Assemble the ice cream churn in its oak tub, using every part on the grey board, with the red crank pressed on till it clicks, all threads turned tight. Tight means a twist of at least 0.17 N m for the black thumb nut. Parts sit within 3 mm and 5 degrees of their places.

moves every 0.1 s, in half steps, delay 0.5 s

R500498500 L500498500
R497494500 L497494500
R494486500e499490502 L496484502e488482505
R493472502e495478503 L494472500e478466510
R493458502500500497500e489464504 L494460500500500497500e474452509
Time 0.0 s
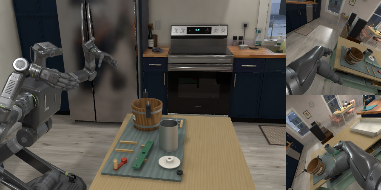C520 R413588557569542559562506422096t515488623i521606624m504606625r487607622l472604602e338630509 L439606698520561423405494470096t515512623i521394624m504394625r487393622l472396602e390639773

R493450502e496458505 L494450500e486450504
R497448500e503456505 L496448502e497454497
R500448500e505454507 L499448502e501454496
R501458498e493460505 L501458498e494460498
R500458500e488456505 L501456498e490454499
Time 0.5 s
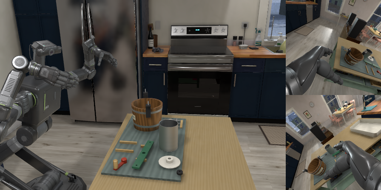C520 R413585558569542559563506422096t515488623i521606624m504606625r487607622l472604602e338628510 L438603698520561423405494470096t515512623i521394624m504394625r487393622l472396602e388635774

R499452502e488450505 L500450500e490450499
R499448502e488446505 L497448500e490446499
R500450500e489448504 L500450500e493448499
R501454498e493454505 L501454498e497456497
R503454497e495454503 L503452500e497454497
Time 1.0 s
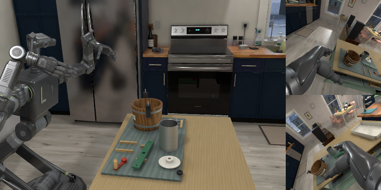C520 R412573558570541559563506422096t515488623i521606624m504606625r487607622l472604602e338618511 L438591699520560423405494471096t515512623i521394624m504394625r487393622l472396602e387624774

R503458500e493458505 L501458498e493458499
R501458498e492454504 L503458500e492454501
R500456500e495458503 L500458500e497458497
R501458498e495458503 L502458501e497458497
R503458500e495456503 L501458498e496456499
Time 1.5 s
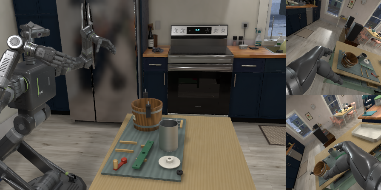C520 R412563558570541559563505422096t515488623i521606624m504606625r487607622l472604602e335606512 L438581699520560423405495471096t515512623i521394624m504394625r487393622l472396602e385613774

R503460500e496458502 L503460500e496458499
R501464498e496462502 L501464498e496462499
R501460498e500458503 L501458498e501460496
R503460500e497458503 L501460498e496458499
R503458500e497454503 L503458500e496454499
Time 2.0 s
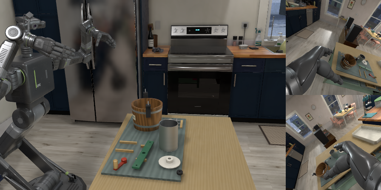C520 R412552558570541559563505422096t515488623i521606624m504606625r487607622l472604602e334596513 L438570699520560423405495471096t515512623i521394624m504394625r487393622l472396602e384603773

R503456500500500503500e499454502 L503456500500500503500e498454499
R501458498e494454500 L503458500e494454500
R501466498e487460500 L501466498e491458505
R501480498e488474498 L501480498e491474505
Le495490503
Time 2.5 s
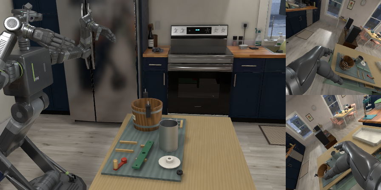C520 R413542558570541559562506422096t515488623i521606624m504606625r487607622l472604602e333586513 L438560698520561423405495470096t515512623i521394624m504394625r487393622l472396602e383593773

R500496500
hold
hold
B501499500
B507495503
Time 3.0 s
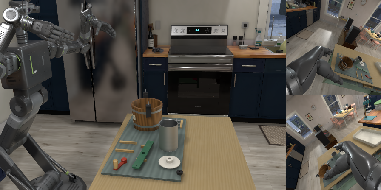C520 R413535557569542559562506422096t515488623i521606624m504606625r487607622l472604602e331576514 L439553698520561423405493471096t515512623i521394624m504394625r487393622l472396602e382583774

B519487508
B532478513
B542470517
B548466519
B550465520
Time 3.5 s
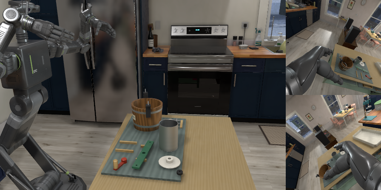C520 R413535557569542559562506422096t515488623i521606624m504606625r487607622l472604602e331576513 L439553698520561423405493470096t515512623i521394624m504394625r487393622l472396602e382583773

B548467519
B542471518
B533478514
B520486509
B510493504
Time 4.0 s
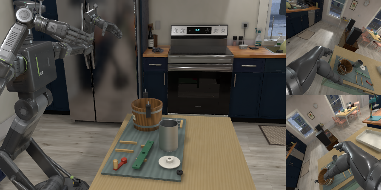C520 R432535546566542562566506425096t515488623i521606624m504606625r487607622l472604602e351576499 L450553688523561424406493466096t515512623i521394624m504394625r487393622l472396602e391583760

L491496508 B508493504
B516486507
B528476513
B538468517
B545462520
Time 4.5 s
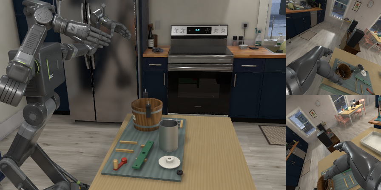C520 R454535534563542566570507429096t515488623i521606624m504606625r487607622l472604602e376576483 L465553677527561426408493461096t515512623i521394624m504394625r487393622l472396602e399583747

B548459522
B545461521
B539467518
B530475514
B519484509
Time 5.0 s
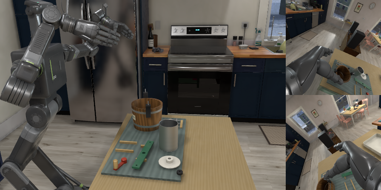C520 R467534528560542568573506432096t515488623i521606624m504606625r487607622l472604602e390576474 L472553671531561427410493457096t515512623i521394624m504394625r487393622l472396602e405583738

hold
hold
hold
hold
hold
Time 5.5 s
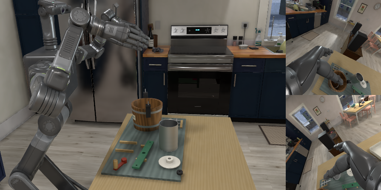C520 R492535514555542572577507437096t515488623i521606624m504606625r487607622l472604602e419576456 L488553658535561429413493452096t515512623i521394624m504394625r487393622l472396602e415583721

hold
hold
hold
hold
hold
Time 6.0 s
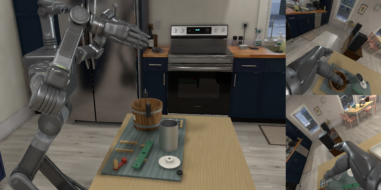C520 R492534516555542572577506437096t515488623i521606624m504606625r487607622l472604602e422576455 L487553659536561429413494451096t515512623i521394624m504394625r487393622l472396602e416583720

hold
Li501500500r500511501l500502501
Li502500500m501500500r500542494l502524507
Lm502500500r502564467l506554496
Li502500500r503552448l507562468
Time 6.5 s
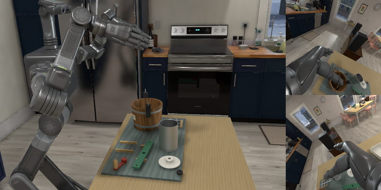C520 R493535515555542572577506437096t515488623i521606624m504606625r487607622l472604602e422576455 L488553658535561429413493451096t515512623i521394624m504394625r487393622l472396602e417583719

Lr502523454l504539454
Lr501504475l502512462
hold
Lt500499500m500501500r500500498
L508508494503504500500r500500498l500500498
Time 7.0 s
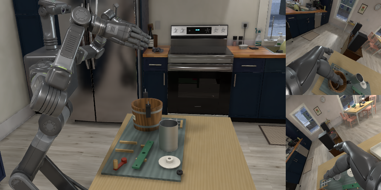C520 R493535515555542572577506437096t515488623i521606624m504606625r487607622l472604602e422576455 L488553658535561429413493451096t515512623i523395624m505394625r488449604l476436606e417583719

L521524484510508501500
L542546472517516501500
L558564462524522502500
L570576454527526502500
L574582450530526502500
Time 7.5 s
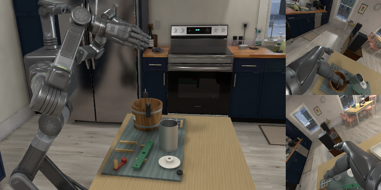C520 R493535515555542572577506437096t515488623i521606624m504606625r487607622l472604602e422576455 L488553658535561429413493451096t515512623i524395624m506394625r490460567l479461561e417583719

L574582450531528500500
L572584451533528501500
L570582451530528502500
L571584450530526502500
L571582450531526500500
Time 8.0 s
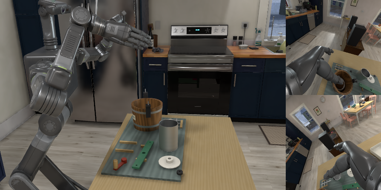C520 R493535515555542572577506437096t515488623i521606624m504606625r487607622l472604602e422576455 L498564652525571434407498463096t515511623i524395624m506395625r490460566l478461560e426587715

L571582450531528500500
L569582448531528500500
L568584450530528502500
L567588452530526502500
L564590455528524500500
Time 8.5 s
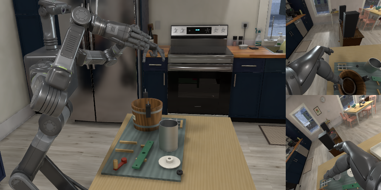C520 R493535515555542572577506437096t515488623i521606624m504606625r487607622l472604602e422576455 L515585641510586450401503485096t515511623i524395624m506395625r490460566l478461560e441594705

L559596458527522499500
L552600463524520499500
L544606469520518501500
L537610474516516500500e514524455
L530614480513512500500
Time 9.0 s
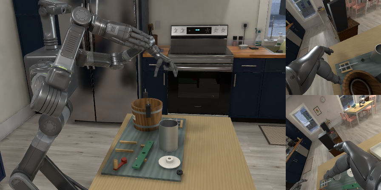C520 R493535515555542572577506437096t515488623i521606624m504606625r487607622l472604602e422576455 L533608629498597475401501512096t515511623i524395624m506395625r490460566l478461560e454597690

L523614485510508498500
L515618489507506498500
L509614495504504498500
L503596500
L500572503
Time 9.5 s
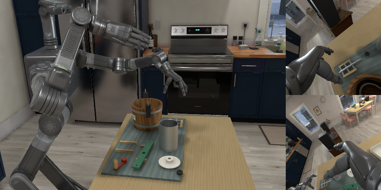C520 R493535514555542572577506437096t515488623i521606624m504606625r487607622l472604602e422576455 L544634621494600493404497528096t515511623i524395624m506395625r490460566l478461560e461602677

L499542502
hold
hold
hold
hold
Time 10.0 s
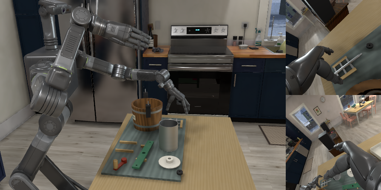C520 R493535514555542572577506437096t515488623i521606624m504606625r487607622l472604602e422576455 L548660619494600498405495531096t515511623i524395624m506395625r490460566l478461560e460611669

hold
L497496503
hold
L497496503
hold
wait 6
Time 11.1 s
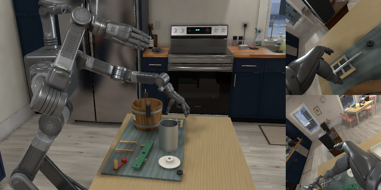C520 R493535515555542572577506437096t515488623i521606624m504606625r487607622l472604602e422576455 L548663619495600498405496531096t515511623i524395624m506395625r490460566l478461560e459613668

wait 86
Le507480511
Le511464517
L497496503e515454520
Le514454514
Le514454512
Le515452507
Le515452504
Le514452502
Le514454499
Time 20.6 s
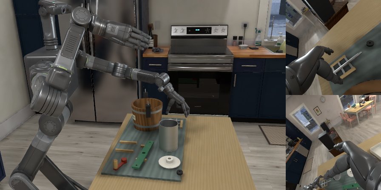C520 R493535515555542572577506437096t515488623i521606624m504606625r487607622l472604602e422576455 L548663619495600498405496531096t515511623i524395624m506395625r490460566l478461560e461608671

Le515454494
Le511454493
hold
hold
hold
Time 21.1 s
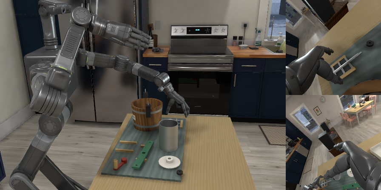C520 R493535514555542572577506437096t515488623i521606624m504606625r487607622l472604602e422576455 L548663619495600498405496531096t515511623i524395624m506395625r490460566l478461560e464597673

hold
hold
hold
hold
hold
hold
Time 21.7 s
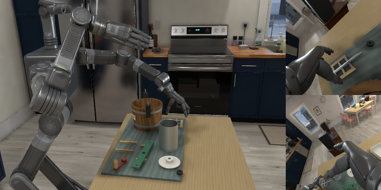C520 R493535515555542572577506437096t515488623i521606624m504606625r487607622l472604602e422576455 L548663619495600498405496531096t515511623i524395624m506395625r490460566l478461560e466589672

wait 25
L498518499501504498500t500499501i500501501m500501500
L498540496501506496500t500501500i500499500m500499500
L495558496501506496500e501530483
L498558499e500530482
L497548500e503526481
L499532502
L497514503
hold
hold
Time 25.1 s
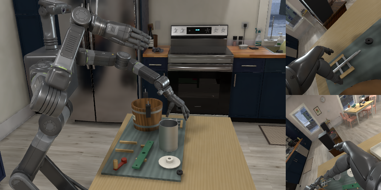C520 R493535515555542572577506437096t515488623i521606624m504606625r487607622l472604602e422576455 L548668618496600498406497533096t515512623i524395624m506395625r490460566l478461560e466592670

L499498502
hold
hold
L499498502500500497500t500495501i500508501m500506500
L499496502498500496500t500489501i500514501m500511500
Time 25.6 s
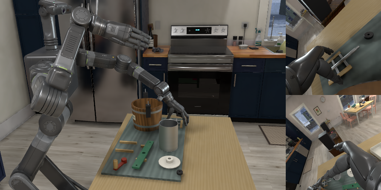C520 R493535515555542572577506437096t515488623i521606624m504606625r487607622l472604602e422576455 L547677618497600499406497534096t515512623i524394624m506394625r490460566l478461560e466596668

Lt500489501i500514501m500512500
Lt500499500i500510500m500512500
Lt500498500i500501500m501500500
L499498502t500489502i499503501m500501500r500499499l501500499
Lt501478502i499506501m500503500r500500497l501500497
Lt501475501i499511501m500509500
Lt501479501i499514501r500500497l501500497
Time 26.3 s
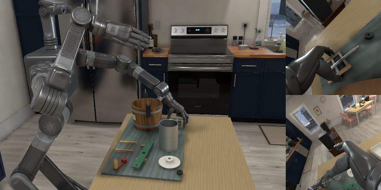C520 R493535515555542572577506437096t515488623i521606624m504606625r487607622l472604602e422576455 L548677618498600498406499534084t515504624i524406625m506404625r490460566l478461560e466596668

Lt501480499i499512500r500500497l501500497
Lt501481499i499512500m500509499r500500497
Lr500500497l500500498
Lr500500497l500500498
Ll500500498
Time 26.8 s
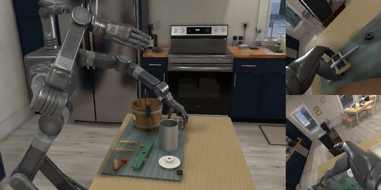C520 R493535515555542572577506437096t515488623i521606624m504606625r487607622l472604602e422576455 L548676618499600498406500534076t515498625i524407626m506407625r490460564l479461558e466596668

hold
Lr500499498l500499498
hold
L495500503t500490500i500506500m500504500r500499500l500499500
L493498505t500499500i500499500m500500501r500501501l500501501
L492494504t500501500m500499500l500501501
L492492504t500502500i500499500m500499500
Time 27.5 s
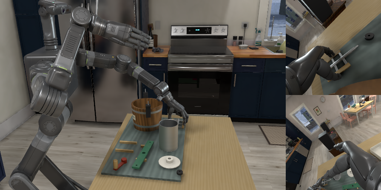C520 R493535514555542572577506437096t515488623i521606624m504606625r487607622l472604602e422576455 L548676618499600498406500534073t515497625i523409626m506408625r490460558l479461553e466596668

L495492503t500503500i500498500m500498499
L499492502t500504500i500497500m500497500
L502494501t500508500i500493500m500492500r500500503l501500502
L504494498t500507500i500493500l501501503
Lt500505499m500496500r500500503l500500505
Lt500502500m500499500r499499504
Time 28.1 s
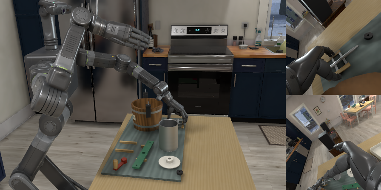C520 R493535515555542572577506437096t515488623i521606624m504606625r487607622l472604602e422576455 L547676618499600498406499534076t515498625i523407626m506406625r491461558l478461553e466596669

Ll500500502
Lt500501500r500499503l501500502
Lr500500502
L499498502t500502499i500498499m500498500r500500502
L503500500503500500500l500500501
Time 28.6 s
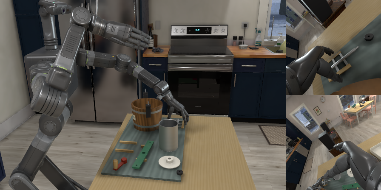C520 R493535515555542572577506437096t515488623i521606624m504606625r487607622l472604602e422576455 L548675618499600498406499534093t515507625i524399625m506398625r491461561l479461556e466595669

L505502497504500501500
L505506497504500501500i500499500
L504508498
L501510498502500501500
L500508500
hold
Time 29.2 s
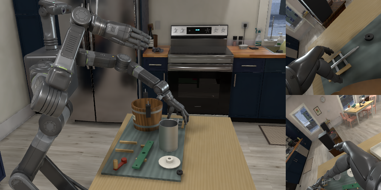C520 R493535515555542572577506437096t515488623i521606624m504606625r487607622l472604602e422576455 L548675618499600498406499534096t515509624i524397625m506397625r490460566l479461559e466595668

hold
hold
hold
hold
Lt500491501i500507500m500506500
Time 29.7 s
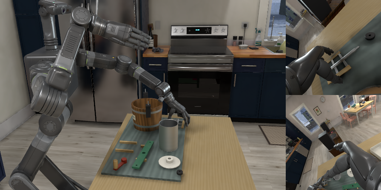C520 R493535514555542572577506437096t515488623i521606624m504606625r487607622l472604602e422576455 L549677617497600501406497534096t515509623i524396625m506396625r490460566l479461560e467597665

Lt500485501i500513500m500511500
Li500513500m500512500
Lt500499500i501500500m500501500
L497498503t501492501i499503501m500501500r500500499l500500499
Lt501483501i499508502m500504500r500500497l501500497
Lt501477501i499512502m500509500
L499498502i499513502r500500497
Lt501478500i499515501m500512500r500500497l501500497
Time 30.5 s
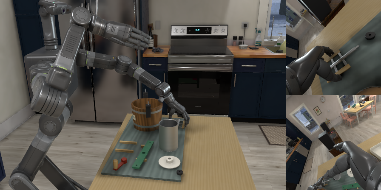C520 R493535515555542572577506437096t515488623i521606624m504606625r487607622l472604602e422576455 L549678617497600501406497534082t514501624i524404625m506404625r490460566l479461560e467597665

hold
Lr500500497
Lt502477499r500499497l500500498
hold
hold
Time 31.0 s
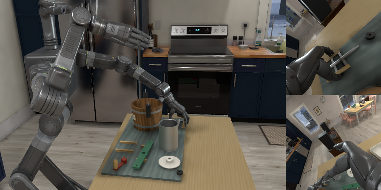C520 R493535515555542572577506437096t515488623i521606624m504606625r487607622l472604602e422576455 L549678617497600501406497534079t515499625i524404626m506405625r490460563l479461557e467597665

Lr500499498l500499498
hold
hold
Lm500510499r499499499l500499499
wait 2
L499492502t501476500r500499499l500499500
L499484502
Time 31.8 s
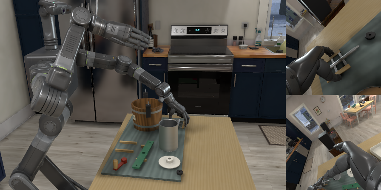C520 R493535515555542572577506437096t515488623i521606624m504606625r487607622l472604602e422576455 L549678617497600501406497534079t515500624i524405626m506406626r490459557l479460552e467597665

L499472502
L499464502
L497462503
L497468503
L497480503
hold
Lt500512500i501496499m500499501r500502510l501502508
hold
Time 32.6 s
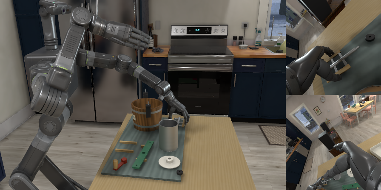C520 R493535515555542572577506437096t515488623i521606624m504606625r487607622l472604602e422576455 L549674617497600501406497534079t515500624i524405626m507406625r490457556l478458551e467595666

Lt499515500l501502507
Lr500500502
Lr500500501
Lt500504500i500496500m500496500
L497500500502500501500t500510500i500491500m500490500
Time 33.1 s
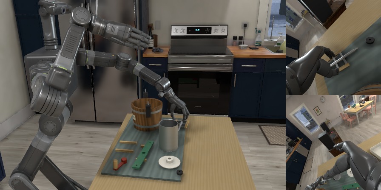C520 R493535514555542572577506437096t515488623i521606624m504606625r487607622l472604602e422576455 L549670617497600501406497534048t516479625i523417626m506415625r490458558l478459552e467593668

L497504500502498501500t500515499i500489500m500485499
L497508500503498503500i500489500
L497508500502498504500
L497508500502498504500
L497506500
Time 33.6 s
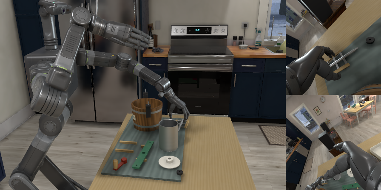C520 R493535515555542572577506437096t515488623i521606624m504606625r487607622l472604602e422576455 L549670617497600501406497534068t515495625i524411625m507412626r490460566l479461559e467593668

L497508500503498503500
L497506500
L497506500
L499506502
L499506502
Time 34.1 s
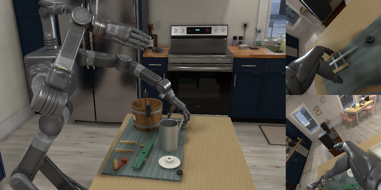C520 R493535514555542572577506437096t515488623i521606624m504606625r487607622l472604602e422576455 L549672617494600503406494532096t515509624i524397625m507397625r490460566l479461559e468594665

L499504502
L499502502
hold
L499498502m500499501
L502496501
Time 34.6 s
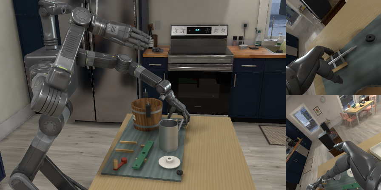C520 R493535514555542572577506437096t515488623i521606624m504606625r487607622l472604602e422576455 L549674617493600504405492532096t515510624i524397625m507397625r490460566l479461559e468595664

L510494498
L517496496
L518502494
L515508494
L510512498
L506514500
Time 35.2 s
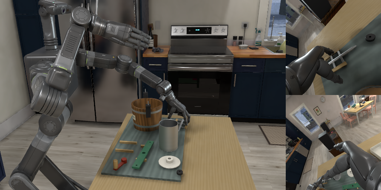C520 R493535515555542572577506437096t515488623i521606624m504606625r487607622l472604602e422576455 L549675617493600504405493532096t515510624i524397625m507397625r490460566l479461559e468596663

L502512501
L499508502
hold
hold
hold
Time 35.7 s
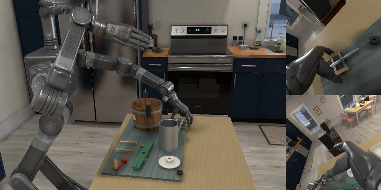C520 R493535514555542572577507437096t515488623i521606624m504606625r487607622l472604602e422576455 L553676615493600504405492532096t515509624i524397625m507396626r490460566l479461559e469598657

Lt500494501i500503500m500503500
Lt500488501i500509500m500509500
L499498502t500487501i500511500m500511500
Lt500490500i500511500m500511500
Lt500499500i499500500m500499500
Lt501487501i499504501m500503500r500500498l500500499
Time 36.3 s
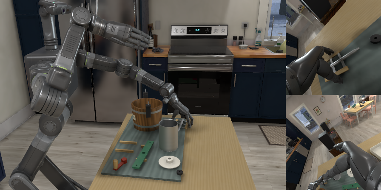C520 R493535515555542572577506437096t515488623i521606624m504606625r487607622l472604602e422576455 L553678615493600504405492532096t515509624i524397625m507396626r490460566l479461559e469600655

Lt501475501i499510502m500508500r500500497l500500497
Lt501470499i499515501m499513499l501500497
Lt501472499r500500497
Lt501472499i499517501m500515499r500500497l501499497
Lt501471498
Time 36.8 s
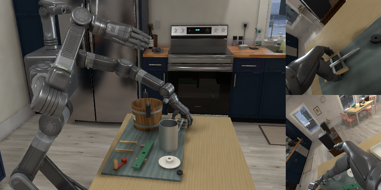C520 R493535515555542572577506437096t515488623i521606624m504606625r487607622l472604602e422576455 L553678615493600504405492532082t515501624i524405625m507405626r490460566l479461559e469600655

Lr500500497
Lr500499497l500500498
hold
hold
Lr500499498l500499498
hold
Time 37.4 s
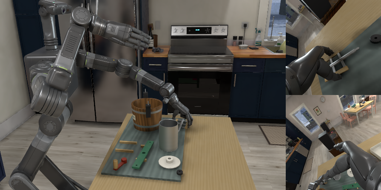C520 R493535515555542572577506437096t515488623i521606624m504606625r487607622l472604602e422576455 L553678615493600504405492532078t515498625i523405626m507405625r490460561l479460554e469600655

hold
L499492502m499514499r499499499l500499499
L497484503
L497472503
L495466503
L493462502
L493468502
L495478503
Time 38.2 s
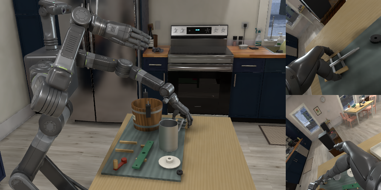C520 R493535515555542572577506437096t515488623i521606624m504606625r487607622l472604602e422576455 L553678615493600504405492532078t515498625i524405626m507405625r490458557l479459551e469600655

hold
hold
hold
L499474502
L494448500e507464514
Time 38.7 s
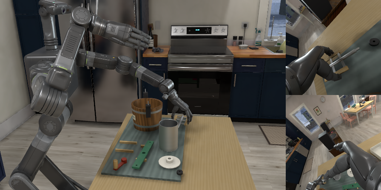C520 R493535515555542572577506437096t515488623i521606624m504606625r487607622l472604602e422576455 L553672616493600504405492532078t515498625i523405626m506405625r490457556l478458551e469596660

L488414495500498500500
L476396488500498500500
L467384477498498499500
L461382472498498499500e494430532
L456384471498498499500e495432525
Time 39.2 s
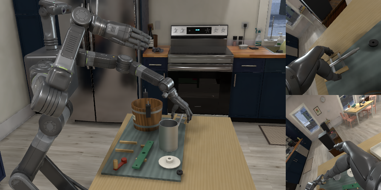C520 R494535514555542572577507437096t515488623i521606624m504606625r487607622l472604602e422576455 L552669615493600504405492532078t515498625i523405626m506405625r490457556l478458551e469595660

L455384470498498499500e493428518
L452388467498498499500
L446390462498496499500
L435406453
L421422444498498499500
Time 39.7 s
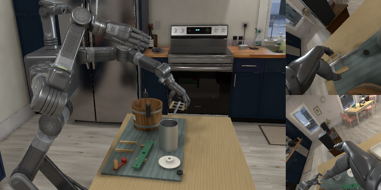C520 R493535515555542572577506437096t515488623i521606624m504606625r487607622l472604602e422576455 L547647612494600503405493530078t515498625i523405626m506405625r490457556l478458551e469580668

L412448437498498499500e496458489
L406470432498496499500e500462479
L403496429
L403514429498498499500
L402528431498498499500
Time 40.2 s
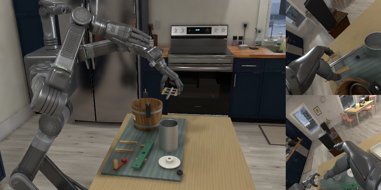C520 R493535515555542572577506437096t515488623i521606624m504606625r487607622l472604602e422576455 L534620601496600502404495528078t515498625i523405626m506405625r490457556l478458551e466565672

L403534432
L406544434498498499500e516508440
L411554435498498499500
L417566441500496497500
L423576446
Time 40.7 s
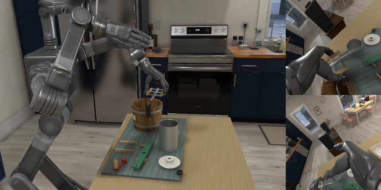C520 R493535514555542572577506437096t515488623i521606624m504606625r487607622l472604602e422576455 L512617584497600501403497526078t515498625i523405626m506405625r490457556l478458551e467558667

L430588452498498499500
L441596458498498499500e509560427
L447604463498498499500e506566434
Re497502500 L453606469500498497500
L458608472498498499500e495608456
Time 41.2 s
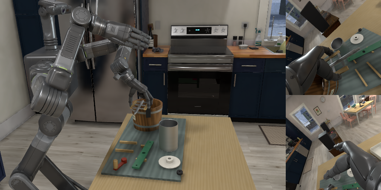C520 R493535514555542572577506437096t515488623i521606624m504606625r487607622l472604602e422576455 L492630568499600501403499523078t515498625i523405626m506405625r490457556l478458551e471561653

L462600476497498497500e485634474
L475586487498498499500t500471498m500514499e481628495
L485560496e482590500
L497530500e489546501
L499510502e494520500
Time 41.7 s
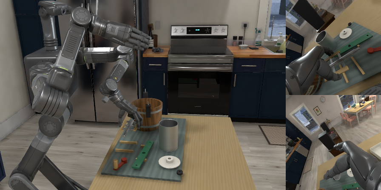C520 R493535515555542572577506437096t515488623i521606624m504606625r487607622l472604602e423576455 L480652559500600500402500522078t515498625i523405626m506405625r490457556l478458551e473576637

hold
hold
hold
L499510502498496499500
L497524500500494497500e489532491
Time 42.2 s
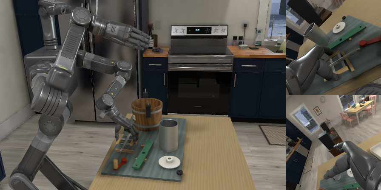C520 R493535515555542572577506437096t515488623i521606624m504606625r487607622l472604602e423576455 L475670555501600500402501521078t514498625i523405626m506405625r490457556l478458551e470599635

L497528500e485542493
L497520500t502471499e487536500
L499508502
L497504503
hold
hold
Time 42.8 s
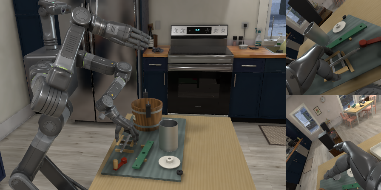C520 R493535515555542572577506437096t515488623i521606624m504606625r487607622l472604602e422576455 L475672555502600499402502519078t514498625i523405626m506405625r490457556l478458551e469602634

L499500502t502478500i500512501m500511500
Lt501493500i500504500m500504500
Lt500501500i500499500m500499500
Lt500501500i500499500
L499496502t500501500i500498500m500498500
L499490502t500501500i500498500m500497500
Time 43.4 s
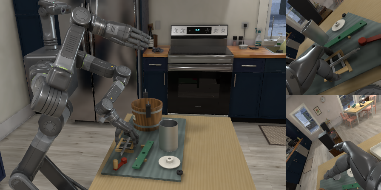C520 R493535515555542572577506437096t515488623i521606624m504606625r487607622l472604602e423576455 L475675555503600500402503518078t514499625i524406626m507405625r490457556l478458551e467607635

L499470504t500505500i500496500m500494500r500501501l500501501
L501446508t501510499i500494500m500491500r500501504
L505420525500504497500i500494499l500501504
L510402545501510496500i500495499r500501507l501501503e523436551
L515394563501516493500t500502499l501501506e522424573
L516394574501518493500r500501505e515420585
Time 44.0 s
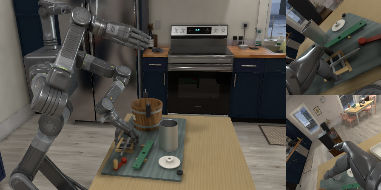C520 R493535514555542572577506437096t515488623i521606624m504606625r487607622l472604602e423576455 L475675555502600500402502518085t514502624i524402625m507402625r490457556l478458551e467607635

L518398578499518492500t500501500r500500502l500501504e504424595
L518396578499518492500r500500502l500500502e494426597
L518398578501518493500r500500501e485428602
L518400581501518493500e474426606
L519406586501520490500
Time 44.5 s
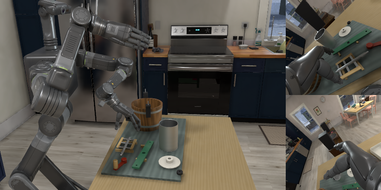C520 R493535514555542572577506437096t515488623i521606624m504606625r487607622l472604602e423576455 L477657562505600500403505524096t515511623i524394624m507394625r490459563l478460555e471596644

L521416593501520490500
L523424603501520490500
L527438611501520493500
L529454618499520492500e391482630
L531466622499520492500
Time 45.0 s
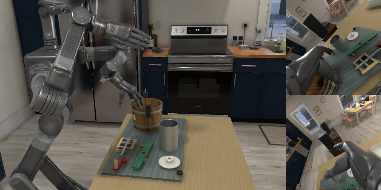C520 R493535514555542572577506437096t515488623i521606624m504606625r487607622l472604602e422576455 L482631582512599498409512539096t515512623i524394624m507394625r490460566l478461559e469578668

L529480624501520490500
L531490625502520491500
L532498626502518491500
L534500625499518492500
L532502624499518492500
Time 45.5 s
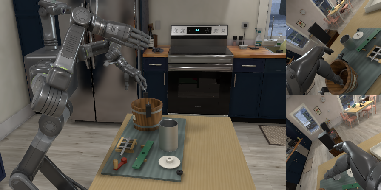C520 R493535515555542572577506437096t515488623i521606624m504606625r487607622l472604602e422576455 L488616607520598496418519554096t515512623i524394624m507394625r490460566l478461559e450569698

L532502626499520492500
L532502626502520491500
L534502625502520491500
L532502624502520491500
L532502624501520490500
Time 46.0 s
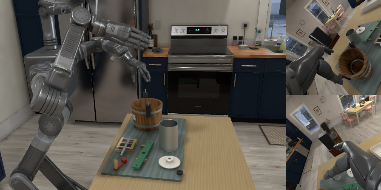C520 R493535515555542572577506437096t515488623i521606624m504606625r487607622l472604602e422576455 L495614633525597493428524565096t515512623i524394624m507394625r490460566l478461559e421572718

L532502624501520490500
L534502625501520490500
L532502624502520491500e521498497
L533500622502518491500e535496493
L533500619502518491500e547496490
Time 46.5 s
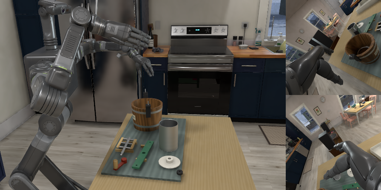C520 R493535515555542572577506437096t515488623i521606624m504606625r487607622l472604602e422576455 L502615663530595489440528575096t515512623i524394624m507394625r490460566l478461559e406576722

L530502614501516493500e561502483
L525500591501514493500e561500483
L517500567501510496500
L510498535
L503498513
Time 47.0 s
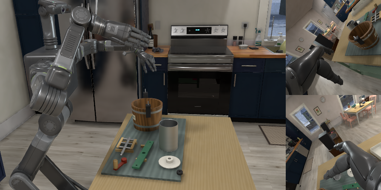C520 R493535515555542572577506437096t515488623i521606624m504606625r487607622l472604602e422576455 L511615695535592483456532584096t515512623i524394624m507394625r490460566l478461559e408576722

hold
hold
hold
hold
L500498497
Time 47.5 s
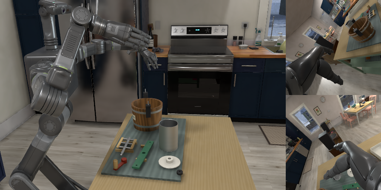C520 R493535515555542572577506437096t515488623i521606624m504606625r487607622l472604602e422576455 L515616712537590480465534587096t515512623i524394624m507394625r490460566l478461559e420576718

hold
L500498497
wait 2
Rt500499500i500502500
Rt500493497i500508496m500504498r500502499
Rt500485492i500518490m500513493r500509495l500505497
Rt501480487i500521485m500516489r500517489l499509494
Rt499483487i500518486m500516488r500518487l498516486
Rt499489490i500511489m500511490l498516484
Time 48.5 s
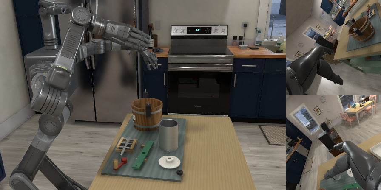C520 R493535515555542572577506437096t515488623i521606624m504606625r487607622l472604602e422576455 L515616712537591480465533587096t515512623i524394624m507394625r490460566l478461559e421576718

Rt500494494i500505494m500509493r500509493
Ri500502498m500505496r500505496
hold
Rl499504496
R499498504503498500500
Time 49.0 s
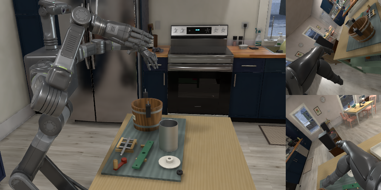C520 R493535515555542572577506437096t516472614i521623615m504620617r487619614l471610599e422576455 L515616712537591480465534587096t515512623i524394624m507394625r490460566l478461559e421576718

R500498513506494500500
R499496526511488499500e500500500
R499494538516482500500e500498500
R497492550523478501500e506504502
R494490560530472502500e507506504
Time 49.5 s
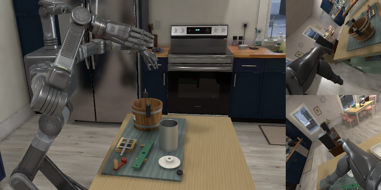C520 R493535515555542572577506437096t515464606i521630607m504630608r487631605l470623587e422576455 L515616712537591480465534587096t515512623i524394624m507394625r490460566l478461559e421576718

R490486568536468504500e506504502
R485480574542464506500e509502505
R479472579549460510500e512506505
R473464579558458515500e515508507
R468456575566454521500e516510508
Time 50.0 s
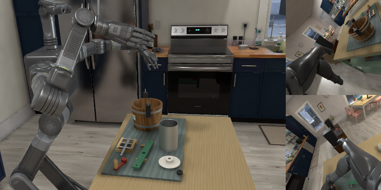C520 R493534523547534581584512446096t515464606i521630607m504630608r487631605l469625583e423576455 L515616712537591480465534587096t515512623i524394624m507394625r490460566l478461559e421576718

R463448569575452529500e518512510
R465440557581450537500e522518511
R474434541588450545500e525522513
R486430522590450555500e528520516
R506434505589454562500e529516519
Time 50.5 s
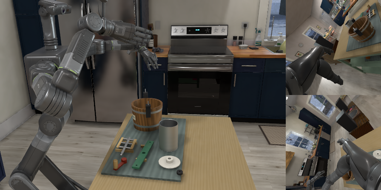C520 R488528541519504598593532481096t515464606i521630607m504630608r487631605l469625583e426578456 L515616712537591480465533587096t515512623i524394624m507394625r490460566l478461559e421576718

R526444491588456569500e530520520
R548458480586458575500e530524520
R568476471585460582500e532522524
R588498470583464588500e532524527
R605524471579468592500
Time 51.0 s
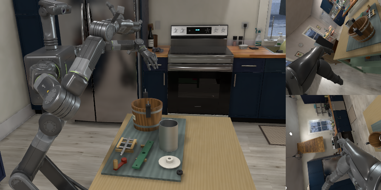C520 R480511553491442581573551545096t515464606i521630607m504630608r487631605l469625583e431581459 L515616712537591480465533587096t515512623i524394624m507394625r490460566l478461559e421576718

R616554480574470599500
R620582488569474602500e526524525
R614608501563478602500e527524527
R604632516555482603500e527524527
R588652529548484605500e522516524
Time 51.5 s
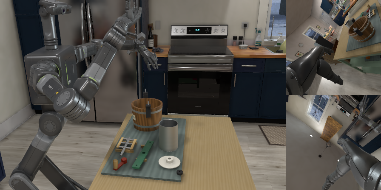C520 R494501548525406525521530593096t515464606i521630607m504630608r487631605l469625583e438586465 L515616712537591480465533587096t515512623i524394624m507394625r490460566l478461559e421576718

R566666540540486604500e520512522
R545678549533488606500e521512525
R522682552523494603500e520506522
R499684551515496601500
R480676543506502596500
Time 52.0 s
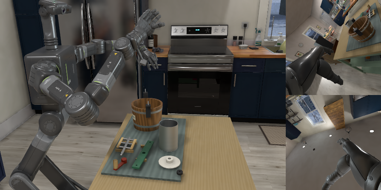C520 R522520545583444495496485599096t515464606i521630607m504630608r487631605l469625583e445592471 L515616712537591480465533587096t515512623i524394624m507394625r490460566l478461559e421576718

R466658531499504588500e517488514
R459638518493508577500e515480510
R455618504489510566500e514478509
R454598496487510557500e512482510
R458578491487510547500e511482509
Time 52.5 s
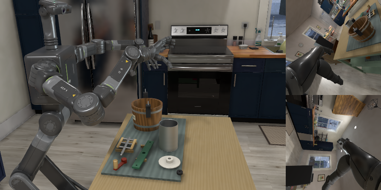C520 R535564556596528498514460591096t516464606i521630607m504630608r487631605l469625583e450594477 L515616712537591480465534587096t515512623i524394624m507394625r490460566l478461559e420576718

R465558489489508535500e508486506
R472544490491506526500e506490505
R481526492493504518500
R488510495
hold
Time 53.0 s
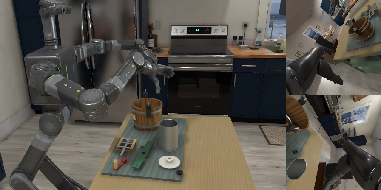C520 R525604561556582489540485590096t516464606i521630607m504630608r487631605l469625583e453591480 L515616712537591480465533587096t515512623i524394624m507394625r490460566l478461559e420576718

R497498497
hold
hold
hold
hold
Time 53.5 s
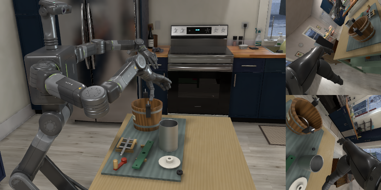C520 R518614559537591480546500589096t516464606i521630607m504630608r487631605l469625583e454589481 L515616712537591480465534587096t515512623i524394624m507394625r490460566l478461559e420576718

R497496497
R495496496
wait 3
R502514494500496500500t500505505i500494505m500494505r500494505l501496505
R508532491500490500500t500512509i500488509m500489509r500488509l502491510
R514558483500482500500t500512509i500487510m500488510r500488510l502491510
R518572479500476500500t500510507i500492506m500490508r500495504l502492508
R521582475500474500500t500506504i500496503m500495504r500495503
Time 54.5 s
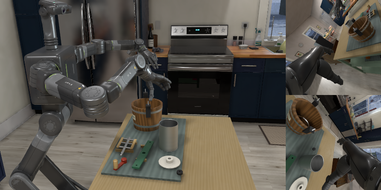C520 R518613559537591480546500589096t515464606i521630607m504630608r487631605l469625583e454589480 L515616712537591480465534587096t515512623i524394624m507394625r490460566l478461559e420576718

R520576480501474498500t500502502m500499500r500497502
R516560484501480498500t500507503i500491504m500495501l500499501
R510542488501486498500t500495497i500499501m500499500
R504522493500492500500t500498499
R500508497t500506502i500498501m500499501
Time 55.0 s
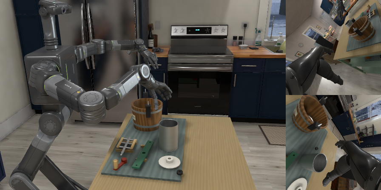C520 R521625557539591485535500594096t515477617i521617617m504617619r487619614l472615594e451593479 L515616712537591480465534587096t515512623i524394624m507394625r490460566l478461559e420576718

Rt500523506i500489503m500495501
Rt500500499i500501499m500501500
Ri500505498
R500504497t500487496
R505518497t501495498
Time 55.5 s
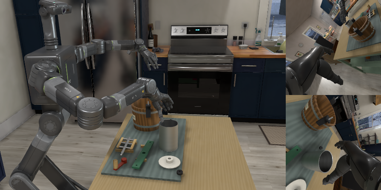C520 R524636554541591491523500597096t515477617i521614619m504615620r487616616l472613596e449599478 L515616712537591480465534587096t515512623i524394624m507394625r490460566l478461559e420576718

R511536493t500498500
R516550493
R516552493
R512542495500498497500
R507524495e502504504
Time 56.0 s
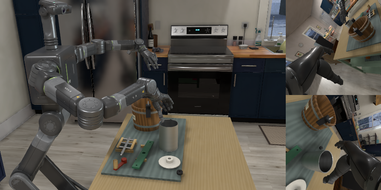C520 R525637554541591491523500597096t515480618i521614619m504615620r487616616l472613596e449599478 L515616712537591480465534587096t515512623i524394624m507394625r490460566l478461559e420576718

hold
R498498499500500500500
hold
hold
Rt500504503i500498502m500497502r500497502l500497502
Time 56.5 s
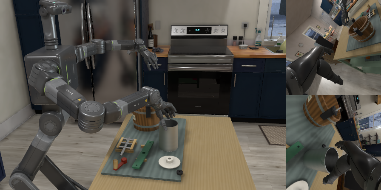C520 R528647553541591491522500598096t515478618i521614619m504615620r487616616l472613596e449604480 L515616712537591480465533587096t515512623i524394624m507394625r490460566l478461559e420576718

Rt500510505i500492505m500492505r500491505l500492506
Rt500514506i500488506m500488505r500487505l500490507
Rt500516504i500485505m500487503r500487503l500491506
Rt500512502i500487502m500488501r500489501l500490505
Rt500496499i500496501m500488500r500489500l500491504
Rt499501500i500496501m500499500r500495500l500496502
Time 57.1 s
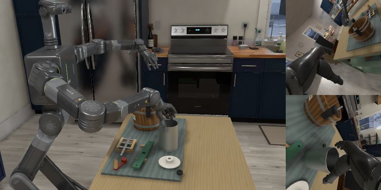C520 R529648553541590491522500598096t515480620i521614620m504614621r487615617l472611597e449603480 L515616712537591480465534587096t515512623i524394624m507394625r490460566l478461559e420576718

Rt499522503i500488503m500497501
Rt501546502i499479503m500494501
Rt503550499i499475502m500489500
Rt503547498i499469501m500483499r500499500l500499500
Rt502545498i499467500m500481499r500495500l501497501
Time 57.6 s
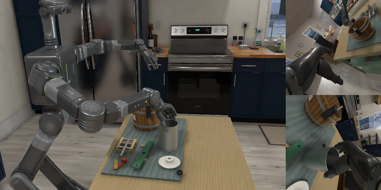C520 R529649553542590491522500598094t516489623i521600625m504597625r488595621l472596606e449603480 L515616712537591480465534587096t515512623i524394624m507394625r490460566l478461559e420576718

hold
Rr500492501l500498501
hold
hold
hold
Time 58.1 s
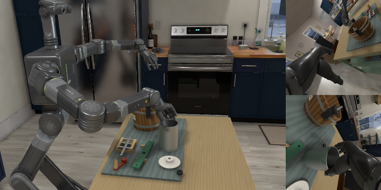C520 R528648553542590490522500598087t515498625i521601625m504600625r487596621l472596607e449603480 L515616712537591480465533587096t515512623i524394624m507394625r490460566l478461559e420576718

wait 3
R500476497
R497450500
R495414512501496498500
R488390524500490500500
R483378533500486500500
R481376539500484500500
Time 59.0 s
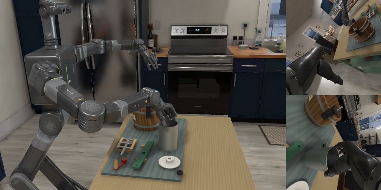C520 R528648553542590491522500598088t516496625i521599625m504599625r487592622l472593608e449603480 L515616712537591480465534587096t515512623i524394624m507394625r490460566l478461559e420576718

R480382543500482500500t500548499m501484500r501496500
R479384547500482500500e529446524
R474392556500482500500e531444531
R470400566501482498500
R465414583502480501500
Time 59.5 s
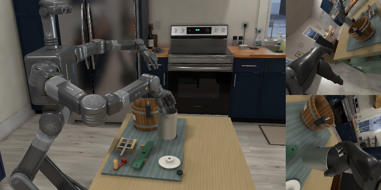C520 R528633556542590492518500598088t516496625i521599625m504598625r487592622l472593608e452596481 L515616712537591480465533587096t515512623i524394624m507394625r490460566l478461559e420576718

R461430593502482501500
R458448603500482500500
R456464609501482498500t499547498m500483499r501496500
R454476610500482500500
R453484612500482500500e525482576
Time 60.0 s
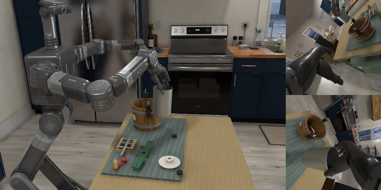C520 R522604570543590499502500600088t516496625i522599625m505599626r487591622l472593608e460584488 L515616712537591480465533587096t515512623i524394624m507394625r490460566l478461559e420576718

R454498608500482500500e523486579
R455518603501482498500e518500575
R466552581501482498500
R475578555501484498500
R487580525502488501500t501546499i498468501r501498500
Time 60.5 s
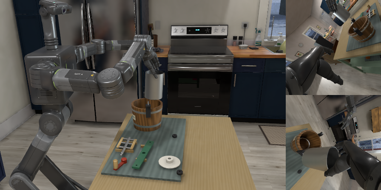C520 R512593595543590505487500599088t515496625i522599625m505599626r487591622l472593608e467578504 L515616712537591480465533587096t515512623i524394624m507394625r490460566l478461559e420576718

R492560509
R496530502
Rr501496500
hold
hold
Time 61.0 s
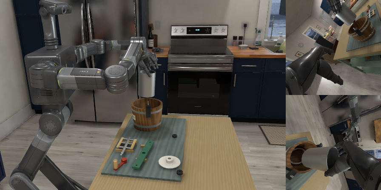C520 R504601617542590511473501596088t515496625i522599625m505599626r487591622l472593608e471580519 L515616713537591480465534587096t515512623i524394624m507394625r490460566l478461559e420576718

Rr501499500
R498506496500500497500
R497524495501500496500
R495550493502500491500m499482499r501497500
R495574493502500491500
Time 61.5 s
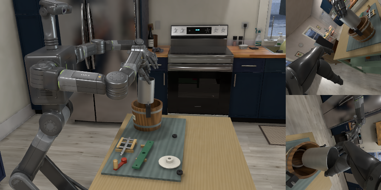C520 R503609619541590513470500596088t515496625i521600625m504599626r488591622l472593608e471586519 L515616712537591480465534587096t515512623i524394624m507394625r490460566l478461559e420576718

R497594495504500493500e487552487
R498602496e486554491
R497594497501500498500i499467501r501499500
R497580497
R497556497
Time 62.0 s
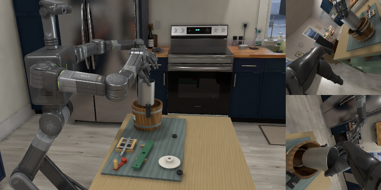C520 R503613619542590513470500596088t515496625i521600625m504600626r488592621l472593608e470588518 L515616712537591480465534587096t515512623i524394624m507394625r490460566l478461559e420576718

R497540497
R497526497
R498522499
R498514499
R497508497
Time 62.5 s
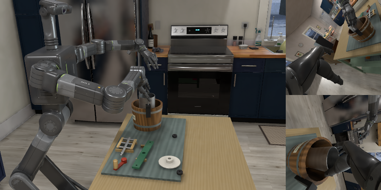C520 R503636618546588514471500596088t515496625i521600625m504599626r488592621l472593608e467601515 L515616712537591480465533587096t515512623i524394624m507394625r490460566l478461559e420576718

R497498497
Rt502545499r501498501
hold
R497498497t501534501i499475501m500487499
Rt499511502i500492502m500496500r500499500
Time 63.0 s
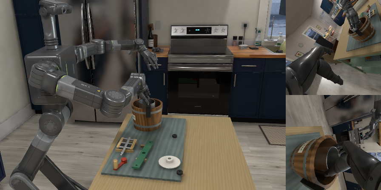C520 R503645618546588514471500596088t515496625i521600625m504599626r488592621l472593608e465605516 L515616712537591480465534587096t515512623i524394624m507394625r490460566l478461559e420576718

R498500499t499500500i500501500m500501500r500500499
Rt499499499i500501500m500501500r500502499l500502499
R500498497t500499499i500501500m500502500r500502500
R498496496t500498498i500501500m500502500r500503500l500503499
R497490497t500492497i500504500m500507499r500508500l500506498
R493480496t500489495i500511496m500509497r500511500l500508496
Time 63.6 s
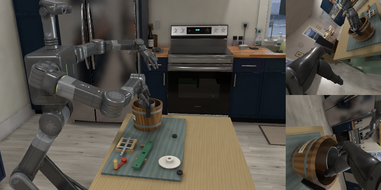C520 R503645618546588514470500596090t516495625i521601625m504600625r487592622l472593608e465605515 L515616712537591480465534587096t515512623i524394624m507394625r490460566l478461559e420576718

R488470495m500508497r500514497l501506497
R482458493t500495498i500505497r500512497l500509495
R478452492t500499500i500500499
R480456493i500498500
R484466494l500504497
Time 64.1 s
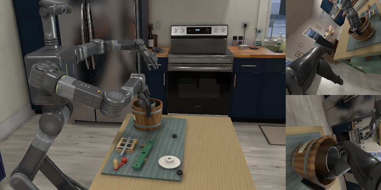C520 R503644618546588514471500596096t515489622i521606624m504606625r487598621l472598606e465605515 L515616712537591480465534587096t515512623i524394624m507394625r490460566l478461559e420576718

hold
hold
Rt500499500l499503498
hold
hold
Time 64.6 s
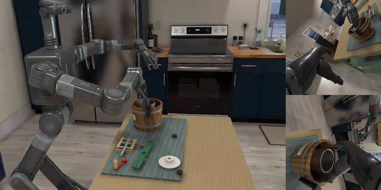C520 R499635617546588514471500596096t515483620i521611621m504612622r487613618l472607600e466601513 L515616712537591480465534587096t515512623i524394624m507394625r490460566l478461559e420576718

R497496497
Rt500501501i501499501m501499500r500491502l500499501
Rt500503502i502497502m501498501r500460499l501478509
Rt500505503i502495503m502496502r502433474l505445503
R498498499m502496503r502441453l507432474
Rt500504502r503469451l505452454
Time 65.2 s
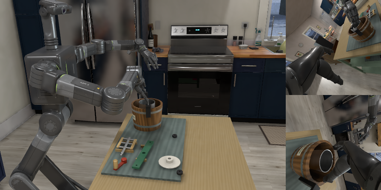C520 R499634617546588514471500596096t515482620i521611621m504612622r487613618l472611598e467600513 L515616712537591480465534587096t515512623i524394624m507394625r490460566l478461559e420576718

Rt500502501m501498501l503481462
Rl500499482
Rl500501495
R497486495500498500500t500505501i500490501m500494500r500500498l501501497
R495466488501494498500t500511501i500484501m500489500
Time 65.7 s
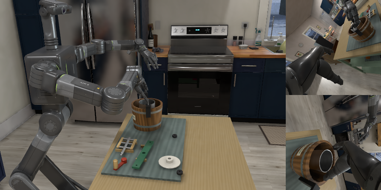C520 R499634617546588514471500596096t515486622i523607623m506608624r489547596l476557601e467600513 L515616712537591480465534587096t515512623i524394624m507394625r490460566l478461559e420576718

R490440471503486497500t500514501i500485501m500488500
R483420449505476494500t500512501i500487500m500488500
R474430426508468494500i500487500m500488500
R467464405508462494500i500488500m500488500e467498412
R465510392508462494500t500501498i500495500m500488500e450520404
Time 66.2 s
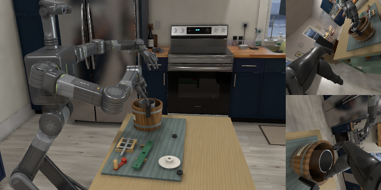C520 R498633617546588514470500595096t515490623i523600625m506603625r490541566l479539561e467600513 L515616712537591480465534587096t515512623i524394624m507394625r490460566l478461559e420576718

R463538388508464494500t500507499i500495500m500490500
R462554390507464495500t500510499m500495500
R462558390505464494500t500511500m500497500
R463560391506464492500t500504500i500497500m500496499l500500499
R463560388508464494500t501517498i499491499m500490498r500500498l500500498
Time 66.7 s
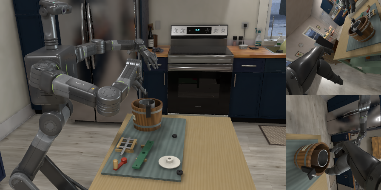C520 R494620602545584529449498586062t515504625i523579625m506584625r490541566l479539560e464596500 L515616712537591480465534587096t515512623i524394624m507394625r490460566l478461559e420576718

R463562388507464495500t500503500i500501500m500499500r500499500l500500499
R464560387507464495500t500511498i500497499m500497499r500500499e432508448
R465560390507466495500t499495501i501505501m500505501r500500501l500500501e436504454
R465558390505466494500e443498460
R463560391505464494500m500504501r500500501e449500468
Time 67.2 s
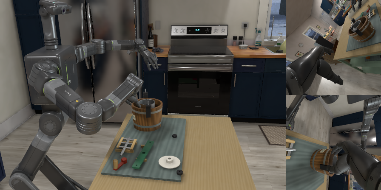C520 R486631580540580545429497570045t515515624i523575625m506576625r490541566l479539560e447604479 L515616712537591480465534587096t515512623i524394624m507394625r490460566l478461559e420576718

R466558391506464492500e457496474
R467564396508466494500
R471570407507468495500
R477570434504474495500
R489562470
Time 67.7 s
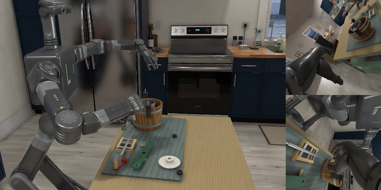C520 R477646552527575560410497544040t515519624i524575626m506574625r490540566l479539559e431607466 L515616712537591480465534587096t515512623i524394624m507394625r490460566l478461559e421576718

R497542495498494499500
R500522503
hold
hold
hold
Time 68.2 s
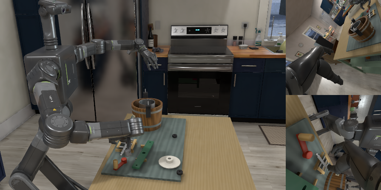C520 R470661532514570570402500520042t515518625i524575626m506575625r490540566l478539560e423608462 L515616712537591480465534587096t515512623i524394624m507394625r490460566l478461559e421576718

R499510502t500504500i500496500m500498500
R500524506t500507500i500494500m500495500
R501538511i500494500
R501542514m500495500
R500538513t500504499i500497499m500499500
R501528508t501512497i499493498m500495498r500500498l500500498
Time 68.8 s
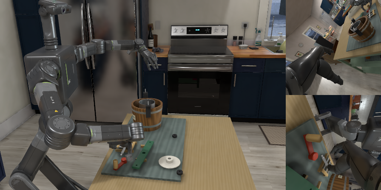C520 R470665532514571570402500519042t515518625i524575626m506575625r490540566l478539560e423610463 L515616712537591480465534587096t515512623i524394624m507394625r490460566l478461559e421576718

R502514504t500501500i500499500m500499500r500500501l501500500
Rt500497501i500502501r500500501
Rm500501501r500500501
hold
hold
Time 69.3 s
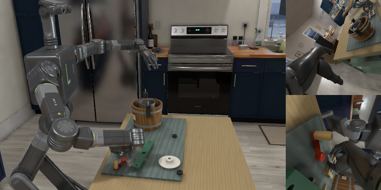C520 R471674535513571570402500519027t515526624i524567625m506570625r490540566l478539560e425615466 L515616712537591480465534587096t515512623i524394624m507394625r490460566l478461559e421576718

Rt500506500i500494500m500496501
hold
Rt500506500i500493500m500495500
Rt500505500i500493500m500494500
Rt500505500i500494500m500494500
Rt500505500i500495500m500494500
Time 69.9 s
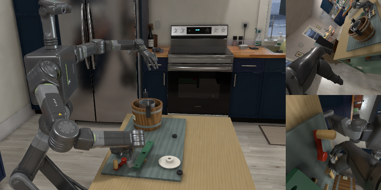C520 R471675535514571570402500519027t515526625i524568626m506568625r490540566l479539559e425616467 L515616712537591480465534587096t515512623i524394624m507394625r490460566l478461559e421576718

Rt500502499i500497499m500499499
Rt501506498i499496498m500498498r500500499l500500499
Rt501510496i499494497m500497497r500500497l500500497
Rt501512496m500496498
Ri499493498r500500497
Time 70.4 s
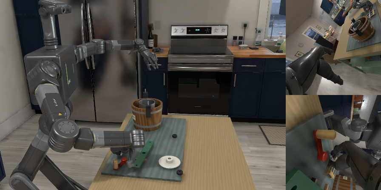C520 R471675535514571570402500519010t515534625i524558626m506560626r490540566l479539559e425616467 L515616712537591480465534587096t515512623i524394624m507394625r490460566l478461559e421576718

Rt501510497r500500497l501501497
Rm499496499
Rr500500497
Rr500500497l500500498
hold
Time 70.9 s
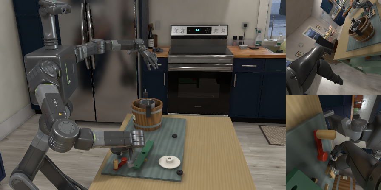C520 R471675535514571569402500519007t515536624i524557625m507558624r490540563l479539557e425616467 L515616712537591480465534587096t515512623i524394624m507394625r490460566l478461559e421576718

Rt502510497r500501497l500500498
hold
hold
R499488502493500502500r499501499l500501499e507488495
R500478503483500504500e514480496
R502464507472500505500
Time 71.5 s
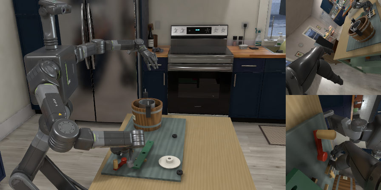C520 R471675535514571570402500519007t515536624i524557626m506557625r490540558l479540553e425616467 L515616712537591480465534587096t515512623i524394624m507394625r490460566l478461559e421576718

R501458511464500506500i498493497r500502499l500501499
R500454516460500508500
R501454517458500509500
R503454521458500509500
R505454525458500509500
R505456528458500509500
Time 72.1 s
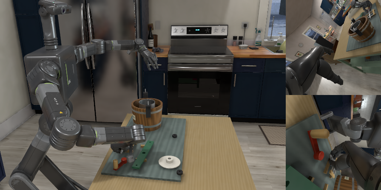C520 R471673535513575565402500519007t515536624i524557626m506557625r490541557l478541551e428613467 L515616712537591480465533587096t515512623i524394624m507394625r490460566l478461559e421576718

R506456531458502509500
R506456534458502509500
R503456537458502509500e565472557
R501460540460506511500e565462560
R498462543461512509500e563446558
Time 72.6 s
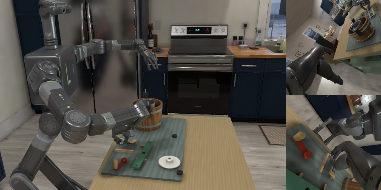C520 R472664539507593536402500519007t515536624i524557625m506557624r490543556l478542551e438608472 L515616712537591480465533587096t515512623i524394624m507394625r490460566l478461559e421576718

R495468543464520509500e555448556
R494472542465524510500e545462556
R492476540471528512500
R492480538474532512500
R495484535478534510500
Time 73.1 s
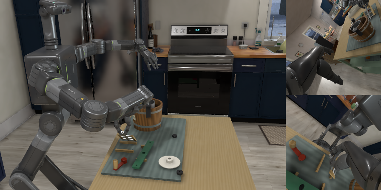C520 R473653546499600499402500521007t515535624i524557625m506557624r490543556l478542550e453603485 L515616712537591480465533587096t515512623i524394624m507394625r490460566l478461559e421576718

R494488532480536512500
R497488531483536511500
R498490530483538511500
R502490528484536513500
R504490527486536514500
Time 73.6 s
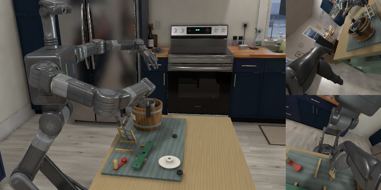C520 R471647556488596474408499540007t515535624i524557625m506557624r490543556l478542550e462595497 L515616712537591480465534587096t515512623i524394624m507394625r490460566l478461559e420576718

R509492526487536515500e507498519
R512492523487538515500
R515492523487538515500
R515492520488536514500
R511494512494524510500
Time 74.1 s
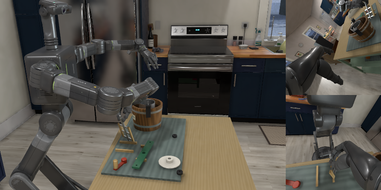C520 R471644563469589465424500565007t515535624i524557625m506557624r490543556l478542550e465596503 L515616712537591480465533587096t515512623i524394624m507394625r490460566l478461559e420576718

hold
R498496499500502500500
hold
hold
hold
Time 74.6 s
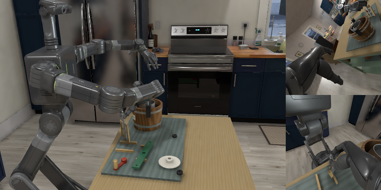C520 R473642570449580468447500585006t515536624i524557625m506557625r490543556l478542550e466596506 L515616712537591480465533587096t515512623i524394624m507394625r490460566l478461559e420576718

R507494504499516502500
R516488508497530503500
R525482511499542504500
R525476508500542503500
R522460505500536503500e493484474
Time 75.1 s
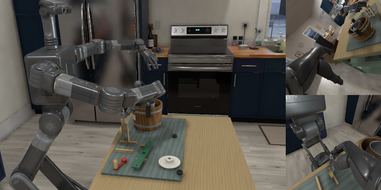C520 R474642570446578470452500588006t515535624i524557625m506557625r490543556l478542550e466597506 L515616712537591480465534587096t515512623i524394624m507394625r490460566l478461559e420576718

R517442504500530500500e496470473
R512422507500530497500e498462472
R508416509500534497500e494462466
R507416514498538499500e488460461
R508422515498540499500
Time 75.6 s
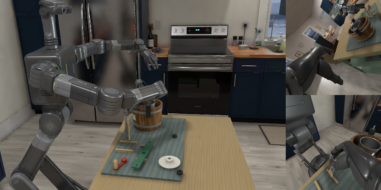C520 R477640573439577480469500595006t515535624i524557625m506557625r490543556l478542550e464597502 L515616712537591480465534587096t515512623i524394624m507394625r490460566l478461559e420576718

R508426515498542496500
R510430516498542496500
R512434520500542497500
R514442524500542497500
R517450530500544497500e493458486
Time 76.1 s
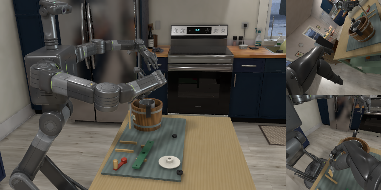C520 R481623576437577499500501600006t515536624i524557625m506557625r490543556l478542550e463589494 L515616712537591480465534587096t515512623i524394624m507394625r490460566l478461559e420576718

R517458535498544496500
R521466541498544496500
R522474545500542497500
R526482553498542499500
R529488556498542499500
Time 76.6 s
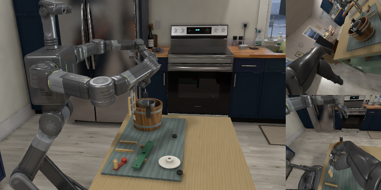C520 R484607582442579519534502594006t515535624i524557625m506557625r490543556l478542550e460580487 L515616712537591480465534587096t515512623i524394624m507394625r490460566l478461559e420576718

R528494560498544496500
R531496560498544496500e514440543
R530496561498544496500
R530496561500544497500i498493498m500496498
R528498560500542497500
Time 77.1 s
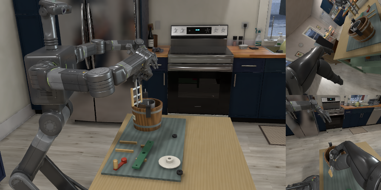C520 R490600593453580537564502577006t515536624i524557625m506557625r490543556l478542550e460571488 L515616712537591480465533587096t515512623i524394624m507394625r490460566l478461559e420576718

R528500557500540497500
R522512542500530497500
R512520526498520499500
R504518508
R500506500
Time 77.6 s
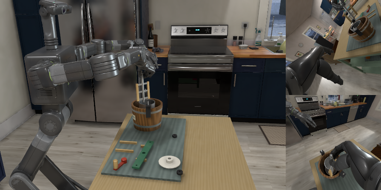C520 R498600609471582549587501550006t515535624i524557625m506557625r490543556l478542550e463558498 L515616712537591480465533587096t515512623i524394624m507394625r490460566l478461559e420576718

R498498496501502498500
hold
hold
hold
R497500497502500501500
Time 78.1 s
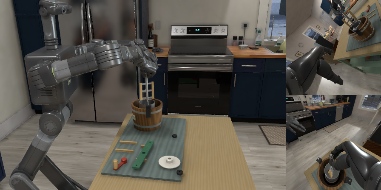C520 R503603618483583553595501530006t515535624i523557626m506557624r490543556l478542550e465553509 L515616712537591480465534587096t515512623i524394624m507394625r490460566l478461559e420576718

R498504496506500502500e500502497
R498506493510500503500e501510493
R498506493510500503500
R498506493510500503500
R498506493509500502500
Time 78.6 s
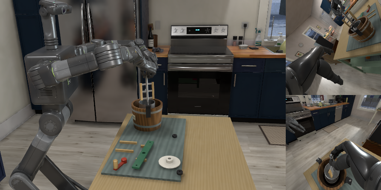C520 R504603618484583554596500529006t515535624i523557626m506557624r490543556l478542550e465553509 L515616712537591480465534587096t515512623i524394624m507394625r490460566l478461559e420576718

R498506493509500502500
R498504496509500502500
R498502496
hold
hold
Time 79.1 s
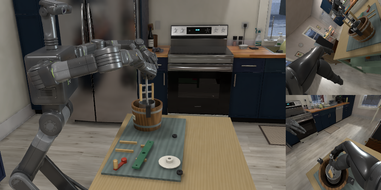C520 R504605618481579559596501529006t515535624i523557626m506557624r490543556l478542550e465555507 L515616712537591480465533587096t515512623i524394624m507394625r490460566l478461559e420576718

hold
R498502499
R498508499
R498514499
R498518499
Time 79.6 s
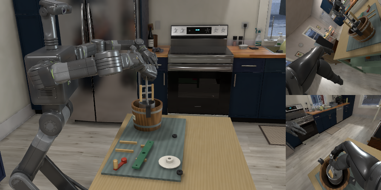C520 R504606617480575563596500529006t515535624i523557626m506557624r490543556l478542550e466558505 L515616712537591480465534587096t515512623i524394624m507394625r490460566l478461559e420576718

R497532497
R497548497
R495568496
R497576497501500498500e509552505
R497582497
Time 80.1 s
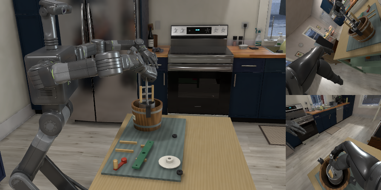C520 R504609618480575563596500529006t515535624i523557626m506557624r490543556l478542550e466559505 L515616712537591480465534587096t515512623i524394624m507394625r490460566l478461559e420576718

R498576499
R497564497
R497544497
R497530497
R497524497
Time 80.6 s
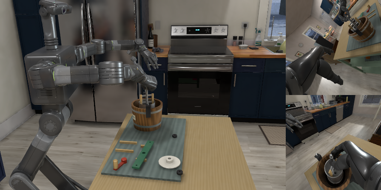C520 R504623618481575563596500529006t515535624i523557626m506557624r490543556l478542550e468568505 L515616712537591480465534587096t515512623i524394624m507394625r490460566l478461559e420576718

R498514499
R498506499
hold
hold
R497496497
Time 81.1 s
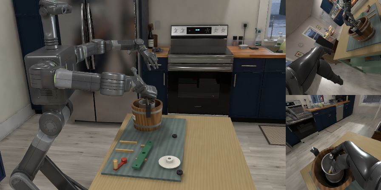C520 R504635617481575563596500530006t515535624i523557626m506557624r490543556l478542550e468580506 L515616712537591480465533587096t515512623i524394624m507394625r490460566l478461559e420576718

Rt500505499i500496499m500498499
R497498497t501500500i500499500m500499500
Rt500499500i500501500m500501500
Rt500499500i499502500m500502500
R498496499t500498500i499503500m500503500
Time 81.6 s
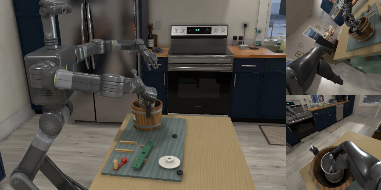C520 R504638618481575563596500529006t515535624i523557626m506557624r490543556l478542550e468582506 L515616712537591480465534587096t515512623i524394624m507394625r490460566l478461559e420576718

R498494499t500498500i500503500m500504500
R499482492t500492500i500509500m500509501r500498504l500499503
R503468481t500487500i501514500m500514501r500499504
R507444464t500483500i500517500m500518501r500498507l501498506e494442479
R511422449499504502500t501482500i500518499m500518500l501499503e486422467
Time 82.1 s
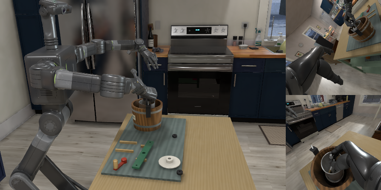C520 R504638618481575563596500529010t515533624i523558626m506558624r490543556l478542550e468582506 L515616712537591480465534587096t515512623i524394624m507394625r490460566l478461559e420576718

R511414437496512502500t501482500i500518500m500518500r500500504e479424459
R509426430493524502500i500512500r500500502l500500502e475440455
R508462418489534504500r500500502e475468455
R510498407489538504500e473492448
R510530398489538504500r500500502l500500502e474516450
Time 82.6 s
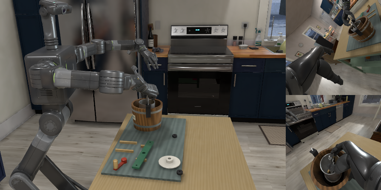C520 R505631614481575563596500529042t514518625i523576626m506576626r490541561l478540555e467577504 L516616712537591480465534587096t515512623i524394624m507394625r490460566l478461559e420576718

R511546394489538504500e473522448
R512546395489540504500e475518458
R514546397489540507500r500499500
R512542398488540505500
R512542395488538505500
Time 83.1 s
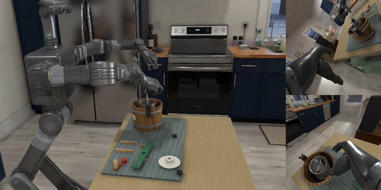C520 R508621595493579561600503507072t515503625i523590626m506591626r490541565l478540558e462565492 L515616712537591480465534587096t515512623i524394624m507394625r490460566l478461559e420576718

R512544395489538504500e478516471
R512546395489540504500e481512473
R512542398489540504500e483512480
R512544398488540505500e484518482
R514544397488540505500e486514483
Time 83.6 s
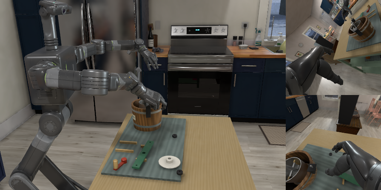C520 R513632571509585553596506474072t515503625i523590626m506591626r490540566l478540559e455570481 L515616712537591480465534587096t515512623i524394624m507394625r490460566l478461559e420577718

R514544397489538504500e487514487
R514544397489540504500e489518488
R514542397489540504500e495516496
R514550402489538504500
R517558415489534504500
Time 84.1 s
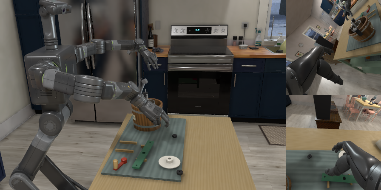C520 R517643546521589540583506444072t515503625i523590626m506591626r490540566l478540559e450574475 L515616712537591480465534587096t515512623i524394624m507394625r490460566l478461559e420576718

R516560438492526504500
R514554468
R507536488497506500500
R503518497
hold
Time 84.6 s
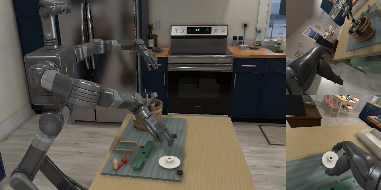C520 R521655522528593524561502421072t515503625i523590626m506591626r490540566l478540559e448578472 L515616712537591480465534587096t515512623i524394624m507394625r490460566l478461559e420576718

hold
hold
R502510501t500502500m500497500
R505524504t500508500i500494500m500492500e509506511
R508538506501498498500t500511500i500491500m500488500e514514517
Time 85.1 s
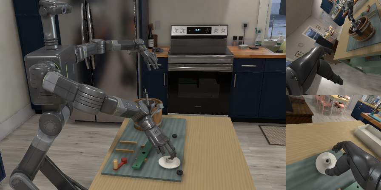C520 R524664515529594518553500415072t515503625i523590626m506591626r490540566l478540559e450584475 L515616712537591480465533587096t515512623i524394624m507394625r490460566l478461559e420576718

R509542505t500511500i500491500m500488500
R506536505t500510500i500490500m500488500
R504528501t500510500i500489500m500488500
R502514501t499509500i500488500m500487500
R500504500t499510500i500486500m500492500
Rt500510500i500493500m500500499
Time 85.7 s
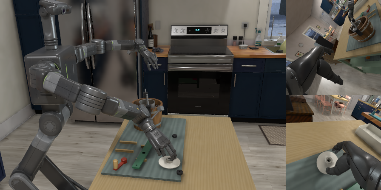C520 R525668516529594518553500415060t515509625i523585626m506584626r490540566l478540559e452585477 L515616712537591480465533587096t515512623i524394624m507394625r490460566l478461559e421577718

Rt500501499i500494499m500502499
Rt501506498i500496498m500494498r500500499
Rt501514496i499490497m500489498r500500497l501500498
Rt502521493i499489496m500487496
Rt502518495i499491497m500492497r500500497l501501497
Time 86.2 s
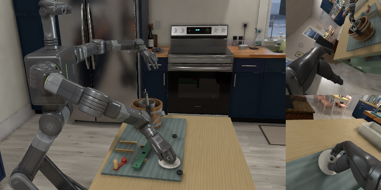C520 R526674517529594519554500416031t515522625i523570626m506567626r490540566l478540559e453589480 L515616712537591480465533587096t515512623i524394624m507394625r490460566l478461559e420576718

Rt501515496i499494498m500494498r500500497
Rr500500497l500500498
Rr500500497l500500498
Rr500500497l500500498
hold
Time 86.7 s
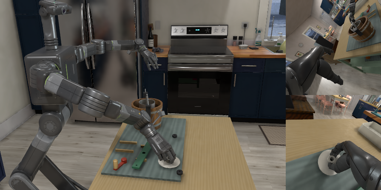C520 R526674517529594519554500416024t515525624i524564625m506564625r490540564l479540558e453589480 L515616712537591480465534587096t515512623i524394624m507394625r490460566l478461559e420577718

Rr500501498l500501498
hold
R498486499
R498466499t502514496r500501499l500501498
R496436507500498500500
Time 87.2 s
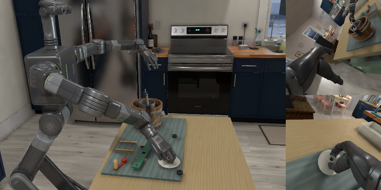C520 R526674517529594519554500416024t515525624i524565625m506564625r490540559l479540554e453589480 L515616712537591480465534587096t515512623i524394624m507394625r490460566l478461559e420576718

R494412523500494500500e496454489
R489396541500490500500t502516496i498492498m499492497r499501499e501446496
R488392552500488500500t502518495i498491497m499491496e503446500
R487394557500486500500t502520494i498490497m499490495r499501499e505446504
R485394558500486500500r500501499
R484398562500486500500m500490496
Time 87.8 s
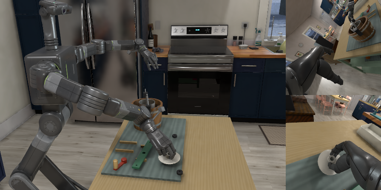C520 R526667518529594519554500416024t515526624i524565625m506564625r490541557l478542551e452586478 L515616712537591480465533587096t515512623i524394624m507394625r490460566l478461559e420577718

R483402570500484500500
R482412581500484500500e520454532
R480422590500484500500e527460543
R476436600502484501500e530462551
R475452607502484501500e533474557
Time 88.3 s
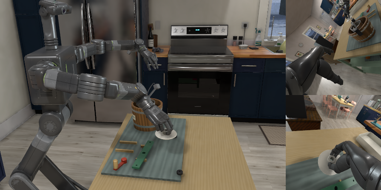C520 R523642531527594521563500422023t516526624i523565625m505564625r490542556l478542551e453574478 L515616712537591480465534587096t515512623i524394624m507394625r490460566l478461559e420576718

R474466612501484498500e537478571
R475478614500484500500e540486580
R475488614500486500500e539494585
R473490616502486501500t501520494e535494589
R473494616501486498500e531498591
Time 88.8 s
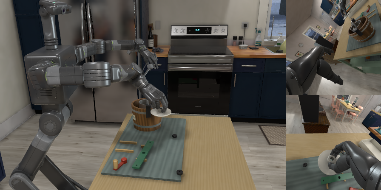C520 R519624552524594525572500431023t516526624i523565625m506564625r490543556l478542551e457564485 L515616712537591480465534587096t515512623i524394624m507394625r490460566l478461559e420576718

R473492616501486498500e525496594
R473494616501486498500e521500596
R472494615502486501500e516500599
R473494613502486501500
R474494609500486500500
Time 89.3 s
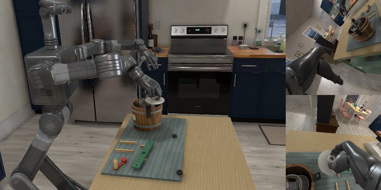C520 R512620580520594527580500440023t515526624i523565625m506564625r490543556l478542551e466561504 L515616712537591480465533587096t515512623i524394624m507394625r490460566l478461559e420576718

R480502590501488498500
R484514560501492498500e503532555
R492520528t500519494m500489495e504538529
R495514506e504530508
hold
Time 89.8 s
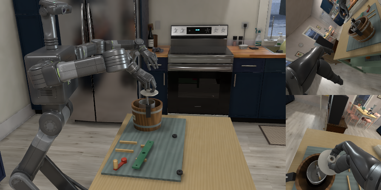C520 R506619608517594530586501449023t515526624i523565625m506564625r490543556l478542551e470560526 L515616712537591480465534587096t515512623i524394624m507394625r490460566l478461559e420576718

R497496497
hold
hold
R497498497496500499500
R497498495493500499500e500510516
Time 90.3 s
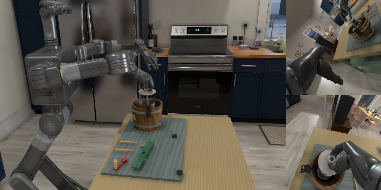C520 R504622619516594531588500453023t514526624i523565625m506564625r490543556l478542551e471566537 L515616712537591480465533587096t515512623i524394624m507394625r490460566l478461559e420577718

R497506495493500499500e502524510
R497514495e503534505
R497518497t502519495e502530507
R498522496e502534504
R498520499e501532508
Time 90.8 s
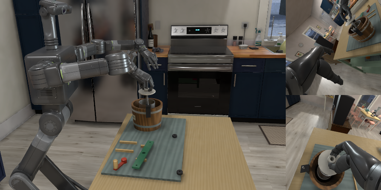C520 R504622619516594529588499453023t514526624i523565625m506564625r490543556l478542551e471567538 L515616712537591480465534587096t515512623i524394624m507394625r490460566l478461559e420576718

R497518497e500530506
R498516499e499528507
R497520497e499536504
R498522496500500500500e499538502
R497528495e498536499
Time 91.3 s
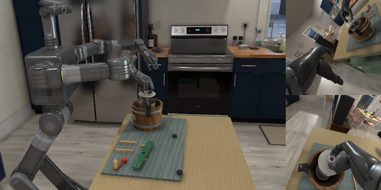C520 R504626618516595527588498453023t514526624i523564625m506564625r490543556l478542551e471573538 L516616712537591480465533588096t515512623i524394624m507394625r490460566l478461559e420576718

R497528495e497536503
R497524497e496534505
R497520497e496530505
R497518497e496526505
R497510497e497516503
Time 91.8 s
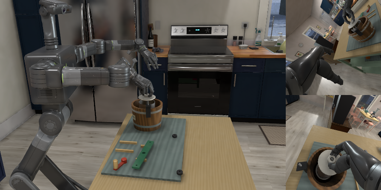C520 R503632618516595527588498453024t514525624i523564625m506564625r490543556l478542551e471581538 L515616712537591480465533587096t515512623i524394624m507394625r490460566l478461559e420576718

hold
hold
Rt502520495i499491498m500488495
hold
Rt501510498i500496499m500494498
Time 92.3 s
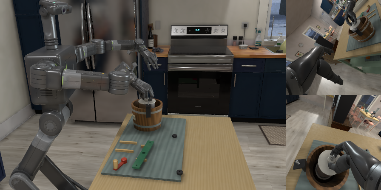C520 R503637618516595527588498453023t514526624i523564625m506564625r490543556l478542551e471588538 L515616712537591480465534587096t515512623i524394624m507394625r490460566l478461559e420576718

R498502499t499500500i500500499m499500500
Rt500499500i500501500m499501500
Rt500499500i499502500m500502500
R497500497t500498500i499502500m500503500
R497496497t500498500i500503500m500504500
R497494500497500503500t500491500i500510500m500512501r500500503l500498503
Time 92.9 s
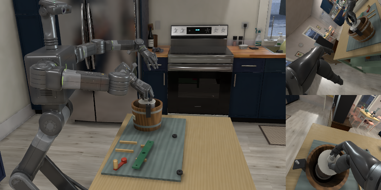C520 R503638618516595527588498453024t515525624i524565625m506564625r490543556l478542551e471589537 L515616712537591480465534587096t515512623i524394624m507394625r490460566l478461559e420576718

R499494502489500507500t500493500m500514501r500499503l500499503
R499494504481500510500t500496500i500507500m501509500r500498507l501498506
R502494504474500515500m500502500r500499504l500500504
R500492506472500518500l500500503
R500494506472500518500m500499500r500500502l500500502
R499498504477500515500
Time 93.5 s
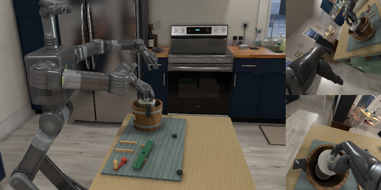C520 R503638618515595526588499453039t514519624i523572625m506573625r490542557l478541552e471589538 L515616712537591480465533587096t515512623i524394624m507394625r490460566l478461559e420576718

R499504502485500508500r500500502
R498512499r500500502l501500501
R498518496
R498518496500500500500
R497512497t501500500i501501500r500499501l500499501
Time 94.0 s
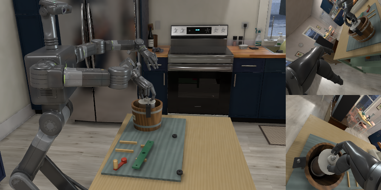C520 R503637619503600505589500454045t514517624i523577625m506578625r490541563l478540557e469585548 L515616712537591480465534587096t515512623i524394624m507394625r490460566l478461559e420576718

R497502497
R497486497m500500501
R498480499
R498480499
hold
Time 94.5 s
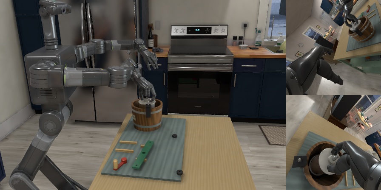C520 R504639619500600501589500454045t515516624i523576625m506577625r490541565l479540559e468586552 L515616712537591480465534587096t515512623i524394624m507394625r490460566l478461559e420576718

hold
hold
R500474497t500497500i500503500m500503499e500480506
R498448493t500491500i500508500m500508499
R496418473501498498500t500486500i500513500m500514500e508444472
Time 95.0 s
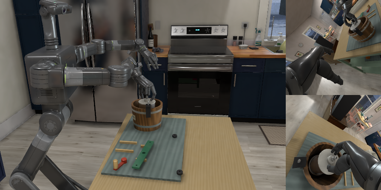C520 R504636619500600500589500454046t515516624i524577625m506577626r490540566l478539560e469584552 L516616712537591480465534587096t515512623i524394624m507394625r490460566l478461559e420576718

R492416447504496498500i500511500e513432441
R491448411507496498500e515452401
R487496388507494498500 Le501506498
R486522373507494498500
R486532373508494496500
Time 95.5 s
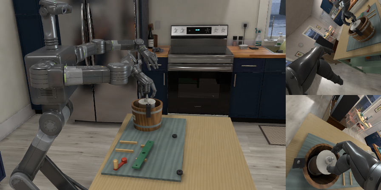C520 R503631619500600500589500454056t515511624i524582625m506582625r490540566l478539560e469581551 L516616712537591480465534587096t515512623i524394624m507394625r490460566l478461559e420576718

R486540373507494498500
R486538376507494498500
R486534376505494497500
R485534375507496498500e446520368
R486534373507494498500e432526370
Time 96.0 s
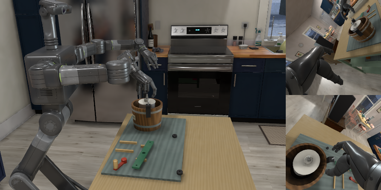C520 R502625596502600506591500458074t515502624i524591625m506592626r490540566l478539560e472573528 L515615712537591480465534587096t515512623i524394624m507394625r490460566l478461559e420576718

R488534375507494498500e419526372
R488536375507494495500e409522382
R488540378507496495500e401512391
R487554385508496496500
R490572397507494498500
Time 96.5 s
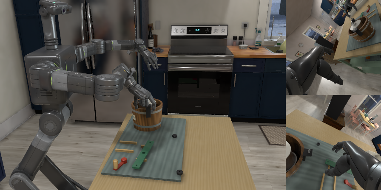C520 R499634567504599512592501462074t515502624i524591625m506592626r490540566l478539560e464580496 L515616712537591480465534587096t515512623i524394624m507394625r490460566l478461559e420576718

R490592421507494498500
R494600445505496497500
R498588472
R501566490e500524506
R502534501
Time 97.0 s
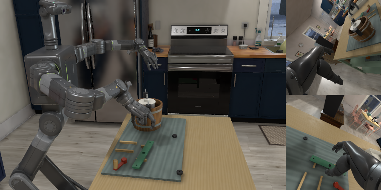C520 R497645539506598518594500466074t515502624i524591625m506592626r490540566l478539560e443585468 L515616712537591480465534587096t515512623i524394624m507394625r490460566l478461559e420576718

hold
R500500500
hold
hold
R498510499500498500500t500508500i500494500m500495500
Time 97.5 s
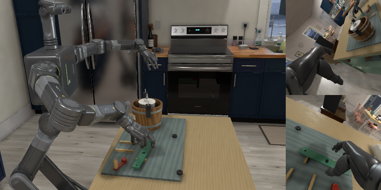C520 R496663530507597521595500469074t515502624i524591625m506592626r490540566l478539560e432592462 L515616712537591480465533587096t515512623i524394624m507394625r490460566l478461559e421576718

R500524500t500513500i500488500m500489500
R500540503t500514500i500488500m500488500
R500546506t500512500i500488500m500488500
R500540506t500510500i500488500m500487500
R502528504t500509500i500488500m500487500
R500514500t500509500i500488500m500487500
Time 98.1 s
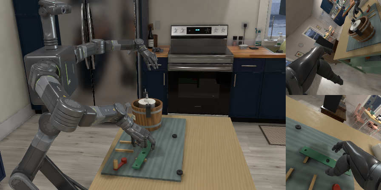C520 R497666531507597521595500469068t515506624i524588625m506589626r490540566l478539560e433593462 L515616712537591480465534587096t515512623i524394624m507394625r490460566l478461559e421576718

Rt500509500i499500500m500494499
R497502497502500501500t500508498i499497499m500497498r500500499l501500499
Rt501519494i498492497m499493496r500500497l501500497
Rt502526491i498485496m499487494
Ri498486496r500500497
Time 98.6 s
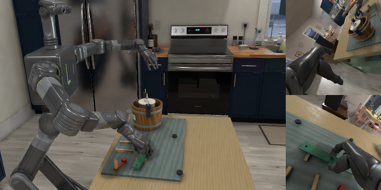C520 R497675532507598521595500469032t515522624i524569626m506569626r490540566l478539560e434598465 L515616712537591480465534587096t515512623i524394624m507394625r490460566l478461559e421576718

Rt502527492i498485496m500485495r500500497l501500497
hold
R498500499r500500497
Rt502527491r500500497l500500498
hold
hold
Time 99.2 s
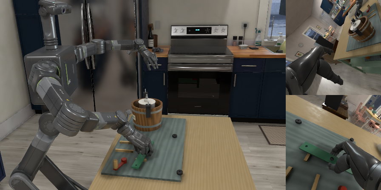C520 R497675532506597522595501469029t515524624i523568625m506568625r490540563l479539557e434598465 L515616712537591480465534587096t515512623i524394624m507394625r490460566l478461559e421576718

R498478499i499486496m499487495r500501498l500501499
R499454502e501474493
R501418511501496498500e504460493
R501396524500494500500m499486495r499501499l500501499
R502382535500490500500
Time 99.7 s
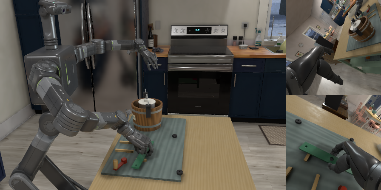C520 R497675532506597522595501469028t515524624i523567625m507567625r490540559l479539553e434598465 L515616712537591480465534587096t515512623i524394624m507394625r490460566l478461559e421576718

R502380544500490500500
R503384547500488500500t503527491r500502499l500501499e527456512
R503386547500488500500e530448514
R503388552500488500500
R504394561500488500500
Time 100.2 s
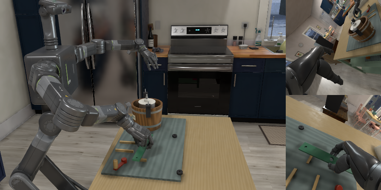C520 R497663534506597522596500471028t515524624i524567625m507568625r490541557l479540552e435592464 L515616712537591480465533587096t515512623i524394624m507394625r490460566l478461559e421576718

R505406575500488500500
R508418587500486500500
R507438600502486501500e567466572
R507456610503486500500e568470583
R507476616501488498500
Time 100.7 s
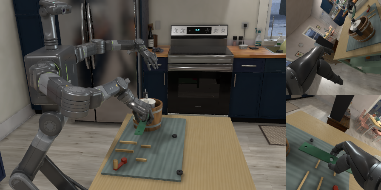C520 R498639544504597522598500479028t515524624i524567625m507568626r490543556l478542551e441581466 L515616712537591480465533587096t515512623i524394624m507394625r490460566l478461559e421576718

R508492619501488498500
R508504619500490500500
R508510619500490500500e551502608
R508510619501488498500e541502607
R508510619501488498500e534508609
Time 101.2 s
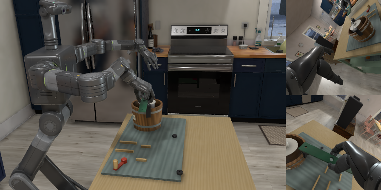C520 R500620564501597522599501489028t515524624i524567625m507568626r490543556l478542551e455573481 L515616712537591480465533587096t515512623i524394624m507394625r490460566l478461559e421576718

R509510614503490500500t504527491e527510608
R506518604502490501500e517512601 Le504506501
R504520576
R501520543501496498500
R498522512
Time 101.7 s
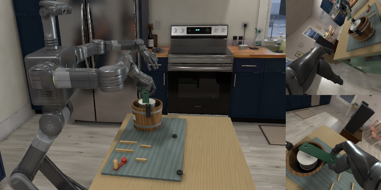C520 R502620593499598522600501499028t515524624i524567625m507568626r490543556l478542551e468573505 L516616712537591480465533587096t515512623i524394624m507394625r490460566l478461559e420577718

R498508499
hold
hold
hold
R498500499498500499500
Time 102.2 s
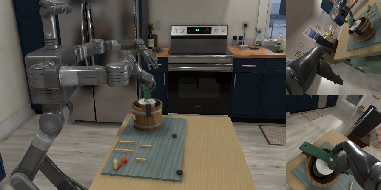C520 R503625618497597522600502507028t516524624i524568625m507568626r490543556l478542551e472576525 L515616713537591480465534587096t515512623i524394624m507394625r490460566l478461559e420576718

R498504499
R498508499
R497510497
R497510497
R498508496
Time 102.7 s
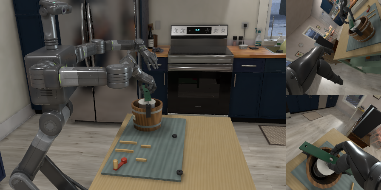C520 R503626618497597523600501507028t516524624i524568625m507568626r490543556l478542551e472577525 L515616712537591480465533587096t515512623i524394624m507394625r490460566l478461559e420576718

hold
R500498497498500499500
hold
hold
R497496497
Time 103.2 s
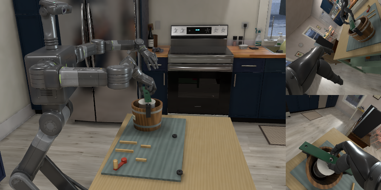C520 R503629618498598522600501507028t516524624i524568625m507568626r490543556l478542551e472578526 L515616712537591480465533587096t515512623i524394624m507394625r490460566l478461559e420576718

R496502499
R496510499
R497518497
R497520497
R497516497
hold
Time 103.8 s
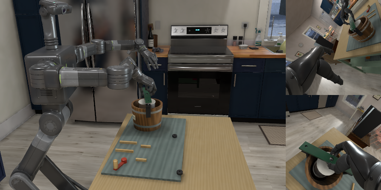C520 R504630618498598521600500507028t516524624i524568625m507568626r490543556l478542551e472579526 L515616712537591480465534587096t515512623i524394624m507394625r490460566l478461559e420576718

R500500497
hold
hold
R497500497t501514497i499493499m499493498
Rt499500500i500499500m500499500
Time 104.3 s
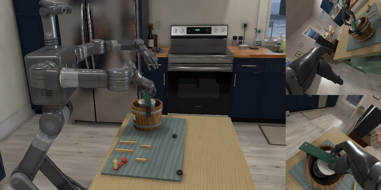C520 R503634618498598521600500507028t516524624i524568625m507568626r490543556l478542551e472581526 L515616712537591480465534587096t515512623i524394624m507394625r490460566l478461559e420576718

Rt500499500i500501500m500501500
Rt500499500i500502500m500502500
R498496499t500499500i500502500m500502500
R500490497t500498500i500503500m500503500
R498470493t500492500i500508500m500509500r500499504l500499503
R500450484500498500500t500488500i500513500m500513500e500468487
R507432461498494499500t500487500i499515500m500515500r500498507l501498506e497454463
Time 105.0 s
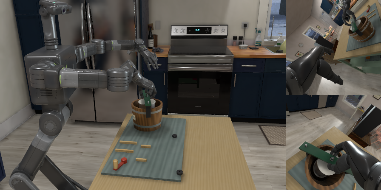C520 R504634618498598521600500507032t515522624i524568626m507568626r490543556l478542551e472581526 L515616712537591480465534587096t515512623i524394624m507394625r490460566l478461559e420576718

R514428433497492500500l500499503
R522454406496488499500r500500504l500500503
R524492390496488499500r500500502l500500502
R526518381494486498500r500500502
R526524381494488498500e467510405
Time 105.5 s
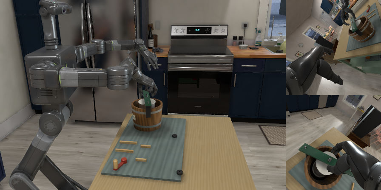C520 R504629617498598521600500508052t515513624i524580626m507580626r490542559l478541553e472579525 L516616712537591480465534587096t515512623i524394624m507394625r490460566l478461559e420576718

R528526383494488498500r500500502l501500501e462508405
R528526383496488499500e458508413
R528524383496486499500e454510417
R529522381494486498500l500499501
R529528381494488498500
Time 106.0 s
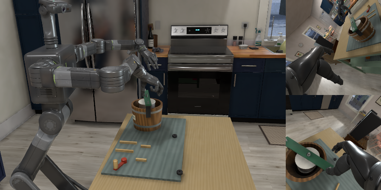C520 R509623597498598518599500516066t515506624i523587626m507588626r490541564l478540558e468575506 L515616712537591480465533587096t515512623i524394624m507394625r490460566l478461559e420575718

R529528381494488498500
R528526383494488498500
R528524380494488498500e458504454
R526524381494488498500e459502458
R526526381494488498500e463504466 Le500498503
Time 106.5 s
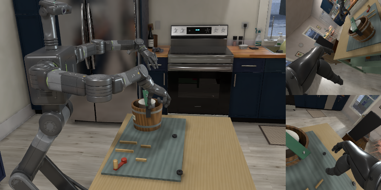C520 R517630566497599513596499528066t515506624i523587626m507588626r490541566l479539559e458577485 L515616712537591480465534587096t515512623i524394624m507394625r490460566l478461559e420577718

R529528381494486498500
R529524381494486498500
R528532383496486499500
R527536387494488498500
R523550394494486498500
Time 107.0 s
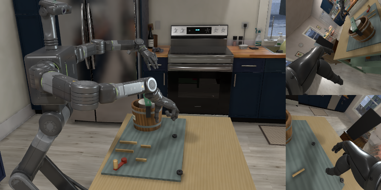C520 R524636541498600509593499536066t515506624i523587626m507588626r490541566l478539559e447579472 L515616712537591480465534587096t515512623i524394624m507394625r490460566l478461559e420577718

R520568405494486498500
R517584423494488498500
R513592441494490498500e516542521
R507580464
R503560481
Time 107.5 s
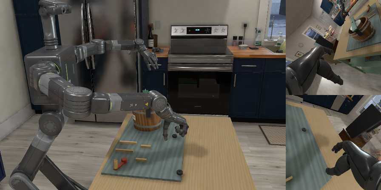C520 R532643514498600504589500546066t515506624i523587626m507588626r490541566l478539559e442583467 L515616712537591480465533587096t515512623i524394624m507394625r490460566l478461559e421576718

R498532496
hold
hold
hold
hold
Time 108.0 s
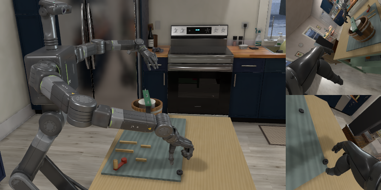C520 R536664496499600500585501553066t515506624i523587626m507588626r490541566l478539559e443593470 L516616712537591480465533587096t515512623i524394624m507394625r490460566l478461559e420576718

hold
R500520500t500503500i500498500m500497500
R500542500t500509500i500493500m500491500
R497556500501500498500t500512500i500489500m500488500
R498548499t499512500i500489500m500487500
R498530499t500510500i500488500m500487499
R498510499t500509500i500487500m500487500
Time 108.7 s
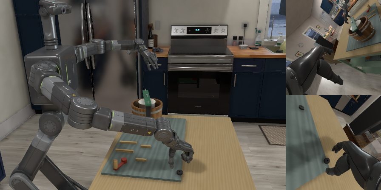C520 R536666496499600500585501553066t515506624i523587626m507588626r490541566l478539559e444595471 L515616712537591480465534587096t515512623i524394624m507394625r490460566l478461559e420576718

R497498497498500499500t500509500i500487500m500487500
Rt500510500m500494500
Rt500510500i500493500m500495500
Rt500504499i500498499m499496498r500500499
Rt501509496i499495497m499492496r500500497l501501498
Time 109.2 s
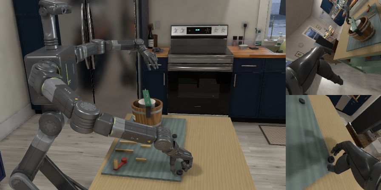C520 R536676496500600500585500553042t515518624i523576626m507574626r490541566l478539559e445601475 L515616712537591480465533587096t515512623i524394624m507394625r490460566l478461559e420576718

hold
Rt501510497i499496499r500500497l501501497
Rt501513497i500495499m500492497r500500497
Rm500492498r500500497l500500498
R498498499r500500497l500500498
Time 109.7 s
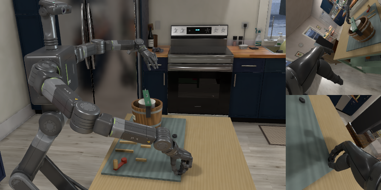C520 R536677496500600500584500553020t515528625i524562626m507563627r490541566l478539559e445601474 L515616712537591480465534587096t515512623i524394624m507394625r490460566l478461559e420576718

hold
Rt500512497r500500497l500501498
hold
Rr500501497l500501498
hold
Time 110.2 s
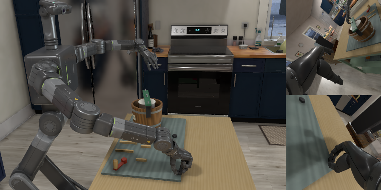C520 R536677496500600500584500554018t516527624i524561625m506561625r490541562l479540556e445601474 L515616712537591480465533587096t515512623i524394624m507394625r490460566l478461559e420576718

R497486500
R499464502r499501499l500501498
R493444518500490500500
R484436544500478500500
R476438572500466500500e502470491
R471444585500460500500e505474497
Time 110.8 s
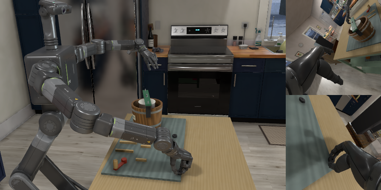C520 R536677496500600500584500553018t515527624i524560625m506561626r490541557l478541552e445601474 L515616712537591480465533587096t515512623i524394624m507394625r490460566l478461559e420576718

R470452589502458501500e510480503
R468454591502456501500m500491496r500501499
R470454592502456501500t501513497i499495499
R470452592500456500500
R468456591500458500500
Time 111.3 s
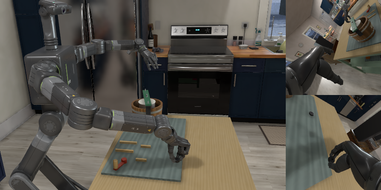C520 R533664506501600500575500566018t515527624i524560625m506561626r490542556l478542551e444596471 L515616712537591480465533587096t515512623i524394624m507394625r490460566l478461559e420576718

R470454589500458500500e528486526
R470456589502458501500e530484530
R471454591502456501500
R471456588502458501500
R470454589501458498500
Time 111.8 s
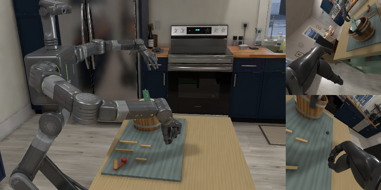C520 R526654527500600500548500588018t515527624i524560625m507561626r490543556l478542550e447592473 L515616712537591480465533587096t515512623i524394624m507394625r490460566l478461559e420576718

R470454589500458500500
R468454588500458500500e539482553
R470454589502458501500e539478559
R470454589500458500500
R470454589500456500500
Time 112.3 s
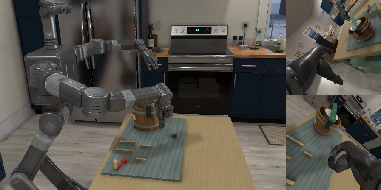C520 R520645547500600500518500598018t515527624i524560625m507561626r490543556l478542550e454589481 L515616712537591480465534587096t515512623i524394624m507394625r490460566l478461559e420576718

R470454589500458500500
R470454589502458501500
R469456586500458500500
R474470572500464500500
R481494547501476498500e513492553
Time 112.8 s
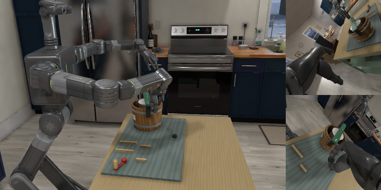C520 R512633571500600500480500598018t515527624i524560625m507561626r490543556l478542550e463585494 L515616712537591480465533587096t515512623i524394624m507394625r490460566l478461559e420576718

R491510524501488498500
R495510506
hold
hold
hold
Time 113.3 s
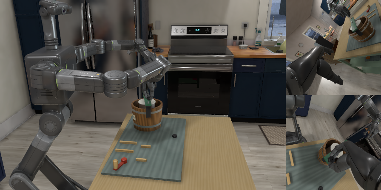C520 R506624591500600500449500586018t515527624i524560625m507561626r490543556l478542550e470582513 L515616712537591480465534587096t515512623i524394624m507394625r490460566l478461559e420576718

R496502499
R494506498502500501500
R494510495
R497510495
R497510497
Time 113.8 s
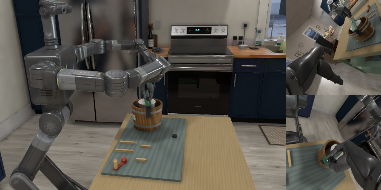C520 R505626592501600500446500584018t515527624i524560625m507561626r490543556l478542550e470582516 L515616712537591480465533587096t515512623i524394624m507394625r490460566l478461559e420576718

R498510499
R498506499500508500500
R497502497500522500500
R497500497500556500500t502514496m499491496
R497500497500588500500t502513497i499496499e479482422
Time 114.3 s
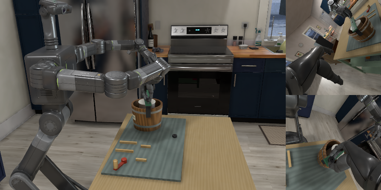C520 R504628592500600501446499584018t515527624i524560625m507561626r490543556l478542550e470583515 L515616712537591480465533587096t515512623i524394624m507394625r490460566l478461559e420576718

R497498497500604500500t502514496
R497498497503600500500t502516496i499495499m499490496e480446439
R497498497503594500500t502518495i499493498m499489495
R497500497502588501500
R494500498502584501500e497472495 Le504500498
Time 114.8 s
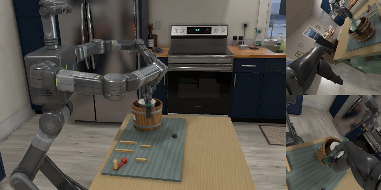C520 R504630592500600501460499592018t515527624i524560625m507561626r490543556l478542550e469584511 L515616712537591480465534587096t515512623i524394624m507394625r490460566l478461559e420576718

R494500498500586500500
R494500498500588500500
R496500499499592502500
R494500498499602502500
R494500498499612502500
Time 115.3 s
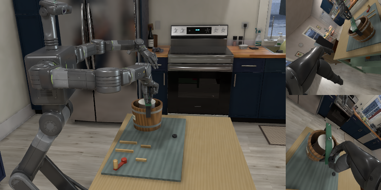C520 R505630592500600501537499593018t515528624i524560625m507561626r490543556l478542550e465573498 L515616712537591480465534587096t515512623i524394624m507394625r490460566l478461559e420576718

R494500498500620500500
R496500499500622500500t504516495i498492497m499486494e525504610
R494500500499620502500
R494500500497622503500e513508615
R493500499499622504500e506498614 Le503500500
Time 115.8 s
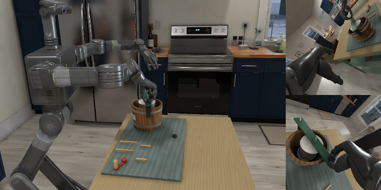C520 R505630592500600501593500536017t515529624i524560626m507562626r490543556l478542550e467570503 L515616712537591480465533587096t515512623i524394624m507394625r490460566l478461559e420576718

R492500501499616502500
R493498502499582502500
R493498502499540502500t501516496m499488495
hold
hold
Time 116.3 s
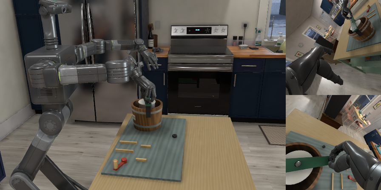C520 R505630592501600502582501443017t516529624i524561625m507562626r490543556l478542550e471572525 L515616712537591480465533588096t515512623i524394624m507394625r490460566l478461559e420576718

hold
R493500502499496502500t500509498i499495499m499493498
R495500503497490503500t500501500i500499500m500499500
R495500503497474503500t500499500i500501500m500501500e501490496
R496500502499456502500t500498500i500501500m500501500e500470479
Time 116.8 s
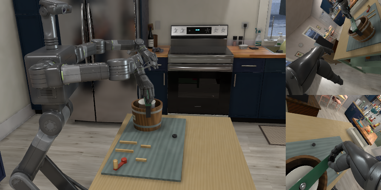C520 R505630592501600501548500412018t517529624i524561625m507562626r490543556l478542550e471573538 L516616712537591480465533588096t515512623i524394624m507394625r490460566l478461559e420576718

R496500499500426500500t500497499i500501499m500501499e497452453 Le503504497
R496498499500400500500t500497500i500502500m500502500
R497500497499384502500t499496500i499506499m500506499r500499502l500499501
R498494499500382500500t499498500i499507499m500507499r500498506l501498505
R500496497500382500500i499505499m500506499r500499504l500498504
R497498497502384501500t499500500i500501500m500501500r500499503l501498506
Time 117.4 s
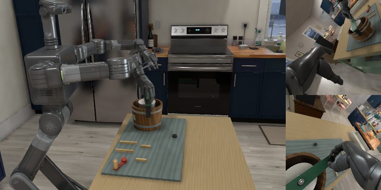C520 R505630592500600500559500420021t517528624i524564626m506564626r490543556l478542550e471571537 L515616712537591480465534587096t515512623i524394624m507394625r490460566l478461559e420576718

R497498497502384501500r500499505e478508414
R500498497502388501500m500498500l501499504
R500496497501398498500r500500504
R500498497501410498500r500500502
R501496498503416500500
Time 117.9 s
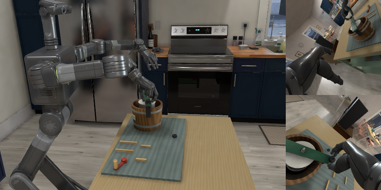C520 R505630593500600500599500486032t516524624i523570625m506571625r490541559l478540553e470565516 L515616712537591480465534587096t515512623i524394624m507394625r490460566l478461559e420576718

R503498497502418501500
R500498497500420500500e506532505
R500498497501416498500
R498498499501408498500
R497498497500400500500e521546556
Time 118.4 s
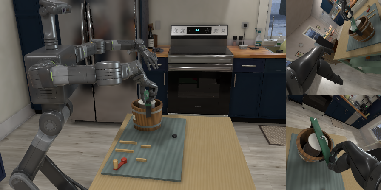C520 R504630592500600499573501568031t515524624i524570625m506570625r490540565l479539559e465567500 L515616712537591480465534587096t515512623i524394624m507394625r490460566l478461559e420576718

R497498497500394500500
R498496499500388500500
R497500500500384500500e525508626
R497498500500384500500
R497496497500416500500
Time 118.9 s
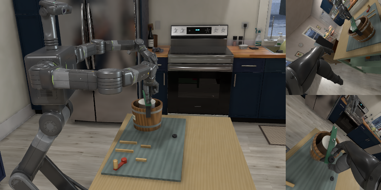C520 R505630592500600500507500600031t515524624i524570625m506570625r490540566l479539559e467576501 L515616712537591480465533587096t515512623i524394624m507394625r490460566l478461559e420576718

R495496496500456500500
hold
hold
hold
hold
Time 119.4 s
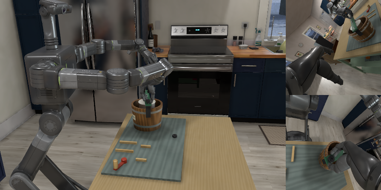C520 R505630593500600500426500567031t515524624i524570625m506570625r490540566l479539559e472581525 L516616712537591480465533587096t515512623i524394624m507394625r490460566l478461559e420576718

hold
R499500502
hold
hold
hold
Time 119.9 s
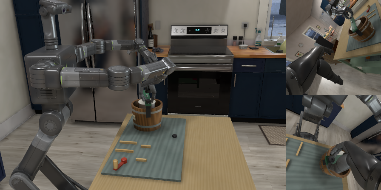C520 R505629592499600500415499552031t515524624i524570625m506570625r490540566l479539559e472581531 L515616712537591480465533588096t515512623i524394624m507394625r490460566l478461559e420576718

R497498497501502498500t500501500i500499500m500499500
R497498497500508497500t500507500i500494500m500493500
R497498497500520500500t500502500i500497500m500498500
R498498496500538500500t500505499m500498499r500500499l500501499
R498498496500568500500t500506498i500499499m500499499r500500497l501500498e493498421
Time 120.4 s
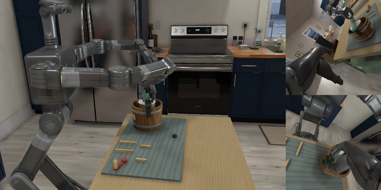C520 R505630593499600500415499552031t515524624i524570625m506570625r490540566l479539559e472581532 L515616712537591480465534587096t515512623i524394624m507394625r490460566l478461559e420576718

R498498496501598498500t501507498i500498499m500497499l501500497
R495496496500614500500t501506499i500498500r500500497l501500497
R494494498503618500500r500500497e474476394
R494494500503608500500l500500498e478454424
R494496500503598500500t503505499i499497499r500500497l500501498e480436446
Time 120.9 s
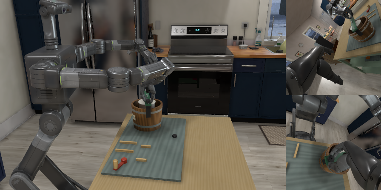C520 R505630593500600500421500562025t515527624i524566625m506567625r490540566l479539559e472581527 L515616712537591480465534587096t515512623i524394624m507394625r490460566l478461559e420576718

R496496502503588500500t503506499m500498500
R496496502501584498500r500501498l500501498
R496496502501580498500i500498500
R493496502500580500500r500501499l500501499e499470510
R495498503500584500500t504507499r500501499e508522512
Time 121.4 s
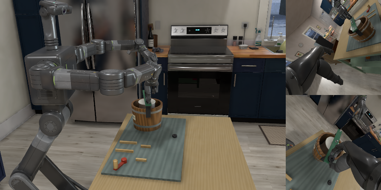C520 R505630592500600499502501600021t513529624i524566625m506564624r490540561l479539555e467577503 L515616712537591480465533587096t515512623i524394624m507394625r490460566l478461559e420576718

R496498502501592498500e516556521
R499496502501602498500r499501499
R497496503501612498500
R499496504498618499500
R499496504498620499500e525502607
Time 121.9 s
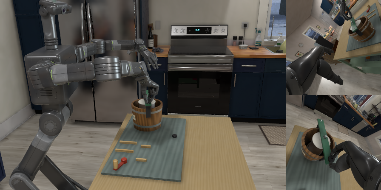C520 R505630592499600499564501577021t513529624i523565625m506564625r490541558l479541552e465563500 L515616712537591480465534587096t515512623i524394624m507394625r490460566l478461559e420576718

R500496503498620499500e519494615
R499496502498622499500t505507498e511496614
R500498500498622499500t504508498i500497499m500497499e506500614
R500496500498618499500
R500494500498588499500e498510577
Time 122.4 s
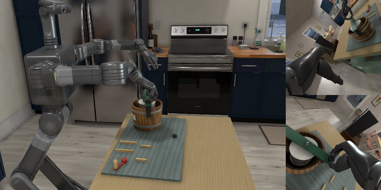C520 R505630592499600500599501511021t513529624i524565625m506564625r490542557l478541552e469570511 L515616712537591480465533587096t515512623i524394624m507394625r490460566l478461559e420576718

R498498499498548499500
R498496499
hold
hold
R500496500500496500500t502504499i499499500m500497499
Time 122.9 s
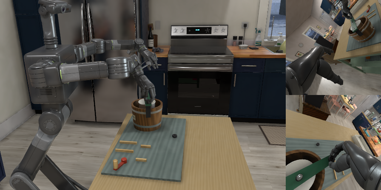C520 R505630592500600501565501424020t514529624i524564625m506565625r490542557l478541552e471571535 L515616712537591480465534587096t515512623i524394624m507394625r490460566l478461559e420575718

R501496498500492500500t500501500i500499500m500499500
R500496497500476500500t500499500i500501500m500501500
R498496499500456500500t500498500i500501500m500502500e500470479
R498496499500426500500t500498500i500503500m500503500e497454453
R498496499500400500500t500498500i500503500m500503500
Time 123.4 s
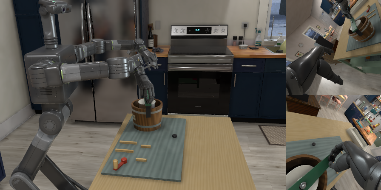C520 R505630592500600500548500412020t514530624i524564625m506565625r490542557l478541552e471572539 L515616712537591480465533587096t515512623i524394624m507394625r490460566l478461559e420575718

R498496496500386500500t500498500
R497498495500384500500r500500501l500500501
R498498496500384500500t501498500i500501500m500501500r500500502l500500503
R498498499500382500500r500499506e480502402
R498498499500384500500i500501500l501498505
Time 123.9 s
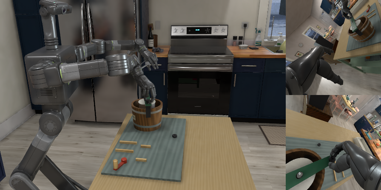C520 R505630593500600500575500434025t514527624i524567625m506567625r490542557l478541552e471567534 L516616713537591480465533587096t515512623i524394624m507394625r490460566l478461559e420576718

R497498497501388498500r500500504
R498496499503398500500r500500502
R500496497503408500500r500500502l500500502e489510467
R501498498502416501500
R501498498500420500500
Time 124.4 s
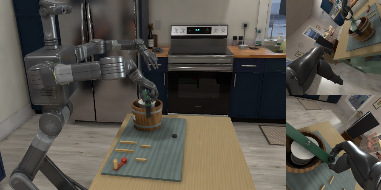C520 R505630592499600499597501524029t515525624i524569625m506569625r490541561l478541555e469565511 L515616712537591480465533587096t515512623i524394624m507394625r490460566l478461559e420576718

R500500497501420498500r500499501e507540504
R498498496501416498500
R497498497500410500500
R497498500500402500500e522546558
R497498500500394500500
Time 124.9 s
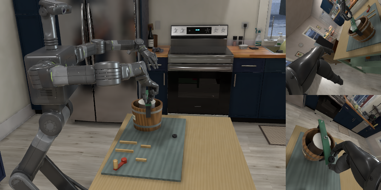C520 R505630592500600499552501585030t515525624i524569625m506569625r490541565l478539559e465567499 L515616712537591480465534587096t515512623i524394624m507394625r490460566l478461559e420576718

R498498499500386500500
R497498497500382500500e523510621
R497498497500384500500
R497496497500416500500
R497498497500456500500
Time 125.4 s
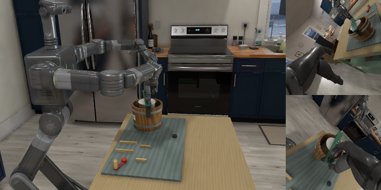C520 R505630592500600499491501600030t515525624i524569625m506570625r490540566l478539559e468578504 L515616712537591480465533587096t515512623i524394624m507394625r490460566l478461559e420576718

hold
hold
R498498496
hold
Ri500499500m500499500
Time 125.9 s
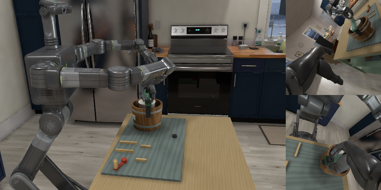C520 R505630593500600501417499556030t515525624i524569625m506570625r490540566l478539559e472581529 L516616712537591480465534587096t515512623i524394624m507394625r490460566l478461559e420576718

R497498500498504499500t500504500i500496500m500495500
R497498497498506499500
R498498496500518500500i500496500m500495500
R498498496500532500500t500503500i500496500m500495500
R497498497501562498500t501498500i500496500e497498429
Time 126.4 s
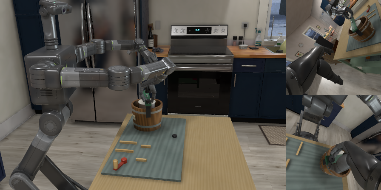C520 R505630592500600500414500552030t515525624i524569625m506570625r490540566l478539559e472581531 L515616712537591480465533587096t515512623i524394624m507394625r490460566l478461559e420576718

R497498497501592498500t501500500i499500500m500500499
R498498496501612498500t501506499i499499500m500499499r500501498l501500499
R498498496503618500500t501508498i499499499r500500497l501500497e477478397
R497498497503610500500i500497499m500497499
R496498499503600500500m500496499r500500497e479436444 Le504504498
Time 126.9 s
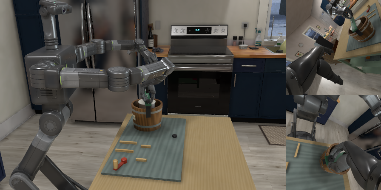C520 R505630592500600499421500561021t514528624i524565625m506563625r490540566l478539559e472581528 L515616712537591480465534587096t515512623i524394624m507394625r490460566l478461559e420576718

R497496500503590500500i500496499r500500497l500500498
R497496500502584501500t502506499l500500498
R497498500500578500500r500500497l500501498
R496498499500576500500e498460512
R496498499500580500500t502507499i499498500r500501498l501501498e505508509
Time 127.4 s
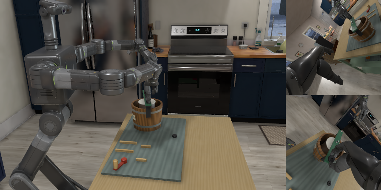C520 R505630592500600499500501600019t514529624i524564625m506563625r490540563l479539557e468577504 L515616712537591480465534587096t515512623i524394624m507394625r490460566l478461559e420576718

R497498500500590500500e514550517
R497498500500600500500
R497498500501610498500r500501499l500501499
R497498500498616499500
R499498502498620499500
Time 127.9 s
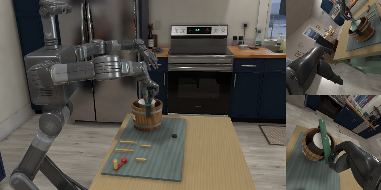C520 R505630592500600499561501579019t514528624i524563625m507562625r490540560l478540554e465562501 L515616712537591480465534587096t515512623i524394624m507394625r490460566l478461559e420577718

R499498502497620500500t503507499r500501499e521504612
R499498502498622499500e514502614
R497498500497622500500e507502613
R497498500500622500500e501506608
R497498500499600502500 Le500498500
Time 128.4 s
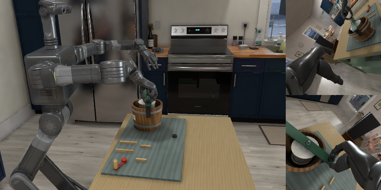C520 R505630592499600500600501507019t514528624i523564625m507562625r490541558l479542552e469568509 L515616712537591480465533587096t515512623i524394624m507394625r490460566l478461559e420577718

R497498500499560502500
hold
hold
R498498499
Rt503505499m500497499
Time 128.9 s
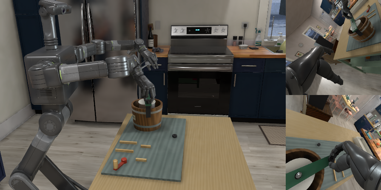C520 R505630592500600501569501428019t513528624i523563625m507563625r490542557l479542552e471569533 L515616712537591480465534587096t515512623i524394624m507394625r490460566l478461559e420577718

R500498500500498500500t501502500i500499500m500499500
R500498500500494500500t500499500i500501500m500501500
R498498499499478502500t500499500m500501500
R498498499499458502500t500498500i500502500m500502500
R498498499499430502500t500498500i500503500m500503500e500478453
R498498499500404500500t500496500i500505500m500505500
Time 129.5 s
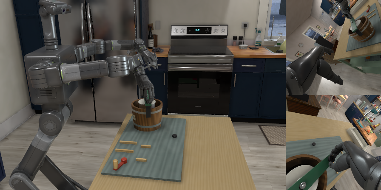C520 R505630592500600501548501412019t513529624i523564626m507563625r490542557l479542552e471570539 L515616712537591480465533587096t515512623i524394624m507394625r490460566l478461559e420576718

R497498497500386500500e494470411
R495498496500382500500t501498500m500503500r500499502l500499501
R495496496500384500500r500499504l500500503
R497496497500384500500t502500500l500498505e480498402
R498498499502384501500i500499500l500499503
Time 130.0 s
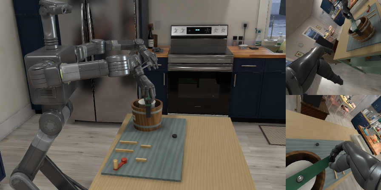C520 R505630592500600500568500427024t513527624i523566626m506566626r490542557l479542552e471568535 L516616712537591480465534587096t515512623i524394624m507394625r490460566l478461559e420576718

R500498497502386501500r500500502
R500498497503396500500r500500502l500500502e482512443
R500496497503408500500
R500496497503418500500r500500502
R500498497500420500500r500500502
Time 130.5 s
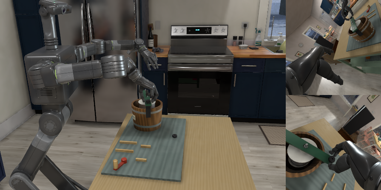C520 R505630592499600499599501512031t514524624i523570626m506570626r490541561l478541555e469564512 L515616712537591480465534587096t515512623i524394624m507394625r490460566l478461559e420576718

R500498497500420500500l501499501e505538504
R498498499500416500500r500500502
R498498499500410500500r500499501
R498500499500402500500e520550554
R498498499501394498500
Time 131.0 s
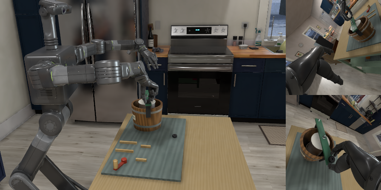C520 R505630592500600499559501581031t515524624i523569626m506570626r490541563l478540558e465566499 L515616712537591480465534587096t515512623i524394624m507394625r490460566l478461559e420576718

R497498500503388500500
R496498499502382501500e522510617
R497498497500382500500
R497496497498412499500
R497496497498454499500
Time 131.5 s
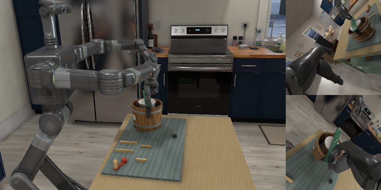C520 R505630592500600499493501600031t515524624i523569626m506570626r490540566l479539559e467577504 L515616712537591480465533587096t515512623i524394624m507394625r490460566l478461559e420576718

hold
hold
hold
R498498499500500500500
Rt500501500i500498500m500498500
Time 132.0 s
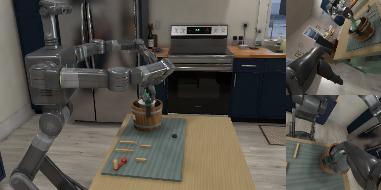C520 R505630592500600501421499562031t515524624i523569626m506570626r490540566l479539559e472581529 L515616712537591480465534587096t515512623i524394624m507394625r490460566l478461559e420576718

R497498500500502500500t500505500i500494500m500494500
R497498497501506498500
R498498496501516498500t500505500i500494500m500494500
R498498496500530500500t500501500i500498500m500499500
R497500497500558500500t501504499i500496499m500499499r500500499l500500499e496500436
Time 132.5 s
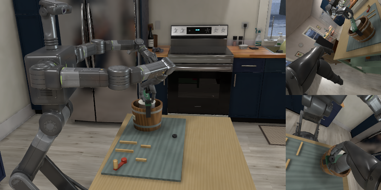C520 R505630592500600500415500553031t515524624i523569626m506570626r490540566l479539559e472580531 L515616712537591480465533588096t515512623i524394624m507394625r490460566l478461559e420576718

R498500496500588500500r500500498l500500498
R498498496500612500500t502506499i499495499m500497499r500500497l500500497
R498498496501618498500t502506499i499495499r500500497e475478393
R497498497501612498500t502506499r500500497l500501498e477452418
R496498499501600498500t502507498i499494498m500497499l500501498
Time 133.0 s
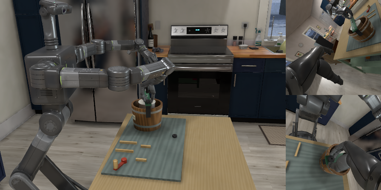C520 R505630592500600500418500558021t514528625i524565626m506564626r490540566l479539559e472581528 L515616712537591480465534587096t515512623i524394624m507394625r490460566l478461559e420576718

R496498499503592500500i499493498r500501498l501501498e484430469
R496498499503582500500i499494498r500501498l500501498
R497498497501578498500t503508498r500501498l500501498
R496498499500576500500r499501498e497452513
R496498499500580500500e505502512
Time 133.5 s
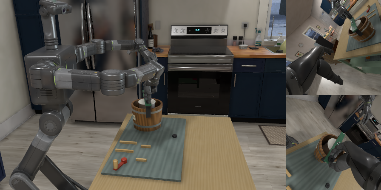C520 R505630592500600499490501600019t514529624i524564626m506563625r491540562l479539556e468576504 L515616712537591480465534587096t515512623i524394624m507394625r490460566l478461559e420576718

R497500500500588500500e514546517
R497498500498598499500t505508499r500501499l500500499e520550530
R497498500498608499500
R497498500498616499500
R499498502498620499500e525498601
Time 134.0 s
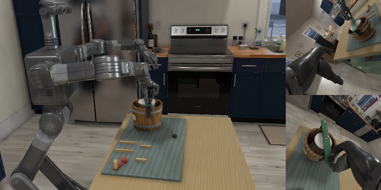C520 R505630592500600500555500583019t513529624i524563626m506562625r490541559l478541553e465561501 L516616712537591480465534587096t515512623i524394624m507394625r490460566l478461559e420576718

R499498502498620499500e521498612
R499498502498620499500e515496617
R499498502498620499500
R499500502498620499500
R497498500497604500500
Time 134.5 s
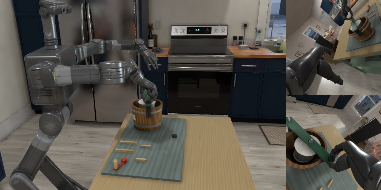C520 R505630592499600500598501518019t514529624i524563626m506562625r490542558l478541552e469568509 L515616712537591480465533587096t515512623i524394624m507394625r490460566l478461559e420576718

R497498500497564500500
hold
R498498499500506500500
hold
Rt505506499i499495499
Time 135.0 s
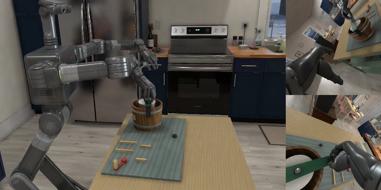C520 R505630592500600501577501436019t514529625i524563625m506562625r490542558l478541552e471570533 L515616712537591480465533587096t515512623i524394624m507394625r490460566l478461559e420576718

R499498502500496500500t502503500i500498500m500499500
R499498502500492500500t499500500i500501500m500501500
R500498500500478500500t500499500m500501500
R500498500500462500500t500498500i500501500m500502500e500480482
R498498499497432500500t501497500i500502500m500502500e498458462
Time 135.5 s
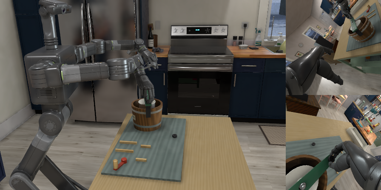C520 R505630592500600501547501412019t514529625i524563626m506563625r490542558l478541552e471573539 L515616712537591480465533587096t515512623i524394624m507394625r490460566l478461559e420576718

R498498499497404500500t500495500i500505500m500505500
R497496497500388500500t501496500m500506500r500500503l500500502
R498498496502384501500t501498500r500500504l501497503
R498498496500382500500m500501500r500499504l501498505
R497498497500382500500r500500503l500500503
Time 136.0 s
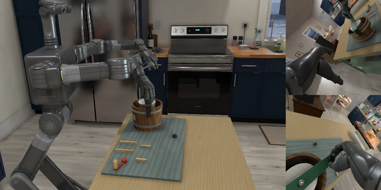C520 R505630592500600501558501418022t513528625i524565626m506564625r490542558l478541552e471571537 L515616712537591480465534587096t515512623i524394624m507394625r490460566l478461559e420576718

R496498499500384500500r500500502l500500503e478506408
R498498499503386500500r500500502
R500496497503396500500l500500502
R500498497503404500500r500500502e487508463
R501496498503412500500r500499501l501500501
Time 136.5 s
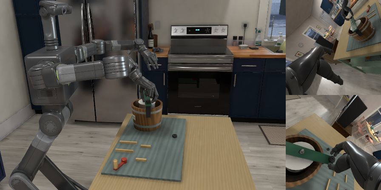C520 R505630592499600499600501491032t515523625i524570626m506571625r490542561l479539555e470566517 L515616712537591480465534587096t515512623i524394624m507394625r490460566l478461559e420577718

R501498498501418498500r500499501l501500501
R500498497500418500500r500499501
R497498497500418500500e508540515
R498498499500410500500
R498498499500402500500
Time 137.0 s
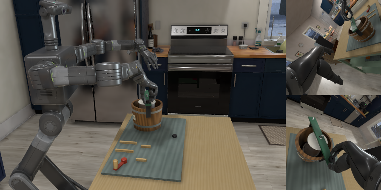C520 R505630592500600499575501566031t515523625i524570626m506570625r490542564l478539558e465568500 L515616712537591480465534587096t515512623i524394624m507394625r490460566l478461559e420577718

R497500497500394500500
R496498499500386500500e526524600
R497498500501382498500
R497498500501382498500
R497498497500412500500
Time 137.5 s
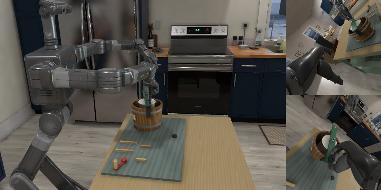C520 R505630592500600499509501600031t515523625i524570626m506570625r490541566l479539560e466575501 L515616712537591480465534587096t515512623i524394624m507394625r490460566l478461559e420576718

R495498496500454500500
hold
R498498493
R498498496498500499500
Rt500505499i499494499m500497500
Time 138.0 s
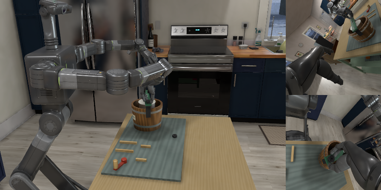C520 R505630592500600500427500568031t515523625i524570626m506570625r490541566l479539560e471582524 L515616712537591480465533587096t515512623i524394624m507394625r490460566l478461559e420576718

R497498500498504499500t500506499i499493499m500495500
R498498499498510499500t500506500i500494500e501490493
R498498496500524500500t500499500i500496500m500495500
R498498496500542500500i500501500m500495500
R498498496500574500500t501502500i500498500m501500500
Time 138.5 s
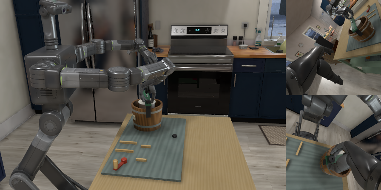C520 R505630592500600501415500552031t515523625i524570626m506570625r490541566l479539560e472582531 L515616712537591480465533588096t515512623i524394624m507394625r490460566l478461559e420576718

R500498497500600500500t501507499i499496499m500499499r500500499l500500499e484498395
R498498496500618500500t501509499r500500497l500500497
R497498497501616498500t501508498i499495499m499497499
R497496497501606498500r500500497e476454425
R497496500503596500500i499494498r500500497l501501498e480434452
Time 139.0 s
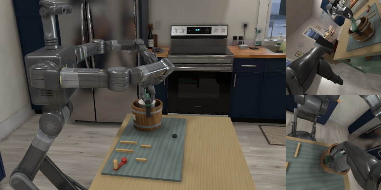C520 R505630592500600499423501564022t514526624i524564626m506563625r490541566l479539560e472581526 L515616712537591480465534587096t515512623i524394624m507394625r490460566l478461559e420576718

R497496500503588500500m500497499l501501498
R497498500503582500500r500500497l501501498
R497496497501578498500i500496499m500499499l500500498e493444502
R497496497500580500500t502505499i500497500m500499500r500501498e500486506
R496498499500588500500t503506499l500500499e509534511
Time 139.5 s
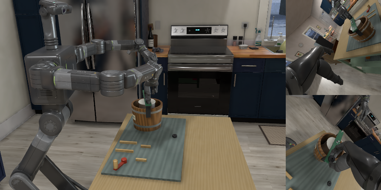C520 R505630592500600498498502600019t514529624i524564626m506563625r490540563l479539557e467577503 L515616712537591480465533587096t515512623i524394624m507394625r490460566l478461559e420576718

R498498499502596501500i499495499m500498499e516556521
R498498499500606500500t503507499m500497499
R498498499500614500500i499495498r499501499l500501499
R497496500498618499500
R497498500500620500500e524502606
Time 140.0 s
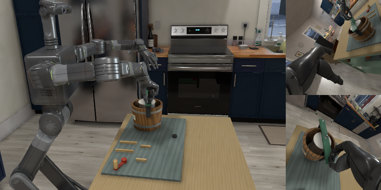C520 R505630592500600499561501580019t514529624i524563626m506563625r490541559l479540554e465563500 L515616712537591480465534587096t515512623i524394624m507394625r490460566l478461559e420576718

R498498499500622500500m500498499e517494611
R498496499500622500500
R497498497499620502500e504508608
R497496497499616502500
R497496497499582502500e497508568
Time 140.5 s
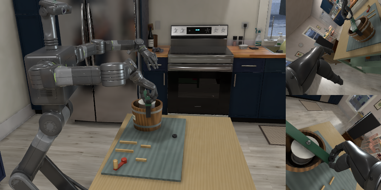C520 R505630592499600500600501507019t514529624i524563625m506563625r490542558l478541553e469571511 L515616712537591480465533587096t515512623i524394624m507394625r490460566l478461559e420577718

hold
hold
R497496497499502502500t505508498
hold
hold
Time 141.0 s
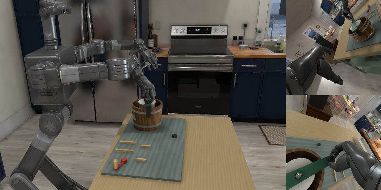C520 R505630592500600501569501428019t513528625i524563625m506563625r490542558l478541553e472572535 L515616712537591480465534587096t515512623i524394624m507394625r490460566l478461559e420576718

R498498499499498502500t502504499i499497499m500499499
R498498499500492503500t499500500i500499500m500499500
R498496499502476501500t500499500i500501500m500501500
R498496499502456501500t500498500i500501500m500502500e499470473
R497498497500426500500t500498500i500502500m500503500e499458455
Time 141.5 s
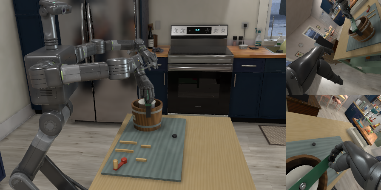C520 R505630592501600501548500412019t514529624i524563625m506563625r490542558l478541553e471572539 L515616712537591480465533588096t515512623i524394624m507394625r490460566l478461559e420576718

R497498497499402502500t500497500i500503500m500503500
R495496496499386502500t501497500i500505500m500505500r500500502l500500502
R497500495499382502500r500500503
R497498495500382500500r500500504l501498503
R497498497502384501500t501500500r500500504l501498503
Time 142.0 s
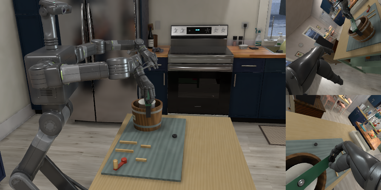C520 R505630592500600501556501417021t513527624i524564626m506564625r490542558l478541553e471570536 L515616712537591480465534587096t515512623i524394624m507394625r490460566l478461559e420576718

R498498499502384501500r500500502l500499502e477504413
R498498499502388501500r500500502l500500502
R498496499503398500500r500500502l500500502
R498496499503410500500
R500498497503418500500r500499501
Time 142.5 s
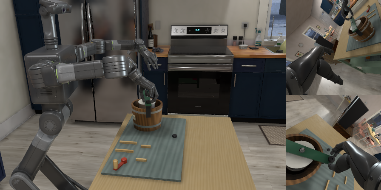C520 R505630592499600499599501485030t514524624i524569625m506569625r490542560l478541554e470565516 L515616712537591480465534587096t515512623i524394624m507394625r490460566l478461559e420576718

R501498496500418500500r500499501l501500501
R500498497500418500500e506532505
R498498499500416500500r500499501
R498500499500410500500
R498498499500402500500e521546556
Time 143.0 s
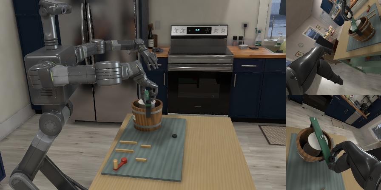C520 R504630592499600499568501573031t515524624i524570626m506570625r490542564l478539558e465567500 L515616712537591480465534587096t515512623i524394624m507394625r490460566l478461559e420576718

R497498497502394501500
R496498499503386500500
R496500499501382498500e525512620
R497498500501382498500
R497496497498416499500
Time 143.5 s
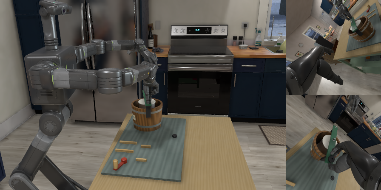C520 R505630592500600499515501599031t515524624i524570626m506570625r490540566l479539559e467576502 L515616712537591480465533587096t515512623i524394624m507394625r490460566l478461559e420577718

R497496497500458500500
R498498493498488499500
hold
hold
R498498499498504499500t500505500i500495500m500496500
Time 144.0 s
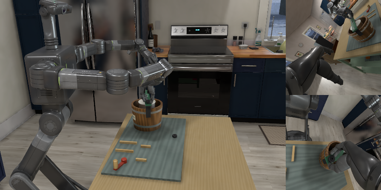C520 R505630592500600500433500574031t515524624i524570626m506570625r490540566l479539559e471581524 L516616712537591480465533587096t515512623i524394624m507394625r490460566l478461559e420576718

R497498500498510499500m500491500
R498498499498522499500t500505500i500494500m500494501
R497498497500538500500t500505500i500494500m500496500e499498460
R498498496500568500500t500502499i500499499m500500499
R498498496500596500500t501506498i499498499m500497498r500500498l500500499e485492396
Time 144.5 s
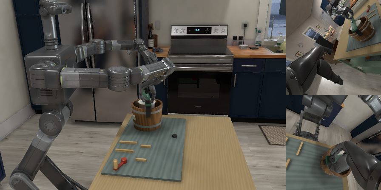C520 R505630592500600500415500552031t515524624i524570626m506570625r490540566l479539559e472581531 L515616712537591480465533588096t515512623i524394624m507394625r490460566l478461559e420576718

R498498496501614498500i499499499r500500497l500500497
R497496497501616498500t502506499i499496499m500496499
R498496499503608500500t502506499m500495499r500500497e476458423
R498496499503598500500r500500497l501501498
R498496499503590500500l501501498e485426472
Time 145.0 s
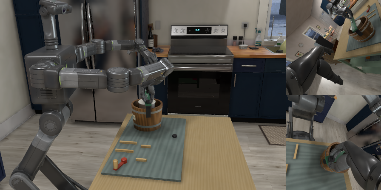C520 R505630592500600499430501571021t514528625i524563626m506564626r490540566l479539559e471581523 L515616712537591480465534587096t515512623i524394624m507394625r490460566l478461559e420576718

R497496497501582498500r500500497l501501498
R497496497501580498500r500501498l500500498
R496498499500580500500e499474507
R496498499502586501500t501506499m500497499r500501499l500501498e508526509
R497498497502592501500m500496498r500501499e516558518
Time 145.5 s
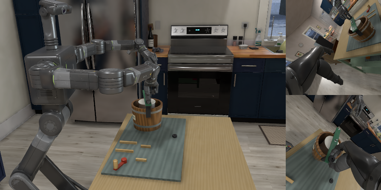C520 R505630592499600499511502599020t515529624i524564625m506564625r490540562l479540556e467574501 L515616712537591480465534587096t515512623i524394624m507394625r490460566l478461559e420576718

R498496499500602500500r500501499
R498496499500612500500r500501499
R498496499500618500500
R498496499500620500500
R498498499498620499500e518496609
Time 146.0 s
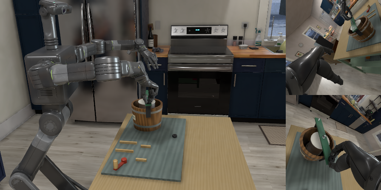C520 R505630592499600499570501572019t514529624i524564625m506564625r490541559l479540553e465564501 L515616712537591480465534587096t515512623i524394624m507394625r490460566l478461559e420576718

R497498497498622499500
R497496497497622500500e506500612
R497496497499620502500
R497496497499590502500t502508498e500512578
R497498497499548502500
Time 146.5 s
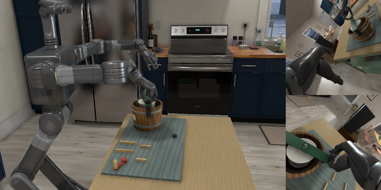C520 R505630592499600501600501491020t515529625i524563625m506563625r490542558l479541552e470570515 L515616712537591480465534587096t515512623i524394624m507394625r490460566l478461559e420576718

hold
R497496497
hold
Rt502505499i500498500m500498499
R497496497500498500500t500501500i500499500m500499500
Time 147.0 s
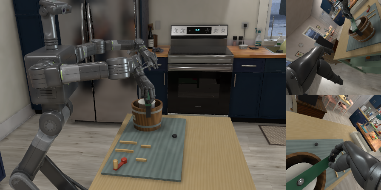C520 R505630592501600501558501419020t514528625i524563625m506563625r490542558l479541552e471572537 L515616712537591480465534587096t515512623i524394624m507394625r490460566l478461559e420576718

R497496497500490500500t500499500i500501500m500501500
R497496497500472500500t500498500i500502500m500501500
R498498499500450500500t500498500i500502500m500502500e499466470
R497498497500420500500t500497500i500503500m500503500e497452448
R497498497502398501500t500497500i500503500m500504500
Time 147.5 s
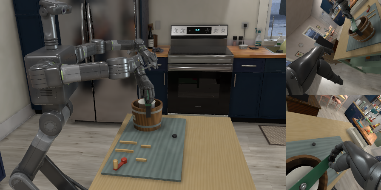C520 R505630592500600501548500412020t514529624i524563625m506564625r490542558l479541552e471572539 L515616712537591480465534587096t515512623i524394624m507394625r490460566l478461559e420576718

R495500496500386503500i500503500
R498496496500384500500r500499502l500499502
R497496497500382500500t501500500m500501500r500497503l501498503
R498498499501382498500i500501500r500498506l501497503e481506408
R498498499502386501500l501498503
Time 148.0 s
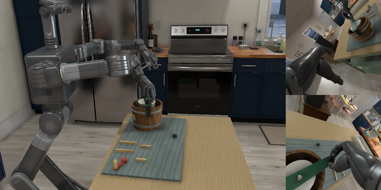C520 R505630592500600501572500430025t514526625i524566625m506566625r490542558l479541552e471566533 L515616712537591480465534587096t515512623i524394624m507394625r490460566l478461559e420576718

R498498499503390500500l500500502
R498498499503400500500r500500502l500500502
R498498499503410500500r500500502l500500502
R500498497502418501500
R500498497500420500500
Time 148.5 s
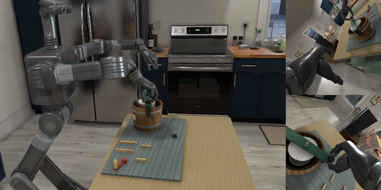C520 R505630592499600499598501518030t514524625i524569625m506569625r490540561l479539555e468565510 L515616712537591480465533587096t515512623i524394624m507394625r490460566l478461559e420576718

R498498499501418498500l500500501e506532508 Le500500500
R498498499501414498500
R498498499500408500500l500501501
R497498497500400500500
R497498497500392500500e526536584
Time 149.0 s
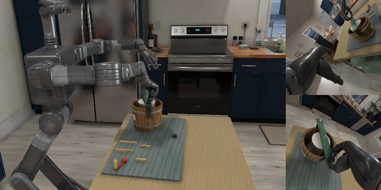C520 R505630592499600499561501579030t514524625i524569625m506569625r490540565l479538558e465568499 L515616712537591480465534587096t515512623i524394624m507394625r490460566l478461559e420576718

R497498497500386500500
R497498500500382500500
R497498500500388500500e516496633
R496498499500422500500
hold
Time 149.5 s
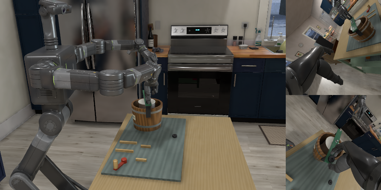C520 R505630592500600499488501599030t514524625i524569625m506570625r490540566l479539559e468578505 L515616712537591480465534587096t515512623i524394624m507394625r490460566l478461559e420576718

R498498493498492499500
hold
R498498496
hold
Rt501504500i500497500m500497500
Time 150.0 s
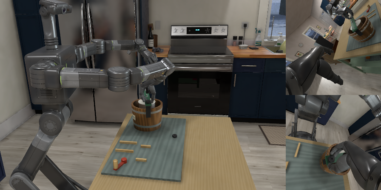C520 R505630593500600500417500556030t514524625i524569625m506570625r490540566l479539559e472581530 L515616713537591480465534587096t515512623i524394624m507394625r490460566l478461559e420576718

R498498499501502498500t501506500i500495500m500495500
R498498499501508498500i500495500m500495500
R497498497500520500500t500502500i500494500m500495500
R497498497500538500500i500497500m500498500
R497500497500568500500t501505498i499498499m500499499l500500499e493500424
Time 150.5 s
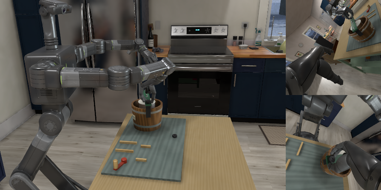C520 R505630592500600499415500553030t514524625i524569625m506570625r490540566l479539559e472580531 L515616712537591480465533587096t515512623i524394624m507394625r490460566l478461559e420576718

R498500496501598498500t502508498m500499499r500500497l500500497
R497498497500614500500t502509498i499497499m500497499
R497496497503618500500r500500497e474472397
R496498499503608500500i500495499r500500497l501501498e478446427
R496498499503598500500r500500497l501501498
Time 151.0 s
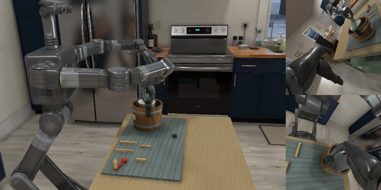C520 R505630592500600499422501562021t514527625i524563626m506563625r490540566l479539559e472581527 L515616712537591480465534587096t515512623i524394624m507394625r490460566l478461559e420576718

R497498500501588498500l501501498
R497498500501582498500r500501498l500500498
R496498499500578500500
R496498499500576500500r499501498l500501498e500468513
R497498500500582500500e507514514
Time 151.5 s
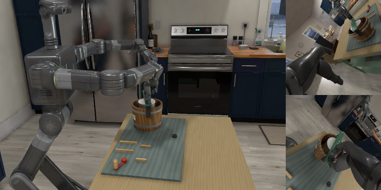C520 R505630592500600499487501599019t515529624i524564626m506563625r490540562l478539557e467576503 L515616712537591480465533587096t515512623i524394624m507394625r490460566l478461559e420576718

R497498500498590499500e514552517
R497498500498602499500t503508498r500502499
R497498500498610499500
R499498502498618499500
R499498502498620499500
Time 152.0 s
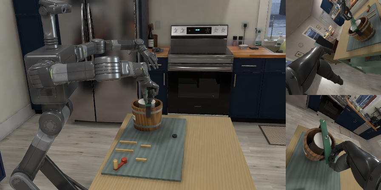C520 R505630592499600500554501584019t514529624i524563625m506563625r491540559l479540554e465562500 L515616712537591480465534587096t515512623i524394624m507394625r490460566l478461559e420576718

R499498502498620499500e520500613
R497498500498620499500e513500615
R498498499497620500500t504508499i499496499
R498498499497622500500
R497498500497594500500
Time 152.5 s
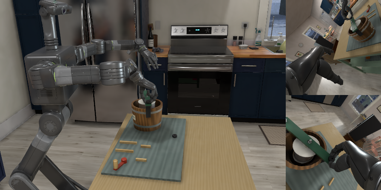C520 R505631592498600501599501512019t514529624i524564625m506564625r490542557l479541552e469569510 L515616712537591480465533587096t515512623i524394624m507394625r490460566l478461559e420576718

R497498500497552500500
hold
hold
hold
R498498499500498500500t502505499i499496499m500497499
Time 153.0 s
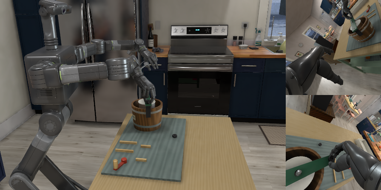C520 R505630592499600501566501425019t514529625i524564625m506563625r490542557l479541552e472572534 L515616712537591480465533587096t515512623i524394624m507394625r490460566l478461559e420576718

R498498499500492500500t500501500i500499500m500499500
R498498499500476500500t500499500i500501500m500501500
R498498499500456500500t500499500i500501500m500502500e499478476
R498498499500426500500t500498500i500502500m500503500e499456452
R498498499500402500500t500497500i500502500m500503500
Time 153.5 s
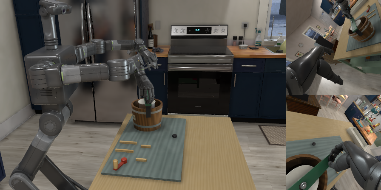C520 R505630592500600501548501412019t515530625i524564626m506564625r490542557l479541552e471574539 L515616712537591480465533588096t515512623i524394624m507394625r490460566l478461559e420576718

R497498497500386500500t500495500i500504500m500505500r500499502l500499501
R497496497500382500500r500498503l500498503
R498498496501382498500m500502500r500497504l500499502
R498498496503382500500r500498504l500500502
R498498496502384501500l500500502e476506410
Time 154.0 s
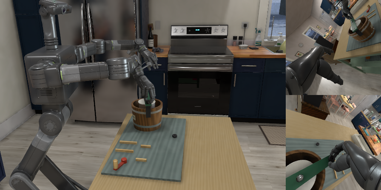C520 R505630592499600500569501428023t515528625i524566626m506566626r490542557l479541552e471570534 L515616712537591480465534587096t515512623i524394624m507394625r490460566l478461559e420576718

R498498499500388500500t500501500i500499500r500500502
R498498499501398498500r500500502l500500502
R498496499503408500500r500500502
R500496497502414501500l500500502
R500498497502416501500r500501501
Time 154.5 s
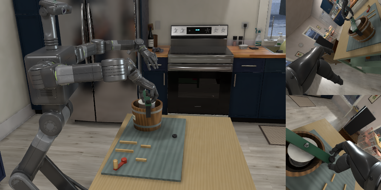C520 R505631592499600500599501514032t515523625i524570626m506570626r490539561l478540555e469568511 L515616712537591480465534587096t515512623i524394624m507394625r490460566l478461559e420576718

R501498498501416498500r500501501e505534507
R500500497501414498500r500501501l501499501
R498498499500406500500l501499501e517538543
R497500497500400500500
R498496499500390500500
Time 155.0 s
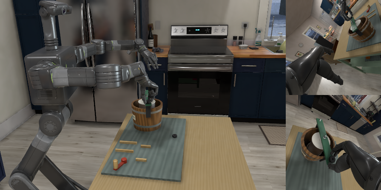C520 R504631592499600499557501582030t515524625i524569626m506570626r490539565l478540558e465570499 L515616712537591480465534587096t515512623i524394624m507394625r490460566l478461559e420577718

R497500497500386500500
R496498499500382500500e524504624
R496498499500388500500
R496494499501424498500
R497496497
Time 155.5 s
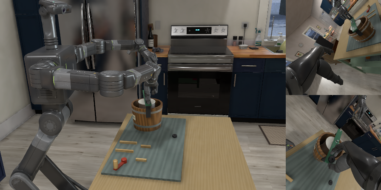C520 R505630592500600499488501599030t515524625i524569626m506570626r490540566l479539559e468579505 L515616712537591480465534587096t515512623i524394624m507394625r490460566l478461559e420576718

R500498494498492499500
hold
hold
hold
R498498499498504499500t500507500i500493500m500495500
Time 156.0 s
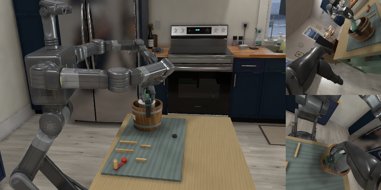C520 R504631593500600500417500555030t515524625i524569626m506570626r490540566l479539559e472582529 L515616713537591480465534587096t515512623i524394624m507394625r490460566l478461559e420576718

R497498497500508500500
R497498497500520500500i500493500m500494500
R497498497500538500500t500500499i500496499m500494499
R497498497501568498500t501505499i499497499m500499500e493500421
R497498497501596498500t502510498i499495499m500499499r500500498l500500499
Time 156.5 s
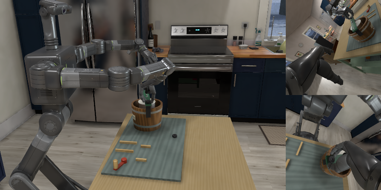C520 R505631592500600500415500552030t515524625i524569626m506570626r490540566l479539559e472581531 L515616712537591480465533587096t515512623i524394624m507394625r490460566l478461559e420576718

R498496496501614498500t502512498i499495499m500499499r500500497l501500497
R497498497502618501500e474476397
R496496499503610500500i499494498m500498499r500500497e476450420
R496498499503598500500t503509498m500497499r500500497l500500498
R497498500501588498500l500500498e486430473
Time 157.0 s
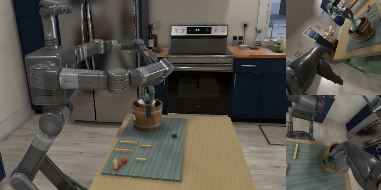C520 R505631592500600499425501566021t514527625i525563626m506563625r490540566l479539559e471582523 L515616712537591480465534587096t515512623i524394624m507394625r490460566l478461559e420576718

R497498500500582500500t504509498r500500497l500500498
R496496499500580500500
R496498499500580500500r500501498l500501498e501480508
R496498499500586500500e507514511
R497498500500596500500
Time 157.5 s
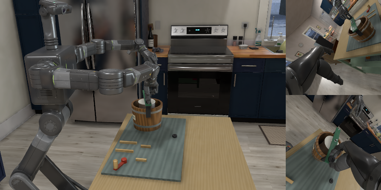C520 R505631592500600499503501600019t513529625i525563626m506564625r490540562l479539556e466575501 L515616712537591480465534587096t515512623i524394624m507394625r490460566l478461559e420576718

R497496500498606499500t505509498i498494498r499501499l500501499
R497496500498614499500
R497496500498618499500e526498597
R497498500498620499500
R497496500497620497500e519506615
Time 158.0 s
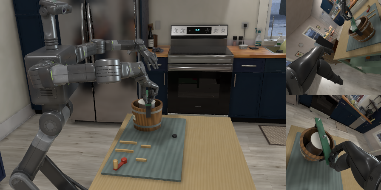C520 R505631592499600499565501576018t513529625i525563626m506564625r490541559l479540553e465566500 L516616712537591480465534587096t515512623i524394624m507394625r490460566l478461559e420576718

R497496500498620499500
R497496500497620500500
R497496500497618500500
R497496500497586500500
R497496500497544500500
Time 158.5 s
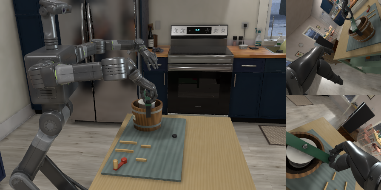C520 R505631592498600501599502489019t514530625i524563626m506564625r490542558l478541552e470566516 L515616712537591480465534587096t515512623i524394624m507394625r490460566l478461559e420576718

hold
R497496497500502500500
hold
hold
R498496499500498500500t502505499i499496499m500498499
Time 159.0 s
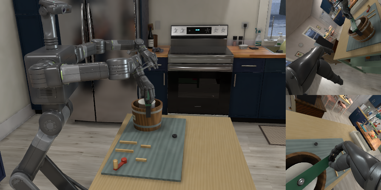C520 R505631592500600501552501415019t514530625i524564626m506564625r490542558l478541552e471572538 L515616712537591480465533587096t515512623i524394624m507394625r490460566l478461559e420576718

R498496499500492500500t500501500i500499500m500499500
R498496499500476500500t500499500i500501500m500501500
R498496499500456500500t500498500i500501500m500502500e499470476
R498498499500426500500t500498500i500502500m500502500e499456455
R498498499500402500500t500497500i500502500m500503500
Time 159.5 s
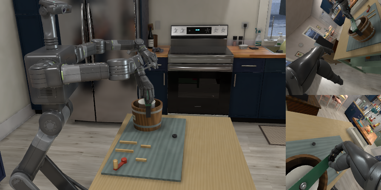C520 R505631592500600501547501412019t515530625i524564626m506564625r490542558l478541552e471573539 L515616712537591480465534587096t515512623i524394624m507394625r490460566l478461559e420576718

R497496497500386500500t500495500i500505500m500506500r500500502l500500502
R498500496500382500500m500506500l500499504
R498498496500382500500t500498499i499502499m500502500r500499506l500499503
R497498497500382500500
R497498497503384500500r500499505l500500502e476506410
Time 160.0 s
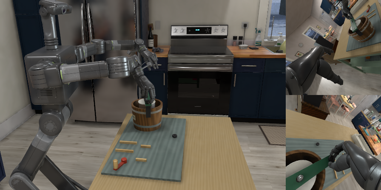C520 R505631592499600501569501427023t515528625i524566626m506566625r490542558l478541552e471569534 L515616712537591480465533587096t515512623i524394624m507394625r490460566l478461559e420576718

R497498497503388500500r500500502
R500496497503396500500r500500502
R500496497501406498500l501500502
R501498498502416501500
R500498497502418501500
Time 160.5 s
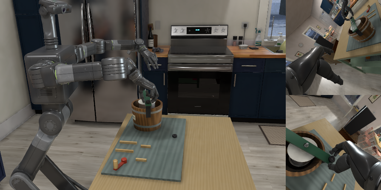C520 R505631592499600499599501514031t515524624i524570625m506571625r490541563l478540556e469566511 L515616712537591480465534587096t515512623i524394624m507394625r490460566l478461559e420576718

R498498499500418500500e506532508
R498498499501416498500l500499501
R498498499500408500500
R497498497500400500500e521546556
R497498497500392500500
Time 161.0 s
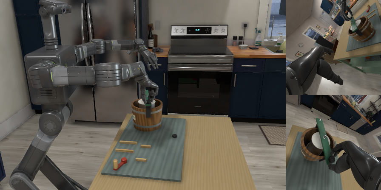C520 R504631592500600499557501582031t515524624i523570625m506570625r490540566l478540558e465569499 L515616712537591480465534587096t515512623i524394624m507394625r490460566l478461559e420576718

R498498499501386498500
R497498500500382500500e521508622
R496498499500386500500
R496498499500420500500
R497498497500460500500
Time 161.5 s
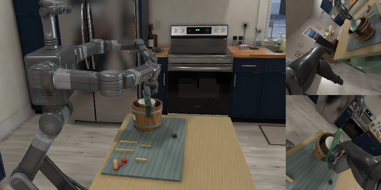C520 R505630592500600499490501599031t515524624i523570625m506570625r490540566l478539560e468579505 L515616712537591480465533587096t515512623i524394624m507394625r490460566l478461559e420576718

hold
R498498493
hold
R497500497498502499500t500504500i500496500m501495500
R498498499498504499500t500510500i500490500m501490500
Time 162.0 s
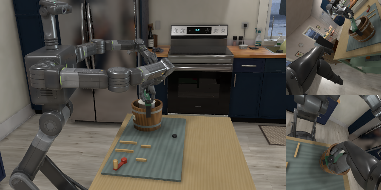C520 R505630593500600500417500556031t515524624i523570625m506570625r490540566l478539560e472581529 L516616713537591480465534587096t515512623i524394624m507394625r490460566l478461559e420576718

R498498499498512499500t501503500i500499500m500498500
R498498499500526500500t501505499i500500499m500500499r500500497l501500497
R497498497501550498500i500502499e498500443
R497498497501580498500t501508498i500496499m500496499r500500497l501501497
R495498496500604500500i500496500r500500497l501501497e482490388
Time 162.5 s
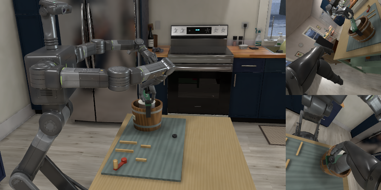C520 R505630592500600500415500553031t515524624i523570625m506570625r490540566l478539560e472581531 L515616712537591480465533588096t515512623i524394624m507394625r490460566l478461559e420576718

R495498496502616501500
R494496498503614500500r500500497l500500498
R496496499503606500500r500500497l500500498e478446432
R496498499503596500500t503506499l500501498
R496498499500586500500r500501498
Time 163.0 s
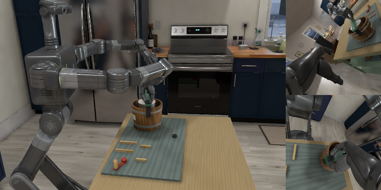C520 R505631592501600499435502576022t514529624i523566625m507565624r490540563l479539557e471581520 L516616712537591480465534587096t515512623i524394624m507394625r490460566l478461559e420576718

R496498499501582498500
R496498499500578500500e496452507
R494498500500580500500t504506499i499497499r500501499e502492507
R494498500500588500500e511540512
R497498500501596498500e518554528
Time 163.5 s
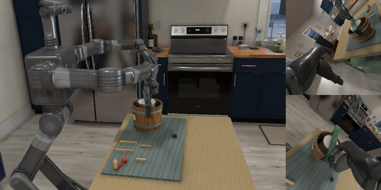C520 R505631592500600499509501600019t513529624i524565625m506563625r490540559l479540554e466572501 L515616712537591480465534587096t515512623i524394624m507394625r490460566l478461559e420576718

R497498500501606498500
R497498500498614499500
R497498500498620499500e526500597
R499498502498622499500
R500498500498620499500e516494612
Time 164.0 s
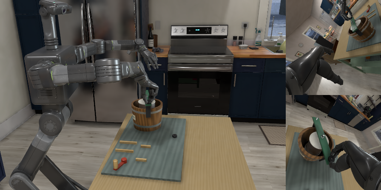C520 R505631592498600499574502568019t513530624i523565625m506564625r490542558l479541553e466566501 L515616712537591480465534587096t515512623i524394624m507394625r490460566l478461559e420576718

R500498500498620499500
R498498499498620499500e501500611
R498498499497612500500
R498498499497574500500
Rt505506499
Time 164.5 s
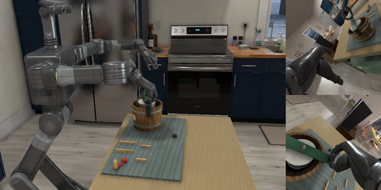C520 R505631592498600501600502493019t514530624i523565625m506563625r490542558l479541553e470571517 L515616712537591480465534587096t515512623i524394624m507394625r490460566l478461559e420576718

hold
hold
hold
R500498497500498500500t502503500i500498500m500499500
R500498497500492500500t499500500i500501500m500501500
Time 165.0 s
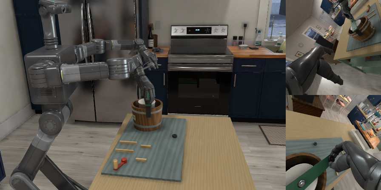C520 R505631592499600501550501414019t513530624i523565625m506563625r490542558l479541553e471573538 L515616712537591480465534587096t515512623i524394624m507394625r490460566l478461559e420576718

R500498497501476498500t500499500
R500498497501456498500t500498500i500502500m500502500e499466476
R500498497500426500500t501498500i500502500m500503500e497450453
R498498499500402500500t501497500i500503500m500504500
R497496497500388500500i500501500
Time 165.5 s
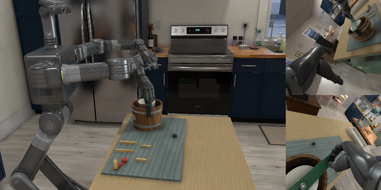C520 R505631592499600500548501412019t514529624i523565625m506563625r490542558l479541553e471573539 L515616712537591480465534587096t515512623i524394624m507394625r490460566l478461559e420576718

R495498496500386500500
R495498496500384500500i500501500m500501500r500500502l500499502
R497498497500384500500t501499500m500501500r500500504
R498498499502386501500r500499503l500499505e478508414
R498498499502388501500
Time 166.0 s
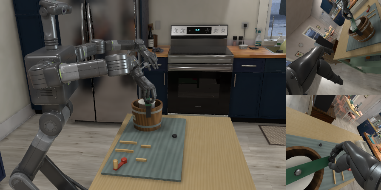C520 R505631592499600500581501441026t514526624i523568625m506567625r490542558l479541553e471566530 L515616712537591480465534587096t515512623i524394624m507394625r490460566l478461559e420576718

R498496499503398500500m500501500r500500502l500499504
R498496499503406500500r500500502l500500502
R501496498503420500500e492512478
R501498498503450500500r500500502l501500501
R498498499501478498500r500500502
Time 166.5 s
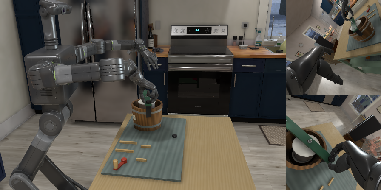C520 R505631592499600499595502531029t514524624i523569625m506569625r490541561l478540555e468566507 L515616712537591480465534587096t515512623i524394624m507394625r490460566l478461559e420576718

hold
Rr500500502
Rr500499501
R500498497r500499501
Rt500503500i500498500m500498500
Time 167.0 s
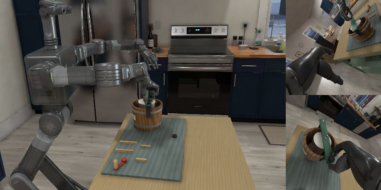C520 R505631592499600499553501585030t515524624i523569625m506570625r490541563l478539559e465568499 L515616712537591480465534587096t515512623i524394624m507394625r490460566l478461559e420576718

R498498499500504500500t500505500i500492500m500492500
R497498497500508500500i500494500m500491500
R497498497500522500500t500504500m500496500
R497498497500538500500t501501500i501500500m500501500
R496498499500564500500t501505499i500498499m500499499r500500499l500500499e507518514 Le503500497
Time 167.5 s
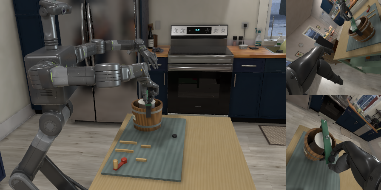C520 R505631592500600499551501586030t515524624i523569625m506570625r490540566l479539559e465569499 L515616712537591480465534587096t515512623i524394624m507394625r490460566l478461559e420576718

R497498497500586500500t502507498i499497499m500497498r500500497l500500497e515538523
R500498497501604498500t501505499m500496499
R500496497501618498500m499495499r500500497
R500496497501596498500t500503499i500498500r500500497l501501498
R500496497500556500500
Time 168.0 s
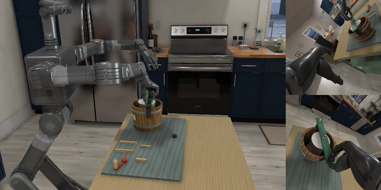C520 R505631592499600499562501579022t514528625i524564625m507565625r490540566l479539559e465567499 L515616712537591480465534587096t515512623i524394624m507394625r490460566l478461559e420576718

Rt503504499i500499500r500501498l500501498
Rt504505499
Rt504506499r499501498l500501498
Rt504510498i499497499m500495498
R498498496500504500500t504518495i498492498m500491496r499501499
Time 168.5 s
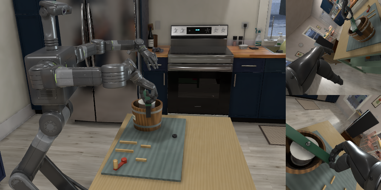C520 R505631593500600501600500508020t513529624i524562625m506565626r490540562l479540556e469573510 L515616713537591480465534587096t515512623i524394624m507394625r490460566l478461559e420576718

R498498496500512500500t505525491i498488496m500487494r500501499l500500499
R498498496500526500500t505525491r500501498l500500498
R498498496500538500500t506526491i498488496m499486495
R498498496500546500500i497488496r500501498l500501499e509496549
R498498496500548500500m499486494l500501499
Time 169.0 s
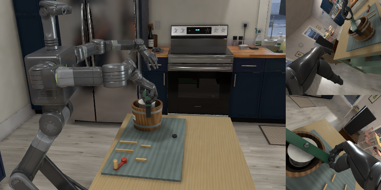C520 R505631592499600500600501504019t513529624i524562625m506564625r490541559l479541553e470573512 L515616712537591480465534587096t515512623i524394624m507394625r490460566l478461559e420576718

R498498496500548500500r500501499
R498498496500546500500
R497498495500542500500t509525491
R497498495499538502500
R497498495499536502500e502498538
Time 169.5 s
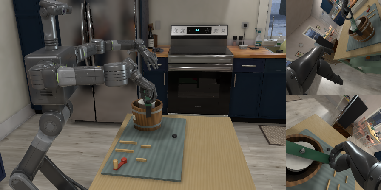C520 R505631592499600501598501479016t512531624i525561625m505563625r490542557l478542551e471573517 L515616712537591480465534587096t515512623i524394624m507394625r490460566l478461559e420576718

R497498495499534502500e500488537 Le503498500
R497498495500532500500t511526490e501480533
R497498495500530500500
R497498495500528500500e499484533
R497498495500528500500e497478531
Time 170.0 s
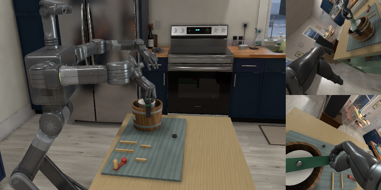C520 R505631593500600501587501450016t511531624i524561625m506563625r490543556l478542551e472574526 L516616712537591480465534587096t515512623i524394624m507394625r490460566l478461559e420576718

R497498495500528500500t513526490i497488495
R495498496500528500500e501512527
R495496496499526502500t516527490
R495498496500524503500
R495498496500524500500
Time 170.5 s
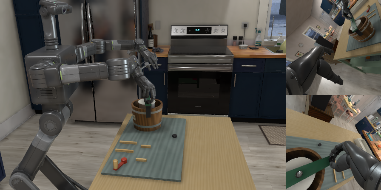C520 R505631592500600501572500430016t510531624i524561625m506563625r490543556l478542551e472571532 L515616712537591480465534587096t515512623i524394624m507394625r490460566l478461559e420576718

R495498496500522500500
Rt518527490
hold
hold
Rt514519494i498491497m500490496
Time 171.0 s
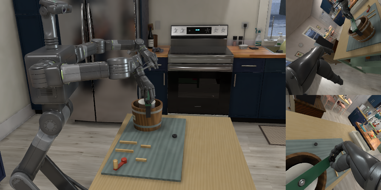C520 R505631592500600500555500416016t509531624i524560625m506563625r490543556l478542551e471571537 L516616712537591480465533587096t515512623i524394624m507394625r490460566l478461559e420575718

Rt504506499i499497499m500497499
Rt500499500i500501500m500501500
Rt500499500i500502500m499501500
Rt501498500i500502500m500502500
Rt501498500i500502500m500503500
R498498499t502494500i499506500m500506500r500499502l500499501
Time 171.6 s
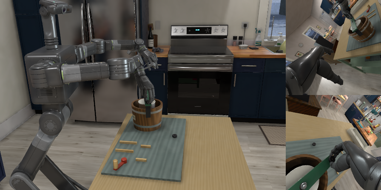C520 R505631592500600500549500413016t509531624i525560625m506563625r490543556l478542551e471572539 L515616712537591480465534587096t515512623i524394624m507394625r490460566l478461559e420575718

Rt504495500i499506500m500504500r500497503l501498503
Rt505497501r500498506l501498506
Rr500500504l500499504
Rr500500503l500500502
Rt502501500r500500502l500500502
Rr500500502
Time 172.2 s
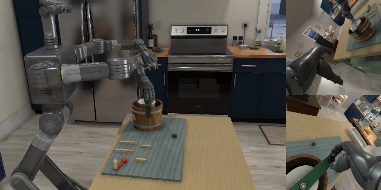C520 R505631592500600500548500412024t509526624i525565625m506568625r490543556l478542551e471572539 L515616712537591480465534587096t515512623i524394624m507394625r490460566l478461559e420575718

Rr500500502
Rr500500502l500500502
Rr500500502
Rl501500501
hold
Rr500499501l501499501
hold
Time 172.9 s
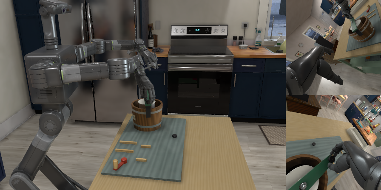C520 R505631592500600500548500412030t515524625i524569625m506570625r490541564l478540558e471572539 L515616712537591480465534587096t515512623i524394624m507394625r490460566l478461559e420575718

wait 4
R498496496
hold
hold
R497498497
hold
R497494497t500497500i500504501m500503500
R497480497t500491500i500509501m500509500
R497460497t500486500i500514500m500514500
R498440499t500485500i500514500m500515500
R498428499
R497434497e495460506
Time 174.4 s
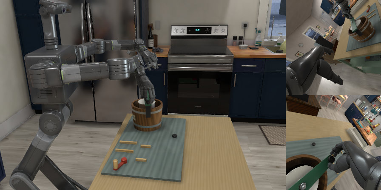C520 R505631592500600500548500412030t515524625i524569625m506570625r490540566l479539560e471572539 L515616712537591480465534587096t515512623i524394624m507394625r490460566l478461559e420575718

R497452497m500501500e495466506
R497476497500502500500
hold
hold
R497498497
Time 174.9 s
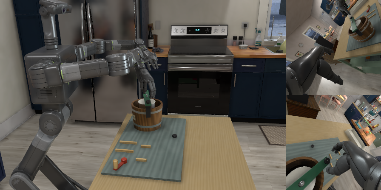C520 R505621592500600500548500412063t515508625i524586626m506586626r490540566l479539560e471568539 L515616712537591480465534587096t515512623i524394624m507394625r490460566l478461559e420575718

hold
B501504500
B503513500
B505525501
B507536502
B509545502
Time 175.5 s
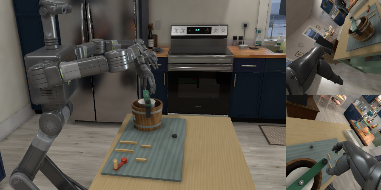C520 R505615592500600500547500412066t515506625i524587626m506587626r490540566l479539560e470563539 L515616712537591480465534587096t515512623i524394624m507394625r490460566l478461559e420576718

B510549502
B509548501
B508543501
B507534501
R496496486 B505523501
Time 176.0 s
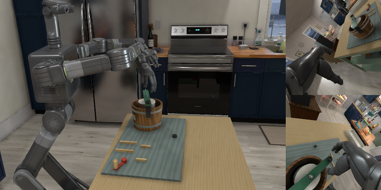C520 R507615602500600501548501412066t515506625i524587626m506587626r490540566l479539560e472563548 L517615723537591481465533587096t515512623i524394624m507394625r490460566l478461559e422576727

B502510501
hold
hold
hold
hold
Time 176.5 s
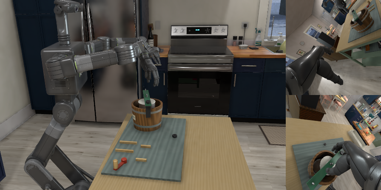C520 R512615627500600500548500412066t515506625i524587626m506587626r490540566l479539560e477563571 L521616747537591480464534587096t515512623i524394624m507394625r490460566l478461559e426575750

hold
hold
hold
hold
R499490489500496497500 L498496493
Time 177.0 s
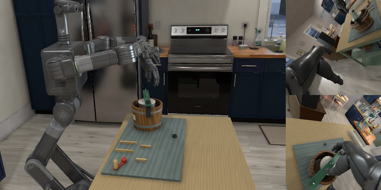C520 R512615626500600500548500412066t515506625i524587626m506587626r490540566l479539560e478563573 L521615747538591481464533587096t515512623i524394624m507394625r490460566l478461559e426575753

R503484487501488493500 L499498492
R509494476500478487500e499478467 L502498491500502500500
R513510466499470483500e499482452 L501496490
R513524459498466480500e499490442 L502496488500502500500
R515526458498464477500e501498464 L502496486500502500500e507508498
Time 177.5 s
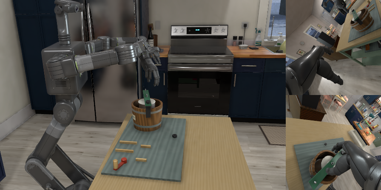C520 R512615627500600500548500412066t515506625i524587626m506587626r490540566l479539560e478563574 L521616748537591480464534587096t515512623i524394624m507394625r490460566l478461559e426576753

R516526459500462479500e497504435 L503496484500504500500
R518526457500462479500e494506432 L504498483
R516528456500462482500 L505496481501504498500
R516528456497462482500 L505496478501504498500
R517528454497460485500 L505494478501504498500
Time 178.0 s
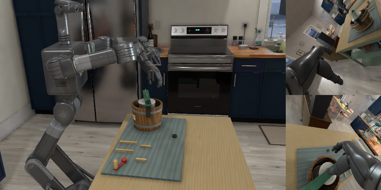C520 R515617621512599501565493424066t515506625i524587626m506587626r490540566l479539560e478560564 L522616746537591480465534588096t515512623i524394624m507394625r490460566l478461559e427576753

R520528454497458487500 L505496478500504500500
R521528453496458492500 L506496477500504500500
R524528452495458496500e474506431 L508498475500506500500
R523528454493458502500 L508498472
R523528454492458504500 L508496475500506500500
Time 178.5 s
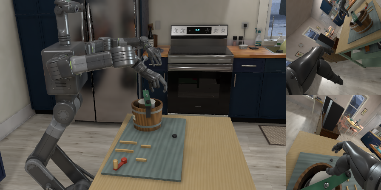C520 R521624612527596505583480448066t515506625i524587626m506587626r490540566l479539560e476561548 L524616742537591479468533589096t515512623i524394624m507394625r490460566l478461559e429577752

R522528456491460508500 L508496475
R523526457491462511500 L508496475500506500500
R525524458488462514500 L506496474
R523524460487462515500e487482487 L506496477501506498500
R522524461487462515500 L505496478
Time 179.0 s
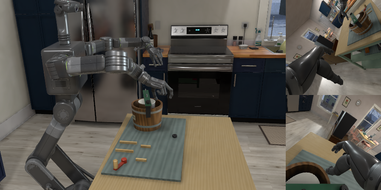C520 R526631601527596511595476480066t515506625i524587626m506587626r490540566l479539560e471563530 L526616737536591478471533590096t515512623i524394624m507394625r490460566l478461559e431577751

R522524461489464517500e497488500 L507496480500504500500
R522528461487462515500e496510492 L505496481500504500500
R520530464488462514500e501518496 L505496481
R517536467491460511500e504534495 L504496483500504500500
R516540472494458508500e505544497 L503496484
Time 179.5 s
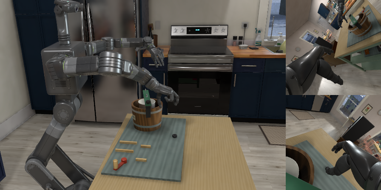C520 R532638592514599508598485513066t515506625i524587626m506587626r490540566l479539560e465563521 L528616731535591477475533591096t515512623i524394624m507394625r490460566l478461559e434577750

R513548475496456502500e502550494 L502498486500502500500
R509552476497456500500 L500496487
R508564478498458499500 L502496488501502498500
R505572481500462500500 L502496491
R503570487500472500500 L501498493500502500500
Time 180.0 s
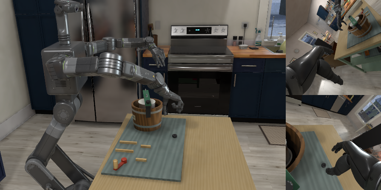C520 R536645584501600502591498540066t515506625i524587626m506587626r490540566l479539560e465564520 L530615728534591476478533592096t515512623i524394624m507394625r490460566l478461559e436577748

R501556493501484498500 L500498494
R498532496
hold
R498498499
hold
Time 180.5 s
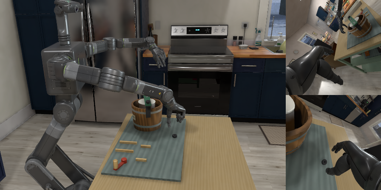C520 R539658579499600500573501568066t515506625i524587626m506587626r490540566l479539560e466579519 L531615725534591475479533592096t515512623i524394624m507394625r490460566l478461559e438577748

R498498499
hold
hold
L495496496
hold
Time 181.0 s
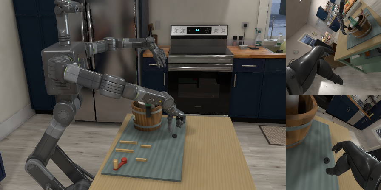C520 R540666578500600500568500573066t515506625i524587626m506587626r490540566l479539560e465586520 L531615725534591475480533592096t515512623i524394624m507394625r490460566l478461559e438577747

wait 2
R498510499t500502500i500498500m500497500
R499524502t500508500i500493500m500492500
R497540503t500511500i500489500m500488500 L498496496
R499544502498500499500t500511500i500489500m500488500e510524519
R498540499t500510500i500488500m500487500
R498528499t500510500i500487500m500487500
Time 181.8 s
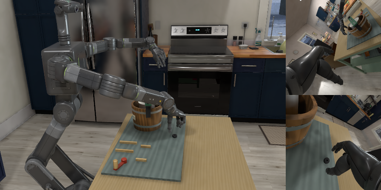C520 R540666578500600500568500573066t515506625i524587626m506587626r490540566l479539560e465586520 L531615725534591475480533592096t515512623i524394624m507394625r490460566l478461559e438577748

R498514499500500500500t500510500i500486500m500487500
Rt500511500i500493500m500494500
R497500497i500496500m500497500
Rt500505498i499497498m500497498r500500499l500500499
Rt501510496i498492497m500492496r500500497l500500497
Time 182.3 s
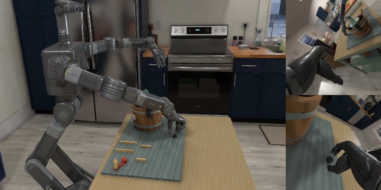C520 R540675579500600500568500573040t515518625i524574626m506573626r490540566l479539560e466591523 L531615725534591475480533592096t515512623i524394624m507394625r490460566l478461559e438577748

Rt502514494i498490496m499490495l501500497
Ri499492498m499492497r500500497
Rt501517496i499492498m500492498r500500497l501501497
Rt501514497i499493498m500493498r500500497
Rt500510498i499494498m500494498r500500497
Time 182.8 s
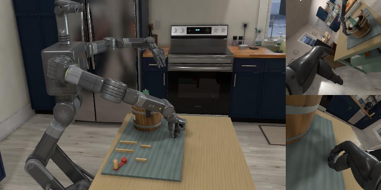C520 R540677579500600499568500573020t515528625i524563626m506563626r490540566l479539560e467593523 L531615725534591475480533592096t515512623i524394624m507394625r490460566l478461559e438577748

Rr500500497l500500498
Rt500511497l500500498
Rr500501497l500500498
hold
Rl500501499
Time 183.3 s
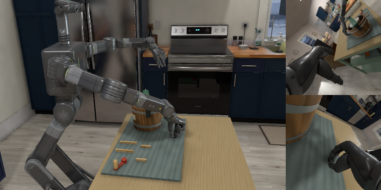C520 R540677579500600499568501573018t515528624i524561625m506561625r490540562l479539556e467593523 L531615725534591475480533592096t515512623i524394624m507394625r490460566l478461559e438577748

R498484499
R497462500500498500500r499501499l500501499
R494432508500490500500
R486408520500478500500e499456486
R477392533500468500500t501511497r500502499l500501499e499454489
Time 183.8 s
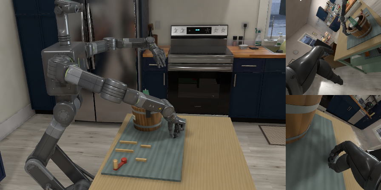C520 R540677579500600499568501573018t515528624i524561625m506561625r491540558l479540552e467593523 L531615725534591475480533592096t515512623i524394624m507394625r490460566l478461559e438577748

R474390541500460500500e501458496
R471396547500458500500t501513497i498494498m500493497e503464503
R470400551502456501500t501515496i498493498m500492497e508466512
R467408555502456501500t502516496 Le501508498
R463416560502456501500i499492498
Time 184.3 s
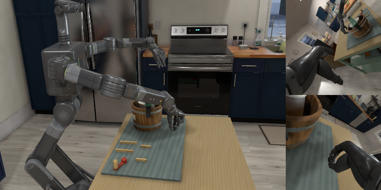C520 R539664581500600499561501579018t515528624i524561625m506561625r490541557l478541551e466587521 L531615725534591475480533592096t515512623i524394624m507394625r490460566l478461559e438577748

R458432566500456500500m500492496
R455436575500456500500e522478539
R452450582500456500500e525480547
R448464587500456500500e526486553 Le501502498
R443474593499456502500e527492562
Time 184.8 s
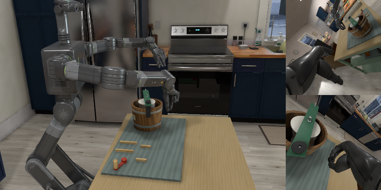C520 R532641593500600500531500595018t515528624i524561625m506561625r490543556l478542551e467578521 L531615725534591475480533592096t515512623i524394624m507394625r490460566l478461559e438577748

R442476597500456500500e529492571
R442484597500456500500
R442482600502456501500
R442480597502458501500
R443482596500458500500
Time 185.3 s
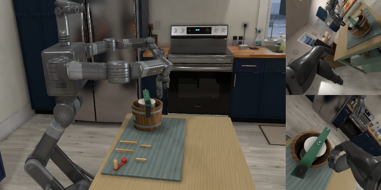C520 R522630610501600499499501600018t515528624i524561626m506561625r490543556l478542551e472574530 L531616725534591475479533592096t515512623i524394624m507394625r490460566l478461559e438579748

R452492579500466500500t500516495i498492497e511496580
R467508555500476500500e507506560
R481516526500488500500e503506534
R492514506
R498500499501498498500 L498494496
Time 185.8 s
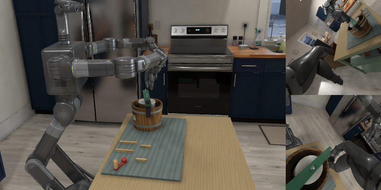C520 R507625636500600500460501592018t515528624i524561626m506561625r490543556l478542551e478573548 L531615725534591475480533592096t515512623i524394624m507394625r490460566l478461559e438578748

R498502496
hold
hold
R498502499
R497506497503500500500
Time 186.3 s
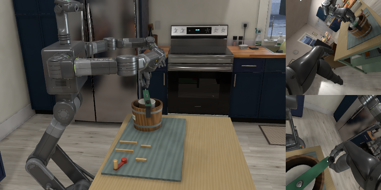C520 R501626646501600499447501585018t514528624i524560625m506561625r490543556l478542551e479574560 L531615725534591475480533592096t515512623i524394624m507394625r490460566l478461559e438577748

R498510496
R498510496
R497510497
R496510499500502500500
R496504499500508500500
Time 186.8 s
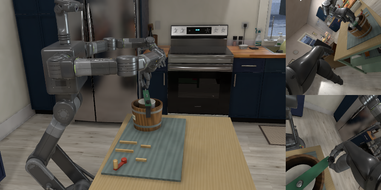C520 R501627646501600499446501584018t514528624i524560625m506561625r490543556l478542551e479574560 L531615725534591475480533592096t515512623i524394624m507394625r490460566l478461559e438577748

R498500499500520500500
R498500499500554500500
R498500499500584500500t503517495e491452445 Le503498500
R497500497503596500500e487420453
R497500497503588500500
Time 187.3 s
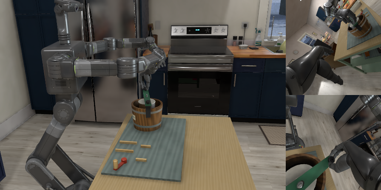C520 R501630646501600500446500584018t514528624i524560625m506561625r490543556l478542551e479576560 L531615725534591475480533592096t515512623i524394624m507394625r490460566l478461559e438577748

R497498497502578501500e482396506
R497500497502570501500 Le504508498
R497500497500564500500
R494500498500560500500e480426543
R494500498499562502500e492472528
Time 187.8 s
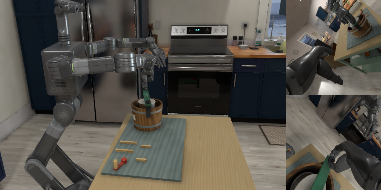C520 R502630646501600500490500600018t514528624i524560625m506561625r490543556l478542551e478568551 L531616724534591475480533592096t515512623i524394624m507394625r490460566l478461559e438577748

R494502498500570500500e511524509
R496500499500582500500e518542513
R496500499500594500500
R496500499500604500500
R496500499500612500500
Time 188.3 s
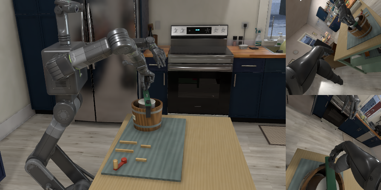C520 R502630646501600500550500587018t514528624i524560625m506561625r490543556l478542551e473545556 L531615725534591475480533592096t515512623i524394624m507394625r490460566l478461559e438578748

R494500500500616500500e511540587
R494500500500616500500e518588578
R494500500500614500500e518624578
R493500499500616503500t505515496m499490496e507618582
R493500499500616503500
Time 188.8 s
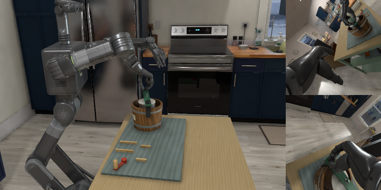C520 R502630646500600501594500533018t514529624i524561625m506562625r490543556l478542551e475550562 L531615724534591475480533592096t515512623i524394624m507394625r490460566l478461559e438577748

R492500501499590502500
R492500501499548502500
hold
hold
hold
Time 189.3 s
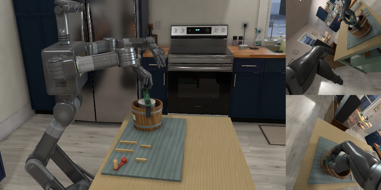C520 R502630645501600501588500452018t514529624i524561625m506562625r490543556l478542551e478568579 L531615724534591475480533592096t515512623i524394624m507394625r490460566l478461559e438578748

R495500503499498502500t501510498i499493498m501494498
R496500502497492503500t500503499i500498499m500498499
R496500502500476503500t500499500i500501500m500501500
R496500502500454503500t500499500i500501500m499501500
R494500500500424503500t500498500i500502500m500501500
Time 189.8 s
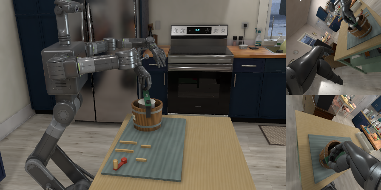C520 R502630645501600501562500421017t516529624i524562625m505561625r490543556l478542551e476573587 L531615725534591475480533592096t515512623i524394624m507394625r490460566l478461559e438578748

R496500499499400502500t500497500i500502500m500501500e515500423 Le501502498
R497498497500386500500t500496500i499504500m500503500
R497498497500382500500t500498500m500503500
R497498497500382500500i500502500m500503500
R497498497500382500500i500502500m500503500r500499502l500499501e497500401
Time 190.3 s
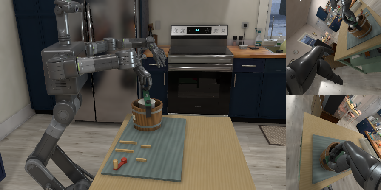C520 R502630646500600500576500435021t516528624i524564626m505564625r490543556l478542551e477572585 L531615725534591475480533592096t515512623i524394624m507394625r490460566l478461559e438578748

R498498496502384501500m501502500r500498504l500498504
R498496496502388501500t499499501r500499503l501497504
R500496497503396500500r500499506l501499505e491506443
R501496498503406500500m501500500
R501496498501412498500l500500502
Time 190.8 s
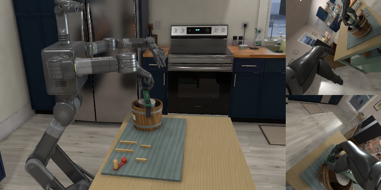C520 R501630646500600499599500512028t516525624i523568626m505568625r490543556l478542551e479572564 L531615725534591475480533592096t515512623i524394624m507394625r490460566l478461559e438578748

R500496497500414500500r500500502l500500502
R500496497500412500500r500500502
R500498497502408501500l500500502e506560531
R498498499502400501500r500500502
R497500497500394500500r500499501
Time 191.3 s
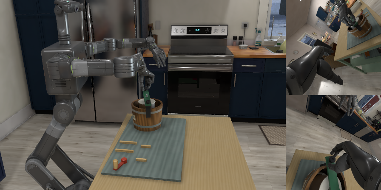C520 R501630646500600499554501584031t515524625i524569626m506570625r490541562l479539556e477572547 L531615725534591475480533592096t515512623i524394624m507394625r490460566l478461559e438578748

R497498497501386498500l501500501
R497498497501384498500e506496617
R497498497500382500500e497472631
R497496497500396500500
R497496497500436500500
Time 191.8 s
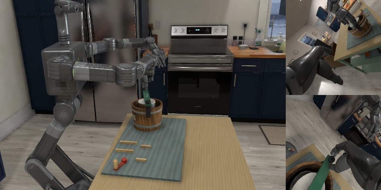C520 R502630645500600499475501597031t515524625i524569626m506570625r490541566l478539559e478583551 L531615725534591475480533592096t515512623i524394624m507394625r490460566l478461559e438578748

R498496496498474499500
hold
hold
hold
hold
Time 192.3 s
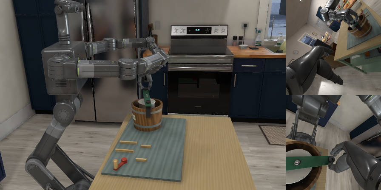C520 R501630646499600501409499542031t515524625i524569626m506570625r490540566l479539560e478582577 L531615725534591475480533592096t515512623i524394624m507394625r490460566l478461559e438578748

R497500500
R497500500
hold
hold
R497498497501504498500t500503500i500497500m500498500
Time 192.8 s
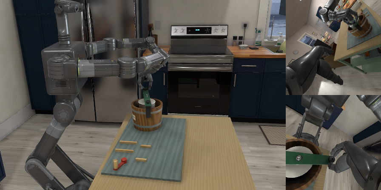C520 R502630645500600500407500537031t515524625i524569626m506570625r490540566l479539560e478581581 L531615724534591475480533592096t515512623i524394624m507394625r490460566l478461559e438578748

R497498497501508498500t500506500i500494500m500495500
R497498497500520500500t500506500i500494500
R497498497500538500500t500506500i500494500m500495500e506502458
R497498497500568500500t500500499i500496500m500495500
R498498496501596498500t501505498i500498499m500499499e506500390
R497498497503614500500t502509497i499496498m500499498r500500497l500500498
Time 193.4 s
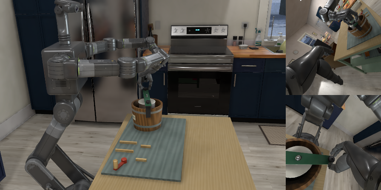C520 R502630646500600500407500538030t515524625i524569626m506569625r490540566l479539560e478582581 L531615725534591475480533592096t515512623i524394624m507394625r490460566l478461559e438578748

R497496497503618500500m500500499
R496496499503610500500t502508499m500498500r500500497l501500497e491458417
R496494499503600500500r500500497l501500497e492430444
R496494499503590500500t503507499r500500497
R496496499503584500500r500500497l500500498
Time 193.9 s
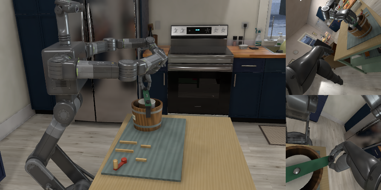C520 R502630646501600499424501565020t514527625i524563626m506562625r490540566l479539560e479582567 L531615725534591475480533592096t515512623i524394624m507394625r490460566l478461559e438578748

R494496500500580500500r500501497l500500498e495442503
R494496500500580500500e499478510
R494498500500586500500e507530516
R496498502501596498500r499501499l500501499e512558529 Le504502498
R496496502500606497500
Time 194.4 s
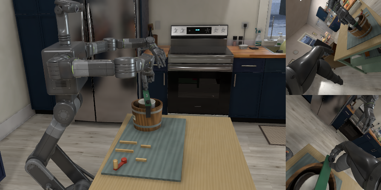C520 R502630645500600499509501600019t513529624i524563625m506563625r490540561l479539556e478572548 L531616725534591475480533592096t515512623i524394624m507394625r490460566l478461559e438578748

R496496502498614499500
R496496502498620499500t505507499m500498499r500501499l500501499
R497496503498620499500
R499496502498620499500e499510614
R499496502498620499500e491510613
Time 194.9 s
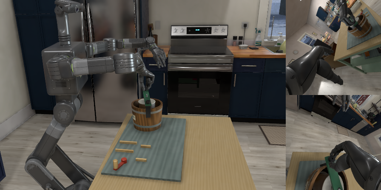C520 R502630645499600500570501571019t513529624i523564625m506563625r490541559l479540554e478570549 L531615725534591475480533592096t515512623i524394624m507394625r490460566l478461559e438578748

R499496502498620499500e485506608
R499496502498616499500
R497496500498582499500
hold
hold
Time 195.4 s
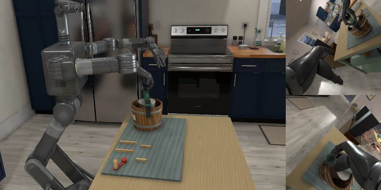C520 R502630645499600500599501485019t514529625i523564625m506563625r490542557l478541552e479573570 L531615725534591475480533592096t515512623i524394624m507394625r490460566l478461559e438578748

R498496499500502500500
hold
hold
R499496502497496500500t502503499i500497499m500498499
R500496500498490499500t500501500i500499500m500499500
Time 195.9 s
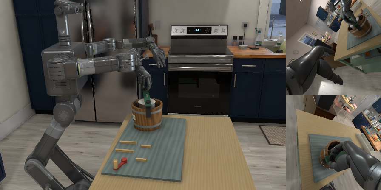C520 R501630645500600500563501422019t514530625i524564626m506564625r490542557l478541552e476576587 L531615725534591475480533592096t515512623i524394624m507394625r490460566l478461559e438578748

R500496500500476500500t500499500i500501500m500501500
R500496500500456500500t500498500i500502500m500502500
R500496500500426500500t501498500i500502500m500503500
R498496499500400500500t501497500i500503500m500503500
R497496497500386500500t500496500i500503500m500505500r500500502l500500502
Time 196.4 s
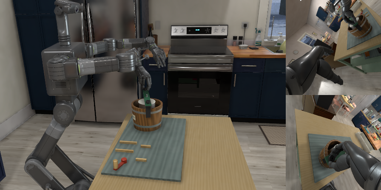C520 R501630645499600500562501421019t515530625i524564626m506564625r490542557l478541552e476576587 L531615725534591475480533592096t515512623i524394624m507394625r490460566l478461559e438578748

R497496497500382500500t500497500m500505500l500500503e508508397
R497498497500382500500m500502500r500499506l501498505
R498498496500382500500e496510402
R498496496501382498500r500500504l500499502 Le498498499
R500498497501384498500r500500502l500500502
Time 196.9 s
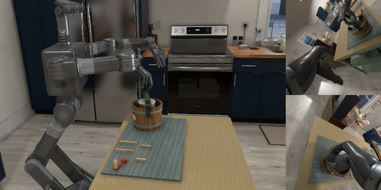C520 R502630646499600500589501455025t515527625i524567626m506567625r490542557l478541552e478574578 L531615725534591475480533592096t515512623i524394624m507394625r490460566l478461559e438578748

R497502497502392501500r500500502
R500496500502402501500
R500496500502408501500l501500501
R501498498503410500500r500499501
R500498497503408500500
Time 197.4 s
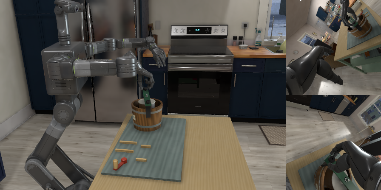C520 R502629646500600499588501548030t515524625i524569626m506570625r490541563l479539557e479574554 L531615725534591475480533592096t515512623i524394624m507394625r490460566l478461559e438577748

R498498499500402500500
R497498497500394500500
R496498499500386500500
R497498497501384498500
R496498499501380498500e506484627
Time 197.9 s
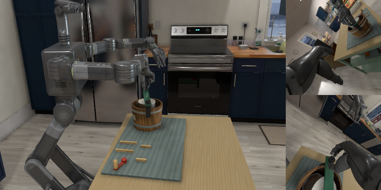C520 R502630646500600499525501597031t515524625i524569626m506570625r490541565l479539559e477579546 L531615725534591475480533592096t515512623i524394624m507394625r490460566l478461559e438578748

R497498497500382500500e495464637
R497496497500412500500
R497496497500454500500
hold
hold
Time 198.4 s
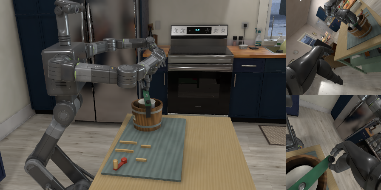C520 R502630646500600500444500583031t515524625i524569626m506570625r490540566l479539559e479587562 L531615725534591475480533592096t515512623i524394624m507394625r490460566l478461559e438578748

hold
hold
R498498499500502497500t500502500i500498500m500499500
R498498499500508497500t500506500i500494500m500495500
R497498497498520499500e504494480
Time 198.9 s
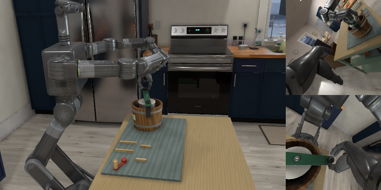C520 R501630646499600501407499537031t515524625i524569626m506570625r490540566l479539559e478583581 L531615725534591475480533592096t515512623i524394624m507394625r490460566l478461559e438578748

R497498497500538500500t500506500i500494500m500495500
R497498497500568500500t501501500i500495500m500495500
R497498497500596500500i500499499m500495500e505502395
R497498497500614500500t502507498i499497498m500499499r500500499
R498498496501618498500t502511498i499496499m500500499r500500497l500500497
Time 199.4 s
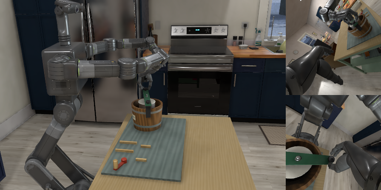C520 R502630646501600500408500539027t515526625i524567626m506569625r490540566l479539559e478582580 L531615725534591475480533592096t515512623i524394624m507394625r490460566l478461559e438578748

R497496497503610500500t502510498e491458417
R496496499503600500500i499495499m500498499r500500497
R494496500503592500500i499494498r500500497l500500498e490420468
R494498500501584498500t503508498r500500497l501501498
R494496500501580498500e492430504
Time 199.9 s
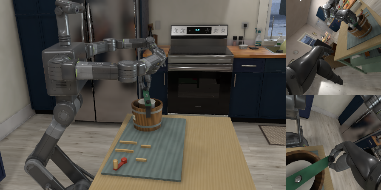C520 R502630646501600498445502583020t514528625i524563625m506562625r490540566l479539559e479582561 L531615725534591475480533592096t515512623i524394624m507394625r490460566l478461559e438579748

R496498499500580500500t504508498i499495499r500501497l500501498e499480510
R494498500500584500500e507528514
R497496500500592500500e512554526
R497496500500602497500t505508498r499501499l500501498
R496496502500612497500
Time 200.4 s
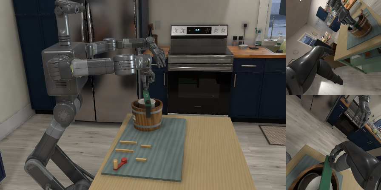C520 R502630645500600499516501599018t512529625i524563626m506563625r490540562l479540556e477568548 L531615725534591475480533592096t515512623i524394624m507394625r490460566l478461559e438579748

R496496502500618497500
R497496503498620499500
R499496502498620499500i499494498r500501499e498496618
R499496502498620499500
R497496500498622499500e487508609
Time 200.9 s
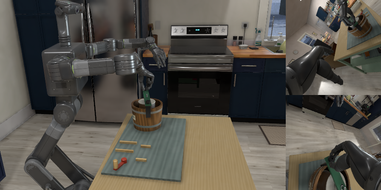C520 R502630645498600500575502566018t512530624i524563626m506563625r490541558l478541553e478571552 L531615724534591475480533592096t515512623i524394624m507394625r490460566l478461559e438579748

R497496500498618499500
R497496500497586500500
R497496500
R497496500500512500500
Rt505507498
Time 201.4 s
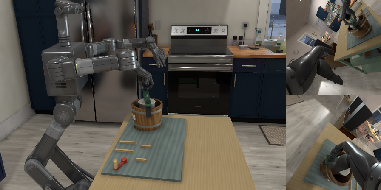C520 R502630645499600501595501468019t513529624i524563626m506563625r490542557l478542552e479571574 L531615725534591475480533592096t515512623i524394624m507394625r490460566l478461559e438579748

hold
Rt503504499i499496499m500498499
R499496502500496500500t500501500i500499500m500499500
R499496502500486500500t499499500i500501500m500501500
R498496499500470500500t500498500i500501500m500502500
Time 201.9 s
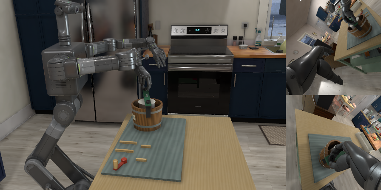C520 R502630645499600500561501421019t513530624i524564626m506563625r490542557l478542552e476575587 L531615725534591475480533592096t515512623i524394624m507394625r490460566l478461559e438579748

R498496499500446500500t500498500i500502500m500502500e509480468
R498496499499418502500t500497500i500502500m500503500
R498496499498394499500t501496500i500505499m500505500r500500502l500499501e513498419 Le501502498
R497498497500384500500i500503499m500505500r500499504l500500503
R498498496500384500500l501498505
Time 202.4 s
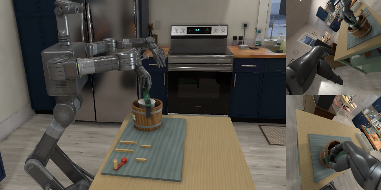C520 R502630646500600501563501423020t513529624i524565626m506564625r490542557l478542552e476575587 L531615725534591475480533592096t515512623i524394624m507394625r490460566l478461559e438579748

R498498496500382500500t501499500m500500501l500499503
R497498497501384498500m500499500r500498504e494500404 Le503502500
R497498497502386501500l501499503
R497498497502390501500
R501496498502396501500r500500502l501499503
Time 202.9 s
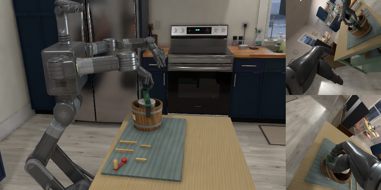C520 R502630646499600500598501479030t514525624i524570625m506570625r490542559l478541553e479573572 L531615725534591475480533592096t515512623i524394624m507394625r490460566l478461559e438579748

R501498498503404500500
R501498498503410500500r500501501
R500496497501412498500
R498498499500410500500
R498498499500406500500
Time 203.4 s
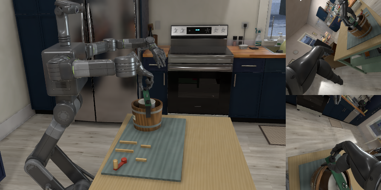C520 R501630646499600499580502560031t515524624i524570625m506570625r490539564l479539557e478573550 L531615725534591475480533592096t515512623i524394624m507394625r490460566l478461559e438579748

R497500497500398500500
R497498497500390500500
R496498499500386500500
R496498499500382500500e502486625
R496498499501382498500e495468634
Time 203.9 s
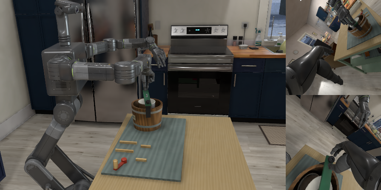C520 R502630646500600499509501600031t515524624i524570625m506570625r490540566l479539559e478580548 L531615725534591475480533592096t515512623i524394624m507394625r490460566l478461559e438579748

R497496497501412498500
R497496497500454500500
hold
hold
hold
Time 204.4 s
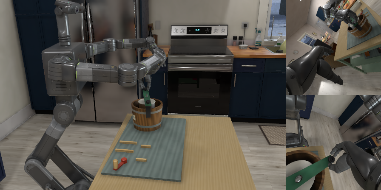C520 R502630646500600499429500570031t515524624i524570625m506570625r490540566l479539559e479586568 L531615725534591475480533592096t515512623i524394624m507394625r490460566l478461559e438579748

hold
R498498499500504497500t500501500m500499500
R498498499500508497500t500504500i500494500m500494500
R498498496500520500500i500490500m500493500
R497498497500536500500t500504500i500496500m500495500
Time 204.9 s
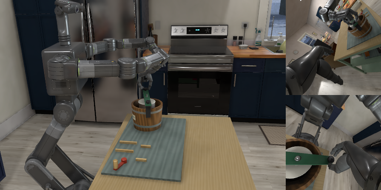C520 R501630646500600500407500537031t515524624i524570625m506570625r490540566l479539559e478582581 L531615725534591475480533592096t515512623i524394624m507394625r490460566l478461559e438578748

R497500497500568500500t500504500i500495500m500495500e507504423
R498498496501596498500t501503500i499499500m500500499
R497498495502614501500t502506498i499497499m500499499r500500497l500501498
R495498496503618500500l501500497e495480394
R496498499503610500500t502507498i499494498m500496499r500500497l501500497
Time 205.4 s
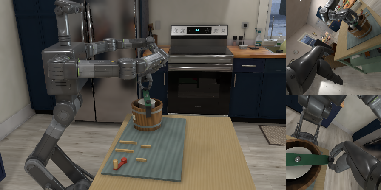C520 R502630646501600500409501541026t515526624i524567625m506567625r490540566l479539559e478582579 L531615725534591475480533592096t515512623i524394624m507394625r490460566l478461559e438578748

R496498499503600500500r500500497l501500498e490436440
R496498499502592501500r500500497l500500498
R496496499500586500500t503507499i500495499l500500498
R496498499500582500500r500501497l500500498e494444500
R493498499501582498500e501490508
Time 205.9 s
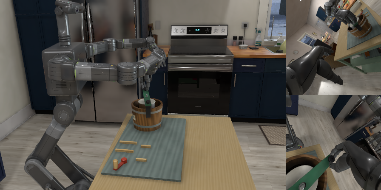C520 R502630646500600499462502592019t513529624i524564625m506563624r490540564l479539558e479582556 L531615724534591475480533592096t515512623i524394624m507394625r490460566l478461559e438579748

R493498499501588498500e506516518
R494498500500598500500t504507499r500501499l500501499
R494498500500608500500
R496498502498616499500
R496498502498618499500r499501499l500501499e507492597
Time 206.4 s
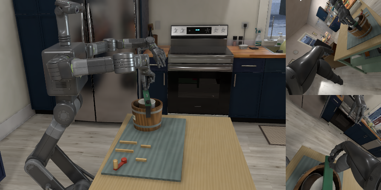C520 R502630645500600499536501593018t513529624i524563625m506562624r490540560l479539554e477567548 L531615725534591475480533592096t515512623i524394624m507394625r490460566l478461559e438579748

R496498502498620499500
R496498502498620499500
R496498502498620499500e491516613
R496498502498620499500
R496498502498614499500
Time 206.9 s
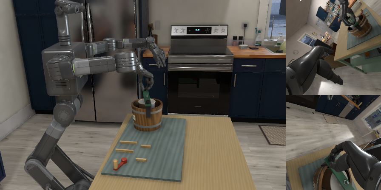C520 R502630645498600500592501539018t513529624i524563625m506562625r490541558l478540553e479568556 L531615724534591475480533592096t515512623i524394624m507394625r490460566l478461559e438578748

R496498502498578499500
Rt505506499
hold
hold
hold
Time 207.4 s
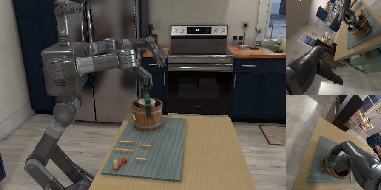C520 R502630645499600501584501446018t513529624i524563625m506562625r489542557l478541552e478570580 L531615725534591475480533592096t515512623i524394624m507394625r490460566l478461559e438578748

R499498502500498500500t502503499i499497499m500498499
R499498502500492500500t499500500i500499500m500501500
R499498502500476500500t500499500i500501500
R499498502500454500500t500498500i500502500m500502500e505482475
R498498499500424500500t501497500i500502500m500502500
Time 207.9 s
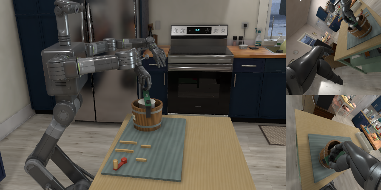C520 R501630645500600500561501421018t514529624i524563626m506562625r489542557l478541552e476574588 L531615724534591475480533592096t515512623i524394624m507394625r490460566l478461559e438578748

R498498499500400500500t501497500i500503500m500502500e514504421 Le503502500
R497498497500386500500t501497500i500504500m500505500r500499502l500499502e514524402
R497498497500384500500t501498500m500505500r501497503l501498503
R498496496500382500500m500505500r500499506l500499502
R497498497500382500500t501499500m500501500l501498503
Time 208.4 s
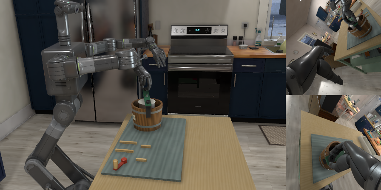C520 R502630646500600500572501430022t513528624i524565626m506565625r489542557l478541552e477572585 L531615725534591475480533592096t515512623i524394624m507394625r490460566l478461559e438579748

R497498497500382500500l501499503
R498498499501384498500r500500502
R500498497503392500500r500500502
R500498497502402501500l500500502
R500498497502410501500
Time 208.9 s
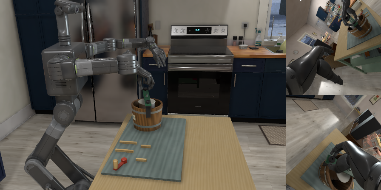C520 R502630646499600499599501511030t514524624i524569626m506571625r490540561l478540555e479574563 L531615725534591475480533592096t515512623i524394624m507394625r490460566l478461559e438578748

R500498500500410500500r500500501
R498498499500410500500l500501501
R498496499500406500500e506526536
R497498497502400501500
R498498499502394501500
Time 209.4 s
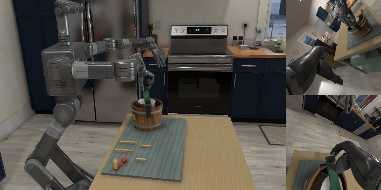C520 R501630645500600499552501585031t515524624i524570626m506570625r490540565l479538558e478577547 L531615725534591475480533592096t515512623i524394624m507394625r490460566l478461559e438578748

R496500499500386500500e508514603
R496498499501382498500e505490622
R496498499501380498500e494470631
R497496497500404500500
R498496496500446500500
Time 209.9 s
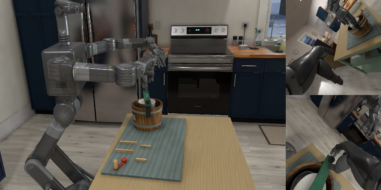C520 R502630645500600498489502599031t515524624i524570626m506570625r490540566l478539560e478583552 L531615725534591475480533592096t515512623i524394624m507394625r490460566l478461559e438578748

hold
hold
R498498496
hold
hold
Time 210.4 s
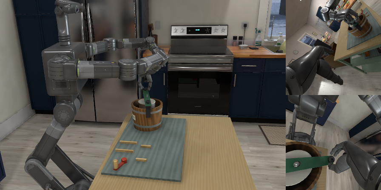C520 R501630646500600500414500551031t515524624i524570626m506570625r490540566l478539560e478582578 L531615725534591475480533592096t515512623i524394624m507394625r490460566l478461559e438578748

R498498499498504499500t500505500i499494499m500495500
R497498497500508497500t500509500m500490500
R498498496501520498500t500504500i500494500m500496500
R497498497500536500500t500498500i500496500m500495500
R497498497500568500500t501500500i500501500m500499500e508504426
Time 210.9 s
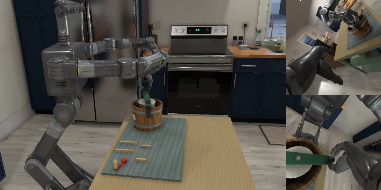C520 R502630645500600500407500538031t515524624i524570626m506570625r490540566l478539560e478582581 L531615724534591475480533592096t515512623i524394624m507394625r490460566l478461559e438578748

R497498497500596500500t501506499i499500500m500498500r500500499l501500499
R498498496501616498500t502510498i499499499m500498499r500500497l501500497e501490381
R495498496503618500500
R494496498503610500500i500497499m500496498r500500497e491450417
R496496499503600500500m500496499r500500497l500500498
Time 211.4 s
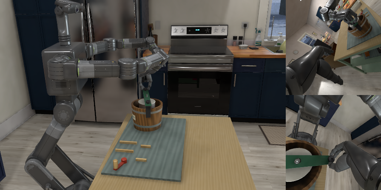C520 R502630646501600500413501549021t514527624i524564626m506564625r490540566l478539560e478582576 L531615725534591475480533592096t515512623i524394624m507394625r490460566l478461559e438578748

R494496500502590501500l500500498e490420471
R494496500503584500500r500500497l500500498
R494496500501578498500r500501497l501501498
R494498500500580500500e496456515
R494498500500584500500e504508517
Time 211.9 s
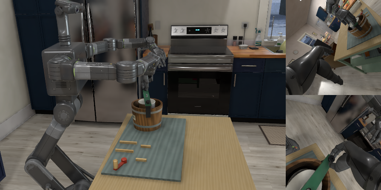C520 R502630645501600498471502596019t514529624i523564625m506563625r490540563l479539557e479579552 L531615724534591475480533592096t515512623i524394624m507394625r490460566l478461559e438578748

R494498500500588500500r500501498l500501499e511536525
R494496500501600498500
R496496502500610500500
R496496502498618499500e507494600
R496496502498620499500
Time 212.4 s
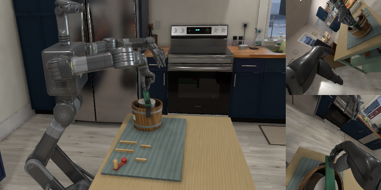C520 R502630645499600499546501589019t513529624i524564625m506562625r490541559l479540554e476562549 L531615725534591475480533592096t515512623i524394624m507394625r490460566l478461559e438578748

R496496502498618499500e501522608
R497496503498618499500t504507499l500500499
R499496502498620499500e489532606
R497496500498620499500
R497496500498590499500
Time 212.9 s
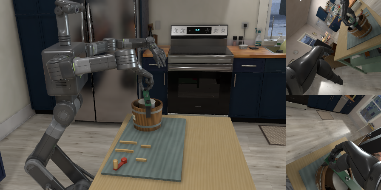C520 R502630645498600500597502526019t513529624i524564625m506562625r490542558l479541553e479566560 L531615724534591475480533592096t515512623i524394624m507394625r490460566l478461559e438578748

R497498500498548499500
hold
Ri499496499m500495497r500501500
hold
R499496502t502504499i500498500m500497499
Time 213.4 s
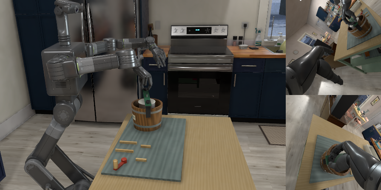C520 R502630645499600501576501436019t514529624i524564625m506563625r490542557l478541552e477571583 L531615725534591475480533592096t515512623i524394624m507394625r490460566l478461559e438578748

R499496502500496500500t500501500i500499500m500500501r500499500
R499496502500488500500t500499500i500501500m500501501r500499500e502488501
R500496500500472500500t500498500i500501500m500501500
R500496500500450500500t500498500i500502500m500502500
R500498500500420500500t500497500i500503500m500503500e513498443
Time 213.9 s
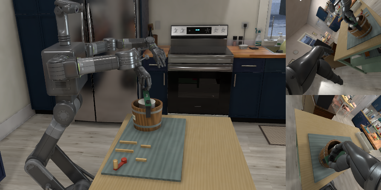C520 R501630645500600501561501421019t515529624i523564625m507562625r490542557l478541552e476574587 L531615724534591475480533592096t515512623i524394624m507394625r490460566l478461559e438578748

R498498499500396500500t500496500i500504500m500504500e514512418
R498498496500384500500i500502500m500504499e513522404
R498496496500384500500
R498496496501382498500r500500502l500499502
R497500497501382498500r500498503l500499504
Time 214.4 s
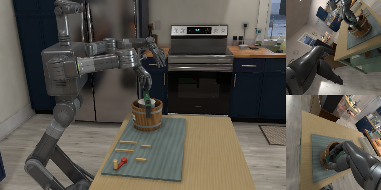C520 R501630646499600501573501432023t514527624i524566626m506565626r490542557l478541552e477571584 L531615725534591475480533592096t515512623i524394624m507394625r490460566l478461559e438578748

R497498497500382500500r500499506l500499503
R498496499500386500500l501498503
R498496499502394501500t501500500r500500504l501498503
R498498499502404501500
R500498497502408501500r500500502
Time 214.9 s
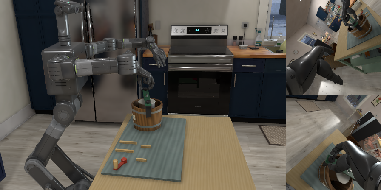C520 R502630646499600499599501515031t514524624i524569626m506570625r490542558l478541552e479574562 L531615725534591475480533592096t515512623i524394624m507394625r490460566l478461559e438578748

R501498498503410500500l500500501
R498500499503408500500
R498498499500402500500l500501501
R497498497500392500500r500500501
R497498497500386500500l500501501
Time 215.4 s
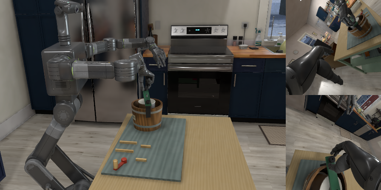C520 R501630646500600498556502583031t515524624i524569626m506570625r490540564l479538557e478577547 L531615725534591475480533592096t515512623i524394624m507394625r490460566l478461559e438578748

R496498499501382498500
R496498499501380498500e504480629
R496498499500384500500
R497496497500420500500
R497496497498462499500
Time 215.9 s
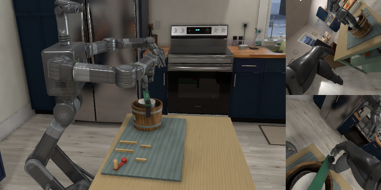C520 R502630645500600499475501597031t515524624i524569626m506570625r490540566l479539559e478585553 L531615725534591475480533592096t515512623i524394624m507394625r490460566l478461559e438578748

hold
hold
hold
hold
R498498499500504500500t500503500i500497500m500498500
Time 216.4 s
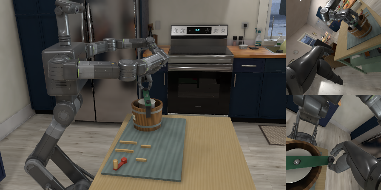C520 R501630646500600500409499542031t515524624i524569626m506570625r490540566l479539559e478584579 L531615725534591475480533592096t515512623i524394624m507394625r490460566l478461559e438578748

R498498499500508500500t500505500i500495500m500493500e500494494
R498498496502520501500t500505500i500494500m500496500
R498498496501536498500t500505500i500494500m500495500
R497498497501568498500t500500499i500495500m500495500
R497498497501596498500t501504499i500498499m500498500r500500499e506508396
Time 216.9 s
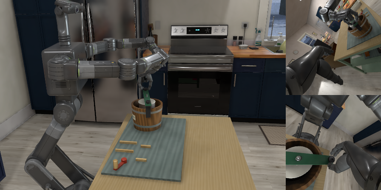C520 R502630646501600499407501538031t515524624i524569626m506570625r490540566l479539559e478583581 L531615725534591475480533592096t515512623i524394624m507394625r490460566l478461559e438578748

R497498497500614500500t502508498i499497498m500499499r500500497l500500497
R498498496502618501500i499498499l501500497e495478394
R497496497503610500500t502508499i499496499m500498499r500500497
R496496499503600500500m500497499r500500497l501501498e492440441
R494496500501592498500i499494499l500500498
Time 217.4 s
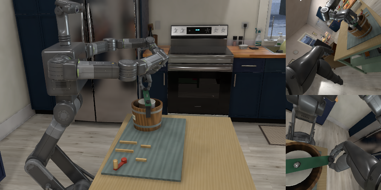C520 R502630646501600499415501553021t514528625i524564626m506564625r490540566l479539559e479584572 L531615725534591475480533592096t515512623i524394624m507394625r490460566l478461559e438578748

R496496499501586498500r500500497l500500498
R496498499501584498500t503507498r500500497l500500498e495452496
R496498499500586500500e502498507
R496498499500594500500e508530522 Le504502498
R497498500500604500500r499501499l500501499
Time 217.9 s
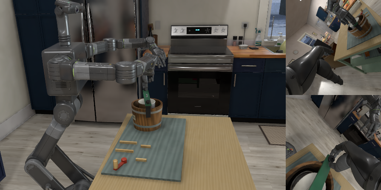C520 R502630645500600499487501599019t514529624i524564626m506563625r490540563l479539557e478578549 L531615724534591475480533592096t515512623i524394624m507394625r490460566l478461559e438578748

R497498500501612498500
R496496502500616497500
R496496502498618499500r500501499l500501499
R497496500498620499500e503500615
R497498500498622499500
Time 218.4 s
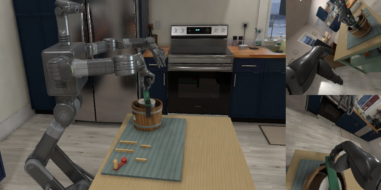C520 R502630645499600499561501579019t514529624i523563626m506563625r491540559l479540553e478571548 L531615725534591475480533592096t515512623i524394624m507394625r490460566l478461559e438578748

R497496500498620499500e490506612
R497496500497620500500t504507498r500501500e484512606
R497496500497606500500
R497496500497568500500
R497496500
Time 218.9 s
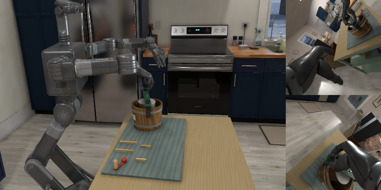C520 R502630645499600501600501508019t514529624i523563626m506563625r490541558l478541552e479573566 L531615725534591475480533592096t515512623i524394624m507394625r490460566l478461559e438578748

R497496500500506500500
hold
Rt504506499
Rt502503500i500498500m500499500
R497496500500494500500t499500500i500501500m500501500
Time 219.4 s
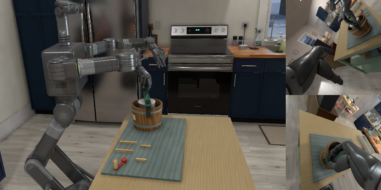C520 R502630645499600501566501425019t514529624i523563626m506563625r490542558l478542552e476576587 L531615725534591475480533592096t515512623i524394624m507394625r490460566l478461559e438579748

R497496500500480500500t500499500
R498498499500462500500t500498500i500501500m500502500
R498498499498434499500t500497500i500502500m500502500e509478455
R498498499500408500500t500496500i500504500m500504500
R498496499500390500500t500497500
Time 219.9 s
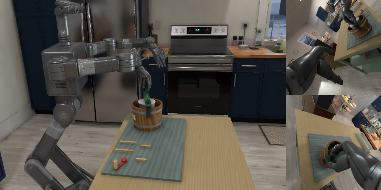C520 R502630645500600501561501421020t514529624i524564626m507563625r490542558l478542552e476576587 L531615725534591475480533592096t515512623i524394624m507394625r490460566l478461559e438579748

R497498497500384500500t500499500m500503500e510508398
R498496496500382500500t501500500i500502500r500499502l500499502
R498498496500382500500t501500500i500501499r500498504l501497503
R497496497500382500500r500499503l501498504e493508405
R497498497500382500500l500499502
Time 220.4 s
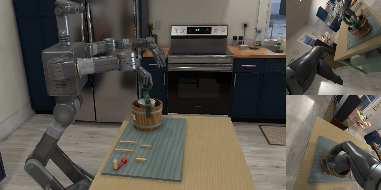C520 R502630646499600500591501459028t514525624i524568626m506568625r490542558l478542552e478573579 L531615725534591475480533592096t515512623i524394624m507394625r490460566l478461559e438578748

R498498499503390500500r500500502l500500502e489496441
R500496500503402500500l500500502e491470464 Le503486500
R501496498503412500500i500499500r500500502e493464484
R500500497502418501500r500500502l500500502 Le501512498
R501494498502418501500r500500502
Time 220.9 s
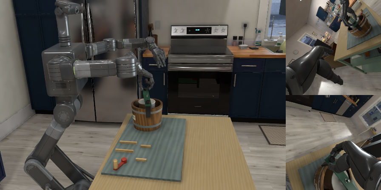C520 R501630646499600499586501551030t515525624i524570625m506570625r490541561l479539555e479575556 L531615725534591475480533592096t515512623i524394624m507394625r490460566l478461559e438579748

R498500499500414500500r500500502l500500502
R498500499500406500500l501500501
R497498497500398500500r500499501
R497498497500388500500
R497498497500384500500e507516610
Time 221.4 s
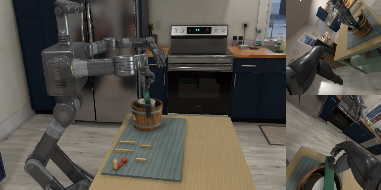C520 R502630646500600499533501594030t515525624i524570625m506570625r490541563l478539558e477571547 L531615725534591475480533592096t515512623i524394624m507394625r490460566l478461559e438578748

R497498500500382500500
R497498500501386498500
R496496499501420498500
R497496495498460499500
hold
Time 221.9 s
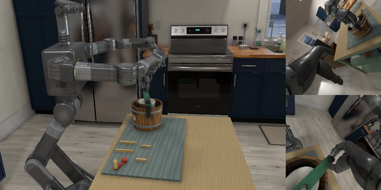C520 R502630645500600499449501586030t515525624i524569625m506570625r490540566l479539559e479583557 L531615725534591475480533592096t515512623i524394624m507394625r490460566l478461559e438579748

hold
hold
hold
R497500500500504500500t500501500i500498500m500498500
R498500499500508500500t500504500i500495500m500495500
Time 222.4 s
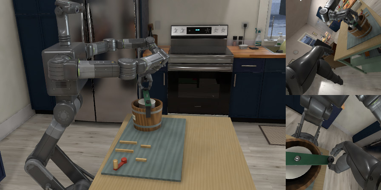C520 R501630646500600500407500537030t515524624i524569625m506570625r490540566l479539559e478583580 L531615725534591475480533592096t515512623i524394624m507394625r490460566l478461559e438579748

R497498497500522500500m500495500e502500476
R498498496501538498500t500504500i500495500m500495500
R498498496501568498500t500499500i500495500m500495500e509502421
R498500496500596500500t501503499i500499499m500499499
R498498496500616500500t502507499i499498499m500499499r500501498l500500498e500492382
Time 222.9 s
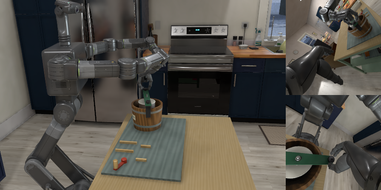C520 R501630646500600500408500539029t515525624i524568625m506569625r490540566l479539559e478583581 L531615725534591475480533592096t515512623i524394624m507394625r490460566l478461559e438579748

R497498497501618498500r500500497
R496496499503610500500i499497499m500497499l501500497e491456414
R496496499503600500500i500495499m500496499r500500497
R497496500503592500500r500500497l501501498e491424467 Le501500498
R497498500501586498500t501506498r500500497l500500498
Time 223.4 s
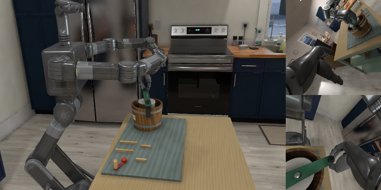C520 R502630646500600499437501578021t514527624i524563625m506563625r490540566l479539559e479583567 L531615725534591475480533592096t515512623i524394624m507394625r490460566l478461559e438578748

R496498499501582498500e495440503
R496498499500584500500t502507498i499497499r500501498l500500498e501490508
R496498499500590500500e508540515
R496498499500598500500e511558530 Le501502498
R497498500501606498500r499501498l500501499
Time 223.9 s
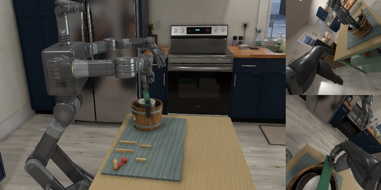C520 R502630646500600499516501599019t514528624i524563625m507562625r490540561l479540556e478573548 L531615725534591475480533592096t515512623i524394624m507394625r490460566l478461559e438578748

R497498500500614497500
R497498500498618499500
R497496500498620499500e504504610
R497496500498620499500
R497498500498620499500e490502617
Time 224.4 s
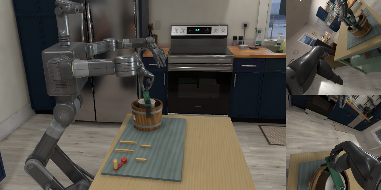C520 R502631645499600500578501563019t513529624i524563625m507563625r491541559l479540553e478572550 L531615725534591475480533592096t515512623i524394624m507394625r490460566l478461559e438579748

R497498500497622500500t504506499r500501500
R497496500497614500500e480514598
R496498499497576500500
R496496499498536499500
R496496499500508500500
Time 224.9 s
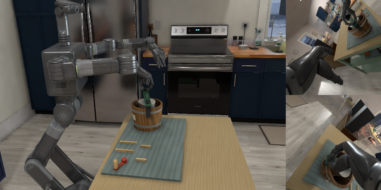C520 R502631645499600501596501473019t514529624i524563625m507563625r490541558l478541553e479575570 L531615725534591475480533592096t515512623i524394624m507394625r490460566l478461559e438579748

hold
hold
R497498500500496500500t501503500i500498500m500498500
R497498500500492500500t499500500i500499500m500501500
R498498499500476500500t500499500i500501500
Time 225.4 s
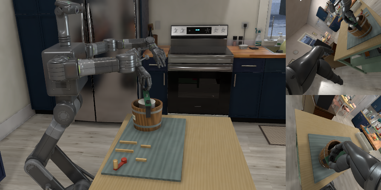C520 R502631645500600500562500421019t515529624i524564625m507563625r490542558l478541553e476577587 L531615725534591475480533592096t515512623i524394624m507394625r490460566l478461559e438579748

R498498499500456500500t500498500i500501500m500502500
R498498499500426500500t500497500i500502500m500502500e511478447
R498498499500400500500t500497500i500503500m500503500
R498498496500386500500m500503500
R498496496500382500500e507482401
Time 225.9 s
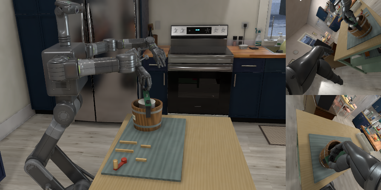C520 R502630645500600500563500422020t515529624i524565626m507564626r490542558l478541553e476577587 L531615725534591475480533592096t515512623i524394624m507394625r490460566l478461559e438579748

R497498497500384500500m500502500r500499502l500500501
R497496497500382500500i500501500r500498503e497494401
R497498497502386501500t501499500r500497504l501498503
R500498497502388501500r500498504l501497503e492500425
R498498499503396500500r500500502l501498503e490496447 Le501502498
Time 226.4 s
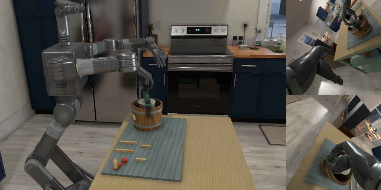C520 R502631646499600500598501483028t514525624i524568626m506568625r490542558l478541553e479573573 L531615725534591475480533592096t515512623i524394624m507394625r490460566l478461559e438579748

R501496498503404500500r500500502
R500496497503412500500r500500502l500500502
R501498498502414501500r500500502
R498498499500416500500e504556511
R498498499500412500500r500501501l500501501e506570531 Le500496500
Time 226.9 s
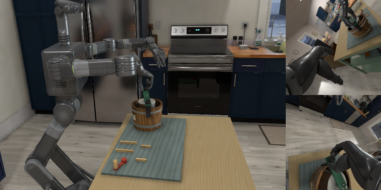C520 R501631646499600499578502563030t515525624i524569626m506569625r490539562l479539555e478572551 L531615725534591475480533592096t515512623i524394624m507394625r490460566l478461559e438579748

R497500497500404500500r500501501
R498496499501394498500l500501501
R497498497501386498500r500500501
R497498497500382500500e505502616
R497498497500382500500e500476631
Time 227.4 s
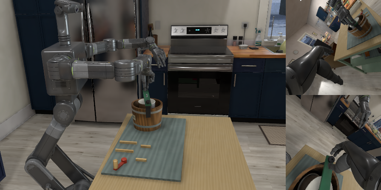C520 R502630646500600499509501600030t515524624i524569626m506569625r490539565l479538558e478577547 L531615725534591475480533592096t515512623i524394624m507394625r490460566l478461559e438579748

R496498499500394500500e491460626
R497496497501432498500
hold
hold
R498498496498500499500
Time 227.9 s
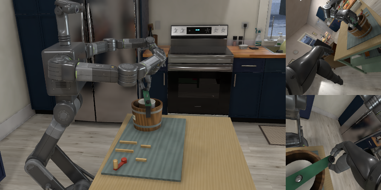C520 R502630646500600500436500577030t515524624i524569626m506569625r490540566l478539559e479587564 L531615725534591475480533592096t515512623i524394624m507394625r490460566l478461559e438579748

hold
R497498500
Ri500498500m500498500
R498498496500502500500t500504500i500494500m500495500
R498498496500504500500m500495500
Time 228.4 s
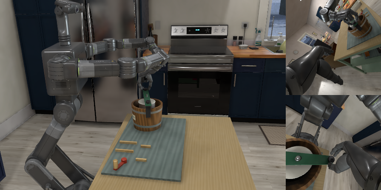C520 R501630646500600501408500538030t515524624i524569626m506569625r490540566l478539559e478582580 L531615725534591475480533592096t515512623i524394624m507394625r490460566l478461559e438578748

R498498496500516500500t500504500i500494500m500495500
R497498497500530500500t500504500i500495500m500495500
R497498497498560499500t500502499i499498499m500499499e507502430
R498498499498590499500t501505499i499497499m500498499r500500497l501500498
R498498496501612498500t501506499e504488383
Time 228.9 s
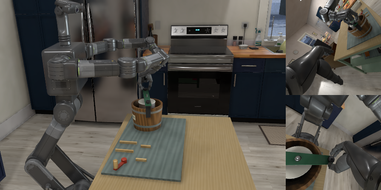C520 R502630646500600500408500539025t515526624i524566626m506566626r490540566l478539559e478581580 L531615725534591475480533592096t515512623i524394624m507394625r490460566l478461559e438579748

R498498496503618500500t501508499i499495499m500497499r500500497l501500497
R497496497503612500500r500500497
R497498500503602500500m500496499r500500497l500500498e492436438
R497498500501594498500t502506499r500500497l500500498
R496498499501586498500t503507498r500500497l500501498
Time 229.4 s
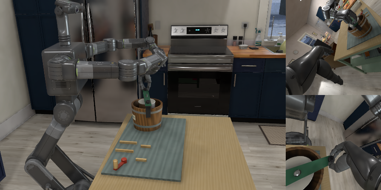C520 R502631646501600498427502568020t515527624i524563626m506563625r490540566l479539559e479582568 L531615725534591475480533592096t515512623i524394624m507394625r490460566l478461559e438579748

R496498499502580501500
R497498497502576501500e492438516
R496498499500578500500r500501499l500501498e500484516
R496498499500584500500e510534516
R496498499500592500500e515556526
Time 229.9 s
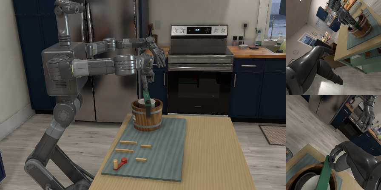C520 R502631646500600499505501600019t514528624i524563626m507562625r490540561l479539555e478571549 L531615725534591475480533592096t515512623i524394624m507394625r490460566l478461559e438579748

R496498499500604500500r499501499
R496498499500614500500
R497498500500620500500
R497498500498620499500
R497496500498620499500
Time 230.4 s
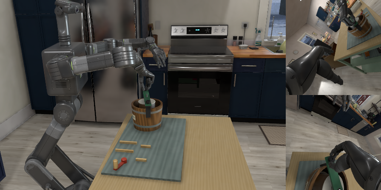C520 R502631646499600499564501577019t514528624i524563626m507562625r490541558l479541552e477562550 L531615725534591475480533592096t515512623i524394624m507394625r490460566l478461559e438579748

R496496499497622500500
R496498499499622502500
R494498500499608502500
R494498500499568502500t504507499r500501500
R496496499499530502500
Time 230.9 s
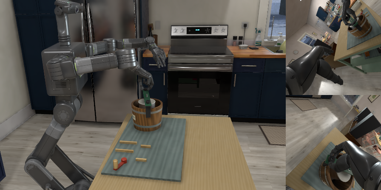C520 R502631645500600501599501488019t514528624i524563626m507562625r490541558l478541552e479567567 L531615725534591475480533592096t515512623i524394624m507394625r490460566l478461559e438579748

hold
hold
R497498500500496500500
R497498500500492500500t501503499i500498499m500499499
R497496500500476503500t500499500i500501500m500501500
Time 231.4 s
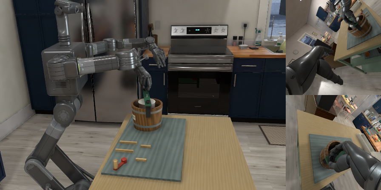C520 R502631645500600500564500423019t514529624i524563626m507563626r490542558l478541552e476574587 L531615725534591475480533592096t515512623i524394624m507394625r490460566l478461559e438579748

R497496500500456503500
R497498500499426502500t500498500i500501500m500502500
R497498497500400500500t500497500i500502500m500502500e513498422
R497498497500386500500t500496500i500504500m500504500
R497496497500382500500i500505500m500506500r500498503l500499503
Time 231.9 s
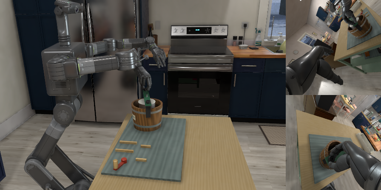C520 R502631645501600500564500423020t515528624i524564626m507563625r490542558l478541552e476574587 L531615725534591475480533592096t515512623i524394624m507394625r490460566l478461559e438579748

R497498497500382500500t501499500r500498504
R497498497500382500500m500502499r501497504e497498401
R497498497502386501500r500498503l501498503
R497498497502388501500m500499500r500500502l501498503
R500496497502396501500r500500502
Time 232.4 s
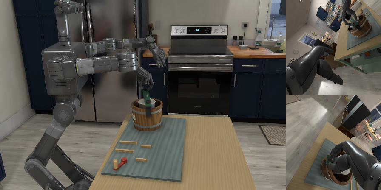C520 R502630646500600500598500482028t514524624i524567626m506567626r490542558l478541552e479573573 L531615725534591475480533592096t515512623i524394624m507394625r490460566l478461559e438578748

R500498497502406501500l500500502
R500498497502412501500r500500502
R498498499500414500500
R500496500501412498500r500501501l500501501
R498498499500406500500r500501501
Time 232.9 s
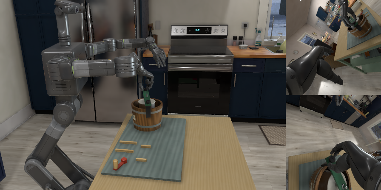C520 R501631646500600499578501563031t515524624i524570626m506570625r490539563l479538557e478573551 L531615725534591475480533592096t515512623i524394624m507394625r490460566l478461559e438579748

R498498496500400500500
R497498497500394500500
R496498499503386500500
R497500500500382500500e503498620
R497500497500382500500e497474631
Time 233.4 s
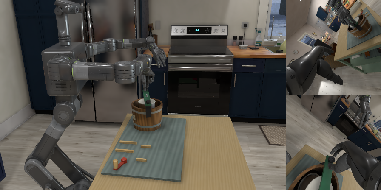C520 R502630646500600499516501599031t515524624i524570626m506570625r490539565l479538559e478579547 L531615725534591475480533592096t515512623i524394624m507394625r490460566l478461559e438579748

R497496497500398500500
R497496497501436498500
hold
hold
hold
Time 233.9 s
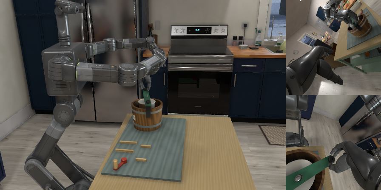C520 R502631646500600500434500576031t515524624i524570626m506570625r490540566l478539559e479586565 L531615725534591475480533592096t515512623i524394624m507394625r490460566l478461559e438579748

hold
hold
R498498499498504499500t500504500i500493500m500495500
R498498499498508499500
R498498496500520500500t500504500i500493499m500495500
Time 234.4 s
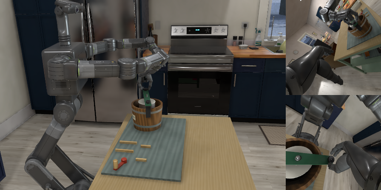C520 R501630646500600500407500537031t515524624i524570626m506570625r490540566l478539559e478583580 L531615725534591475480533592096t515512623i524394624m507394625r490460566l478461559e438579748

R497498497500536500500t500504500i500495499m500495500e507502464
R498498496500568500500t500501500i499497500m500499500
R498498496500596500500t501505499i499496499m500498499r500500499l501500499e506500396
R497498495502616501500t502507498r500500497l501500497
R497498497503618500500t502508498i499494498m500497499
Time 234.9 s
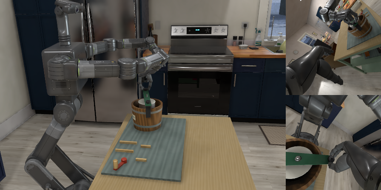C520 R502630646501600500408501540024t515527624i524565626m506566625r490540566l478539559e478583580 L531615725534591475480533592096t515512623i524394624m507394625r490460566l478461559e438579748

R496496499503610500500r500500497e491458414
R496496499503598500500i499493499r500500497l500500498
R496496499501592498500l500500498e491422467
R496496499500586500500r500500497l500501498
R496496499500582500500
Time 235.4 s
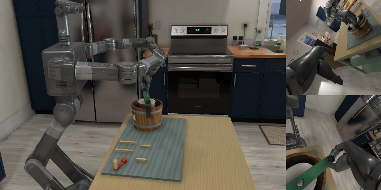C520 R502631645500600498454501589019t514529624i524563626m506563625r490540564l479539558e479583561 L531615725534591475480533592096t515512623i524394624m507394625r490460566l478461559e438579748

R496498499500582500500t504508499r500501498l500501498e499480507
R496498499501590498500e507534514
R496498499501598498500e512560529 Le504504498
R496498499501608498500i499494498r499501499l500501499
R496498502498614499500
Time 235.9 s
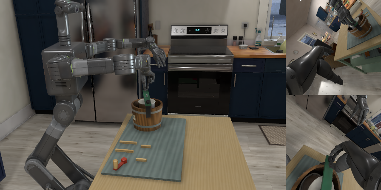C520 R502631645499600499529501596019t513528624i524562626m506563625r490540560l479540554e477570548 L531615725534591475480533592096t515512623i524394624m507394625r490460566l478461559e438578748

R496498502498618499500
R496496502498620499500e504502613
R497498500498622499500
R497498500497622500500e491508613
R497498500497620500500t505507498r500501499e485510608
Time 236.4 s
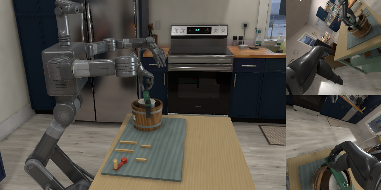C520 R502631645499600501588501548019t514529624i524563626m506563625r490541558l478541553e478573552 L531615724534591475480533592096t515512623i524394624m507394625r490460566l478461559e438579748

R496496502498612499500 Le498500499
R496496502498576499500
R497496500498536499500
hold
hold
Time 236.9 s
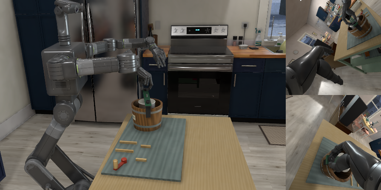C520 R502631645499600501589501454019t514529625i524562626m506563625r490541558l478541552e479574575 L531615725534591475480533592096t515512623i524394624m507394625r490460566l478461559e438579748

hold
R499496502500498500500t502504499i499496499m500499499
R499496502500492500500t499500500i500499500m500500501
R499496502500476500500t500499500i500501500m500501500
R499496502500454500500t500498500i500502500m500502500
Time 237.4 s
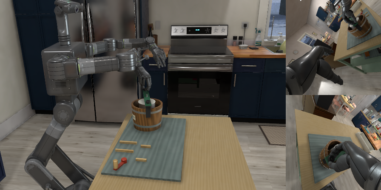C520 R501631645500600501561500421019t515529624i524563626m506563625r490542557l478541552e476576587 L531615724534591475480533592096t515512623i524394624m507394625r490460566l478461559e438579747

R498498499500422500500t501497500i500502500m500502500
R498498499499394502500t501497500i500503500m500503500
R497498497500378500500t500497500i500506499m500505499r500499502l500500502e512500398
R497496497500374500500i500504499m500505499r500499504
R497498497500374500500t500499500m500503500l501497504
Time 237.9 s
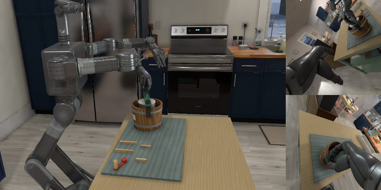C520 R502631645500600501566500425021t514528624i524564626m506564626r490542557l478541552e476576586 L531615725534591475480533592096t515512623i524394624m507394625r490460566l478461559e438579748

R498496496500376500500l500499503
R500496497501382498500i499500500m500499500r500500502l500500503
R500496497503390500500m500499500r500500502l500500503
R498498499503398500500r500500502l500500502e492508457
R498498499502404501500r500500502
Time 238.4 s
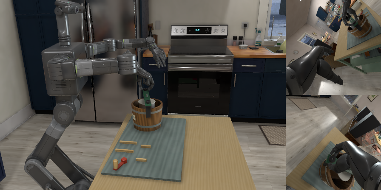C520 R501631646499600500600501507031t515524624i524570625m506570625r490541560l478541554e479574567 L531615725534591475480533592096t515512623i524394624m507394625r490460566l478461559e438579748

R501498498502410501500r500500502l501500501
R501498498502410501500
R498498499500408500500
R497498497500404500500r500499501l500499501
R497498497500394500500
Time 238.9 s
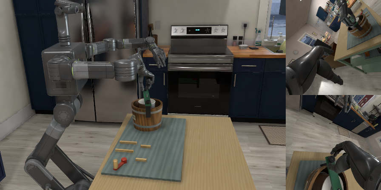C520 R501631646500600499555501583031t515524624i523570625m506570625r490541563l478540558e478576548 L531615725534591475480533592096t515512623i524394624m507394625r490460566l478461559e438579748

R497498497503392500500
R496498499503424500500
R497498500501464498500
R497498497
hold
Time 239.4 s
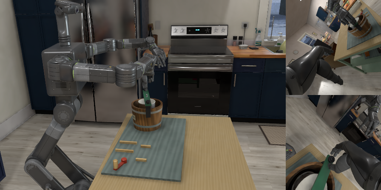C520 R502630645499600499484501599031t515524624i523570625m506570625r490541565l479539560e478583550 L531615725534591475480533592096t515512623i524394624m507394625r490460566l478461559e438579748

hold
hold
R498498499500504500500t500503500i500497500m500497500
R498498499500508500500t500505500i500495500m500495500
R497498497500520500500i500495500m500495500
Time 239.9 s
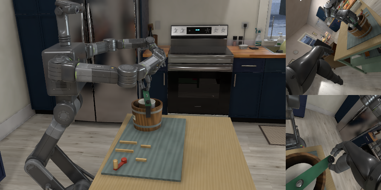C520 R501630646500600500444500583031t515524624i523570625m506570625r490540566l478539560e479587562 L531615725534591475480533592096t515512623i524394624m507394625r490460566l478461559e438579748

R498498496500536500500t500504500i500495500m500495500
R498498496500562500500t500499500i500495500m500495500
R497498497500584500500t501503499i500499499m500499499l501500499e493480440
R497498497501592498500t502507498i500498499m500499499r500500498l501501498
R497498497501594498500t502508498r500500497l501500497
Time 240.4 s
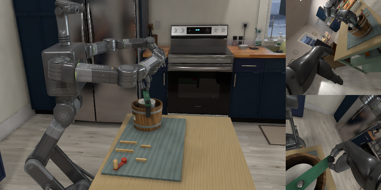C520 R502630646500600499447500585025t515526624i523567625m506566625r490540566l478539560e479587561 L531615725534591475480533592096t515512623i524394624m507394625r490460566l478461559e438579748

R497498497501592498500i500497500m500497499l501500497e496466473
R497498500502592501500i499497499r500500497l501500497e498502490
R497498500502594501500i499496499r500500497e501524508
R497498500502598501500l500500498
R498496499501578498500r500500497l500500498
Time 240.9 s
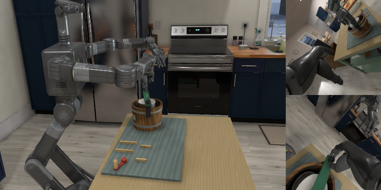C520 R502631645500600499501501600020t514528624i524564625m506564625r490540565l479539559e478584550 L531615725534591475480533592096t515512623i524394624m507394625r490460566l478461559e438579748

hold
R497496500498514499500
Ri500497499r500501499l500501499
hold
R497498497500502500500t502510498i499496499m500496498r500502499l500501499
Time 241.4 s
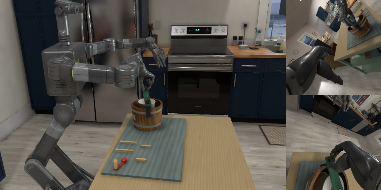C520 R502631646499600500569500572020t514529624i523564625m507563625r490540561l479539555e477584547 L531615725534591475480533592096t515512623i524394624m507394625r490460566l478461559e438579748

R497498497500504500500t503518495i499492498m499492497l500501500
R497498497500510500500t504526491i498488496m499488495l500501499
R498498499500524500500r499501499
R498498499500538500500t504525491i498487496m500488495r499501498l500501499
R497496500500546500500l500501499
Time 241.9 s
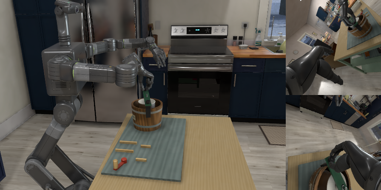C520 R502631646500600500577500564020t514528624i524563625m507563625r490541558l479540553e478583550 L531615725534591475480533592096t515512623i524394624m507394625r490460566l478461559e438579748

R497496500500548500500
R497496500500548500500t505525491
R498498499500544500500
R497498497500542500500e503494537
R496496499500538500500
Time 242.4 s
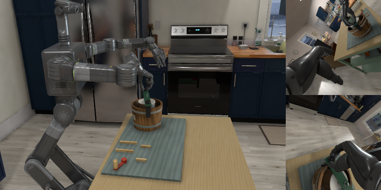C520 R502631645500600500585500552017t514530624i524563625m506562625r490542557l478541552e478584553 L531615725534591475480533592096t515512623i524394624m507394625r490460566l478461559e438579748

R497496500500536500500
R497498500500534500500
R498498499500530500500
R497498497500528500500
R496498499500526500500t507526491i498487495
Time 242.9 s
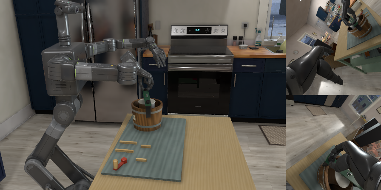C520 R502631645500600500599500515017t513530624i524562625m507562625r489543556l478542551e479584561 L531615725534591475480533592096t515512623i524394624m507394625r490460566l478461559e438579748

R497498500500528500500
R497498500500528500500e499484533
R497496500500526500500e499474526
R498496499500524500500
R497498500500522500500
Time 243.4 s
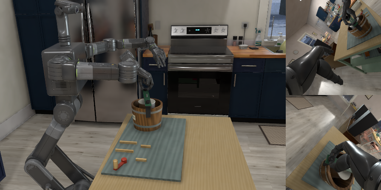C520 R502631645500600500599500489017t513530624i524563625m507562625r489543556l478542551e479584568 L531615725534591475480533592096t515512623i524394624m507394625r490460566l478461559e438579748

R497498500500522500500e498492522
R498498499500520500500
hold
R498498499500506500500
hold
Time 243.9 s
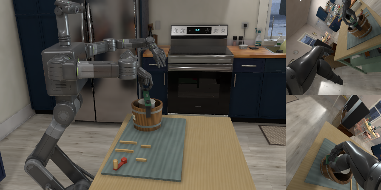C520 R502631645500600500595500469017t514530624i524563625m507562625r489543556l478542551e479582573 L531615725534591475480533592096t515512623i524394624m507394625r490460566l478461559e438579748

hold
Rt505518494i498490497m499491496
Rt501505499i499497499m500497499
Rt500499500i500501500m500501500
Rt500499500i500502500m500501500
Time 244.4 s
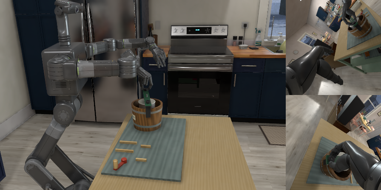C520 R502631646500600500591500458017t514530624i524563625m507562625r489543556l478542551e479581576 L531615725534591475480533592096t515512623i524394624m507394625r490460566l478461559e438579748

R496498499t501499500i500502500m500502500
Rt501498500i500502500m500502500
Rt501495500i500504500m500505500r500499502l500499501
Rt501496500i500504500m500505500l501498503
Ri499503500r500498506l501498506
Rm500501500r500499504l500499504
Rt501500500l500500502
Rr500500502l500500502
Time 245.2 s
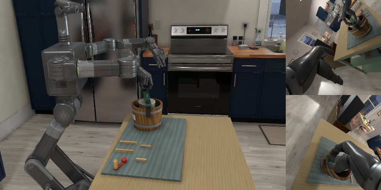C520 R501631646500600500591500458024t514527624i525566625m507566625r489543556l478542551e479581577 L531615725534591475480533592096t515512623i524394624m507394625r490460566l478461559e438579748

hold
Rr500500502
Rr500500502l501500501
Rr500500502l501500501
Rr500500502
hold
Rl500499501
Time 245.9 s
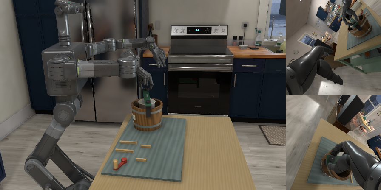C520 R501631646500600500591500458031t515524624i524569625m507570625r490541562l478540557e479581577 L531615725534591475480533592096t515512623i524394624m507394625r490460566l478461559e438579748

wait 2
R500498497500496500500
R500498497500492500500e501490493
R498496496500476500500
R497496497500458500500
R497498497500430500500
R498498499500408500500e503490419
R497498497500396500500
R497496497502392501500
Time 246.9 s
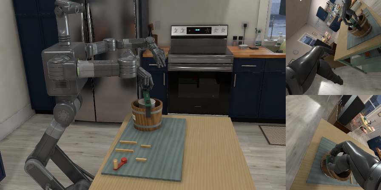C520 R502631646500600500592500460031t515524624i524569625m507570625r490541566l478539560e479580576 L531615725534591475480533592096t515512623i524394624m507394625r490460566l478461559e438579748

R497498497502390501500e491502417
R498498499503392500500
R498498499503398500500
R498496499503404500500e493496471
R498496499502408501500
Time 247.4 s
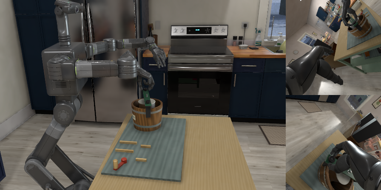C520 R502631646500600499599501517031t515524624i524569625m507570625r490541566l478539560e479578562 L531615725534591475480533592096t515512623i524394624m507394625r490460566l478461559e438579748

R500496497500412500500
R498500499502408501500
R498498499501404498500
R498498499503408500500
R496496499503438500500
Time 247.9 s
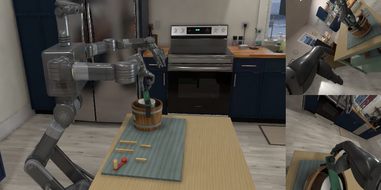C520 R501631646499600499552501585031t515524624i524569625m507570625r490541566l478539560e478579547 L531615725534591475480533592096t515512623i524394624m507394625r490460566l478461559e438579748

R496498499500472500500
hold
hold
hold
hold
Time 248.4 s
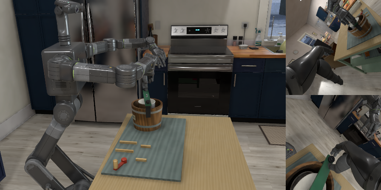C520 R502631646500600499481501598031t515524624i524569625m507570625r490541566l478539560e478585552 L531615725534591475480533592096t515512623i524394624m507394625r490460566l478461559e438579748

Rt500503500i500497500m500497500
Rt500508500i500491500m500491500
R497498497500502500500t500504500i500496500m500497500
Rt500507499i500498499m499498499r500500499l501500499
R497498497500506500500t501515495i499496498m499496497r500500497l501500497
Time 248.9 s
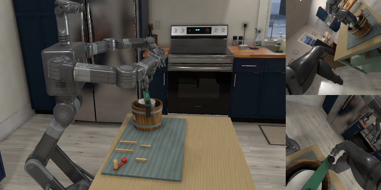C520 R502631646500600499469501595031t515524624i524569625m507570625r490541566l478539560e478586554 L531615725534591475480533592096t515512623i524394624m507394625r490460566l478461559e438579748

R498498499501510498500t503524491i498491496m499491495
R497496500501524498500t503524491r500500497
R497496500501538498500t504524492i499488497m500490497r500500497l501501497
R497494500500546500500e498476475
R497496500500548500500r500500497
R497496500500546500500i498490496m499490496r500501497l500500498
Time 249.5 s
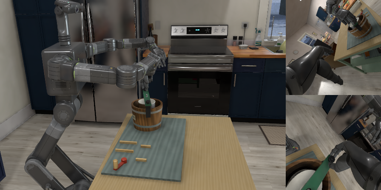C520 R502631645500600499470501595020t514529624i524564625m506564624r490541565l479539559e478586554 L531615725534591475480533592096t515512623i524394624m507394625r490460566l478461559e438579748

R497496500501544498500l500500498
R498496499501542498500t507525491i498491497r500501497l500500498
R500496500501540498500
R500496500500538500500
R500496500500534500500t509525491r500501499l500501499e500478500
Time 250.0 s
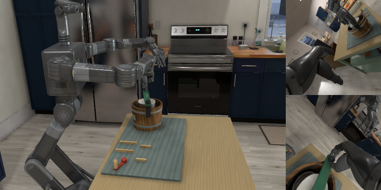C520 R502631645500600499498501600018t512530624i524562625m506563624r490540560l479540555e478583549 L531615725534591475480533592096t515512623i524394624m507394625r490460566l478461559e438579748

R501496498500532500500
R501496498501528498500
R500496497501528498500
R500496497500528500500
R500496497500528500500
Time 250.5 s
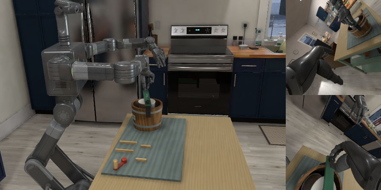C520 R501631646500600499531501595017t512530624i524561624m506564624r490541557l479540552e477578546 L531615725534591475480533592096t515512623i524394624m507394625r490460566l478461559e438579748

R501496498498528499500
R500496497498526499500t511525491i498492497m500488495r499501499l500501499
R500496497500524500500
R500496497500524500500
R500496497501522498500t513525491
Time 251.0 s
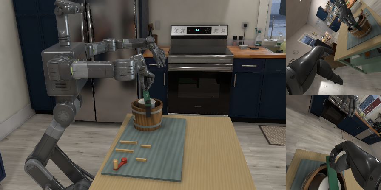C520 R501631646500600500552500586017t511530623i524561624m506564625r490542556l478541551e477575547 L531615725534591475480533592096t515512623i524394624m507394625r490460566l478461559e438579748

hold
R500496497500508500500
hold
hold
Rt511519494i498494498m499490496
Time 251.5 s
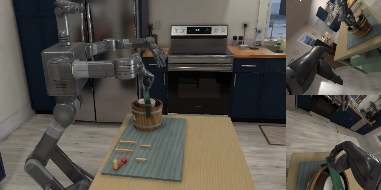C520 R501631646499600500566501575017t511530623i524561624m507564625r490543556l478542551e478575548 L531615725534591475480533592096t515512623i524394624m507394625r490460566l478461559e438579748

Rt504507499i499498500m499496499
Rt500499500i500501500m500501500
Rt500499500i500501500m500501500
Rt500499500i500502500m500502500
Rt501499500i500503500m500502500
Rt501497500i500504500m500504500
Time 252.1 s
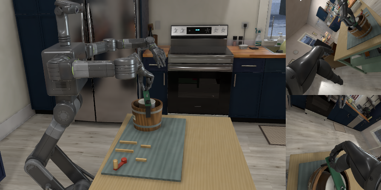C520 R501631646500600500572500569017t511530624i524561624m507565625r489543556l478542550e478575549 L531615725534591475480533592096t515512623i524394624m507394625r490460566l478461559e438579748

Rt500496500i500504500m500502500
Rt500497500r500500501l500500501
Rt502499500i500502500r500498504l500499503
Rt503500500i500502500r500499504l501497504
Rt503500500m499501500r500498507l501499504
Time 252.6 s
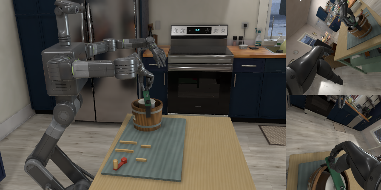C520 R502630646500600500573500569023t511527624i524564625m507567625r489543556l478542550e478575549 L531615725534591475480533592096t515512623i524394624m507394625r490460566l478461559e438579748

Rr500500504
Rr500500504l500500502
Rt501500500r500500502l500500502
Rr500500502
Rr500500502l501500502
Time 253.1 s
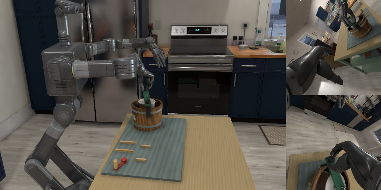C520 R502630646500600500573500569029t513524624i524568625m507569625r490541559l478540554e478574549 L531615725534591475480533592096t515512623i524394624m507394625r490460566l478461559e438579748

hold
Rr500499501
Rl500500501
hold
hold
Rl501499501
hold
R497498497
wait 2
R495474493500498500500t500493500i500507500m500506500e500480497
R494452485498494499500t500488500i500513500m500512500e495466488
R490432463500482497500t500483500i500517500m500516500e486458457
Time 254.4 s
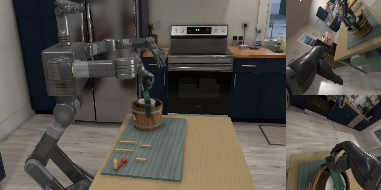C520 R502631646500600500573500569030t515524624i524569625m506570625r490540566l479539560e478574549 L531615725534591475480533592096t515512623i524394624m507394625r490460566l478461559e438579748

R483438433500472494500m500512500
R476458410500464487500m500507500
R471492397498464480500
R469512393499464476500
R470518396499464476500e436518386
R469520393499464476500e425516393
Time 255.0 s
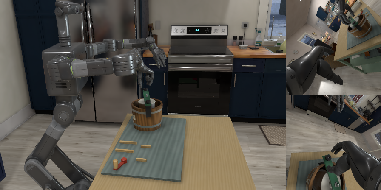C520 R501622642501600499568500574057t515511624i524583625m506583625r490540566l479539560e477570546 L531616725534591475480533592096t515512623i524394624m507394625r490460566l478461559e438579748

R469520393496464476500
R469520388497462479500
R469522385497460482500
R471522379496460489500
R469522378494458495500
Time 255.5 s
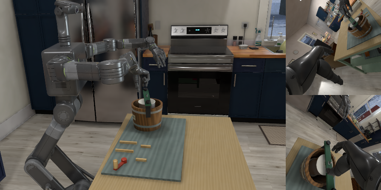C520 R495621618518598502542491590066t515506624i524587625m506588625r490540566l479539560e466571520 L531615724534591475480533592096t515512623i524394624m507394625r490460566l478461559e438579748

R472520378492458501500
R474520382491458508500
R476518386488460514500
R478516393489460519500
R478516395486462522500
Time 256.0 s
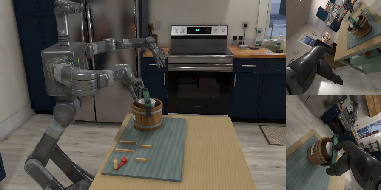C520 R489626591531595507511489599066t515506624i524587625m506588625r490540566l479539560e443574496 L531615724534591475480533592096t515512623i524394624m507394625r490460566l478461559e438579748

R480518397486462522500e495494496
R480522397485462521500
R480526397485462521500
R477540400486460517500
R477556403488458514500
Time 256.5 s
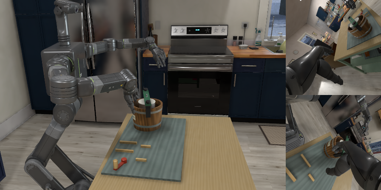C520 R483631565520598509479495598066t515506624i524587625m506588625r490540566l479539560e425578487 L531615724534591475480533592096t515512623i524394624m507394625r490460566l478461559e438579747

R479574407492456509500
R481586414495456506500
R484594426496462502500
R485596440497468500500e524518509
R490584463497478500500
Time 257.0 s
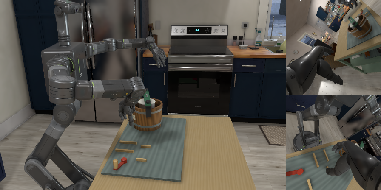C520 R478638541504600503451500587066t515506624i524587625m506588625r490540566l479539560e424578487 L531615724534591475480533592096t515512623i524394624m507394625r490460566l478461559e438579747

R494560482
R497534495
hold
hold
hold
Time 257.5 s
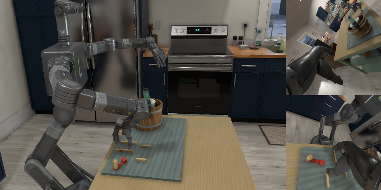C520 R474660523500600501427500569066t515506624i524587625m506588625r490540566l479539560e427583488 L531615724534591475480533592096t515512623i524394624m507394625r490460566l478461559e438579747

hold
hold
R500498503
R500496503
hold
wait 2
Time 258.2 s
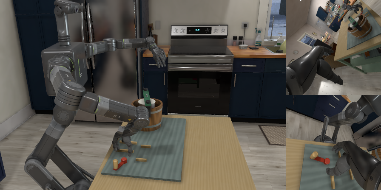C520 R474666521500600500425500566066t515506624i524587625m506588625r490540566l479539560e429585489 L531615724534591475480533592096t515512623i524394624m507394625r490460566l478461559e438579747

R498512499t500504500i500496500m500497500
R500526500t500510500i500490500m500492500
R500542500500498500500t500513500i500487500m500488500
R500546500t500512500i500487500m500488500
R497542500t500510500i500488500m500488500
R498530499t500509500i500489500m500488500
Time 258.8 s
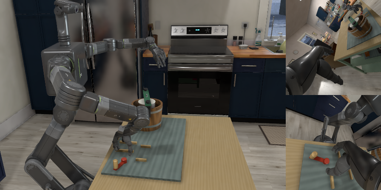C520 R474666522500600500425500566066t515506624i524587625m506588625r490540566l479539560e430585489 L531615724534591475480533592096t515512623i524394624m507394625r490460566l478461559e438579747

R498514499t500509500i500489500m500488500
R498504499t500509500i500490500m500488500
R497498500501500498500t500510500i499496500m500495500
Rt500503499m500499499
Rt501513496i498495498m500495497r500501498l500501498
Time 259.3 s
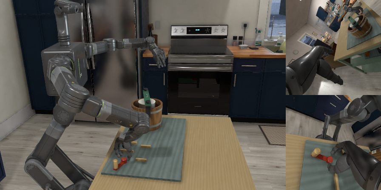C520 R474673522500600500425500566039t515519624i524572625m506575625r490540566l479539560e432588491 L531615724534591475480533592096t515512623i524394624m507394625r490460566l478461559e438579747

Rt502520493i498489496m499490495r500500497l501500497
Rt503523492i498488496m499489495
Rt503524492i498487496m499487495r500500497l501500497
Rr500500497
Rt502523492l500500498
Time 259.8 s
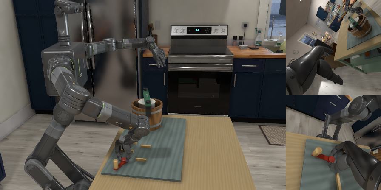C520 R474676522500600500425500566020t515527625i524562626m506563626r490540566l479539560e433589491 L531615724534591475480533592096t515512623i524394624m507394625r490460566l478461559e438579747

Rr500500497l500500498
hold
Rr500501497l500501498
R500488500
R499466502
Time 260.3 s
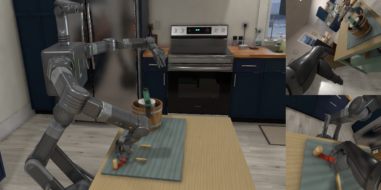C520 R474676522500600500425500566017t515529624i523561625m505562625r490540562l479539556e433589491 L531615724534591475480533592096t515512623i524394624m507394625r490460566l478461559e438579747

R502438510t501523492r500501498l500501498
R507414526
R512400544499500502500e500470497
R516396558r500502499l500501500e513470503
R519400565499502502500e520468507
R521406572499502502500
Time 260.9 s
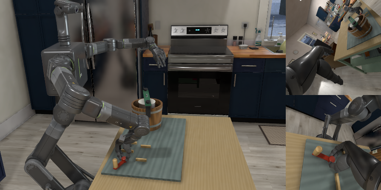C520 R474675522500600500425500566017t515529624i524561626m505561625r490541558l478540553e432588491 L531615724534591475480533592096t515512623i524394624m507394625r490460566l478461559e438579747

R523412579
R525420589
R527430596499500502500
R529442600
R530450604e570478548
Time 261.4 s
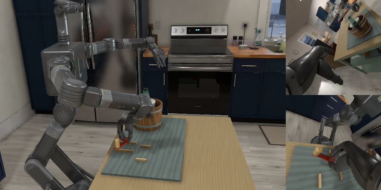C520 R477653532500600500425500566017t515529624i524561626m505561625r490543556l478542551e432581490 L531615724534591475480533592096t515512623i524394624m507394625r490460566l478461559e438579747

R532456608500502500500e572476555
R532460608e571478562
R532462608e570482569
R532460608500500500500
R532460608t500523492
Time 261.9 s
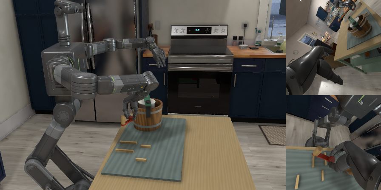C520 R483635553499600498425501566017t515529624i524561626m505561625r490543556l478542551e444577497 L531615724534591475480533592096t515512623i524394624m507394625r490460566l478461559e438579747

R532460608500502500500
R532460608500502500500e556480592
R531462607e549478594
R531460607e546480601
R527480598500500500500e537490596
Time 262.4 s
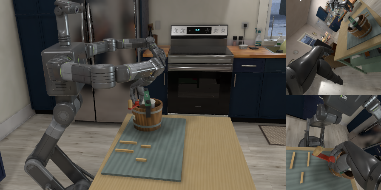C520 R491625579498600497426501567017t515529624i524561626m505561625r490543556l478542551e460572512 L531615725534591475480533592096t515512623i524394624m507394625r490460566l478461559e438579748

R525512589
R517540564
R510548535500502500500
R502538510
hold
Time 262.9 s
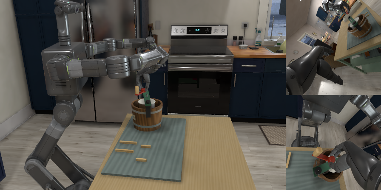C520 R498617603498600497426501567017t514529624i523561626m505562625r490543556l478542551e473568534 L531615725534591475480533592096t515512623i524394624m507394625r490460566l478461559e438578748

hold
hold
R498498499
hold
R497504495504500498500
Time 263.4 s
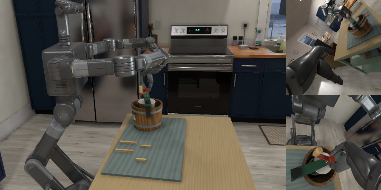C520 R503623620497600496427500568017t514529624i523561626m505562625r490543556l478542551e477572547 L531615725534591475480533592096t515512623i524394624m507394625r490460566l478461559e438579748

R493508489507500498500
R493514489
R495518493
R497520497
R497518500e502502507
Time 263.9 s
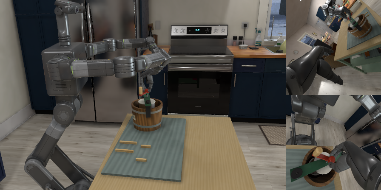C520 R503624620497600496427501568017t514529624i523561626m505562625r490543556l478542551e477572547 L531615725534591475480533592096t515512623i524394624m507394625r490460566l478461559e438579748

Re502496507
hold
hold
hold
hold
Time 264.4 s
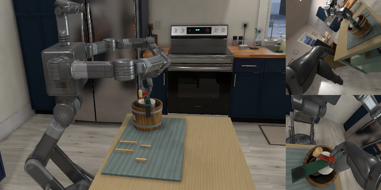C520 R503627618498600499427499568017t514529624i523561626m505562625r490543556l478542551e477575545 L531615724534591475480533592096t515512623i524394624m507394625r490460566l478461559e438579748

hold
hold
R498498496
R497498495
hold
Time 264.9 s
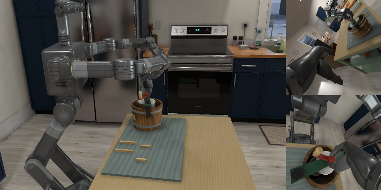C520 R503630619498600499427499568017t514529624i523560626m505562625r490543556l478542551e477575545 L531615725534591475480533592096t515512623i524394624m507394625r490460566l478461559e438579748

hold
Rt503523492i498488495
hold
Rt501512497i499494498m500494498
R497500497t499500500i500500501m500500501
Rt500499500i500501500m500501500
R497498497t500499500i500501500m500502500
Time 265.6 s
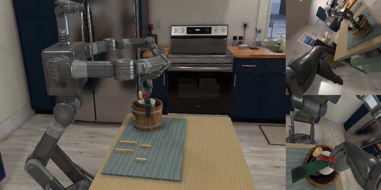C520 R503629618498600499427499568017t514529624i523560626m505562625r490543556l478542551e477575544 L531615725534591475480533592096t515512623i524394624m507394625r490460566l478461559e438578748

R498496499t500499499i500502499m500502499
R498494499t500498500i500503500m500503500
R497484500501500498500t501492500i500511500m500509500r500499504l501498502
R494472500503500497500t501489500i500514500m500513500l500499503
R485468508501500496500t501492500m501510500r500498507l501498505
R475478521t501497500i500505500l500500504
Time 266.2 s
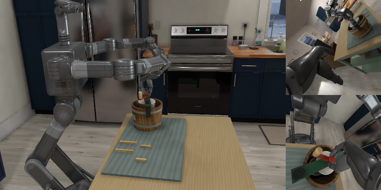C520 R503630618498600499427499568021t514526624i524562626m505563626r490543556l478542551e477575544 L531615725534591475480533592096t515512623i524394624m507394625r490460566l478461559e438578748

R468494528r499500503
R475508523r500500502l500500502
R484516513r500500502
R493522502
R497522497r500500502l500500501
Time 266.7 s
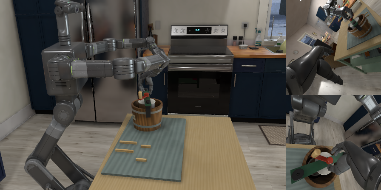C520 R502626619500600500427500568044t514517624i524576626m506576626r490542560l478540554e477573544 L531615725534591475480533592096t515512623i524394624m507394625r490460566l478461559e438578748

R498528496r500499501
R498530496
R498530496
Rl501499501
R500530494503498505500t499503501
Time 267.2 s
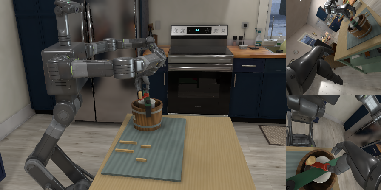C520 R497626624500600500427500568045t515516624i524577626m506577626r490541565l478540558e477573545 L531615725534591475480533592096t515512623i524394624m507394625r490460566l478461559e438578748

hold
hold
hold
Rt500505502
R500524494
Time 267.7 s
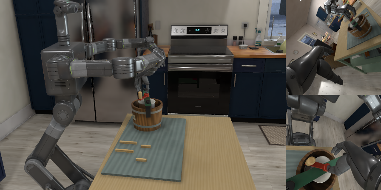C520 R497627624502600499427503568047t515515624i524577626m506577626r490540566l478540559e477573546 L531615725534591475480533592096t515512623i524394624m507394625r490460566l478461559e438579747

R500508494t500506501e500504497 Le500498500
R503496490t501507500
R513488482
R522486474
R524488471t500499500
R520494473t500497500
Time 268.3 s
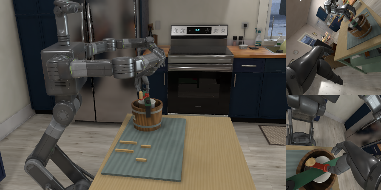C520 R497627624503600498427503568048t514514625i524577626m506577626r490540566l479539559e477573546 L531615725534591475480533592096t515512623i524394624m507394625r490460566l478461559e438579747

R511496483t500496500
Rt500497500
Rt500499500
Rt500499500
Rt500504500i500497500m500498500
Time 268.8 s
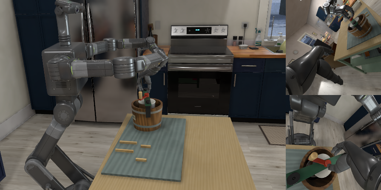C520 R501625620500600500426500568041t515520625i524577626m506577626r490540566l479539559e477572544 L531615725534591475480533592096t515512623i524394624m507394625r490460566l478461559e438578748

R497506497t500509500i500492500m500492500
R498518496t500514500i500487500m500487500
R498526496t500514499i500487499m500487499
R500524497t500504499i500495500m500496500
R498514499t501508498i499497499m500497499r500500499l500500499
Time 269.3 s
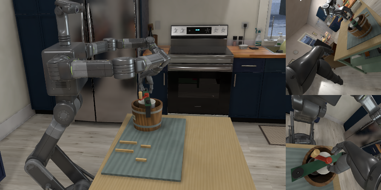C520 R503625619500600500426500568045t515517625i524577626m506577626r490540566l479539559e477573544 L531615725534591475480533592096t515512623i524394624m507394625r490460566l478461559e438578748

Rt501508498r500501498l500500498
R497508497t501509498i499497499m500497499r500500497
Rt501509497i500496499r500500497l500500498
Rt501510497m500496498r500500497l500501498
Rt501511497i500495499m500495498l501501498
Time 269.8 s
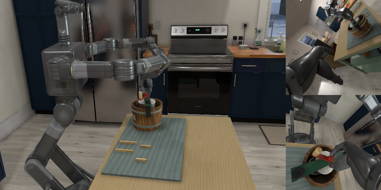C520 R503628619500600500426500568020t515529625i524564626m506564625r490540566l479539559e477575544 L531615725534591475480533592096t515512623i524394624m507394625r490460566l478461559e438578748

Rt501512497r500501498l501501498
Rt501513496i499494498m500494498r500501498l500501498
Rt501514496r500501498
hold
R497506497t502514496r499501498l500500498
R497504497
R498500499t501508499i499497500m499497500l500500499
R497496500t501506499i499498500r500500501l501500501
hold
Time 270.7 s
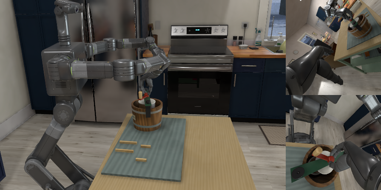C520 R503629619500600500426500568018t515531624i524563625m507564624r490541559l478541554e477575544 L531615725534591475480533592096t515512623i524394624m507394625r490460566l478461559e438578748

R497498500i499497499r500499502l501499502
Rm500498499r500499502l500499502
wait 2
Rt500504499i500498499m500499499
Rt500501500i500499500m500499500
Rt500499500i500501500m500501500l500500499
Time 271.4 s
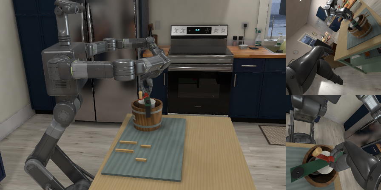C520 R503628619500600500426500568018t515531624i523564625m506564625r490541560l479540554e477575544 L531615725534591475480533592096t515512623i524394624m507394625r490460566l478461559e438578748

Rt500499500i500502500m500502500
Rt500498500i500503500m500503500
Rt500498500i500503500m500503500
Rt500494499i500505500m500505500r500500501l501500502
Rt500494499r500500502
Rt500496500
Rr500500502l500500502
R497500497r500500502
R497504497r500500502l500500502e500494503
R497510497r500500502
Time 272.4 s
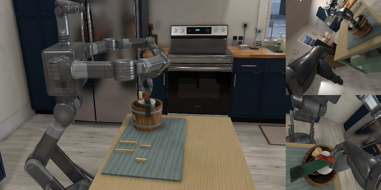C520 R503628619500600500426500568025t515527625i524567625m506567625r490541561l478540554e477575545 L531615725534591475480533592096t515512623i524394624m507394625r490460566l478461559e438578748

R498510499l500500501
R497510500r500499501
Rl501500501
hold
hold
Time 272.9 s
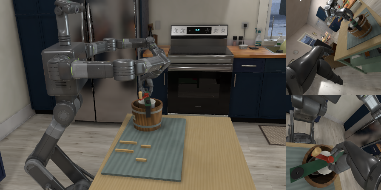C520 R503629619500600500426500568033t515522624i524570625m506570625r490541565l478540558e477575545 L531615725534591475480533592096t515512623i524394624m507394625r490460566l478461559e438578748

Rt500505500i500497500m500496500
Rt500510500i500491500m500491500
Rt500512500i500489500m500489500
Rt500502499i500501500m500501500
Rt501506498i499501499m500502499r500501498l500500499
Rt502514495i499498498m500498497r500500497l500500497
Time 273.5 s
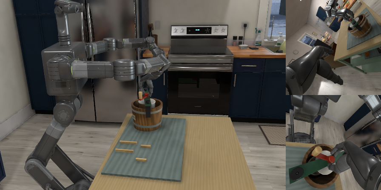C520 R503631619500600500426500568033t515522624i524570625m506570625r490540566l479540559e477575545 L531615725534591475480533592096t515512623i524394624m507394625r490460566l478461559e438578748

Rt502518494i499493498m500494497
Rr500500497
Rt502517495i499492498m500492498r500500497l501500498
Ri499492498l501501498
Rr500500497l501501498
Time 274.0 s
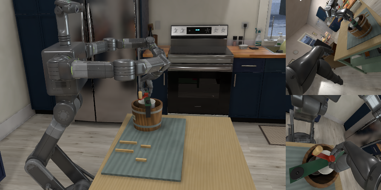C520 R503631619500600500426500568022t515529624i523566625m506565625r490540565l479540559e477575545 L531615725534591475480533592096t515512623i524394624m507394625r490460566l478461559e438578748

Rl500500498
Rr500501497l500500498
hold
R497498497r500501498l500501498
hold
hold
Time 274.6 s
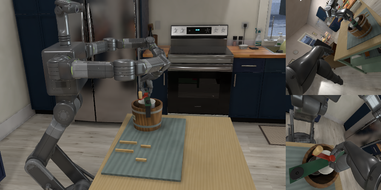C520 R503631619500600500426500568019t515530624i523564625m506564624r490540561l479540555e477575545 L531615725534591475480533592096t515512623i524394624m507394625r490460566l478461559e438578748

R497496497r499501499l500501499
R497492497
R497490497
R497488497r500502499
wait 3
R498502499
R500506497
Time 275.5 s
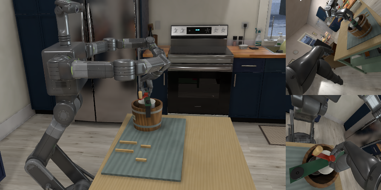C520 R503630619500600500426500568019t515530624i524564625m506564624r490542556l478542551e477575545 L531615725534591475480533592096t515512623i524394624m507394625r490460566l478461559e438578748

R500506497
hold
R497498497
hold
hold
Rt501509498i499496499m500496499
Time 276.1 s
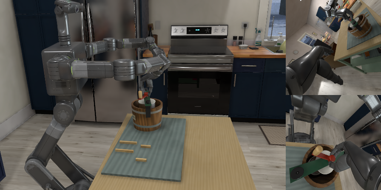C520 R503630619500600500426500568018t515530624i524564625m506564624r490543556l478542551e477575545 L531615725534591475480533592096t515512623i524394624m507394625r490460566l478461559e438578748

R497500497t501500500i500499500m500499500
Rt500499500i500501500m500501500
R498498499t500499500i500502500m500502500
R500496497t500499500i500503500m500503500
R498490499t500498500i500503500m500503500
R497472497t500491500i500509500m500509500r500498504l501498502
R493452496501500498500t500489500i500510500m500510500r500499503l500499503
R476432485505500491500r500498507l501498506e487460466 Le501502498
R454420474510500482500r500500504l500500504
R428422461512500473500m500502500r500500504l500499502
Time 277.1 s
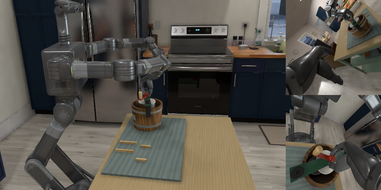C520 R503631619500600500426500568023t515528624i524566625m506566625r490543556l478542551e477576545 L531615725534591475480533592096t515512623i524394624m507394625r490460566l478461559e438578748

R412434455516500469500r500500502l500500502
R406444453517500467500r500500502e435472391
R411452457517500470500e432472404
R429462467513500475500r500500501l500500501e443480428
R450472476510500482500r500499501
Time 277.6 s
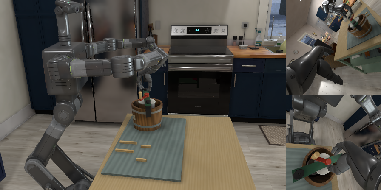C520 R500619617505600503426502568045t515517624i524577625m506577625r490541562l479540556e475569538 L531615725534591475480533592096t515512623i524394624m507394625r490460566l478461559e438578748

R473486485
Rr500499501l501500501
R497498497
hold
Rl500499500
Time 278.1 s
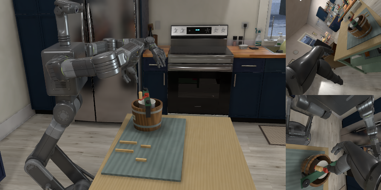C520 R482606608530594515428512569046t515516624i524577625m506578625r490541564l478540558e460562514 L531615724534591475480533592096t515512623i524394624m507394625r490460566l478461559e438578748

hold
hold
hold
hold
hold
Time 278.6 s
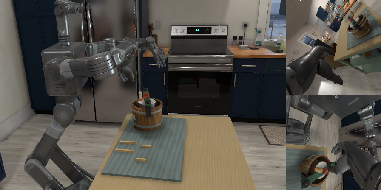C520 R479605606533593517429513569046t515516624i524577625m506578625r490540566l479540559e458562511 L531615725534591475480533592096t515512623i524394624m507394625r490460566l478461559e438578747

hold
hold
hold
hold
hold
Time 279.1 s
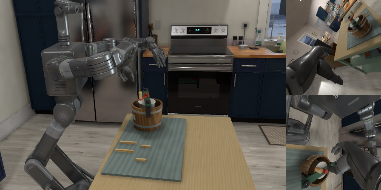C520 R479604606533593517429513569046t515516624i524577625m506578625r490540566l478539559e458562511 L531615725534591475480533592096t515512623i524394624m507394625r490460566l478461559e438578748

hold
hold
hold
hold
hold
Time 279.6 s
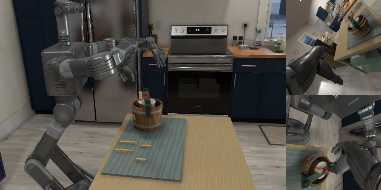C520 R479604606533593517429513569046t515516624i524577625m506578625r490540566l478539559e458562511 L531615725534591475480533592096t515512623i524394624m507394625r490460566l478461559e438578748

done
